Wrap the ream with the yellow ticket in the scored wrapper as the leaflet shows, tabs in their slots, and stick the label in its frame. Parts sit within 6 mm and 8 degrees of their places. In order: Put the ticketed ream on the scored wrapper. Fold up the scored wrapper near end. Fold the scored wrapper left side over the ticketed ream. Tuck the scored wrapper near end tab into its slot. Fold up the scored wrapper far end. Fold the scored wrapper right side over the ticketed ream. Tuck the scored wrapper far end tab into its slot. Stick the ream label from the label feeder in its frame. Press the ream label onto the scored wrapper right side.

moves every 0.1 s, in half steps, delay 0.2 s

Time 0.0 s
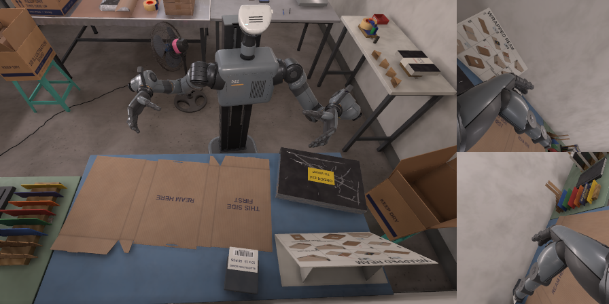C556 R424662398562499421424523440096t517487622i529606624m506607625r482607621e440717510 L582647380404489473477473593096t517513622i529394624m506393625r482393621e630719468

hold
R500494500 L500494500
R500480500e498482500 L500480500e500480500
R500466500e502464500 L500464500e500464500
R500456500e500456500 L500456502e500456500
R500456502e498456500 L500456502e502456500
R500462500e504462502 L500462500e498462502
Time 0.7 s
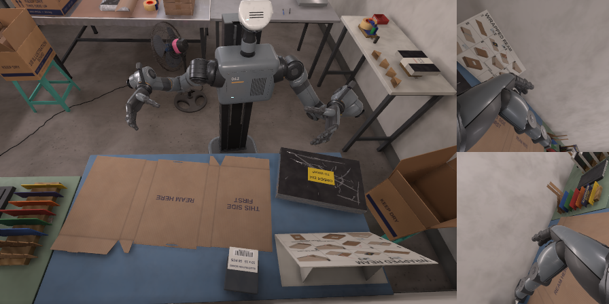C556 R425655398562499421424523440096t517487622i529606624m506607625r482607621e439710510 L582640380404489473477473593096t517513622i529394623m506393625r482393621e630713467

R500476500e508472501 L500476498e496474504
hold
hold
hold
hold
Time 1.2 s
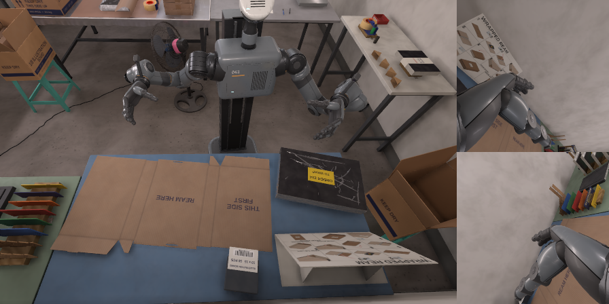C556 R424649398562499421424523440096t517487622i529606624m506607625r482607621e440704511 L582635380404489473477473593096t517513622i529394623m506393625r482393621e629707468

hold
B500500501
B501500506
B503500514
B506500522
L502500500 B507500529
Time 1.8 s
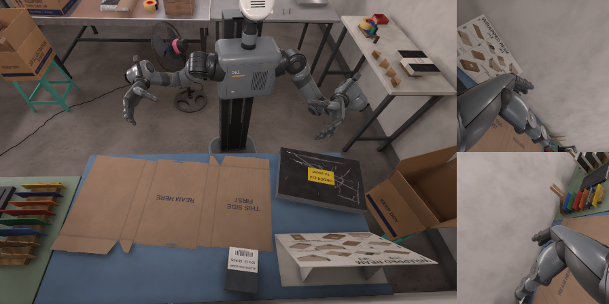C556 R426649396563499422425523439096t517487622i529606624m506607625r482607621e440704508 L584635380405489471475473593096t517513622i529394623m506393625r482393621e630707469

R502500496 B509500535
R502500498 L502500502 B510500542
B512501548
B513501554
B515501559
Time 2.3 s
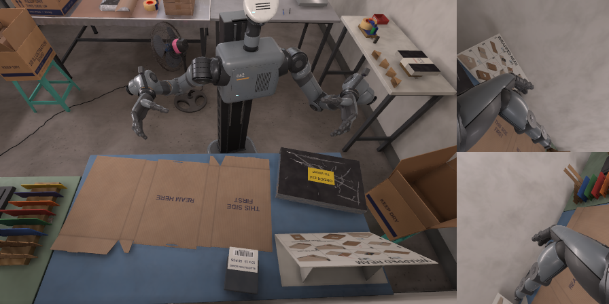C556 R440649380572499431433523430096t517487622i529606623m506607625r482607621e440704496 L599635384409489460464473589096t517513622i529394624m506393625r482393621e633707477

B516501563
R502500500 L502500500 B517501568
B518501572
L502500502 B519501576
R502498500 B519502579
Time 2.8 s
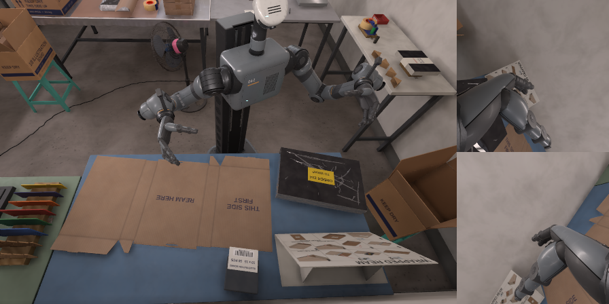C556 R477649352588499453454523414096t517487622i529606623m506607625r482607621e446704461 L629635398423489437441473576096t517513622i529394623m506393625r482393621e637707498

B520502581
B520502581
B520502581
B520502582
B521502581
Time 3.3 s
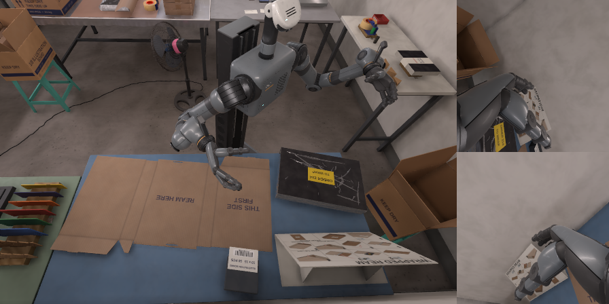C556 R527649333598500482483523404096t517487622i529606623m506607625r482607621e464704428 L657635425446489416421473555096t517513622i529394623m506393625r482393621e634707522

B521502580
B520502578
B518502575
B518502572
B517502568
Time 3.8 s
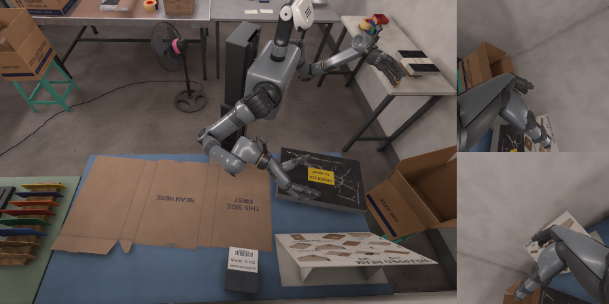C556 R581649331599500513513523404096t517487622i529606623m506607625r482607621e491704402 L676635458474489404408473528096t517513622i529394624m506393625r482393621e624707543

B516502564
B515502559
R498500500 B514501554
B512501549
B511501544
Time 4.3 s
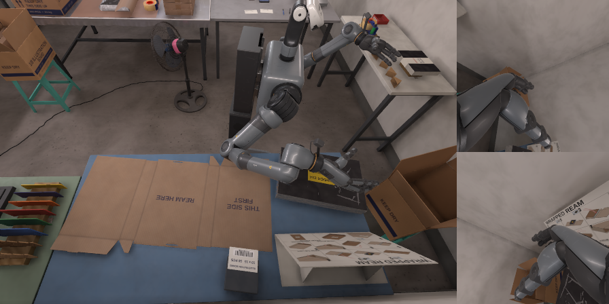C556 R621649341593500536536523409096t517487622i529606623m506607625r482607621e517704388 L683635487498489401404473505096t517513622i529394623m506393625r482393621e612707557

L498500498 B509501538
R498500500 L500500498 B507501531
B505501524
R496500498 B504501517
L500498498 B502501510
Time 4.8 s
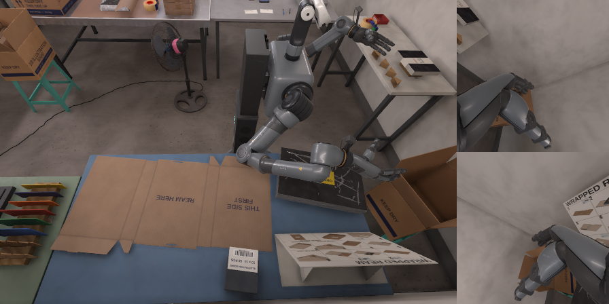C556 R642649350587500549547523415096t517487622i529606623m506607625r482607621e533704383 L684635503512489401404473492096t517513622i529394623m506393625r482393621e604707564

R498500498 B499501503
B492501496
B481501489
B469501484
B459501482
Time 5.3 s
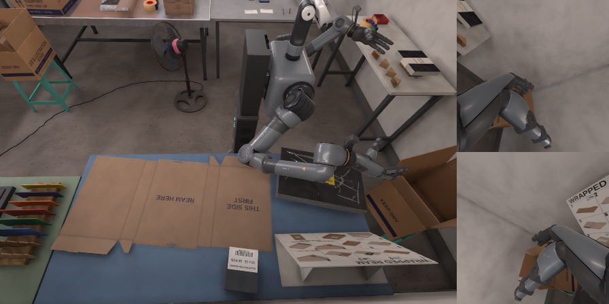C556 R640650350587500549547523415096t517487622i529606623m506607625r482607621e532704383 L683635503512489401404473492096t517513622i529394623m506393625r482393621e603707564

B451501478
R496498500 L496500500 B444501472
B439502468
B436502465
B435502464
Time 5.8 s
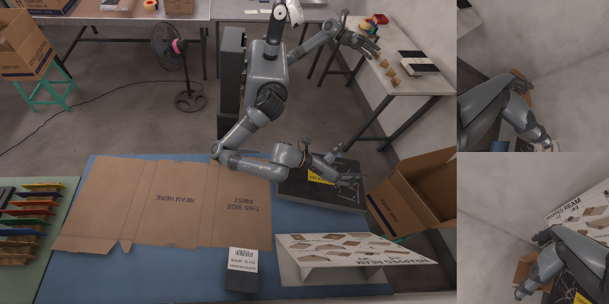C556 R596649342593500538537523410096t517487622i529606623m506607625r482607621e492704389 L657635489500489401404473503096t517513622i529394623m506393625r482393621e585707559

L498498500 B437502465
B440502466
B445501469
B452501474
B461500478
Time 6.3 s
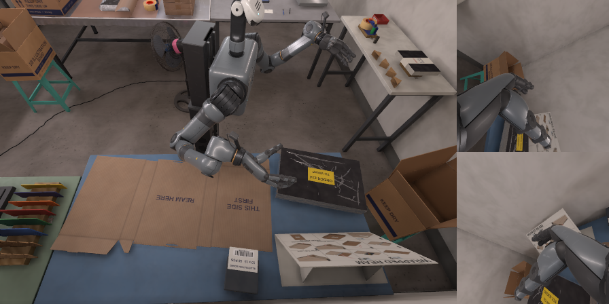C556 R543649340597499524524523406096t517487622i529606623m506607625r482607621e447704401 L624635477485489402405473517096t517513622i529394623m506393625r482393621e564707556

L506502502 B470500483
B481500490
hold
R508502499 L506504500
hold
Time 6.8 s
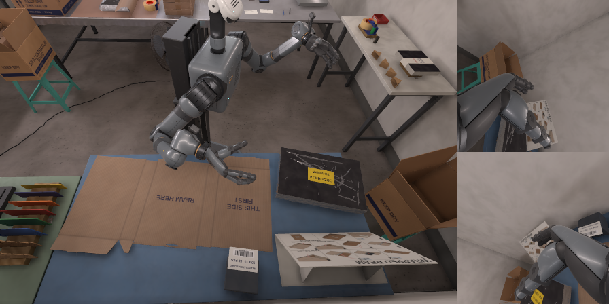C556 R522649342598499519518523404096t517487622i529606623m506607625r482607621e430704408 L610634474480489403406474522096t517513622i529394623m506393625r482393621e554707557

hold
hold
hold
hold
hold
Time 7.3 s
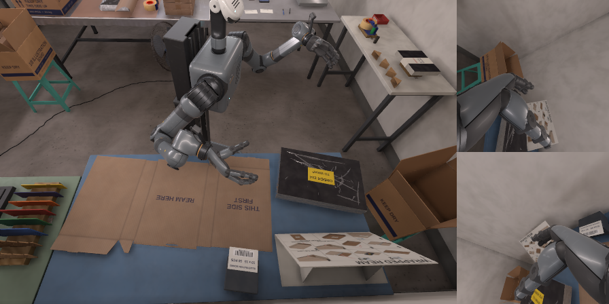C556 R523649342598499519519523405096t517487622i529606623m506607625r482607621e430704408 L611635474480489403406473522096t517513622i529394623m506393625r482393621e554707557

hold
hold
R504502500510498495500t500502501i500498501m500498500r500498500 L500502498493502509500t500498501i500502501m500502500r500502500
R510504497521498488500t500503501m500499500r500495500 L506506494483506519500t500497501m500501500r500505500
R518504495535496481500t500513503i500493502m500496500 L511512489472510534500t500487503i500507502m500504501
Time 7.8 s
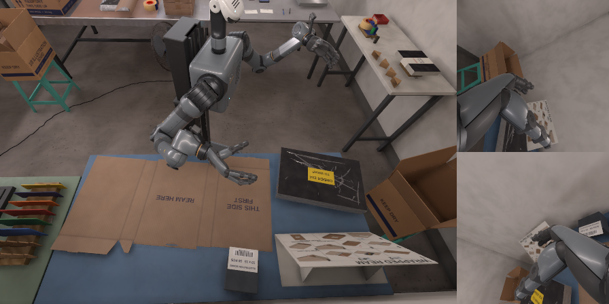C556 R523649342598498519519526405096t517488622i529606624m506607625r482606621e430705408 L611635474480486403407471524096t517512622i529394624m506393625r482394621e554707556

R523506492548494476500t500503501i500497501m500496500 L513516485463514547500t500497501i500503501m500504500
R529510492566492469500 L514518479455520563500
R535512491578490464500 L514520475447526576500
R539510491584488466500 L514522473448530580500e467538432
R542510493586486470500 L512522473450532582500e467532434
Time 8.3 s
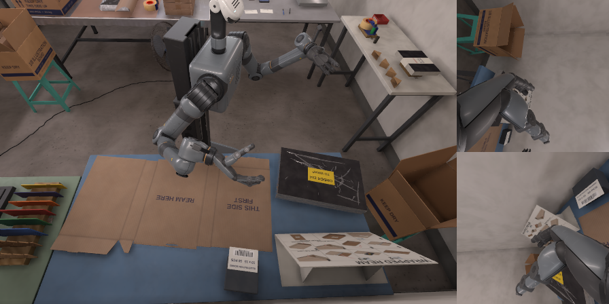C556 R530650340592463515536563431093t517492623i529602625m506602625r482602621e434707405 L615638469483442420436445554093t517508623i529398625m506398625r482398621e549716544

R542510493586486472500 L512520473454534584500e470522444
R542508495586486474500 L510516473456536583500e478512476
R544508497586486476500 L510516473458538583500e481508489
R544508497587486478500 L508518475460542583500e486504501
R544508495587484482500 L508516475462544585500e490504499
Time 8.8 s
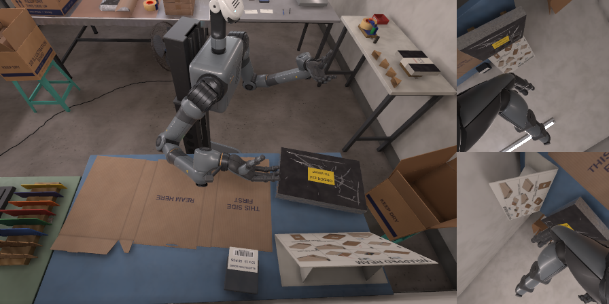C556 R542652337577439482562578501094t517492623i529602625m506602625r482602621e438708398 L619642463523414454507454589093t517508623i529398625m506398625r482398621e541722533

R544508495587484484500 L510516475464544585500e491506491
R546508497589486485500 L510514473466544583500e494502494
R546508497589488485500 L508514475466546583500e498500500
R548508496589492485500 L508514477466546585500e500500502
R548512496589494487500 L510514477468546585500e502500502
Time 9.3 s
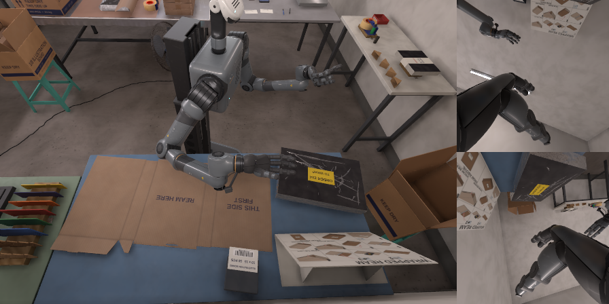C556 R553655335573454449569544558094t517492623i529602625m506602625r482602621e440706390 L623646457564434461557508582093t517508623i529398625m506398625r482398621e539722532

R548514496589496487500 L510514477468546585500
R548514496587500488500 L512516477468546585500
R548516498587506486500 L512518475470544584500
R550520498587510486500 L512520475470542584500
R550522498587514484500 L512522475470538586500
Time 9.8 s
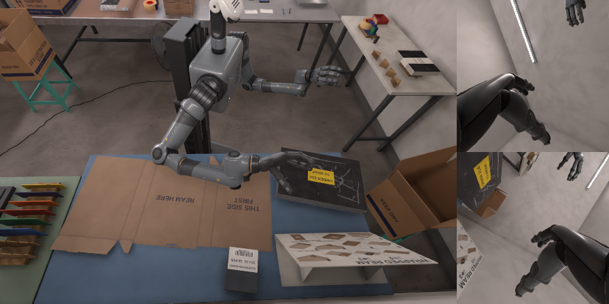C556 R568660332569503428569469565094t517492623i529602625m506602625r482602621e439693374 L628653449577486438545581537093t517508623i529398625m506398625r482398621e542721534

R550524498587518482500 L512524473470536588500
R548528498583524480500 L512528473470534588500
R546530499581530482500 L512530471473530590500
R544532501581532482500 L510534467475526592500
R544534499579536480500 L510536467477520594500
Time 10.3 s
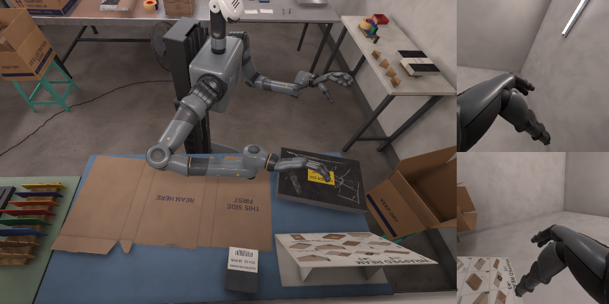C556 R580668332562544435566426513094t517492623i529602625m506602625r482602621e444675360 L630660441551517416480598507093t517508623i529398625m506398625r482398621e546719537

R542534499579540482500 L507540465479514594500
R542534501577540484500 L503542462481510594500
R542536503577540484500e598550497 L501546460485504593500e502506452
R540540503577542488500e601550507 L499548460489498593500e502504442
R540542501576542492500e603548514 L497552458493494595500e514494447
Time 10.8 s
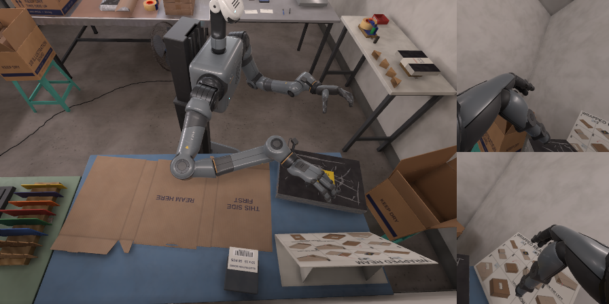C556 R592681332553577464540440430094t517492623i529602625m506602625r482602621e471683353 L630673429511526404407537499093t517508623i529398625m506398625r482398621e550719530

R540544501576540496500e602542523 L495556456497490594500e538482465
R538546501578536502500e600532525 L493558454505484592500e552472472
R538546501579534506500e596520527 L491560455511480589500e562462469
R538548501579530512500e594506527 L489562453516476587500e565452463
R538554499582522518500e592492525 L488564451524476582500e571438459
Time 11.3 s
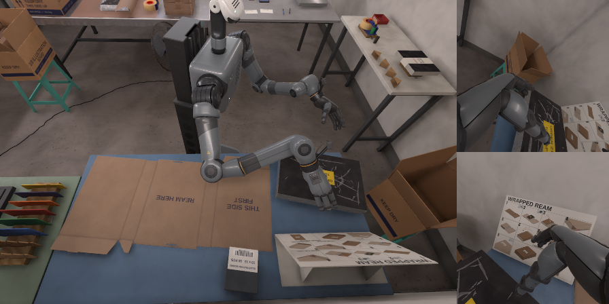C556 R603694334548587509505508400094t517492623i529602625m506602625r482602621e499694359 L628688416497527404414450488093t517508623i529398625m506398625r482398621e559713519

R540556499582514522500 L486564447532476580500e572426449
R540556499578506526500 L486566447536476576500e565418435
R536550499564496525500 L487556453535480562500e547422432
R528540500550492520500 L489544463531488546500e534428437
R516528501533492516500 L492530475522494530500e518446451
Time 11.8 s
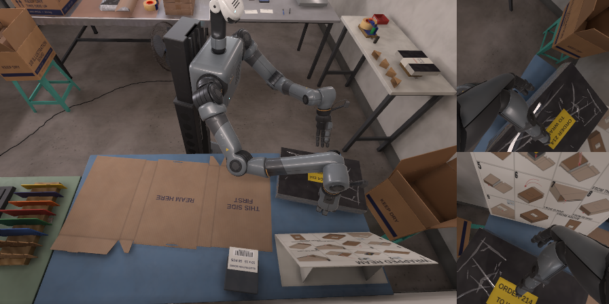C556 R614708337533568565486572432094t517492623i529602625m506602625r482602621e524684365 L623707401490549413472415455093t517508623i529398625m506398625r482398621e576694504

R508518501521494509500 L495518486515496519500
R502508500508498503500 L496508494
L498502498
L500500500500500500500
hold
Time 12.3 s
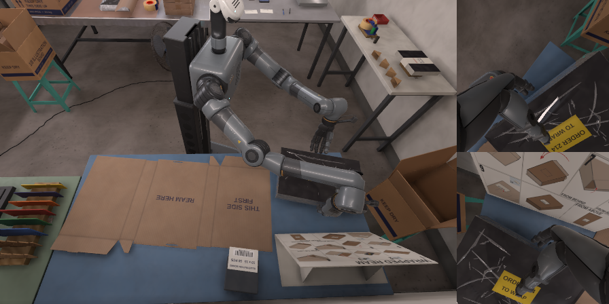C556 R616712338525557578483582445094t517492623i529602625m506602625r482602621e534674367 L621712397484557420488418444093t517508623i529398625m506398625r482398621e578686496

R500502498
hold
hold
R500518502 L500518496
R500540504502500502500 L502538494
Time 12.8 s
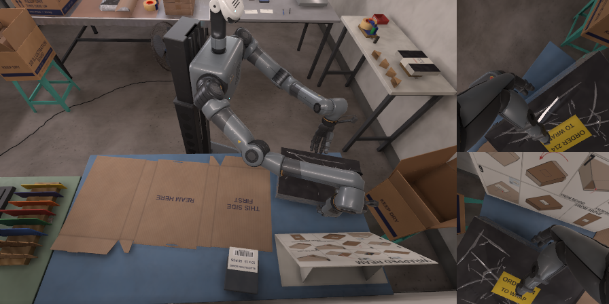C556 R616712338525558578483582445094t517492623i529602625m506602625r482602621e534674367 L622712397484557420488418444093t517508623i529398625m506398625r482398621e578686496

R500558506 L501550490498500500500
R503562508 L501554488
R501550514 L499542484
R501530520 L497524480
R504516524 L494510476
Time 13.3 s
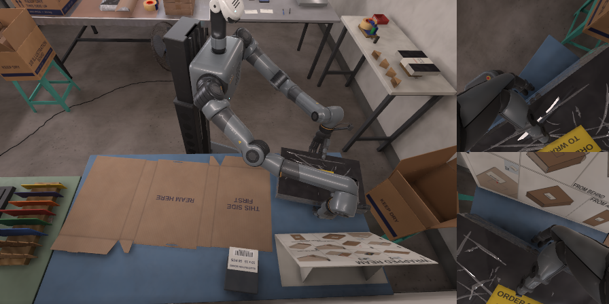C556 R616726340524557579482582446094t517492623i529602625m506602625r482602621e534678369 L622724394483557419488418444093t517508623i529398625m506398625r482398621e576688493

R504506524 L494504476
R501502516 L497500486500500500500
hold
hold
Li500502500
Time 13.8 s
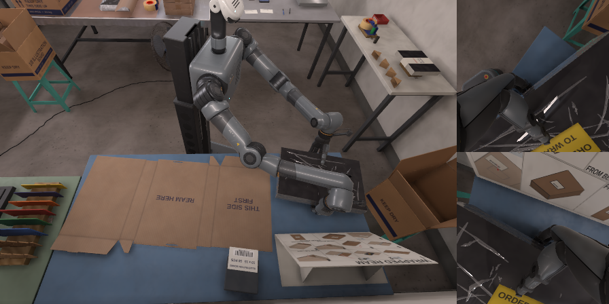C556 R617728344524557578482582446094t517492623i529603625m506602625r482602621e532682370 L621726390483557419488418444094t517508623i529397624m506398625r482398621e575686489

R500498502t500502500i500499500m500497500r500497500 Lt500498500i500501500m500503500r500503500
Rt500507500m500492500r501492500 Lt500493500m500508500r501508500
Rt500512500m500488500r501488500 Lt500488500m500512500r501512500
Rt500511500m500488500r501488500 Lt500489500m500512500r501512500
Rt500511500m500488500r500502500 Lt500489500m500512500r501512500
Rt500501500m500488500 Lt500501500m500511500r500499500
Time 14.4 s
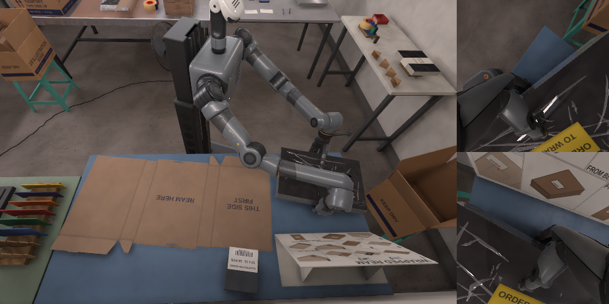C556 R617728344524557578482582446077t517503624i529602625m506590625r483593621e533682370 L621726389483557419488418444077t517497624i529397624m506410625r483409621e575686489

Rt500512500i499492502m500499500r500498500 Lt500487500i499509502m500501500r500501500
Rt501525498i499485503m500496499r500496500 L500498500t501473498i499516503m500502499r500502500
Rt502536495i499480502m500493498r500495500 Lt502463495i499520503m500505499r500505500
Rt502534495i499482502r500495501 Lm500507499r500506500
R500500502498500502500t503534494i499482501m500489498r500494501 Lt503465495i499520502m500510499
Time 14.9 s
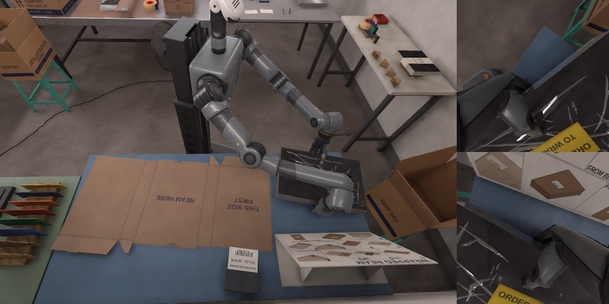C556 R617728344525556579482583446069t517507624i528598625m506587624r483594621e533682370 L621726389483556419488417445070t516494624i528401625m506413625r484410621e575687490

Rt503534494
Ri499484501m500490499 Li499518501r500506500
R500496502i499486501 L500494498
R500478502 L500478498t504464494i499515501r500506500
R500456504 L500456500
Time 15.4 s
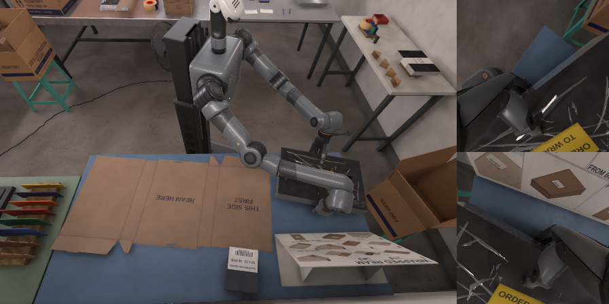C556 R617728344524556579482583447067t516508624i528595625m506586624r483593621e533682370 L621726390483555418489417446068t516494624i528405625m506415625r484411621e575687490

R501436508i499485502m500488498 L498436504502502498500
R495426518i499482502m500489499r500495501 L493424517t503467494i499519502m500510498r500505500
R491430541492502501500 L491430545504504498500e518490525
R491450563492504501500 L497450564e526498548
R493472575494504500500e472540502 L500474576506506498500e527500562
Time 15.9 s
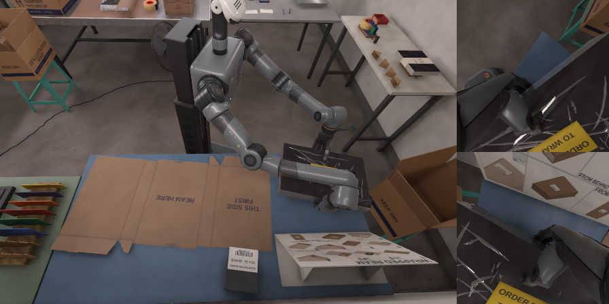C556 R617717348525555580482584448066t516511623i528597625m506589625r483596621e531683370 L622715393482554418489416447066t516491624i528403624m506412625r483409621e577687494

R496482579494504502500e467526492 L502484578506508498500e518504561
R494482577492504503500e469514488 L500482576506506500500e510506553
R492482577492504503500e473508486 L496482577506506500500e506506550
R490482577494504502500e479500484 L496482577508508497500e504506548
R492482577494504502500e483494483 L500480576508508497500e504504548
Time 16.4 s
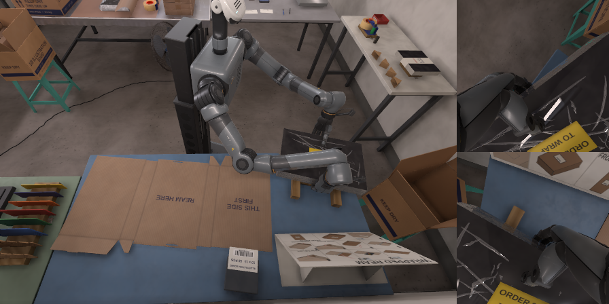C556 R617716366529555578480584449065t516511623i528597625m506589625r483596621e524691369 L624713411479554418487416448066t516490623i528403624m506412625r483408621e580690509

R494484577494504502500t503530495m500488498r500495501e487488483 L499482574506508498500e502500548
R492484577494504502500e493486484 L499482574506508498500e499500546
R490484577494504502500e500494496 L497482574508508497500e499498544
R491484575494504502500e509504507 L497482572508508497500e499496542
R493484565e513504511 L498482560e501494536
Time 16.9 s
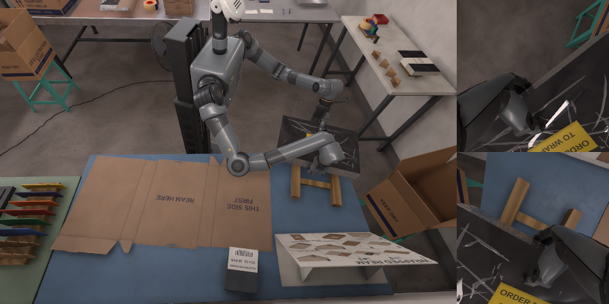C556 R617714388533555577477584451065t515512623i528597625m506589625r483597621e518692365 L625713433475554420484416448066t516490623i528402624m506412625r483408621e578695528

R494486549492502503500e515502511 L497484546506506498500e502492526
R494486527e513498507 L496484524e505490510
R495488508e510494503 Le508490497
Re510492499
hold
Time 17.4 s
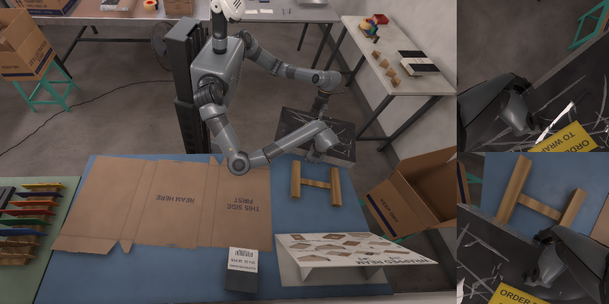C556 R616714399535555576476584451065t515512624i528597625m506589625r483597621e518694367 L626712444474554420483416449066t516490623i528402624m506412625r483408621e577696535

hold
B499500496
B496500489
B493500479
B491500469
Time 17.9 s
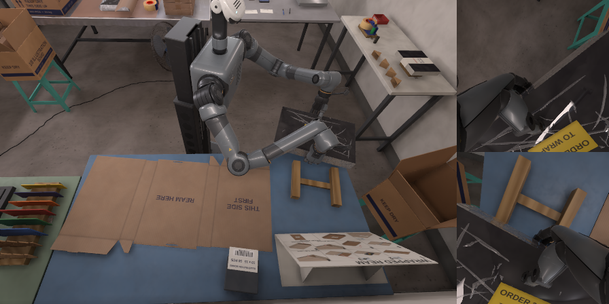C556 R615714398535555576476584451065t515512624i528597625m506589625r483597621e517694367 L625712443473554420483416449066t516490623i528402624m506412625r483408621e577696534

B489500460
R492486499 L492484497 B486501453
R492486499 L492484497 B484501447
B482501441
B480501436
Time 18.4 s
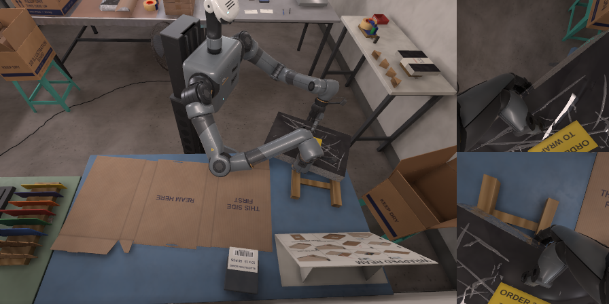C556 R595714381546555570468584456065t515512624i528597625m506589625r483597621e493694366 L612712424461554425475416452066t516490623i528402624m506412625r483408621e578696522

B479502430
R492486503494500504500 L492484501 B478502425
B476502422
B475502420
B475502418
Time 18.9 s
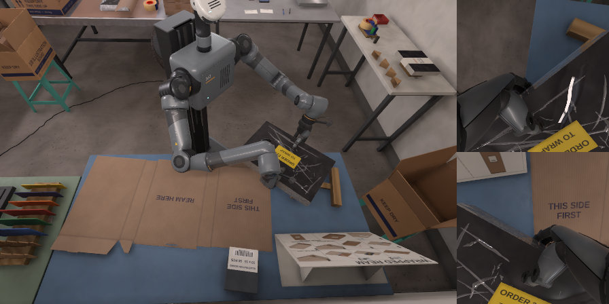C556 R555714360563554556458584466065t515512624i528597625m506589625r483597621e453694372 L583712396443554438463416461066t516490623i528402624m506412625r483408621e576696500

Rr500495501 B474503417
R496486504 B474503417
B475503419
B475502422
B476502425
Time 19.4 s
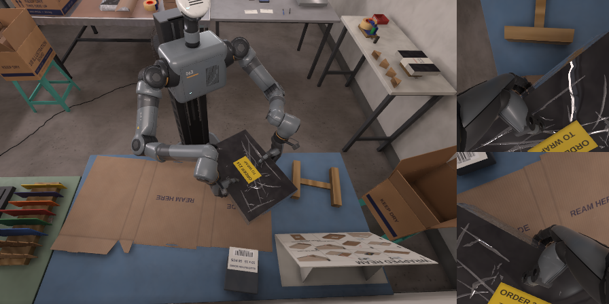C556 R502714349577554533449584481065t515512624i528597625m506590625r483598621e409694392 L539712375426554459453416474066t516490623i528402624m506412625r483408621e566696476

L498484506504502494500 B477502428
B478502432
R500486504 B480502437
B482502443
B484502449
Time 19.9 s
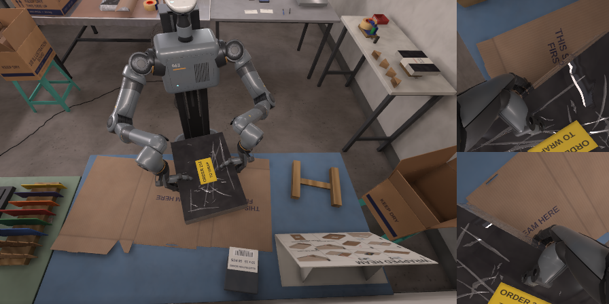C556 R459714353583554513446584494065t515512624i528597625m506590625r483598621e383694416 L502712370418554479448416487067t516490623i528402624m506412625r483408621e554696461

B486501457
L502484506 B488501464
R504486504 B490501471
B493501477
R502488504 L500486504 B496501485
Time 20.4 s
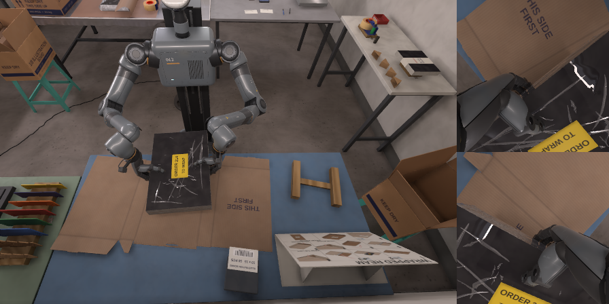C556 R429714363584554497446584504065t515512624i528597625m506590625r483598621e363694442 L475712371416554495446416497066t516490623i528402624m506412625r483408621e541696451

R504488504 L502486504
hold
hold
R500486504
hold
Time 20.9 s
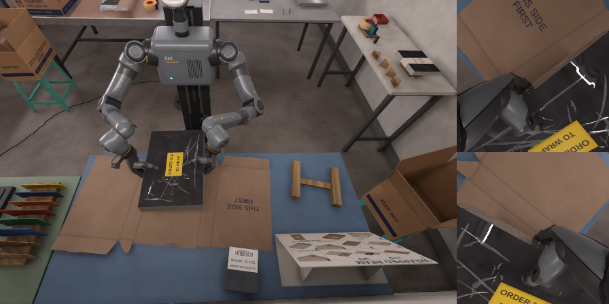C556 R426714365584554495446584506065t515512624i528597625m506590625r483598621e362694445 L472712372416554497446416498066t516490623i528402624m506412625r483408621e539696450

hold
hold
hold
hold
R495492490498502500500 L503492486498502500500 B500500500
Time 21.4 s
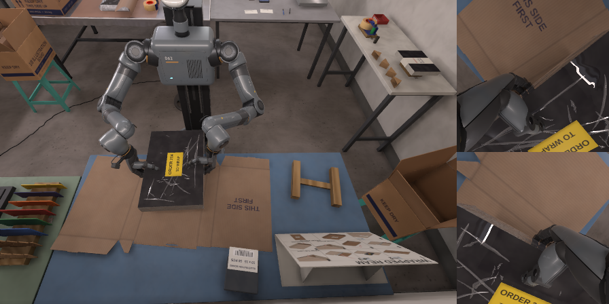C556 R426714365584554495446584506065t515512624i528597625m506590625r483598621e362694445 L471712372416554497446416498066t516490623i528402624m506412625r483408621e539696450

R494496472498506500500 L501498462498506500500
R493502456500508504500 L498500442500510496500
R492504448500510506500 L497500430500510494500
R494504448501510508500 L497502430499510492500
R492500450501510508500 L497500432500512494500
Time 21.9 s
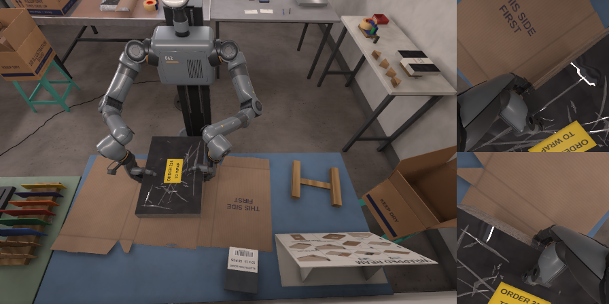C556 R425717355585552490449586508063t515514624i528597625m506590625r483598621e365693442 L471715360414551501449414501065t516488623i528402624m506412625r483408621e534691443

R493500456500510506500 L497498438500510494500
R493502462498508506500 L498500448497508492500
R496508474 L499502464
R497508486 L501504482
R498500500 L502496496
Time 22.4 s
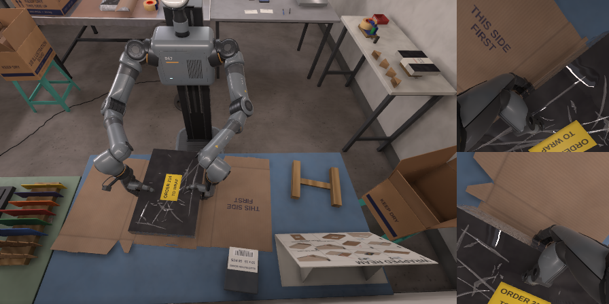C556 R424722342584552484449586511063t515514624i528597625m506590625r483598621e372688435 L470721343414551507449414505065t516488623i528402624m506412625r483408621e520679432

R498488506501502508500
hold
L501482508
R499496508t503521497i499486502m500490499r500497500 L499492508t502478497i499514502m500508499r500504500
R499502508t501507500i500495501m500497500r500499500 L496498506t501492500i500505501m500503500r500501500
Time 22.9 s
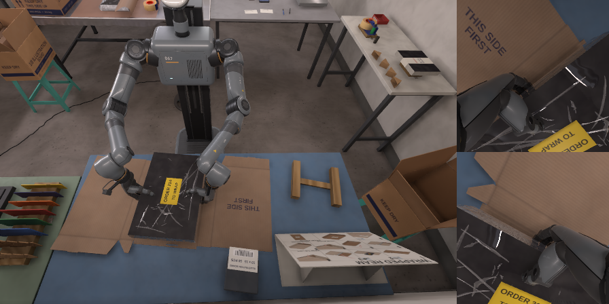C556 R424724341584552483449586512063t515514624i528597625m506590625r483598621e373688434 L470722342415551507449414505065t516488623i528402624m506412625r483408621e518678431

R499504508t500499500i500501500m500501500r500501500 L496500506500502494500t500501500i500500501m500499500r500499500
R497500508 L498496506t500502500i500500501
R499500510t500497500i500499501m500499500r500500501 L499498508500502494500t500503500i500502501m500500499r500500501
R499498508t500496500i500499501m500498500r500499501 L501498508t500504500i500503501m500501500r500501500
R499498508t500493500i500497502m500501500r500502501 L501498508t500507500i500501501m500498500r500498500
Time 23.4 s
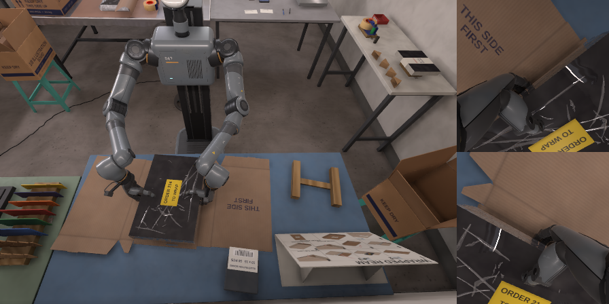C556 R423728341583553483448585512071t515513624i529603623m506596625r482603620e374689435 L469726342415552508448415505072t516489623i529395623m506407625r483403621e516678431

R499500508t501484500i500500501m500506500r500503501 L501498508t501515500i500499500m500492500r499493500
R500504506t501484499i500503499m500508499 L500502506t501514500m500490500
R502506506t501489500i500503499m500508499r500501501 Lm500491499r500497501
Rt501496500i500503499m500503500 Lm500498500r500498501
Rm500498500r500501500 Lm500503500
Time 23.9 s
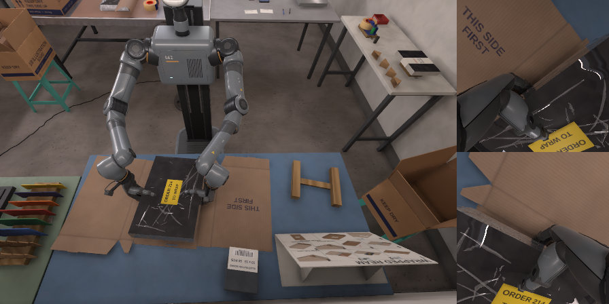C556 R423728341582554483447584511094t516495624i529604624m506605624r482607621e374689435 L470726342416554507447416506094t517506624i529394624m506396625r482393620e516678431

R502506506i500503499m500496500 Lm500506500
R500506506m500496500 L498504506t500499500r500502500
R496508506m500496500 L500502506m500504500
R494508506 L502502506r500502500
R492506507i500504498 L504502506i500498499m500504500
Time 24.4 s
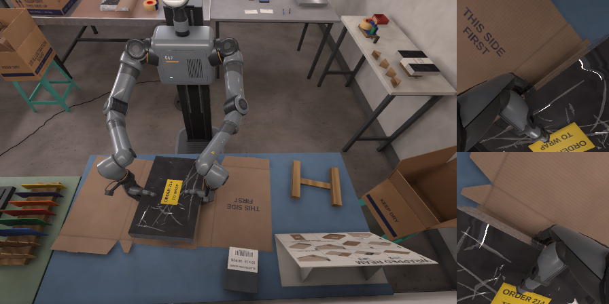C556 R423728341582554483447584511093t516494624i529605624m506602625r482607621e374689435 L470726342416554507446416506092t517506624i529395624m506399624r482394621e516678431

R492506505m500498500 L506502504
R490504505i501506497 L508502503m500504500
R488502505i501508497r500503499 L508500503i500496498m500504500
R488502505i501509496r500504498 L508500503i501495498r500501500
R486502505i501511496r500505498 L508498503i501493497m500505500r500501500
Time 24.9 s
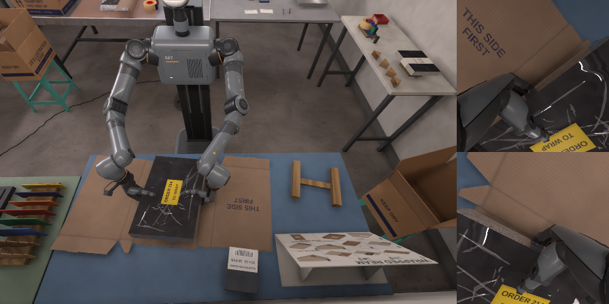C556 R422729341583554483448584511090t516494624i529601625m506600624r482604622e373690435 L471727342416553508447415506090t517505624i529398625m506399625r482395621e516678431

R486502505i501512495 L508498503i501492497m500507500r500501500
R488502503r499505498 L506500502i501495498r500502500
R484502503i501512495m500495500 L508502501i500497499r500503500
R480502503r499506499 L510502501r500504500
R476502504i501514494m500494500 L510502501i500496498m500498500
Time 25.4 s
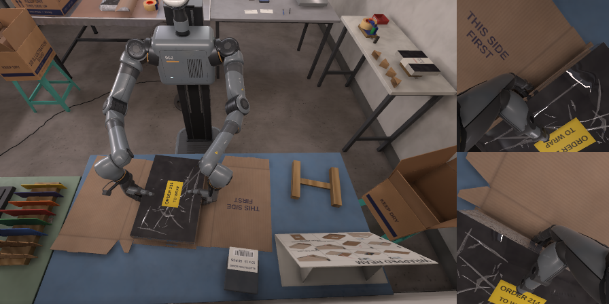C556 R420729342583553483448585511092t516494624i529602625m506603624r482605621e373690436 L474726342416554508446416506089t517505623i529396624m506404624r482398621e517678431

R470502504502502504500 L510500501m500497500r500502500
R468502504i502515493m500492500r499507498 L510500501i501494498
R480508503i501512494m500498500 L510500497m500498500
R486510501m500502500r500503498 L514502497i500497499
R490510501i501510495 L512502497i500497499
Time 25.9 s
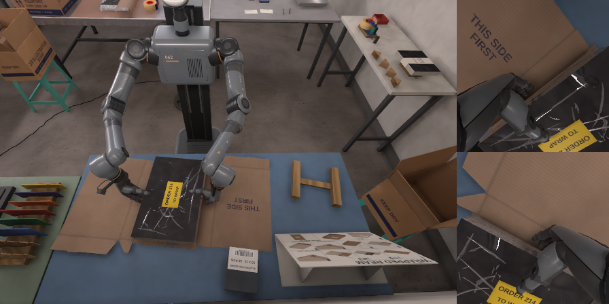C556 R415728342583554483448584512091t516494624i529607623m506596624r482609621e370689437 L476726342416554508446416506091t517506623i529395624m506401624r483401621e518678431

R494510500r500502499 L506502500
Rm500501500r500501500
Ri501510495r500501500 Li500496498
R496506500t500495499m500505500r500499500 L502500498t500504499m500496500r500496500
R490486501t500493498m500508500 L512492497t500507498m500492500r499494500
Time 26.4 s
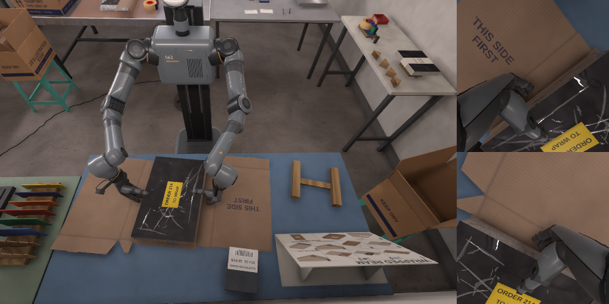C556 R415728342582554483447584512092t516494624i529607623m506599624r482609620e370689436 L478726342416554508446416506091t517506623i529395624m506401624r483401621e519678431

R482460503500498504500i501509496r500499500e482482497 L522480498500500498500r499494500
R478428508496494506500i500501500r500499501e474472496 L536464501i500497499r500496500
R475412514493492509500i499495502r500499501 L549456506498496498500i500498499
R478434524485486513500i499493503 L563460517496490498500e566510523
R482466533475478518500i499495502r500499500 L570468529496482500500
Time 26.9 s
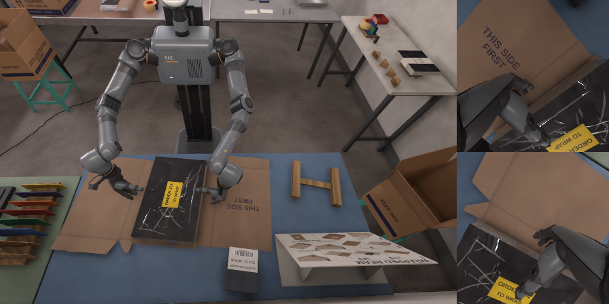C556 R411717343581557484444582509096t516488622i530613621m506607624r482608621e367686436 L485721342417555507445417506096t517512622i529394624m506393624r482393621e522677432

R487492539471474518500 L567480539494476502500
R489500541471472518500 L560492546492474505500
R489502541471472518500 L556498550492472505500
R489502539471474518500 L556496548492470505500
R489502539469474516500 L556496548492472505500
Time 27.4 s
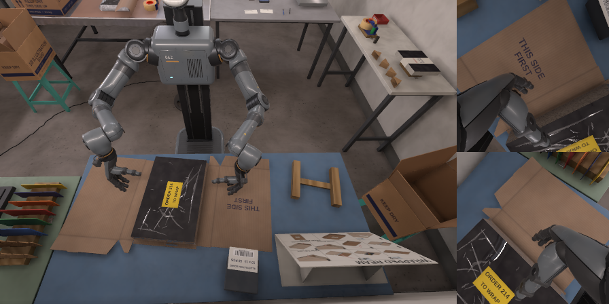C556 R406710353574566486432570476096t516487622i529607623m506607624r482607621e355687445 L503715350417554486446416499096t517512621i529393623m506393624r482393621e543685444

R489502539469474516500 L556498548492472505500
R489502539471474518500 L554498548492472507500
R489502539471474518500 L554498548492472507500
R489502539471474516500 L554498546492472505500
R489502539471474516500 L554498546492470505500
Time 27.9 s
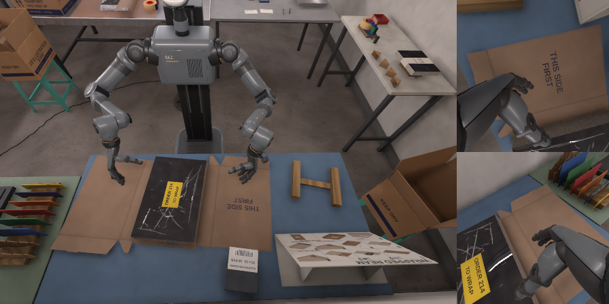C556 R402711363565574483433546442096t516487622i529607623m506607624r482607621e344689460 L519714363422547459452413491096t517512621i529393623m506393624r482393621e556695465

R489502541469474518500 L554496546492470505500
R489504541469474518500e467484569 L554496546492472505500
R489504539471474516500 L554498546492472505500
R489502539471474516500 L553498544490470505500e505510574
R489502541469474518500 L553498544492470505500
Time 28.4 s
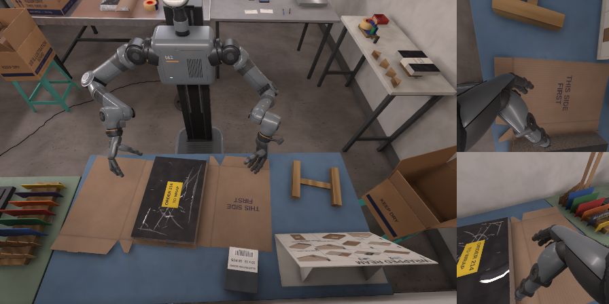C556 R399712374557579476445514417096t516487622i529607623m506607624r482607621e334687478 L536713375436540435459410485096t517512621i529393623m506393624r482393621e561700486

R489504541469474518500 L553498544492470505500
R489504541471474516500 L553498544492470505500
R489504539471476516500 L551500544492472505500
R489504539471476518500 L550508547494472502500
R489504539471474516500 L546516549496472500500e464526555
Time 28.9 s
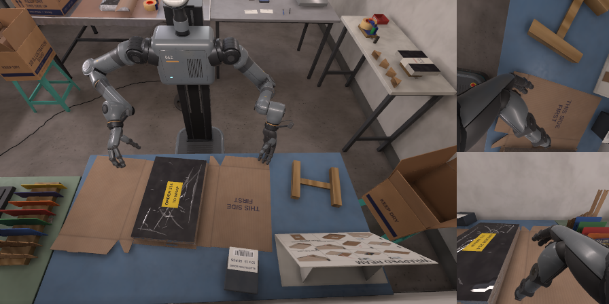C556 R395713386549580465471477407096t516487622i529607623m506607624r482607621e330683502 L553712388458531415469407481096t517512621i529393623m506393624r482393621e559704509

R489504535473476514500 L539520545496474500500e443542538
R488504531475480514500 L533524540498478498500e432546525
R492504523481484509500 L524522530500484498500e439538511
R495504514488490507500 L516516521502488498500e454530503
R498502506 L507508510e474516498
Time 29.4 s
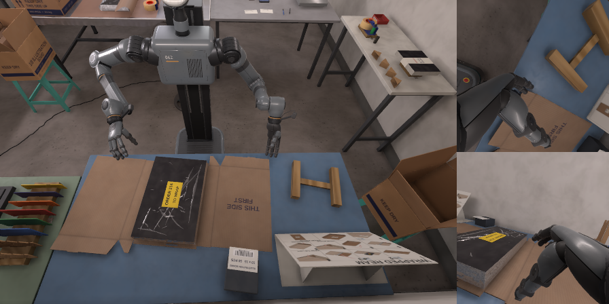C556 R392713395546577456493454412096t516487622i529607623m506607624r482607621e332683516 L564717399477529407474406477096t517512621i529393623m506393624r482393621e548712518

R500500502500498500500 L502502502500498500500e492506499
hold
hold
hold
hold
hold
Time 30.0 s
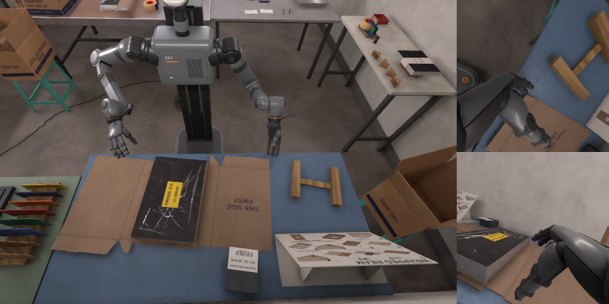C556 R392713396546577456498451413096t516487622i529607623m506607624r482607621e333683519 L566719401481529406474406476096t517512621i529393623m506393624r482393621e542716519

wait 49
L501518492e481512489
L503534484e468520478
L502530478e478514478
L500516478500498498500
L499506480
L499496480500500500500
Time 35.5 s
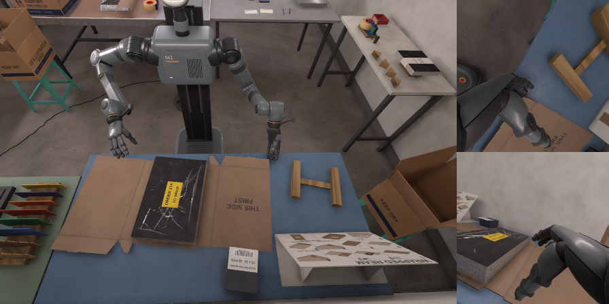C556 R392714396546577456498451413096t516487622i529607623m506607624r482607621e333683519 L566725397481530406474407476096t517512621i529393623m506393624r482393621e538719514

L499482482500504502500
L497466486500508502500
L493454490500512502500r500501500
L492448495500514502500
L490448495500518502500
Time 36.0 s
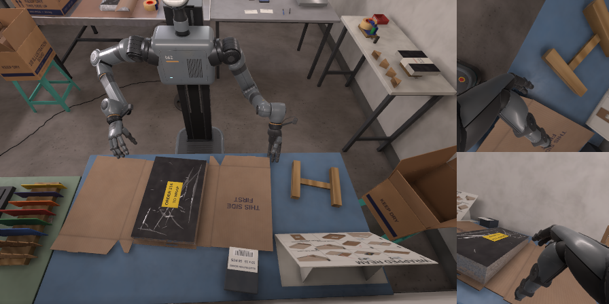C556 R392713396546577456498451413096t516487622i529607623m506607624r482607621e333683519 L565718393476529408474406477096t517512621i529393623m506393624r482392621e541718508

L488442495500520502500r500502500
L479432493500526502500e540476471
L469420490500530504500e552464466
L463416485500532504500r500502501e547464450
L456420477500534504500e535466435
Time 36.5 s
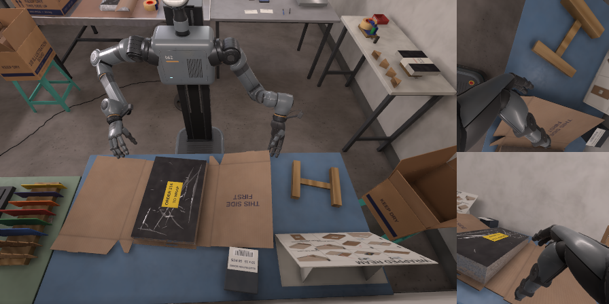C556 R392713396546577456498451413096t516487622i529607623m506607624r482607621e333683519 L559700391456529415471406483096t517512621i529393623m506393624r482392620e551712500

L453428461502532504500r500504502e531462428
L450436448502530504500e543442435
L447444436500528506500e543432437
L443446430500528506500r500504501e522438422
L428440425502532504500e514428411
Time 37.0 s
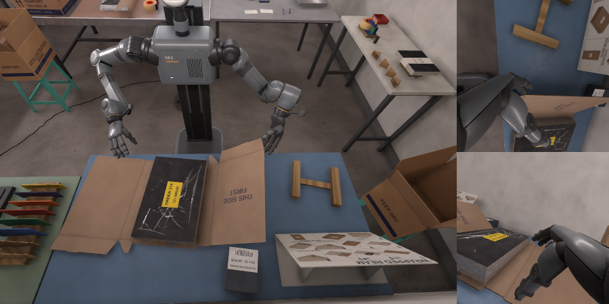C556 R392713396546577456498451413096t516487622i529607623m506607624r482607621e333683519 L545681380431528433471405490096t517512621i529393623m506393624r482392621e562698482

L412436420502534504500r500504501e501422402
L397434429500532502500e489426407
L384436444498528500500e478434415
L375442461496520498500e467450426
L365448470494514494500
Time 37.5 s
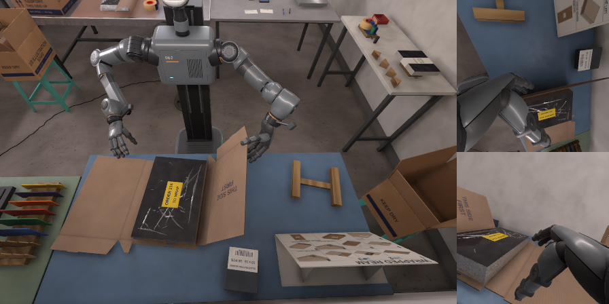C556 R392714396546577456497451413096t516487622i529607623m506607624r482607621e333683519 L518664362414527458471404498096t517512621i529393623m506393624r482394621e561678457

L362460476489510491500
L358472482487510489500r500501500
L355486491487510489500
L355498495487510491500
L355516497487512491500
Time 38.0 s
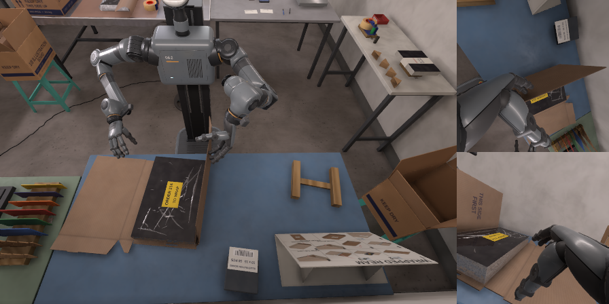C556 R392713396546577456497451413096t516487622i529607623m506607624r482607621e333683519 L479654357412533466462408510096t517512621i529393623m506393624r482395621e546671440

L359532496487512489500r500500501e425510467
L365550496485512489500e428514473
L369564496485512489500
L381582493485512489500r500501500
R504500500 L393594488485514489500
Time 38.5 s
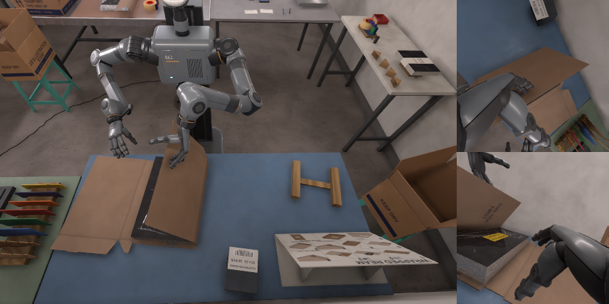C556 R392714396546577456498451413096t516487622i529607623m506607624r482607621e333683519 L444663356412538471455414525096t517512621i529393623m506393624r482393622e530671432

R524498498500502500500 L410610477485514489500r500500499
R550498498 L426616469485514489500
R576496498498504500500 L448614472487510493500e462524505
R594496499498506502500 L468602478492506495500r500498500
R604494498498506502500e543574453 L485578485496504496500
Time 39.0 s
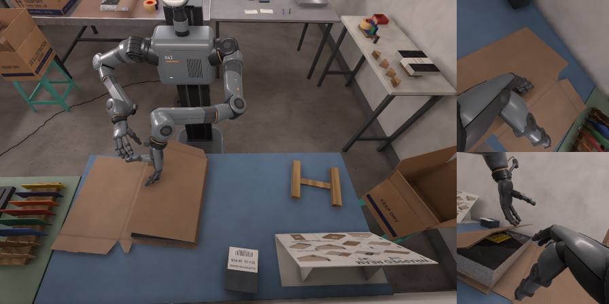C556 R399713396545577455496451413096t516487622i529607623m506607624r482607621e335687517 L417691351413545478450425542096t517512621i529393623m506393624r482395621e514677430

R604496498 L493552488496502498500r500498500
R592502499500502500500 L496528494
R578510498500502500500 Lr500498499
R568518499500502500500
R560524498
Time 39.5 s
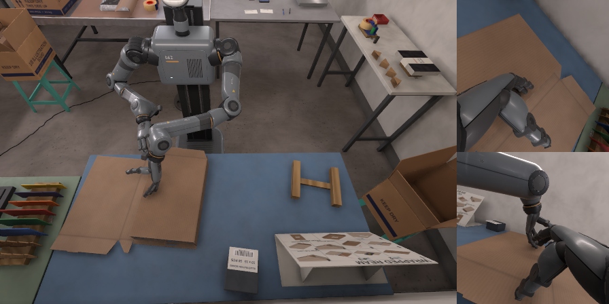C556 R428714395542577452493450414096t516487622i529607623m506607624r482607621e351710504 L413706348414546478449428547096t517512621i529393623m506393624r482393621e508681432

R550526496e535526485 L502500500
R538522497
R522512500 Lr500499500
hold
R500502500
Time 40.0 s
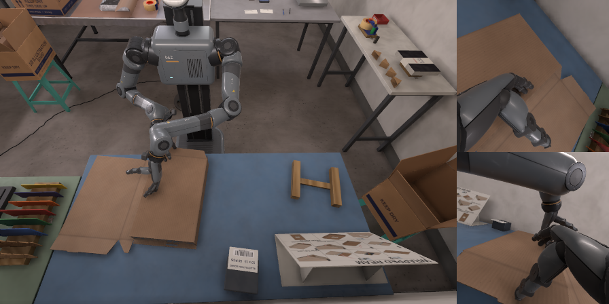C556 R440719394542577452492450414096t516487622i529607623m506607624r482607621e360717500 L414706348414546478449428547096t517512621i529393623m506393624r482393621e508681432

hold
hold
Lr500501500
hold
hold
hold
Rt500499500
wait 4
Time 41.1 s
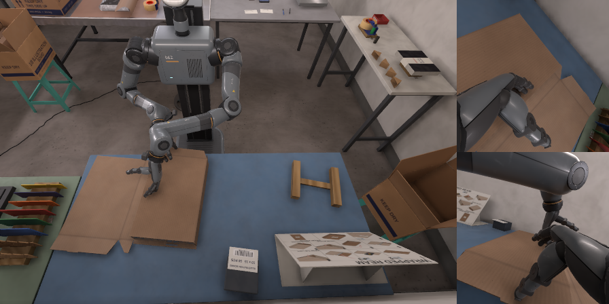C556 R440719394542577452492450414096t517487622i529607623m506607624r482607621e360717500 L414706348414546478449428547096t517512621i529393623m506393624r482393621e508681432

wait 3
Rt500501500
hold
L502498500
L514488499
L532474500500502500500
L559466506496504496500
Rt499500500 L581466516489506493500e579502512
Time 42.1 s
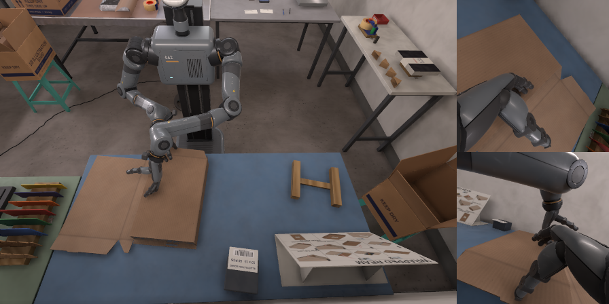C556 R440719394542577452492450414096t517487622i529607623m506607624r482607621e360717500 L416704348414546478449428547096t517512621i529393623m506393624r482393621e511681432

L599484531477510486500e602512529
L606508548468516478500e616522548
L608520556464518477500e619520563
L609522558464518475500e616514576
Rt500500499 L609520558464518475500e611506586
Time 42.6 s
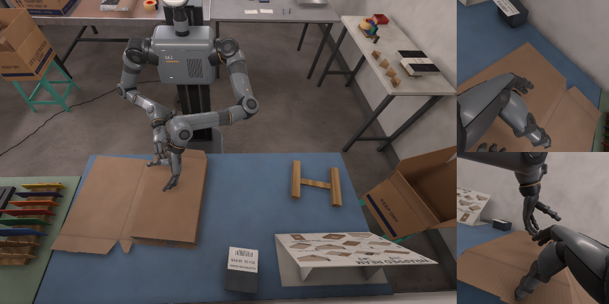C556 R440719394542577452492450414096t517487622i529607623m506607624r482607621e360717500 L441701356418553476446446565096t517512621i529393623m506393624r482393621e539685442

Rt500499499 L609522558462518475500e605496597
Rt500498499 L611522558462518475500
Rt499497498 L609520558464518477500
Rt499495498 L604524557464518477500
Rt499497498 L600530555464518477500
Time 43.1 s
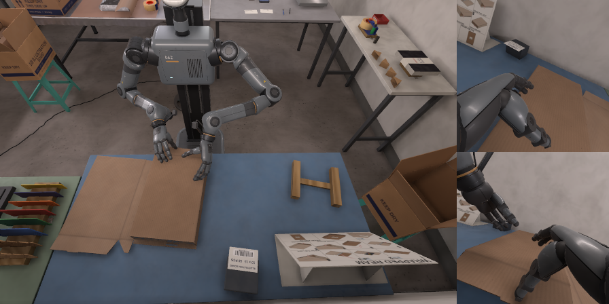C556 R440719394542577452493450414096t517487621i529607623m506607624r482607621e360717500 L472706371428561467449487585096t517512621i529393623m506393624r482393621e566683469

Rt500497499 L578550548470514478500e531494600
L551572538476510480500
L530578526483508483500
L515572517491504489500
L505558510496502494500
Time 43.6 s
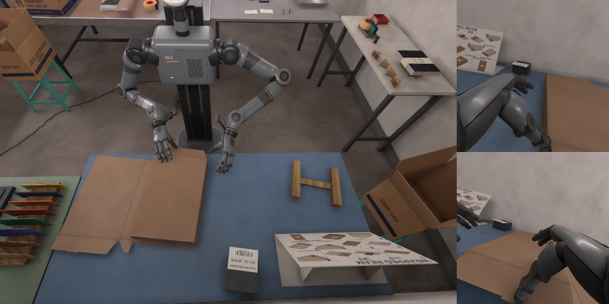C556 R440719394542577452493450414096t517483619i529607623m506607624r482607621e360717500 L494720384437565457461522590096t517512621i529393623m506393624r482393621e573685494

Rt499500500 L496546502
L496528500
hold
hold
L500500500
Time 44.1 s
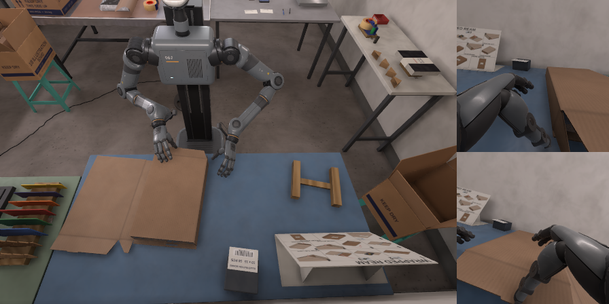C556 R440719394542577452492450414096t517482619i529607623m506607624r482607621e360717500 L495732385440566456464526589096t517512621i529393623m506393624r482393621e569694498

hold
hold
Rt499501500
hold
hold
Rt499500500
hold
hold
hold
Rt500501500
hold
hold
hold
hold
hold
hold
hold
hold
hold
hold
hold
Rt499500500
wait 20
L480500499500498500500e495506490
R498500498 L464502501e489514483
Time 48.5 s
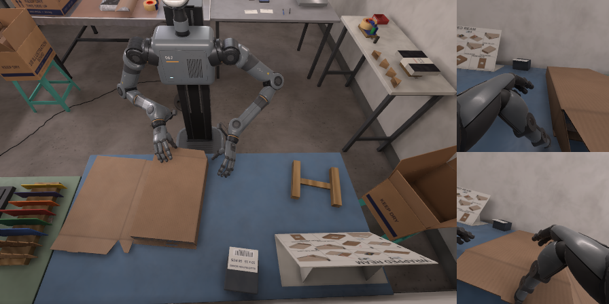C556 R440719394542577452492450414096t516483619i529607623m506607624r482607621e360717500 L495732385439566456464526589096t517512621i529393623m506393624r482393621e569694498

L466502498e489514485
L474500496e491512487
L481500493500500502500e491510487
L483500491e493508484
L483500489t502501500
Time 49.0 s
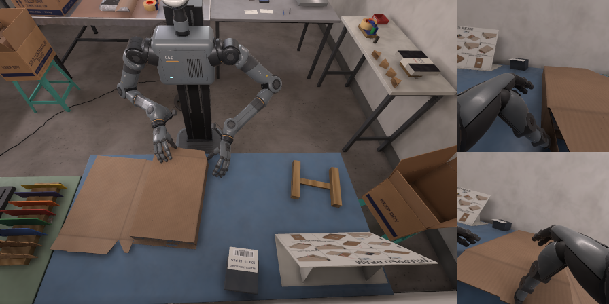C556 R440719394542577452492450414096t516483619i529607623m506607624r482607621e360717500 L488733385440566455463526589096t516512621i529393623m506393624r482393621e566697494

L483500487
R500506498 L489500485t503500500
R500510498 L495500484500498500500
R500514496 L501498488t503498500
R500518494 L507498491t503496501
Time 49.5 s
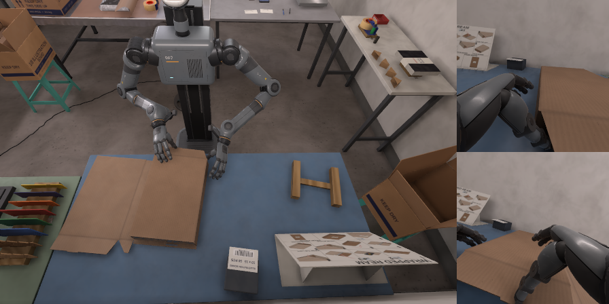C556 R440720394542577452492450414096t516483619i529607623m506607624r482607621e361717500 L484733381439566456463526589096t516514621i529393623m506393624r482393621e564698490

R497520492t500501500 L511500491t504495502
R497520490 L512500493t503493502
R499520486 L510500493t502491503
R499520482 Lt501489503
R499520480t497502501 L504500494t501489503
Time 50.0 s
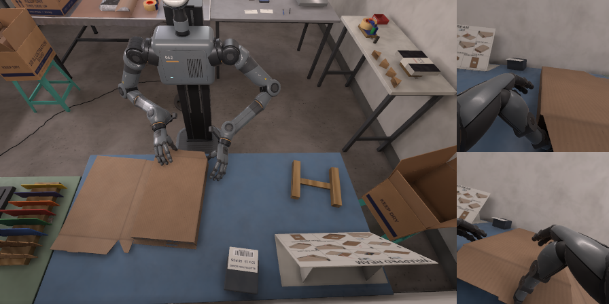C556 R440724393542577452492450414096t518482618i529607623m506607624r482607621e362718501 L486733380439566456463526589096t519515621i529393623m506393624r482393621e565698490

R499518480 Lt500490502
R499514480 Lt500491502
R499512482t496505502 Lt500493501
R497508482 L509500491t499495501
R497502482t495506503 L518500493t499496500
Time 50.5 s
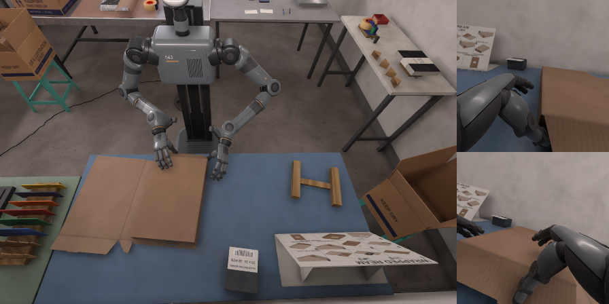C556 R440728389542577453492451413096t518478616i529607623m506607624r482607621e363718498 L486733381439566456463526589096t519512622i529393623m506393624r482393621e565698491

R497498484 L526500498t499495501
R497494486 L534500504
R497492486t496508503 L539498507t499498501
R497492488t496508503 L541496509t500503500e518476523
R497496490t497508503 L543490507t500504500
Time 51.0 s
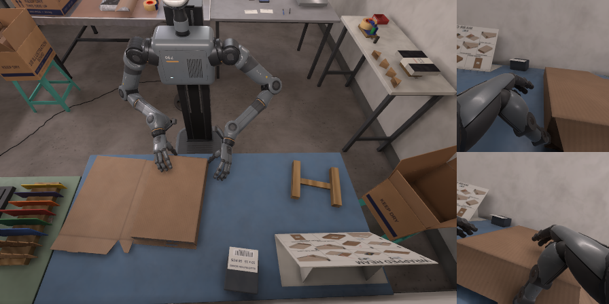C556 R440727387542577453492451413096t516477617i529607623m506607624r482607621e363718496 L492732381439566455462526589096t517508622i529393623m506393624r482393621e567695495

Rt497508503 L540486505t500504499
Rt498508503 L524490502
Rt498508503 L508498499
Rt498509503 Lt500501500
R499500492t499509503
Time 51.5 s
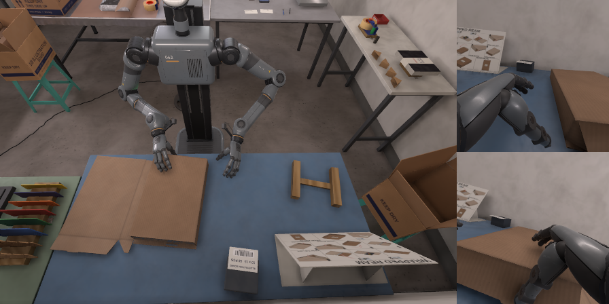C556 R440727386542577453493451413096t515480619i529607623m506607624r482607621e363718496 L501729383439566455462526589096t517512622i529393623m506393624r482393621e571690499

Rt499510503
Rt499511503
Rt500512504 L500502496
Rt501512504
Rt501513504 L502502496
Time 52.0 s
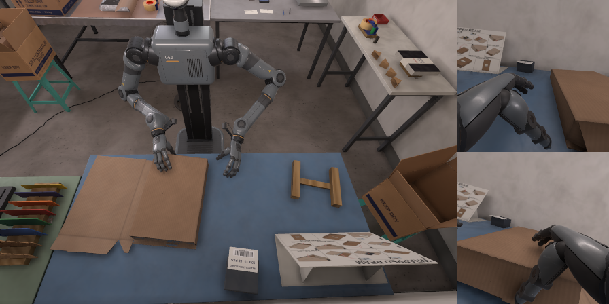C556 R440726386542577452493451413096t515483620i529607623m506607624r482608621e363718496 L501730383440566455462526589096t517513622i529393623m506393624r482393621e571690499

Rt502515504
Rt502516505r500499501
Rt502517505
Rt502518505
Rt503518505
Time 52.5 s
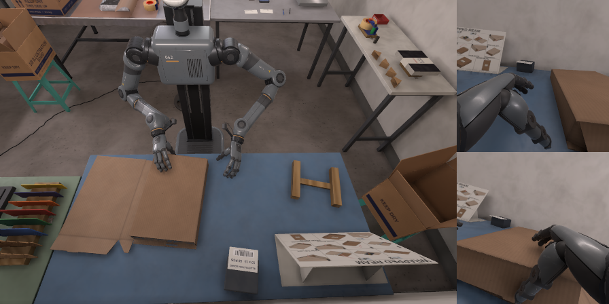C556 R440726386542577452493450413096t515484621i529607623m506607624r482608621e363718496 L502730383440566455462526589096t517513622i529393623m506393624r482393621e571690499

Rr500498500
Rt503518504
Rt503518504
Rt504518504
Rr500497501
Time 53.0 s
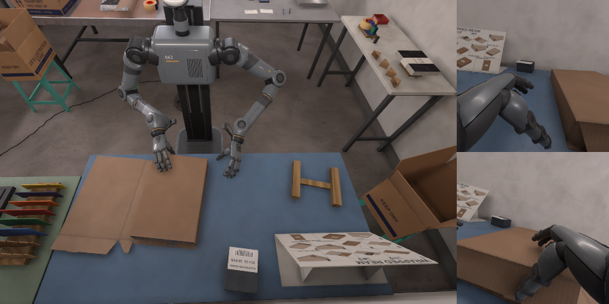C556 R440727386542577452493450414096t516487622i529607623m506607624r482608621e362718496 L502730383440566455462526589096t517513622i529393623m506393624r482393621e571690499

hold
hold
hold
Rr500497501
hold
Rt503515504r500496501
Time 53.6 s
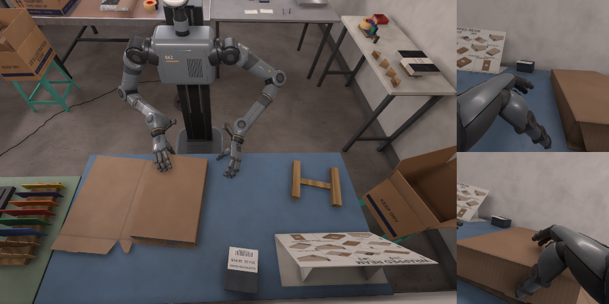C556 R440727386542577452494450414096t517489622i529607623m506607624r482608621e362718496 L502730383440566455462526589096t517513622i529393623m506393624r482393621e571690499

hold
hold
Rt503514503
Rr500497501
hold
Rt503513503
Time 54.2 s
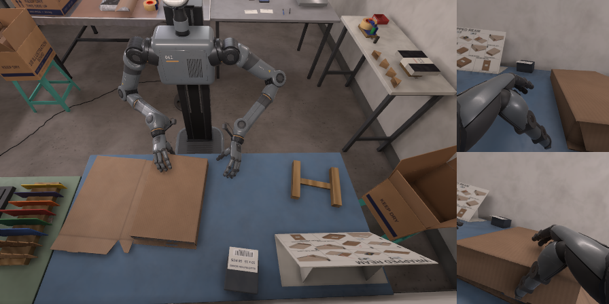C556 R440727386542577452494450414096t517489622i529607623m506607624r482607621e362718496 L502730383440566455462526589096t517513622i529393623m506393624r482393621e571690499

hold
Rt503512503
Rt502512503
hold
Rr500498501
hold
R500500494
R499498490r500498501e497498490
R499498484t501511502
R499500480
R498502478t501512503
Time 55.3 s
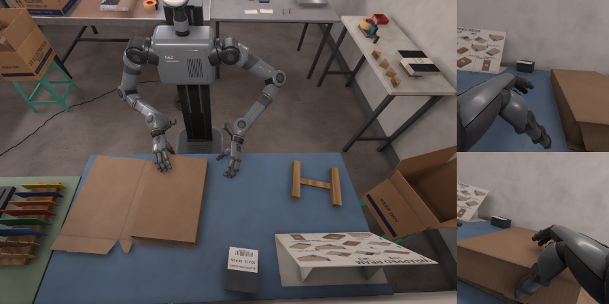C556 R440726385542577452493450414096t518487622i529607623m506607624r482606622e362718495 L502730383440566455462526589096t517513622i529393623m506393624r482393621e571690499

R499510482
R499518488t500512503r500499500
R499518490t500512503r500501500
R499510490t499511502
R499506490 L500502498
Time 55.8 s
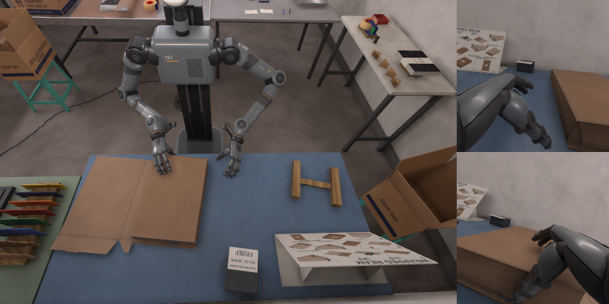C556 R439729384542577452493450414096t518485621i529607623m506607624r482606622e363718494 L502730383440566455462526589096t517513622i529393623m506393624r482393621e571690499

R499506488t498509502
R499506484t498507501r500499500
R499506482t497506501
R499506482
R499506484t496507501
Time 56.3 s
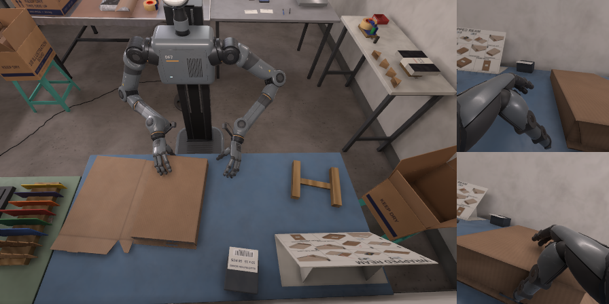C556 R439729383542577452493450413096t519485621i529607623m506607624r482608621e363718494 L502730383440566455462526589096t517513622i529393623m506393624r482393621e571690499

R499508486
R499510486
R499512488
R499516488t496508501r500498500
R499522488
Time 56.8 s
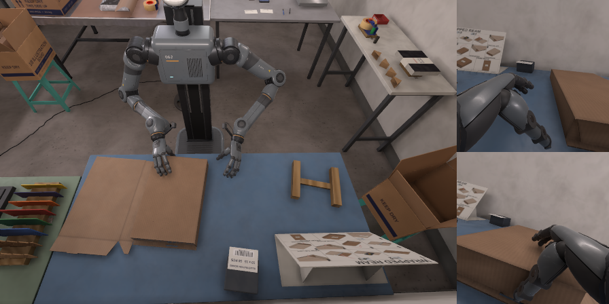C556 R440730383542577452493450413096t518485621i529607623m506607624r482608621e363718493 L502729383440566455462526589096t517513622i529393623m506393624r482393621e571690499

R499528488t495507501
R499526488
R497522488r501494502
R497520490t495506501r501492503
R498516494
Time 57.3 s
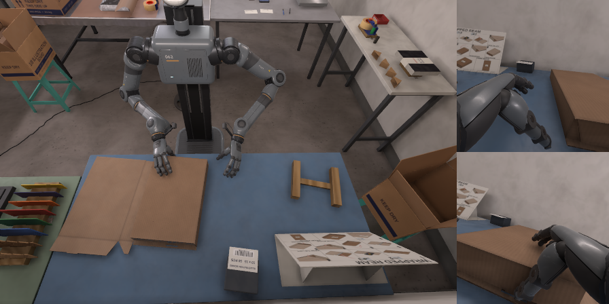C556 R440731383542577452493449414096t518487621i529607623m506607624r482611619e364719495 L502729383440566455462526589096t517513622i529393623m506393624r482393621e571690499

R498512498t494506501r501490504
R498508500r501489504
R498504506r501488504
R499498512r501487504
R499494510t497504500r501486504
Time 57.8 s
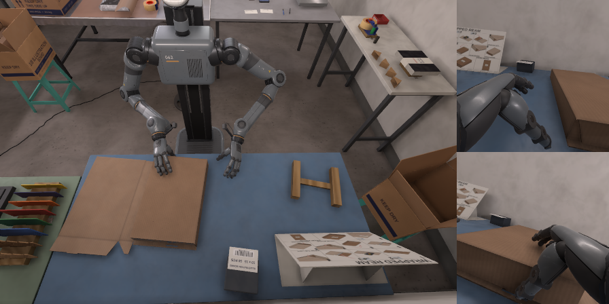C556 R440730384542577451493450414096t515489621i529607623m506607624r482611620e364719496 L502730382440566455462526589096t517513622i529393623m506393624r482393621e571690499

R500490506t500502500e490494497
R502482502t501501500
R500482498t502500500
R500488498500500500500t503497501r500505499
Rt503496501r499508498
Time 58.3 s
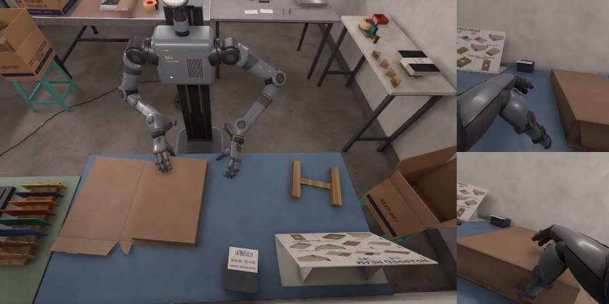C556 R440727385542577452493450414096t514492621i529607623m506607624r483598623e363718496 L502730382440566455462526589096t517513622i529393623m506393624r482393621e571690499

Rt503497500r499508498
hold
hold
hold
hold
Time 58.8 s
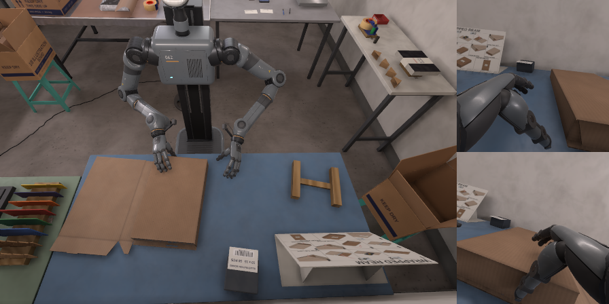C556 R440726385542577452493450414096t517487622i529607623m506607624r482607621e363718495 L502730382440566455462526589096t517513622i529393623m506393624r482393621e571690499

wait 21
R491482513 L502492500t500498501i499505502m500503501r500502500
R480464522500502498500 L506486500t500493502i499513502m500508500r501508500
R451454518505510492500 L508478501t500489501i498516501m500512500r501512500
R426450507509520483500 L508476501t500489501i499512500m500512500r501512500
R413454494510526477500e478486524 L508476499t500488500i500503500m500512500r501512500
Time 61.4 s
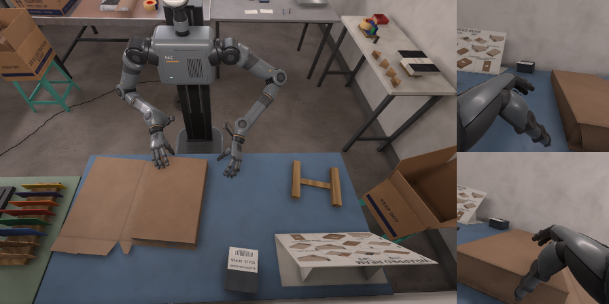C556 R434720388542576451488451413096t517487622i529607623m506607624r482607621e359716498 L503727382440566455462526589086t517506624i528406625m506401624r483401621e572687499

R412460478512530475500 L512476497502500502500t500495500i500504500m500505500r500505500
R425472457516530475500 L516474493504500504500t500495500m500505500r500505500
R441484440516530473500 L517474491504500504500i500501500m500501500
R456494425516530473500 L519474489506500506500t500488500i500504500m500504500
R464498416518528475500e532514423 L521472486507498508500t500499500i500501500m500501500
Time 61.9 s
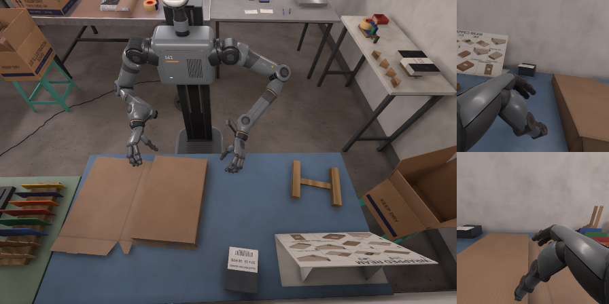C556 R413711380547572449455470416096t517487622i529607623m506607624r482607621e358715498 L506720381438566457462523589066t517495624i527413625m506412625r484413621e576680497

R467500412518528475500e532506417 L521472484509498507500t500493500i500506500m500503500
R467500412516530473500e536504419 L521472484509500507500t500503500i500499500m500501500
R466502414516530473500 L521474486506500506500
R468502416518528475500 L521476488506498506500m500499500
R470500424516526477500 L517476489506498506500
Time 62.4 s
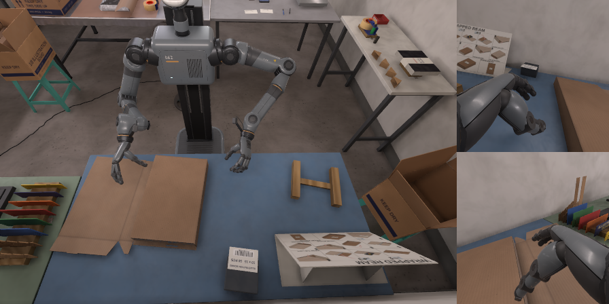C556 R403711356552568447430499429096t517487622i529607623m506607624r482607621e367717476 L512712378434564461460514591060t517491624i527415625m506414625r484413621e579668494

R473500432513524479500 L513480491506500506500
R480500447509518485500 L512486493504500504500
R487500465507512489500 L510488493502500502500
R493500484 L506492498
R498498496
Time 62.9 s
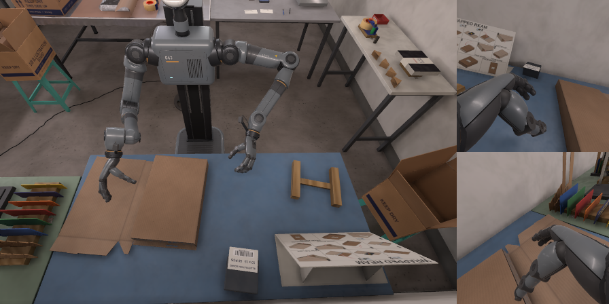C556 R398711340554565446419520444096t517487622i529607623m506607624r482607621e375714460 L515707375431563464460508591062t517492624i527414625m506414625r484413621e580660492

hold
hold
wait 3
L498500502
hold
hold
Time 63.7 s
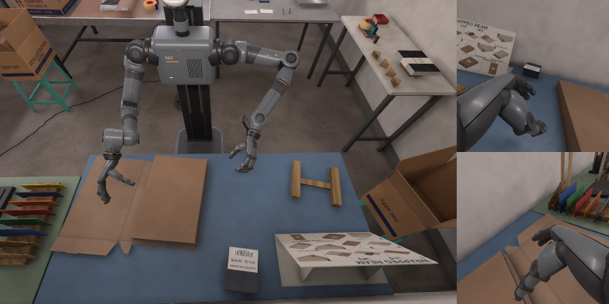C556 R397711339553565445419520445096t517487622i529607623m506607624r482607621e375714460 L516707375431563464460508591062t517492624i527414625m506414625r484413621e580660493

hold
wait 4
B506500498
B518500494
B533500489
B545499485
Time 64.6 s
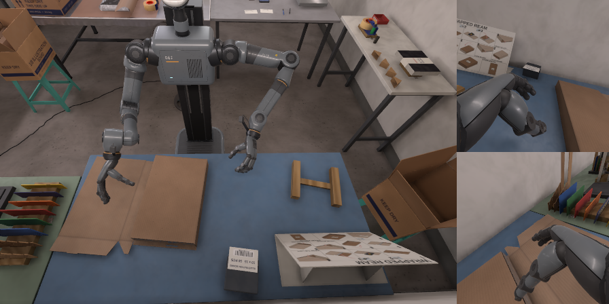C556 R397710338553564445419520445096t517487622i529607623m506607624r482607621e375714459 L515706374431563464460508591062t517492624i527414625m506414625r484413621e580660492

B553499482
B557499482
B557499483
B551499484
B542499487
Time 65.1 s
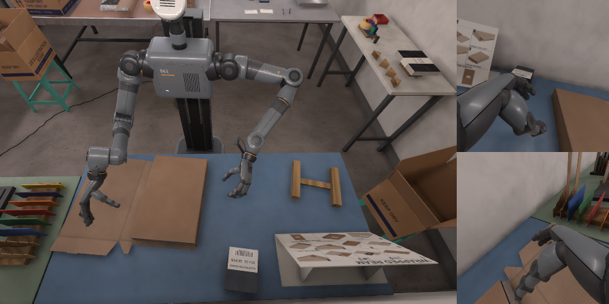C556 R385711311549565442415520451096t517487622i529607623m506607624r482607621e372714433 L506707339429563469466508594062t517492624i527414625m506414625r484413621e578660452

L500496504500500500500 B530500492
B515500497
hold
hold
hold
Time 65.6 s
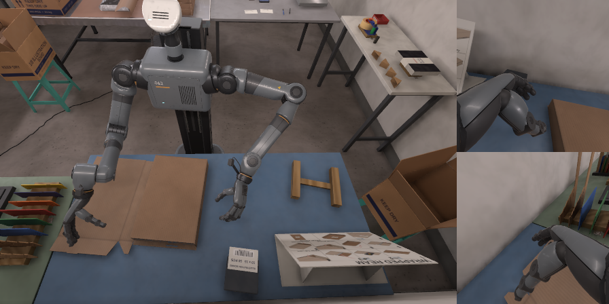C556 R380711299548565441414521453096t517487622i529607623m506607624r482607621e370714422 L501707323428563471469508595062t517492624i527414625m506414625r484413621e577659434

L498502498
hold
hold
hold
hold
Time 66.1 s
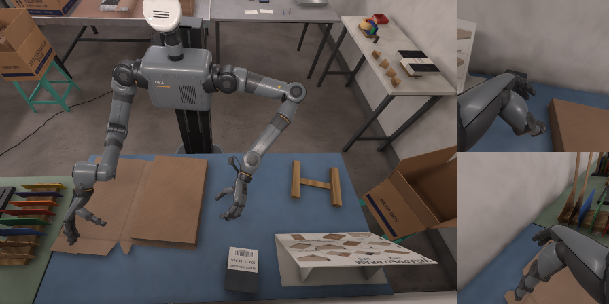C556 R380711300548565441414520453096t517487622i529607623m506607624r482607621e370714422 L501707324428563471469508595062t517492624i527414625m506414625r484413621e577659434

hold
hold
hold
hold
hold
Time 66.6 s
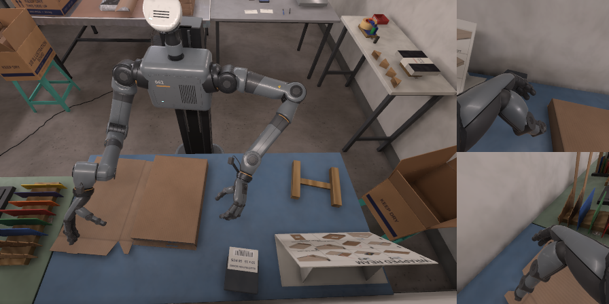C556 R380711300548565440414520453096t517487622i529607623m506607624r482607621e370714422 L501707324428563471469508595062t517492624i527414625m506414625r484413621e577659434

hold
hold
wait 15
Re472488502
Re442474504
Re434466503
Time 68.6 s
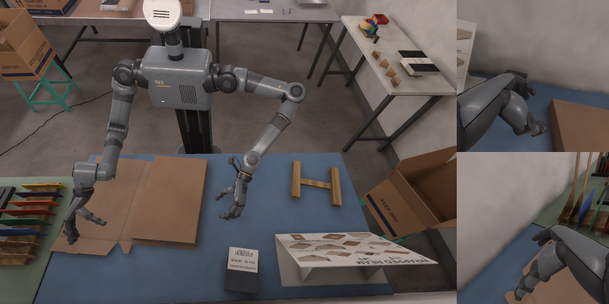C556 R380711300548565440414520453096t517487622i529607623m506607624r482607621e368713422 L501707324428563471469508595062t517492624i527414625m506414625r484413621e577659434

Re434460501
Re438454501
Re442450498
Re446446498
R500500500e454448495
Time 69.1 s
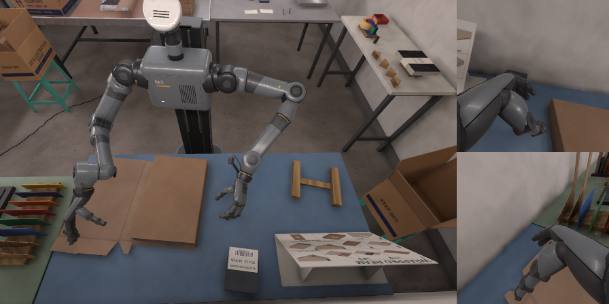C556 R380711300547565440414520453096t517487622i529607623m506607624r482607621e353704423 L501707324428563471469508595062t517492624i527414625m506414625r484413621e577659434

Re472466498
R500500502
hold
hold
hold
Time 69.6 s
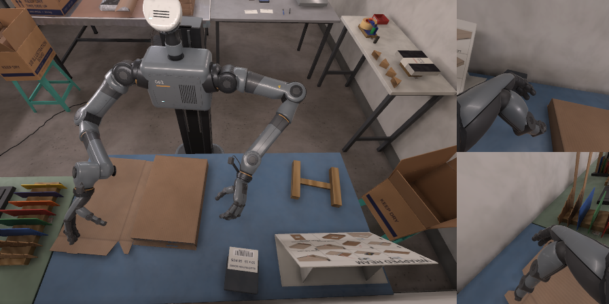C556 R380711300548564440414520453096t517487622i529607623m506607624r482607621e344694422 L501707324428563471469508595062t517492624i527414625m506414625r484413621e577659434

hold
R496502498 L498500498
R475506494500502500500 L495498484506500500500
R451514488502506498500 L490498469514502497500
R428522481502508498500 L485494455520502495500
R414526476502510498500e490490503 L482494445524502494500e477466432
R406526475502512498500e492488499 L478494439528502494500e468472424
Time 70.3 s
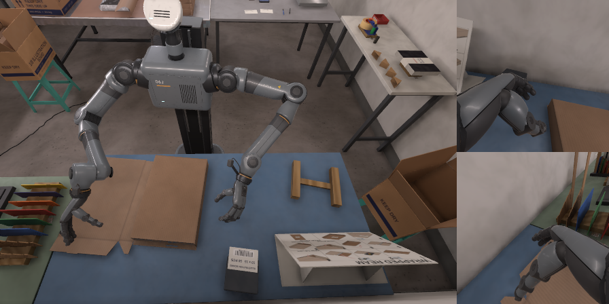C556 R373713298547565440413521456096t517487622i529607623m506607624r482607621e343693423 L499707320428566476470502595062t517492624i527414625m506414625r484413621e575654425

R402526475502512498500e496490494 L473494436530504494500e460474417
R408532479502510498500e499492492 L473492432530504494500e452480413
R420534482500508498500e503496492 L471492432530504494500
R443542488500506500500e508504493 L471492432529504492500
R468550496e510510497 L471492432529504492500
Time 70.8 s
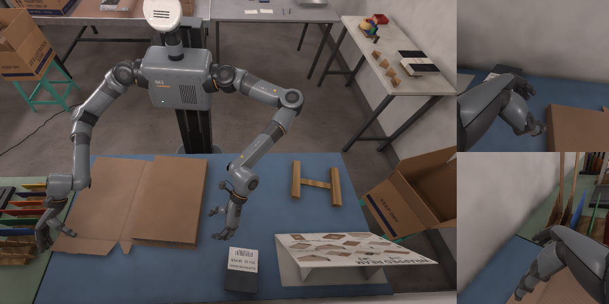C556 R347721292542565436410524465096t517487622i529607623m506607624r482607621e342691421 L492706303432573497473478594062t517492624i527414625m506414625r484413621e563648403

R492542501 L471492434528504494500
R500544502 L473494436526504494500
R506540500m500503499 L476498446522502494500
R512510497m500503499 L479496459514500495500
R512500503 L493496480506500498500
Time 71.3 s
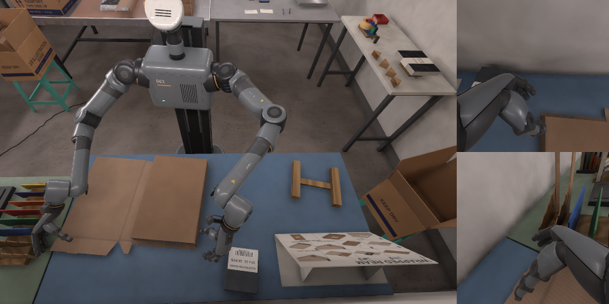C556 R343731290540565436409523466096t517487622i529607623m506605625r482607621e345694420 L485704286436574521475455586062t517492624i527414625m506414625r484413621e539650383

R510500503m500503499 L504498496
Rm500500501
hold
R504500498r500499500
Rm500499500 L502500500
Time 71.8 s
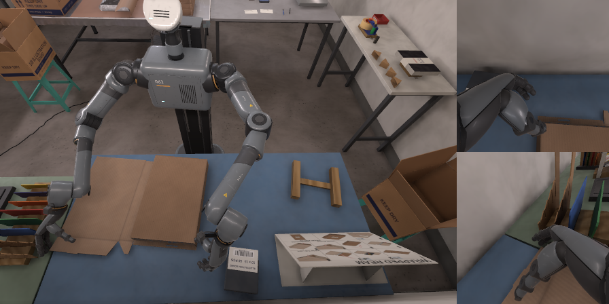C556 R344732291540565436409523466096t517487622i529607623m506608624r482608621e345694421 L483704283437574525475451584062t517492624i527414625m506414625r484413621e534651380

R500500500 L502500500
hold
hold
hold
Rr500498500
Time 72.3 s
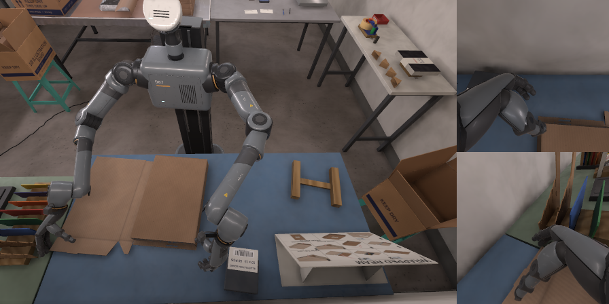C556 R344732291541565436409524466096t517487622i529607623m506607625r482608621e345694420 L483704283437574524475451584062t517492624i527414625m506414625r484413621e534651380

L502500500
hold
R502500500
Rr500498501
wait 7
Rr500497501
hold
hold
hold
Rr500497502
hold
hold
hold
Rr500497500
hold
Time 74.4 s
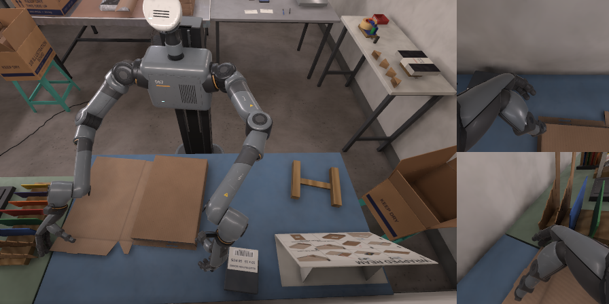C556 R345732291541565436409523466096t517487622i529607623m506607625r482607621e345694420 L483704283437574524475451584062t517492624i527414625m506414625r484413621e534651380

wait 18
R502480500500502494500
R502460500499502490500
R502450500499504488500
R502452500499504484500
R500456498499504482500
R500460498499506482500e490486497
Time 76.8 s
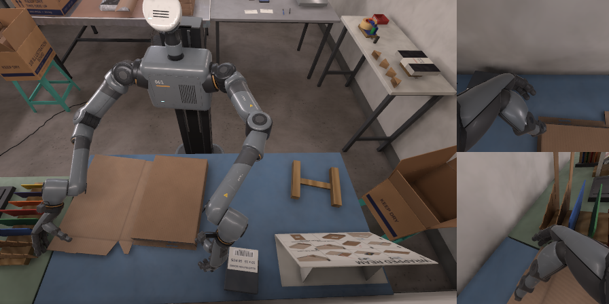C556 R345723290544561434410530468096t517487622i529607623m506607625r482608621e343692421 L483704283437574524475451584062t517492624i527414625m506414625r484413621e534651380

R500462498499506482500
R500458498500504478500
R500452498500504472500
R500446498500506468500
R502446498502504466500r500496501
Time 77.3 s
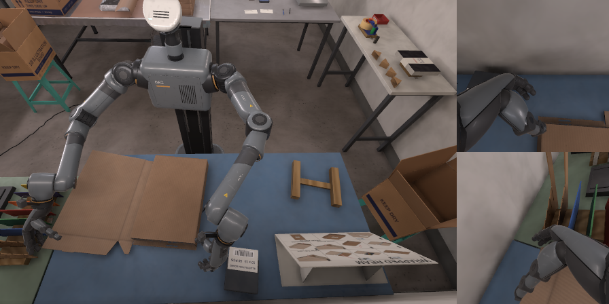C556 R344712290552552432416547472096t517487622i529607623m506607625r482608621e341688419 L483704283437574524475451584062t517492624i527414625m506414625r484413621e534651380

R504444496504502466500
R506444496504502468500r500496502
R510444495506502468500
R518438497508500467500
R530432502510498469500e500470478
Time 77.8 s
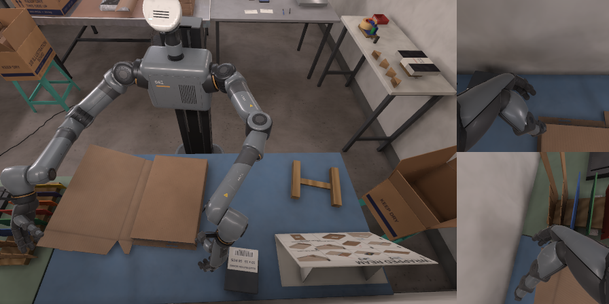C556 R345698289562536430432569476096t517487622i529607623m506607625r482607621e341685417 L483704283437574524475451584062t517492624i527414625m506414625r484413621e534651380

R543428513510496475500r500497500
R554428526511494481500
R565432537507490491500r500498500
R576436547504486500500
R594436555502482506500r500499500
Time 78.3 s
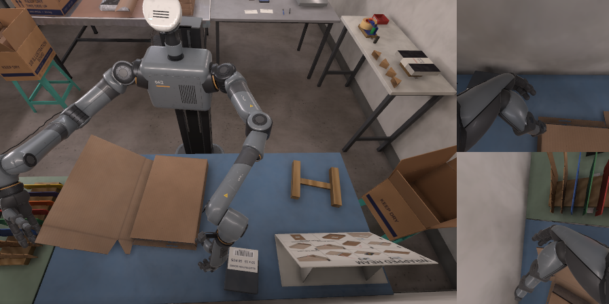C556 R355679291571525434453586481096t517487622i529607623m506607625r482606621e341679412 L483704282437574524475451584062t517492624i527414625m506414625r484413621e534651380

R611438558499480512500
R622442555495478514500
R630450549493476515500
R634462544493476517500r500499501e514484473
R637472542491476517500e522484466
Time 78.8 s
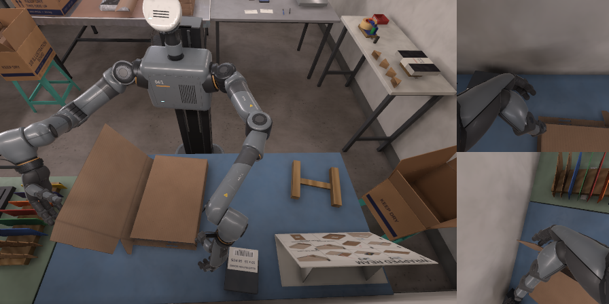C556 R386660307580531448450582472096t517488622i529607623m506607625r482606621e341676411 L483704283437574524475451584062t517492624i527414625m506414625r484413621e534651380

R641484540491476517500e529490462
R641498538491476517500m500499500e535492459
R639514536491476515500r500500499
R637530536491478513500
R631548537491480515500
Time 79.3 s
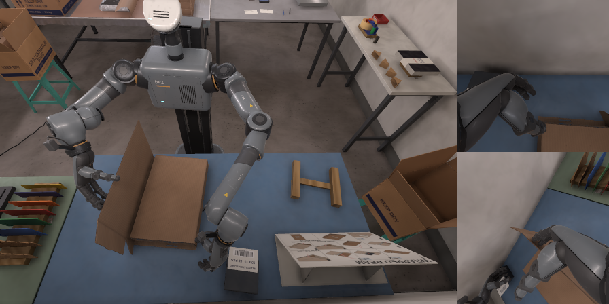C556 R424656318583541463445569453096t517488622i529607623m506607625r482606622e350673400 L483704283437574524475451584062t517492624i527414625m506414625r484413621e534651380

R625564535493480515500r500501500
R613584536495480514500m500498500
R595602535495480514500e534530494
R569618539495482512500e515538509
R541626541497484510500m500501500e502546522 L494500500
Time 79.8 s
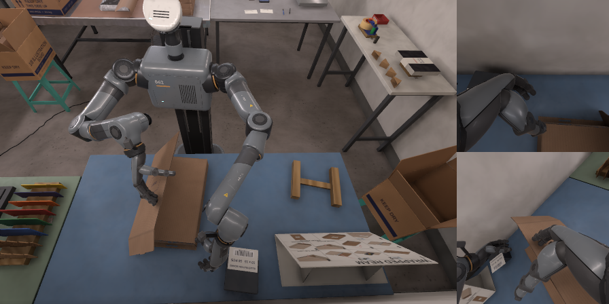C556 R458674329582552476446557438096t517488622i529607623m506607624r482608621e363679393 L483704283437574524475451584062t517492624i527414625m506414625r484413621e534651380

R515620537497486510500e490544531 L474502502
R498604528497490508500e482536533 L448508502
R491578521498494504500 L422514504
R491552513500496504500 L404518505502500498500
R494526504 L406520505e451502486
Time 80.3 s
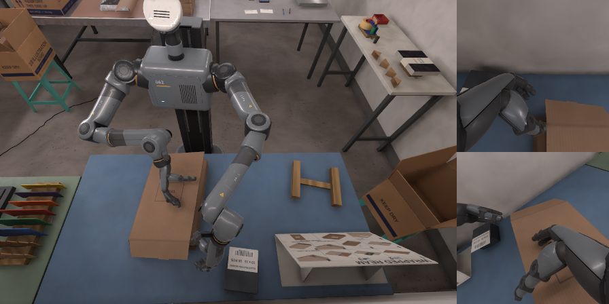C556 R466705339579559484449549429096t517488622i529607623m506607624r482606621e361689400 L476705283437574524475451584062t517492624i527414625m506414625r484413621e530652378

R496508500r500501500 L420522504
L432524503
L442530504
L450530504
L458524503
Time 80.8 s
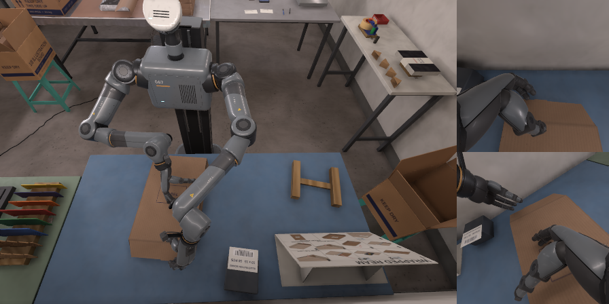C556 R465710340578560486449548429096t517487622i529607623m506607624r482606621e360690402 L454711284438574525475451583062t517492624i527414625m506414625r484413621e519654375

Rr500502500 L476514502
L494504500
Rr500501500
Rr500499500
hold
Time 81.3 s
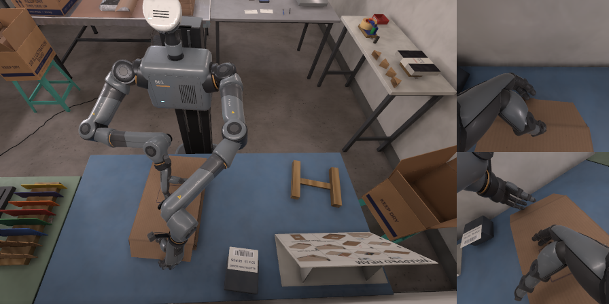C556 R465710340578560486449549429096t517487622i529607623m506607624r482608621e360690402 L446716285438574525475451583062t517492624i527414625m506414625r484414621e513657375

hold
hold
hold
hold
hold
L500500500r500499500
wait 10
R487486489504502500500
R470472474508506497500
R451466455510508495500
R436466443514510493500 Lr500498500
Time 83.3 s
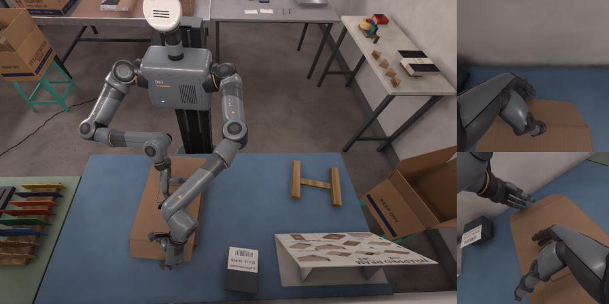C556 R464709339578560486449549430096t517487622i529607623m506607624r482607621e359689401 L446716285438574525475451583062t517492624i527414625m506414625r484414621e513657375

R418474426515512489500e468472506
R406486415515512483500e469476510
R399492409515512481500e475482510
R399494409517512481500 Lr500499501
R399492409517512481500
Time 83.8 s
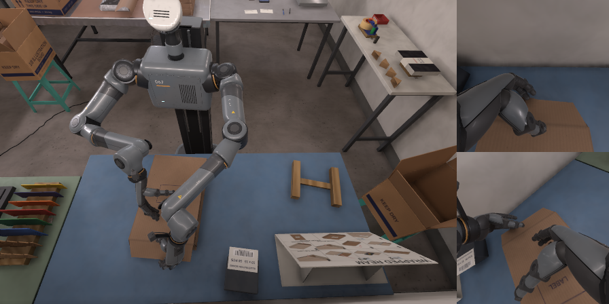C556 R442701319583553485449565443096t517487622i529607623m506607624r482607621e351682403 L446716285438574525475451583062t517492624i527414625m506414625r484413621e513657375

R401498411515512481500
R414518420515512481500
R429540431515512483500 Lr500500499
R444558444515510483500
R459570457513508485500
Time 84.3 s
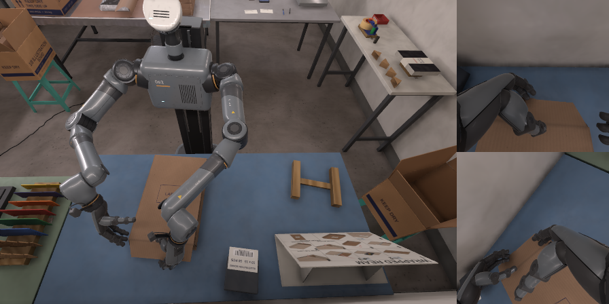C556 R416703295591539483458581460096t517487622i529607623m506607624r482607621e355679399 L446716285438574525475451583062t517492624i527414625m506414625r484413622e513657375

R478566472509508491500
R493556486506506496500
R504546496
R510538501 Lr500500501
R506522502
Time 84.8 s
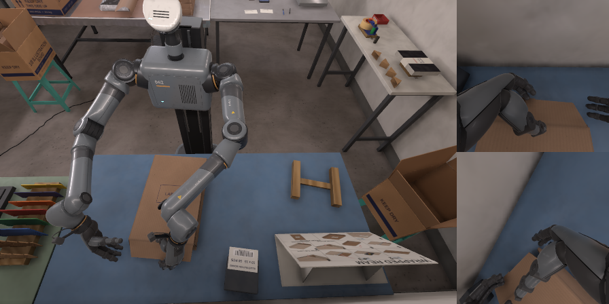C556 R409719286593530481465589470096t517487622i529607623m506607624r482607621e363682395 L446716285438574525475451583062t517492624i527414625m506414625r484413621e513657375

Lr500501500
R500500500
hold
hold
hold
hold
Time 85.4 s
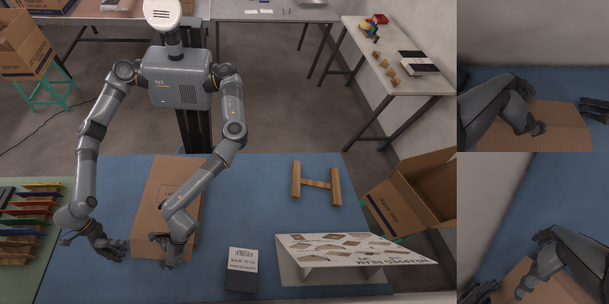C556 R410723286593531481464589470096t517487622i529607623m506607624r482607621e364683395 L446716285438574525475451583062t517492624i527414625m506414625r484414621e513657375

hold
hold
Lr500499500
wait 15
Lr500499501
hold
hold
hold
hold
Lr500499499
hold
hold
hold
hold
hold
hold
Lr500500501
Lr500500501
hold
Lr500500499
Lr500500499
hold
hold
hold
R516502501 L498500500
R532504502
R532502504500498500500 L498500500
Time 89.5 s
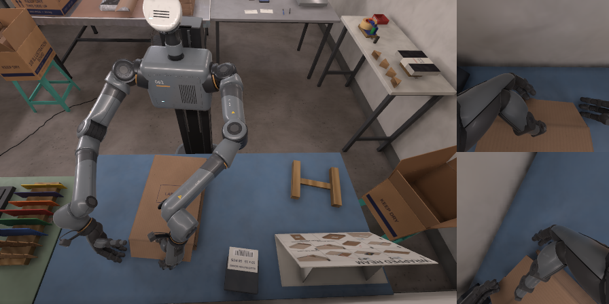C556 R410723286593531481464589470096t517487622i529607623m506607624r482607621e364683395 L446716285438574525475451583062t517492624i527414625m506414625r484414621e513657375

R524500504
R521500507e496500502 Lr500500501
R519500509
R517500511
R517500515
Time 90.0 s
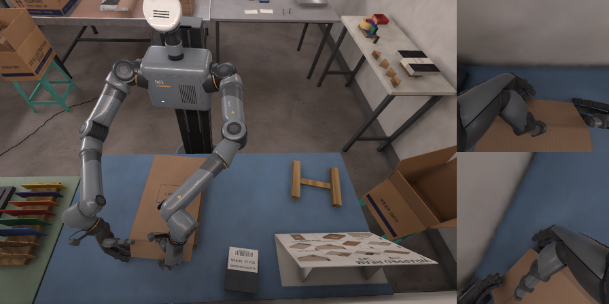C556 R417724287593531481464588470096t517487622i529607623m506607624r482608621e364684395 L445716285438574525475451583062t517492624i527414625m506414625r484414621e513657374

R511500517r500498500 L500504502
R505500516 L500508504r500499500
R497500512 L500512506
R491500511 L500516506
R487500509 L501518510r500499499
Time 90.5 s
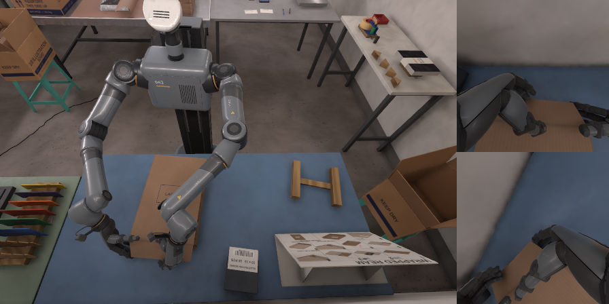C556 R420724291593531481465588469096t517487622i529607623m506607624r482607621e362686397 L445717285438574525475451583062t517492624i527414625m506414625r484414621e513657375

R486500507 L501520512
L503522516e516502505
L503522520e516500501
L503522518502498500500
L503522518
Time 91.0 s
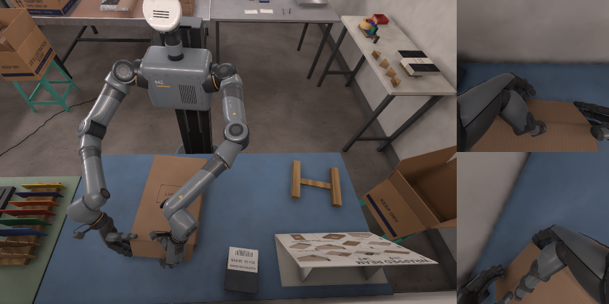C556 R418724292593530481465588469096t517487621i529607623m506607624r482607621e361686398 L445720287438574524475451584062t517492624i527414625m506414625r484413620e515658375

L503518518r500500501
R496500502r500499501 L503512518r500500501
R492500501 L503508518r500500501
R486498499 L503506518r500501501
R476498498 L503502516
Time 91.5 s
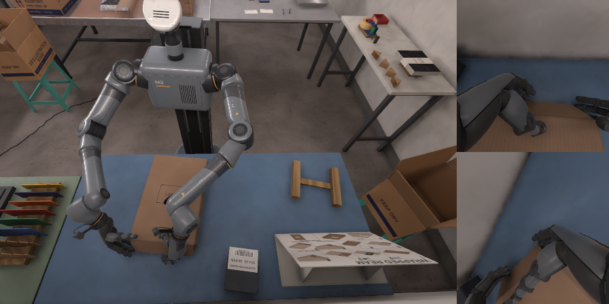C556 R418724292593530481465588469096t517487622i529607623m506607624r482606621e361686398 L446724290438574524475452584062t517492624i527414625m506414625r484412621e520658376

R468496494r500501500 L503502514r500504500
R463492493r500501499 L503502512
R461488493 L503500510r501508500
R458482497 L503500510r501509500
R458476499 Lr501510500
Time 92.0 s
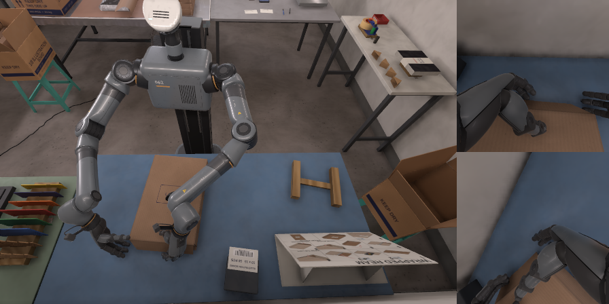C556 R410723290593531481465589470096t517487622i529607623m506607624r482606621e359684398 L446723293437574524475452584062t517493624i527414625m506414625r483408621e522658376

R474484502 Lr501511500
R492494503 Lr501511499
Lr501512499
Lr501512499
hold
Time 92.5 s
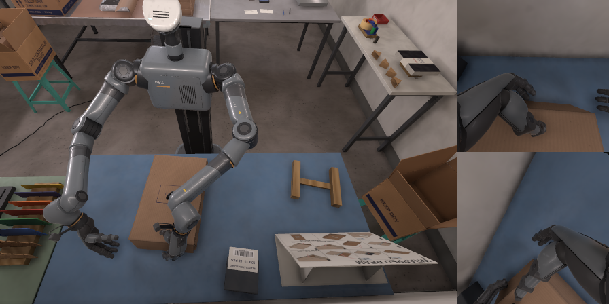C556 R403720290593531482465589470096t517488622i529607623m506607624r482607621e357682398 L446723293438574524475452584062t517493624i527414625m506414625r484411621e523658377

Lr501511500
hold
R500496504
Lr501510499
hold
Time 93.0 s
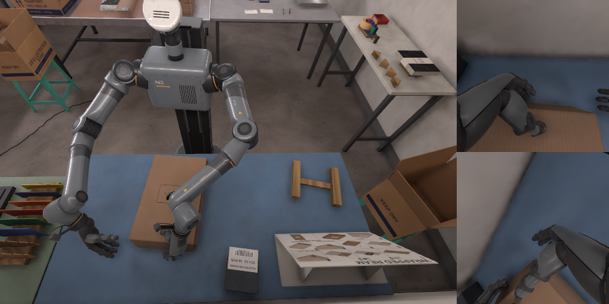C556 R403720290593531482465589470096t517488622i529607623m506607624r482607621e357682398 L446723293438574524475452584062t517493624i527414625m506414625r484413621e523658377

hold
hold
hold
Lr501508500
hold
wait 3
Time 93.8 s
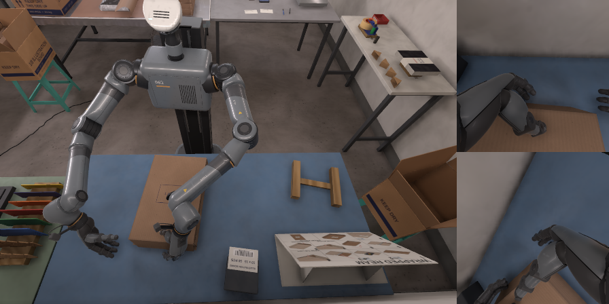C556 R403720290593531481465589470096t517488622i529607623m506607624r482607621e357682399 L446723293438574524475452584062t517493624i527414625m506414625r484414621e523658376

hold
Lr501507500
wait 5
Lr501507500
hold
hold
L499500512r501506499
L499500516
L499502518
L499504520
L499508516
L499514512r501509500
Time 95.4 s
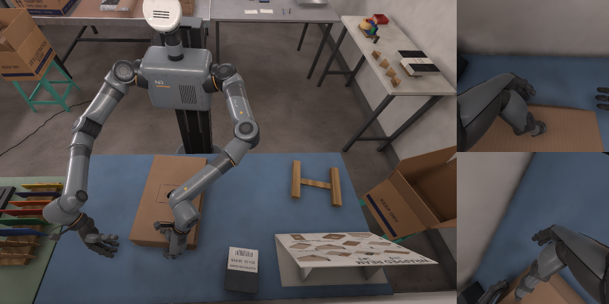C556 R403720290593531482465589470096t517488622i529607623m506607624r482607621e357682399 L446723294438574524475452584062t517493624i527414625m506414625r484412621e524657377

L499514510
L499512510r501509500
Lr501509500
L499506512r501509500
hold
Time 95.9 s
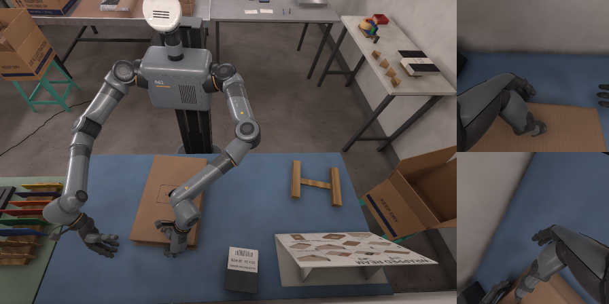C556 R403720290593531481465589470096t517488622i529607623m506607624r482607621e357682399 L446725296438574524475452584062t517493624i527414625m506414625r484413621e525658377

L499508514
L499508516
L499508518r501510500
L499510516
L501512516r501512500
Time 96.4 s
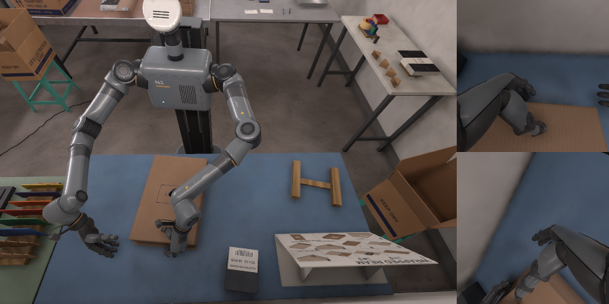C556 R403720290593531481465589470096t517488622i529607623m506607624r482607621e357682399 L446725296438575524475453585062t517493624i527414625m506414625r484412621e526658377

L499514514
L499522512r501512500
L499528512r501512500
L499530514
L499526514
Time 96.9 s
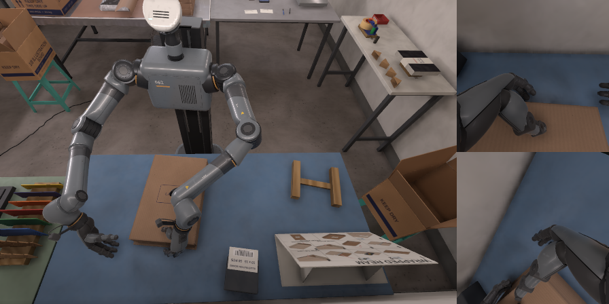C556 R403720290593531481465589470096t517488622i529607623m506607624r482607621e357682399 L446726296438575523475453585062t517493624i527414625m506414625r484414620e526659377

Lt499498500r501508501
L497522512
L497518508t498497500r501506501
L496514504r500503501
L496510502t499493500i500503500m500502500r500499500
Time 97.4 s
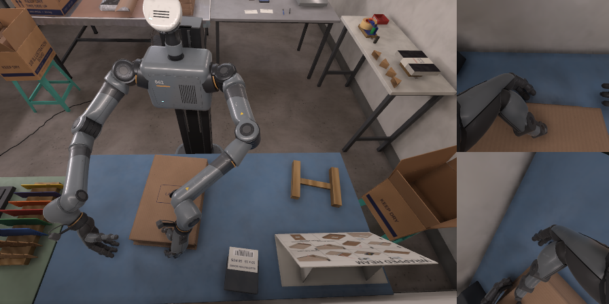C556 R403720290593531481465589470096t517488622i529607623m506607624r482607621e357682399 L447727295438575524475453585066t518496624i527414625m506414625r484417621e525660377

L496504496t500489500i500505500
L497498492m500502500r500499500
L499492490i500502500
L499488492t500494500i500499500r500499500e496488498
L498482498t500503500i500495500m500498500r500498500e500484498
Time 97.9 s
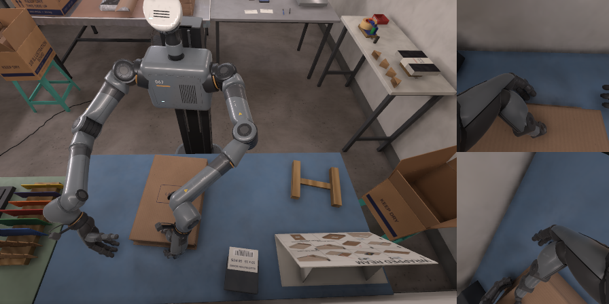C556 R403719290593531481465589470096t517488622i529607623m506607624r482607621e357682399 L446727294438574525475451583058t517491623i527418625m506415625r484415621e522660377

L500480502
Lr500499500
L500496500
hold
L500500500
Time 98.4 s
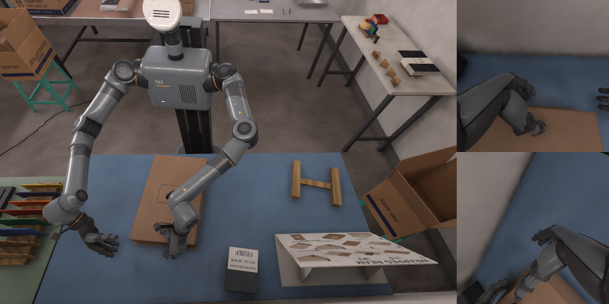C556 R403719290593531481465589470096t517488622i529607623m506607624r482607621e357682399 L446723294438574525474451583062t517492624i527414625m506414625r484414621e523657376

hold
hold
hold
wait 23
R500492502t499507502i499491502m500495500r500495500 L509482491496500502500t500495500i500504500m500504500r500504500
R498482504t499513502i499485502m500489500r501489500 L523460484490500503500t500489500i499510500m500510500r501510500
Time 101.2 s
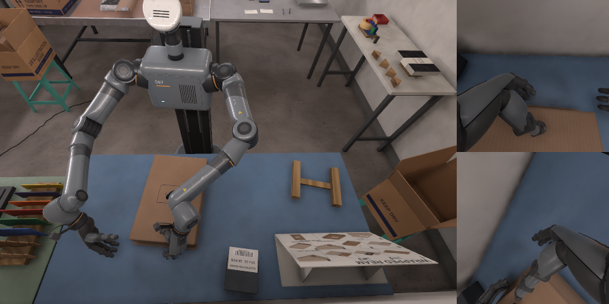C556 R403720290593531481465589470096t517488622i529607623m506607624r482607621e357682399 L446723294438574525474451583062t517492624i527414625m506414625r484414621e523657376

R496474506t500514502i499485501m500487500r501488500 L543438489480498505500t500488500i499512500m500512500r501512500
R497468508i499489500m500487501r501488500 L564428501470496506500t500489500i499511500m500511500r501511500
R497462510i499490499m500488500r501487500 L585442514464490497500t500493499i500504499m500502499r500505500
R499460512500500502500i499489500m500488500r501488500 L596464525461484487500t500502500i500502500m500502500
R505462514500500504500t500487498i499488500m500488500r501488500 L596482529460480481500t500499500i500502500m500502500r500502500
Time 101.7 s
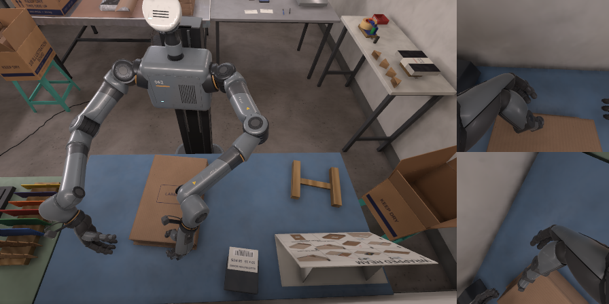C556 R402713291593531481465589470070t517503626i527588625m506591625r483591621e354680400 L457710291435576509473466590036t517479624i526427625m506427625r485427621e541651383

R511466513501500508500i499488500m500488500r501488500e492494501 L594490529460478479500t500492499i500506500m500504500e572502559
R521478513499498512500i499489500m500488500r501488500e490486501 L594494529460478477500t500499500i500502500m500502500
R529488512499498512500i500495500m500495500r500495500e492484499 L596494527460476477500t500496500i500503500m500502500
R529494512501498514500t500499500i500497500m500495500r500495500 L596494527460476477500t500503501i500498500m500500501
R531498514501498514500t500507501i500498499m500499499 L594496525460478477500m500499500
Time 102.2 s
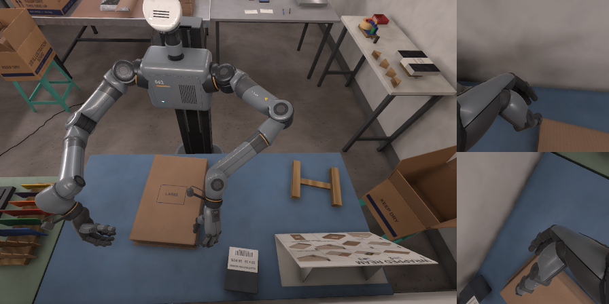C556 R405705295591538482458586469063t517492623i526570625m506572625r485572621e351677400 L485705297454582467452508587028t517475623i526431625m506430624r485429621e561651400

R531498512501498514500t500517503i499493498m500497499 L588502522460484475500m500499500
R531500512501498514500t500505500i500499500m500498500 L579508514464492471500
R531498512501498514500t500505499 L560518504470504468500e511508519
R531498510501498514500t500504498 L544526495478514468500e507510514
R531500510501498514500t500508499 L531530492481518465500e502514506
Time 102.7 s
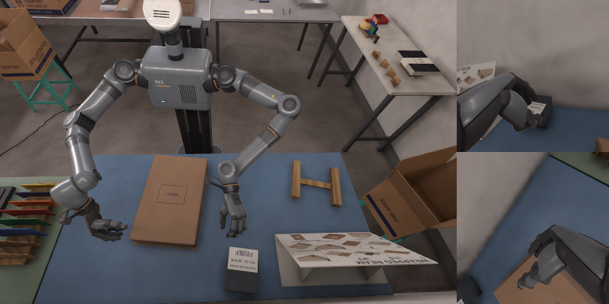C556 R412705298586549483449580469048t517502625i525565624m506569624r485569621e352676399 L508704301477573435446546571031t517477624i526430625m506429625r485429621e568655410

R529500510501498514500t499511500 L529532492481520465500
R529498512501498514500t499514500 L527530490481522465500
R531496512501498512500t500515500 L527530492483522465500
R527498510501498512500t501507499i500497499m500498499 L527528492486520469500
R523498508499498510500t501516497i499491498m500495499 L523522492486516473500
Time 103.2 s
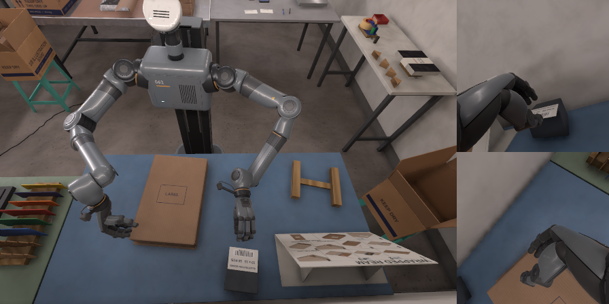C556 R420705301579560485439573469038t517514624i525567624m506568624r485569621e356674396 L518712299489564424478573565031t517477624i526429625m506429625r485429621e569658412

R519500507501500508500t500504500i500501500m500500501 L518518495490512479500
R512500505500500506500t500506499i500499500m500499500 L510512497493510486500
Rt500497501i501506501m500503500 L504504500
Rm500502500 L502500500500502498500
hold
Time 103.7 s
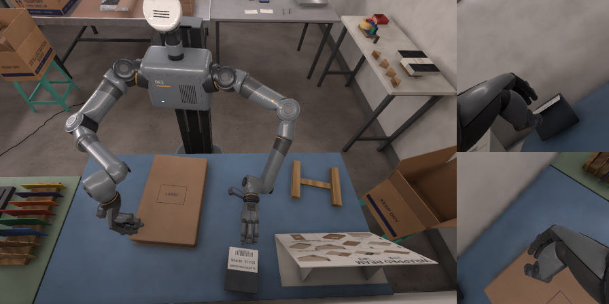C556 R426705303573567486433567468021t517528622i525564624m506566624r485569621e359673393 L524718297492557418505582557031t517477624i526429625m506429625r485429621e568661411

hold
R500500500
hold
R502500500 L498500500
R502502498
hold
R500500500
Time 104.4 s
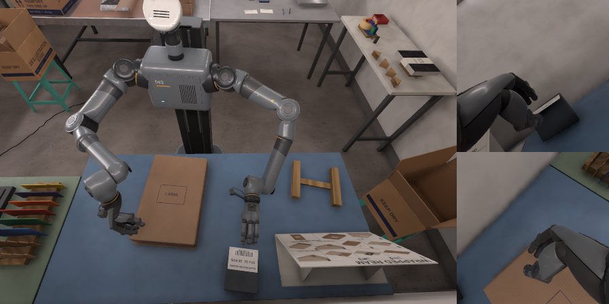C556 R427705303573567486433567468026t517526623i525568624m506568624r485569621e359673393 L524718297492557418506582557031t517477624i526429625m506429625r485429621e568660411

hold
hold
L497504484
L496510466
L495512464
L496510472e484510479
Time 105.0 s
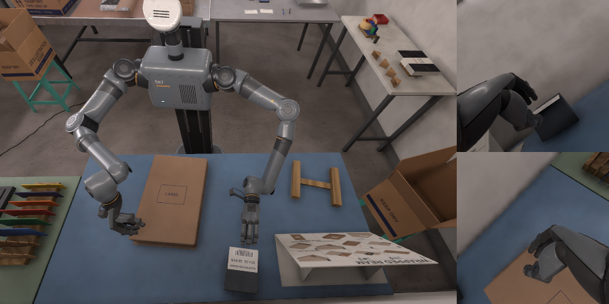C556 R427705303573567486433567468026t517526623i525568624m506568624r485569621e359673393 L524719294492557418506582557031t517477624i526429625m506429625r485429621e566662409

L496506478e487506483
L497506482e487508483
L499504488
hold
hold
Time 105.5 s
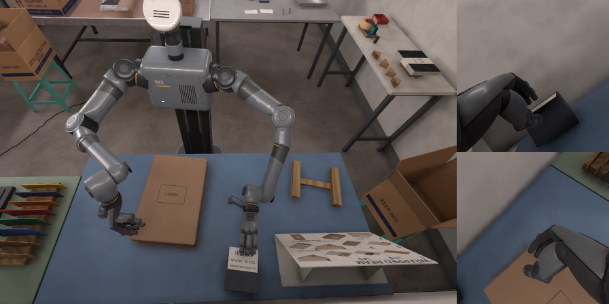C556 R427705303573567486433567468026t517526623i525568624m506568624r485569621e359673393 L523721287492557418506582557031t517477624i526429625m506429625r485429621e563665404

hold
Lt500494500i500505500m500505500r500505500
hold
Lt500494500i500505500m500505500r501506500
Lt500495500i500505500m500505500r501506500
Lt500495500i500505500m500505500r501506500
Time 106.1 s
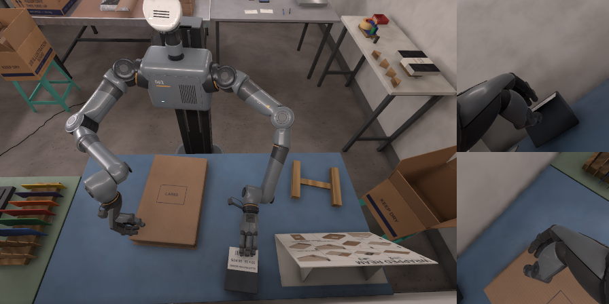C556 R427705303573567486433567468026t517526623i525568624m506568624r485569621e359673393 L523721287492557418506582557021t517472624i525434625m506434625r486434621e563665404

Lt500495500i500505500m500505500r501506500
Lt500495500i500505500m500505500r501506500
Lt500495500i500505500m500505500r501506500
Lt500495500i500505500m500505500r501506500
Lt500495500i500505500m500506500
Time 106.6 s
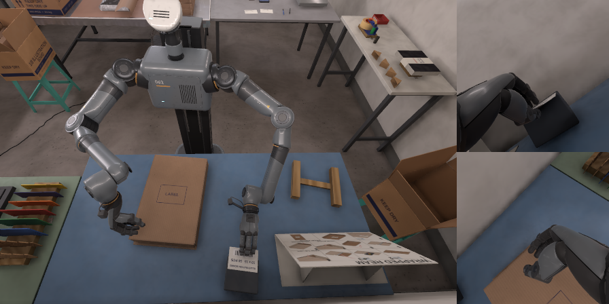C556 R427705303573567486433567468026t517526623i525568624m506568624r485569621e359673393 L523721287492557418506582557006t517464624i525442625m506442625r487444621e563665404

Lt500495500i499505500m500506500
Lt501489496i500506498m500503498r500503499
Lt503477490i499512495m500506496
Lt504470484i499517491m500509494
Lt504473485
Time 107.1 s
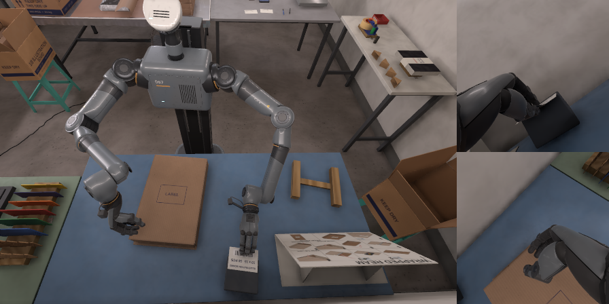C556 R427705303573567486433567468026t517526623i525568624m506568624r485569621e359673393 L523721287492557418506582557000t517458623i524445625m506445625r487450621e563665404

L500502502500500500500t504473486i498520490m500512494r500502500
Lt504474487
hold
hold
L500504504501496508500
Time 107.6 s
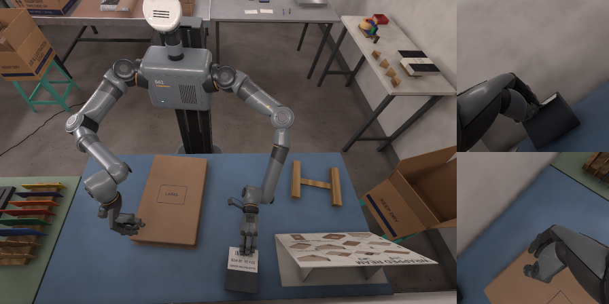C556 R427705303573567486433567468026t517526623i525568624m506568624r485569621e359673393 L523721287492557418505582556000t517456622i524445625m506445625r487452621e562665404

L500504504501490514500
L502504504501486520500
L502506504502484524500
L502506504502484524500
L502506506502484524500t505474487i499518492m500515493r500504498
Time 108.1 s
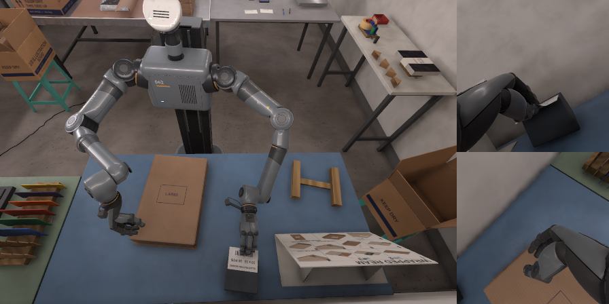C556 R426705303573567486433567468026t517526623i525568624m506568624r485569621e359673393 L522721287491556417488582556000t516456622i524447624m506443625r487452621e562668405

L502508506502482526500
L502508506502482528500
L502510506502484528500i499515493m500516492r501508496
L503512508504484526500
L503514508504486524500t508472486i499512494m500517491e496508498
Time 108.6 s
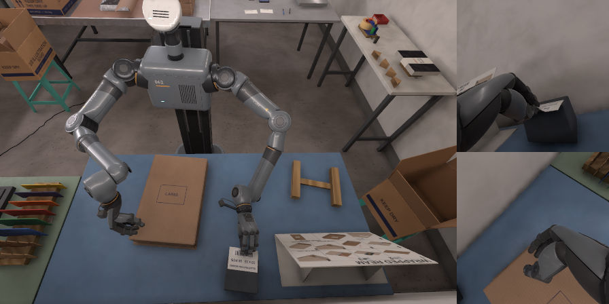C556 R426705303573567486433567468026t517526623i525568624m506568624r485569621e359673393 L522720287492554416465577553000t515458623i524450624m506442626r487448622e561671405

L505516508503490520500
L504512506503494512500r500503499
hold
L502512500t510473486i499514493m500518490r500499501
L500506498i499516493m500517491
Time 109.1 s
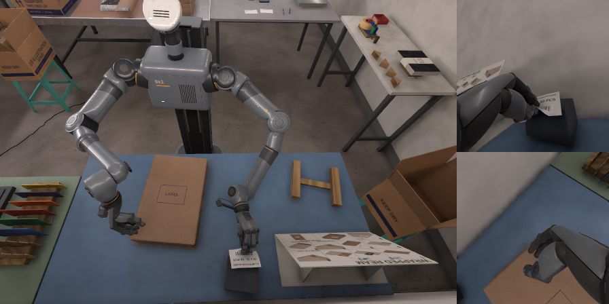C556 R427705303573567486433567468026t517526623i525568624m506568624r485569621e359673393 L523721288492554416449570550000t511457622i524447624m506442626r488455619e560673405

Lt513479491i499511495m500514493
R496498502 L498498500t512481493i499509496m500513494
L496498498r500499500
L496496498t511480492i499510496
Lt511479491i499511495
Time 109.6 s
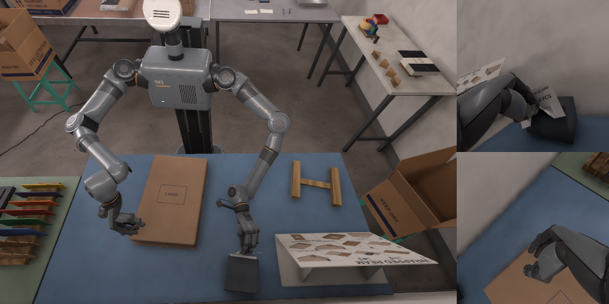C556 R426705303573567486433567468026t517526623i525568624m506568624r485569621e359673393 L523722288491554416449570550000t514458623i524448624m506445625r488455619e560674405

Lt511476489i499512495m500512493
Lt511473486i499514493m500513492r500501500
R502500500 L500500498t511472486i499515493m500514492
R502502500 L503500508500502498500
R502502502 L504498524500504494500t512472486m500514492r500501500
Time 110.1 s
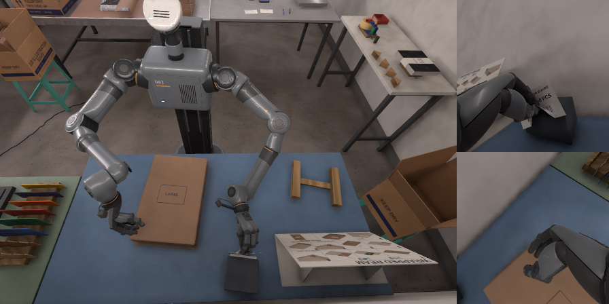C556 R427705303573567486433567468026t517526623i525568624m506568624r485569621e359673393 L522721288491554416449569550000t515457623i524448624m506445625r488455619e560674405

R502502504 L502498532499508488500
R502502506 L502496528499512482500
R502502506 L501496520501512480500i499516492r500499500
R502502506 L501496516503514480500
R502504506 L503494514503514480500
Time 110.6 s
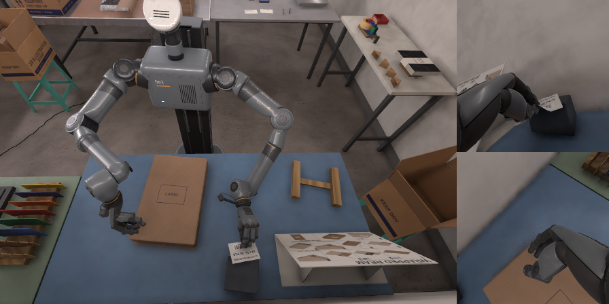C556 R427706304573567486433567469026t517526623i525568624m506568624r485569621e359673393 L523721294492555417460575553000t516457623i524447624m506445625r488456619e564671408

R505504508 L501494516503514480500
R505504510 L499488516503514482500r500501500
R505504510 L497480516507514481500
R505504510 L489466517511516479500e517452519
R505504510 L481448519514520477500e518438521
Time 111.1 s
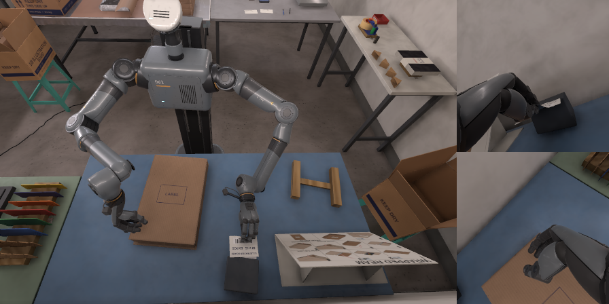C556 R428707306573567486433567468026t517526623i525568624m506568624r485569621e358675394 L523718299492559420485579560000t516457623i524447624m506445625r488455619e568663413

R505504510e498500500 L458442531518518479500t512472486m500514492r500499500e516438523
R505504510e498502500 L425450546521512484500e509452515
R505504510e496502502 L400466557521506490500e500472500
R503504510 L388476560518502495500e493490484
R503504510e496500502 L384484563518498497500e484502467
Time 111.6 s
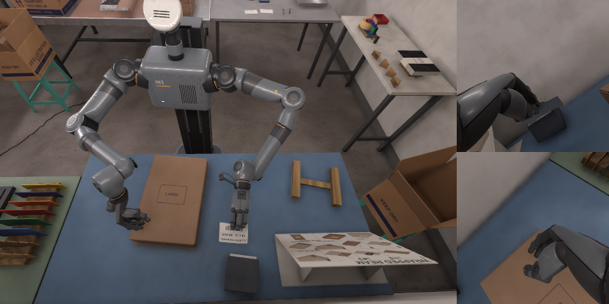C556 R430708309573567486433567468026t517526623i525568624m506568624r485569621e357675395 L507705310493573432506568573000t518458623i524447624m506447624r488455619e571650417

R505504508e500506502 L384486563518498499500e475508454
R505504508e500506502 L382486563516498499500t507472486i499518492m500510494r500501500e466514442
R504504506 L382486563516498499500e455520433
R502504506 L386486560516498499500e440522424
R502504506 L388488556516498499500e432522425
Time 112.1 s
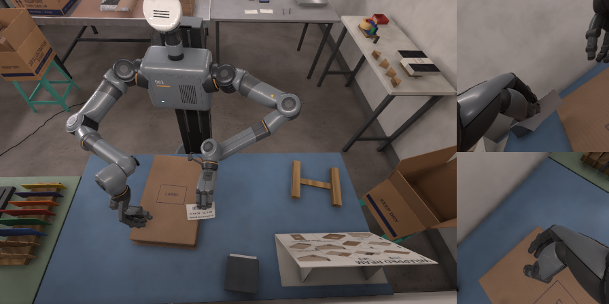C556 R431709311573567486433567468026t517526623i525568624m506568624r485569621e357676396 L475702328495583445506556583000t520457623i524446625m506448623r488455619e563652403

R502502506 L397500548518500499500t506473486i498519491r500499500e423524429
R502502506 L410516533518500499500e421524440
L427526519516500499500e433526455
R502500502 L445524512512500499500t505473486r500501500e450520470
R502500504 L466518506508500499500e469510482
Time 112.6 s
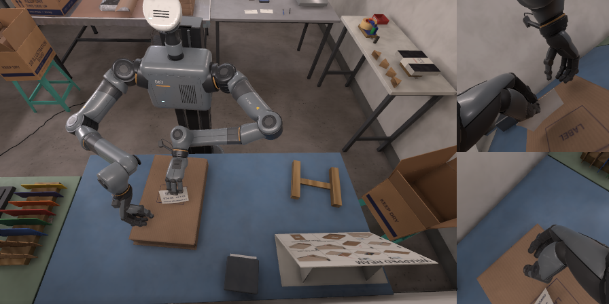C556 R431710312573567486433567468026t517526623i525568624m506568624r485569621e356677396 L449704340496591459506541591000t520457623i524446625m506448623r488455619e543659386

hold
L498500502m500509495r500499500
hold
hold
Lt504473487r500501500
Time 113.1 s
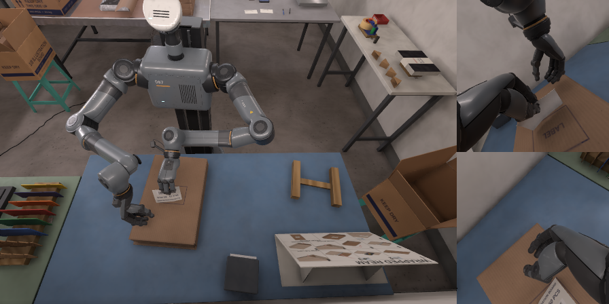C556 R432710313573567486433567468026t517526623i525568624m506568624r485569621e356677397 L444706341497592462506538592000t519457623i524446625m506448623r488455619e539660383

hold
L504502500
Lr500499500
hold
L500500500
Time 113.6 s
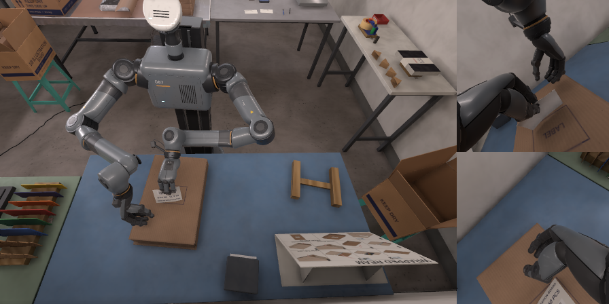C556 R432710313573567486433567468026t517526623i525568624m506568624r485569621e356677397 L445707341497592462506538592000t519458623i524446625m506448624r488455619e539660383

Lt504473486r500501500
L500502502t504476488i499517492m500508496r500501500
L501518510t503483493i499513494m500506497r500499500
L499534520t502489496i499510496m500504498r500498501
L500538522t501492497i499507497m500503498
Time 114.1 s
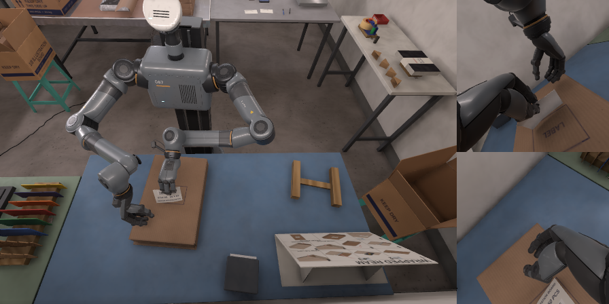C556 R432710313573567486433567468026t517526623i525568624m506568624r485569621e356677397 L445708342497592462506538592000t519458623i524446625m506448624r488455619e539662384

L501538520t500491497i500506498m500502499
L501532518t500493498i500505498r500499500
L501528518t499494498i500504499m500501500e496510500
L501516512t499495498i500503499
Lm500501500
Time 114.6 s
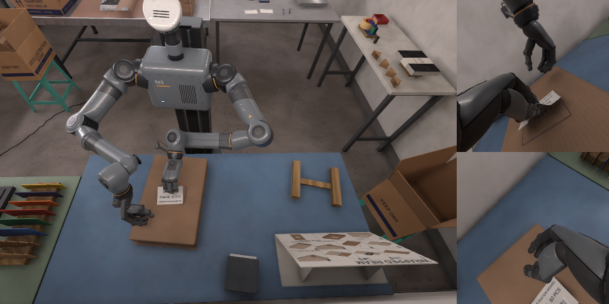C556 R432710313573567486433567468026t517526623i525568624m506568624r485569621e356677397 L445717347496592462506538592000t518460624i524447624m506448624r487453620e539667384

Lt500496499i500502499m500500499r500499501
hold
R502500500 Lt500497499i500501500m500501500
R510502501 L502500502500504500500m500501500
R518506503 L506500506500508500500
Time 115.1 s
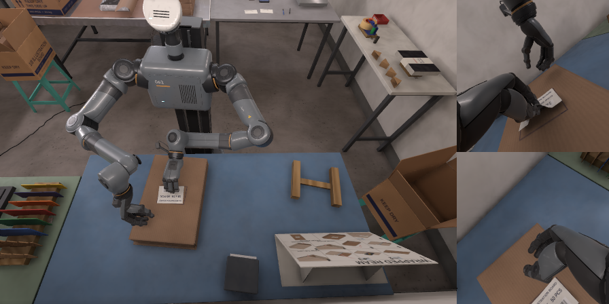C556 R432710313573567486433567468026t517526623i525568624m506568624r485569621e356677397 L445718348497592462506538592000t518460624i524446625m506446624r487452621e538667384

R528508502 L509500507500510500500
R536510503 L507500508500508500500t499497499
R540512503 L504504504500504500500
R540512503 L502508502
R536512503 L500510500
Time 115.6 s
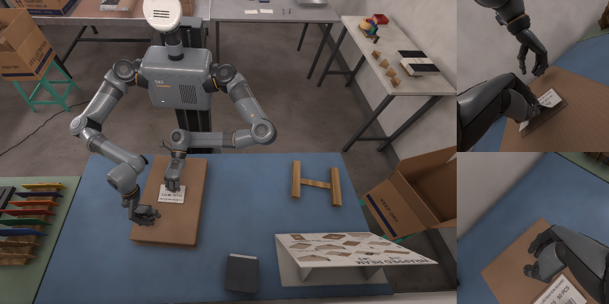C556 R440712313573567486433567468026t517526623i525568624m506568624r485569621e361678394 L446719349494592462513538591000t517461624i524446625m506447624r487452621e542666386

R532512504 L500508500
R526512504 L500506500
R518512503 L498506500
R512514501 L498506500
R506516500 L500508500
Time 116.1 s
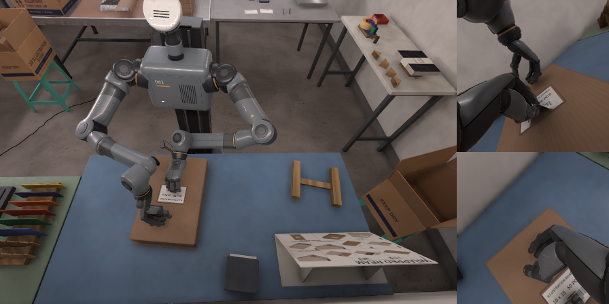C556 R448716314573567486433567468026t517526623i525568624m506568624r485569621e366680392 L447721349494592462512538591000t516460623i524446625m506447624r487452621e542667386

R504516498
R504516498
hold
R500508500502500500500
hold
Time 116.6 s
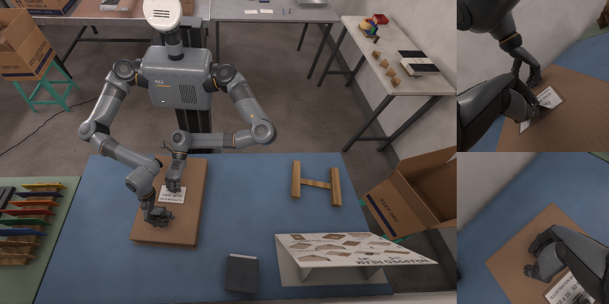C556 R449719314573567486433567468026t517526623i525568624m506568624r486567620e367682392 L447721349494592462512539591000t516460623i524446625m506446624r487452621e542667386

Rr500503501
Lt501498500i500502499m500501500
Rr500504501 L500502498t500499500i500501500m500501500
L500498498t500501500i500499500m500499500r500499500
Rr500505501 Lt500502500i500499500m500499500r500498500
L498498498t500502500i500498500m500498500r500497500
L500496500t500503500i500497500m500497500r500497500
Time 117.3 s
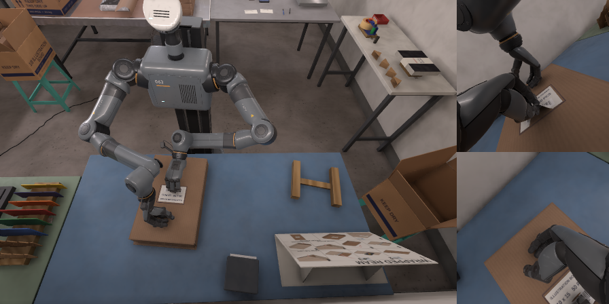C556 R449719314573567487432567469026t517526623i525568624m506568624r486566621e368681392 L447721349494592462513538592000t516460623i524445625m506446624r487451621e542667386

Rr499506501 L500496500t500507500i501493500m500494500r499493500
L500496500t500514500i501489500m500489500r499488500
Rr499507501 L498494500t500521499i501486500m500485500r499484500
L498494504t500523499i501489500m500488500r498483500
Rr499508502 Lt500522499r499490500
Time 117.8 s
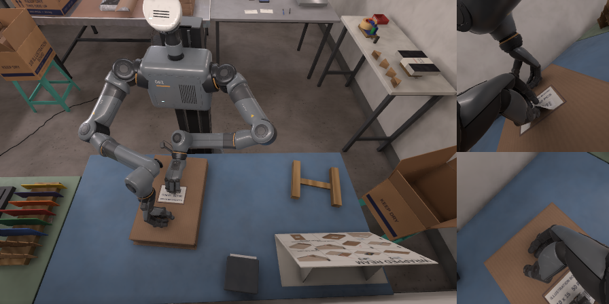C556 R449719314573567487432567469026t517526623i525568624m506568624r486566621e368681392 L447720349494592462512538591015t517467623i525435625m506436624r486440621e542667386

L499494514t500520500r499494500
L499494518t499520500r500498500
Rr499509501 L497494520
L498492522t498519501
L498490528
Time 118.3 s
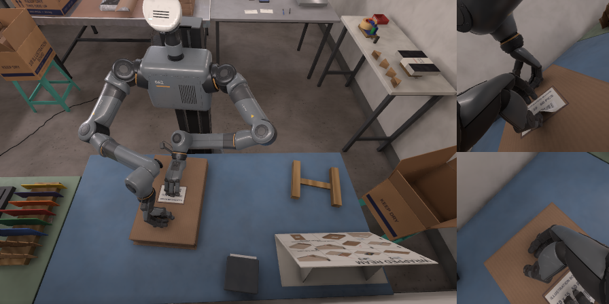C556 R449719314572568487432567470026t517526623i525568624m506568624r486566621e368681392 L447720348494592461512539591034t518478622i526427625m506427624r485426621e542667386

L503494518t499509501e502490498
L501492514t499502501e502490498
R498508500 L499484514t500497501
L501488510t500489501
Lt501487500
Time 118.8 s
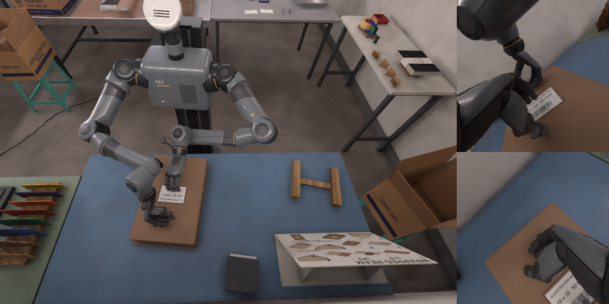C556 R450719314573567487432567469026t517526623i525568624m506568624r485569621e368681392 L447717354494592462513538591051t516494623i526427625m506427624r485426621e543665386

L500500498t500490500
Lt500494500
hold
Rr499506502
R498506500502502500500 L510496495498500502500t500505500i501494500m500494500r499494500
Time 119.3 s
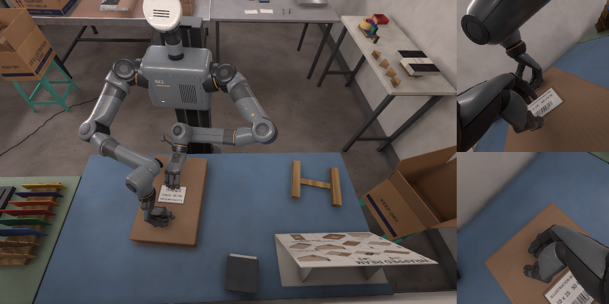C556 R450719314573567487433567469026t517526623i525568624m506568624r485569621e368681392 L447715355494592462513538591037t517480624i526427625m506427624r485426621e543665386

R498502502508506501500 L527488490496498504500t500511500i501489500m500488500r499489500
R500498504514508505500 L549482482495496508500t500516500i501485500m500484500r499486500
R502494504517510507500r500504500 L566474475491494511500t500518500i502483500m500483500r499484500
R502490504517512507500 L578468464489494515500t500513500m500488500r499487500e575456561
R500488504516512505500r500497499 L583468454491494521500e574450573
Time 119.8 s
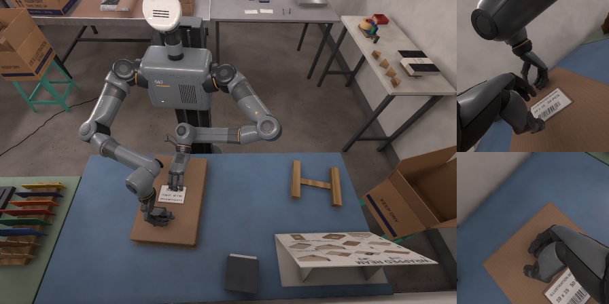C556 R449718315570570489429567477026t517526623i525568624m506568624r485573623e371680390 L454712351491591459509542590063t517493624i527413625m506413625r484414621e553662393

R500490504516510505500r500495499 L586470444494494525500e568452579
R502490504517510507500 L588472435494494527500e554452580
R507492520515510507500e515486489 L589472429494494529500
R517496545510506503500e498498500 L589472427496496528500
R523504567 L583474432496496526500
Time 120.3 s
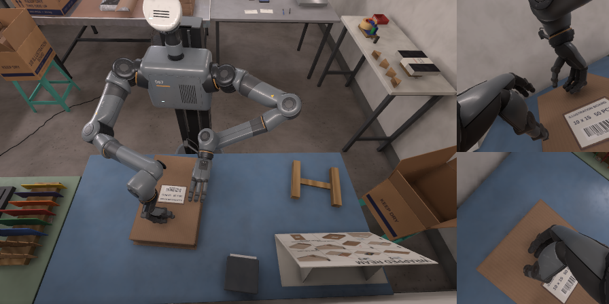C556 R450716316565576493424565496026t517526623i525568624m506568624r485569621e376676386 L477704336475584451494549587082t516503624i528404625m506404625r483403621e570648414

R526508576 L572476441496496524500
R525510572 L559482454497496520500
R525514562502500502500 L544488465499498514500
R520518549 L526492478499498508500
R511520537 L509496491
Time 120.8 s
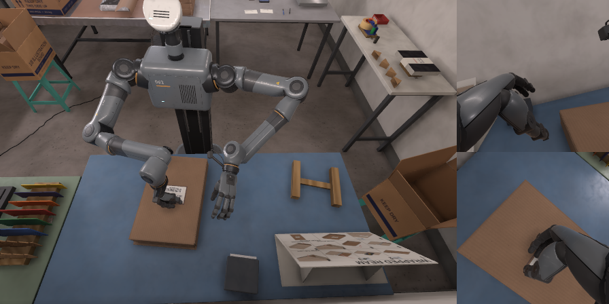C556 R456717334564576494423564499026t517526623i525568624m506568624r485569621e374682390 L497697320459575449480548586082t516503624i528404625m506404625r483403621e574644424

R490516527
R467508514
R452506505e457498517
R448504502
R446504502m500506502
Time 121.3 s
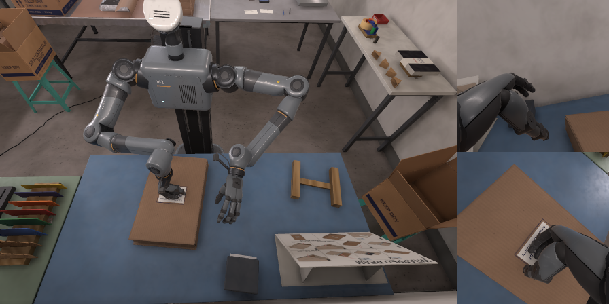C556 R454720342564577494423564499024t517526623i525568624m506564623r485569621e368684393 L499696318457574448479548585082t516503624i528404625m506404625r483403621e574644424

R446504502m500507502
R450500502m500508502
R458492501m500509502
R470492500m500508502
Rm500502501
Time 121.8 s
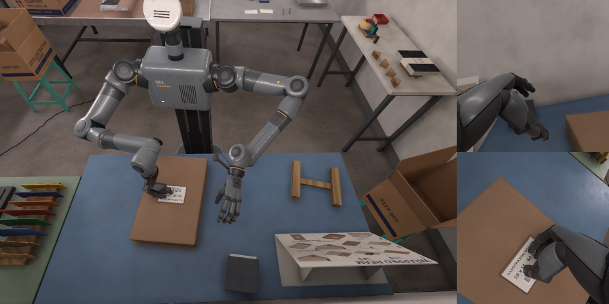C556 R442720343564577494423564499025t517526623i525568624m506565624r485569621e359684398 L499696318457574448479548585082t516503624i528404625m506404625r483403621e574644424

Rm500497499
R500498500m500496499
hold
hold
R484486495496500498500t500496500i500504500m500503500r500503500
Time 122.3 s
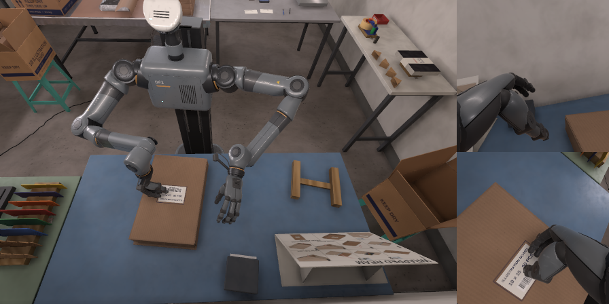C556 R438719343564577495423564499027t517526623i525568624m506569625r485569621e356683399 L499696318457574448479548585082t516503624i528404625m506404625r483403621e574644424

R463468489492500499500t500490500i501509500m500509500r499509500
R445452484488498499500t500485500i501514500m500514500r499511500
R428442479484496499500t500483500i502516500m500516500r499513500
R415444466482496499500t500482500i502517500m500517500r499516500
R406452453480498499500t500486500i501514500m500514500r499516500e449466538
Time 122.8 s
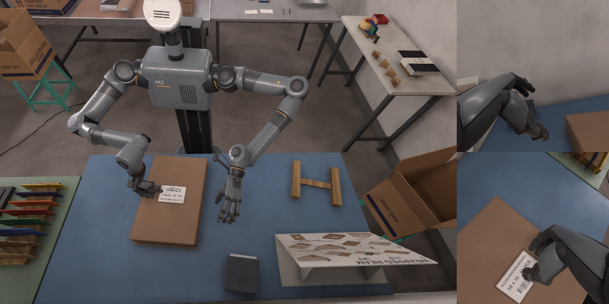C556 R429711340565576489424564494049t517514623i527580624m506580625r485578621e348679404 L499696318457574448479548585082t516503624i528404625m506404625r483403621e574644424

R402462443480498499500t500491500
R401472439482498499500
R410478442484500501500
R422482450486500501500
R441486462488500501500
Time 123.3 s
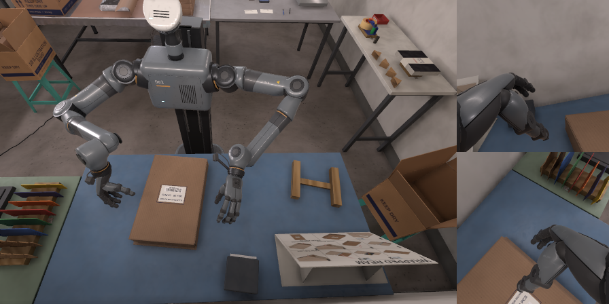C556 R405701327565573479424563482083t517497623i528596624m506596625r483596621e339673412 L499696318457574448479548585082t516503624i528404625m506404625r483403621e574644424

R460490475490500501500
R479496487
hold
hold
hold
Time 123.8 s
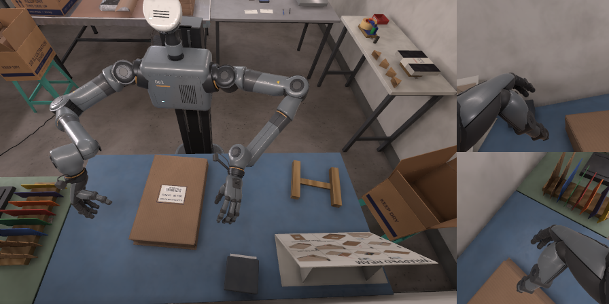C556 R390697317565571472424560475083t517497623i528596624m506596625r483596621e336671415 L499696318457574448479548585082t516503624i528404625m506404625r483403621e574644424

hold
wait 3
R500498500
hold
hold
R500500500
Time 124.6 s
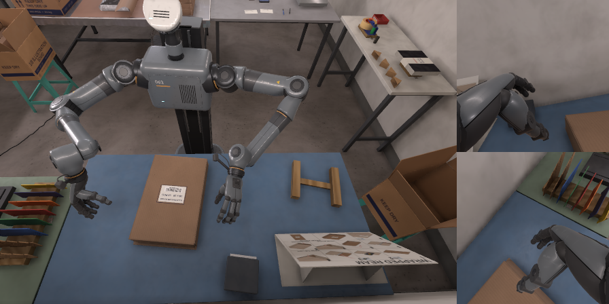C556 R391697317565571472424560476083t517497623i528596624m506596625r483596621e336671415 L499696318457574448479548585082t516503624i528404625m506404625r483403621e574644424

hold
hold
hold
hold
hold
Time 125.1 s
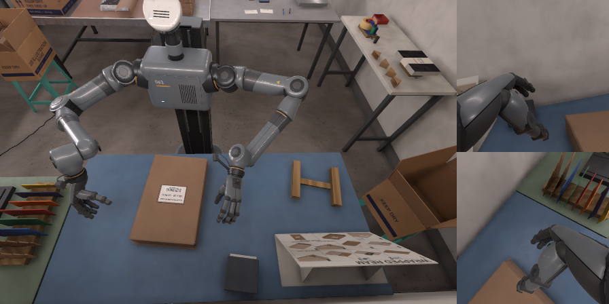C556 R391697317565571472424560476083t517497623i528596624m506596625r483596621e336671415 L499696318457574448479548585082t516503624i528404625m506404625r483403621e574644424

done
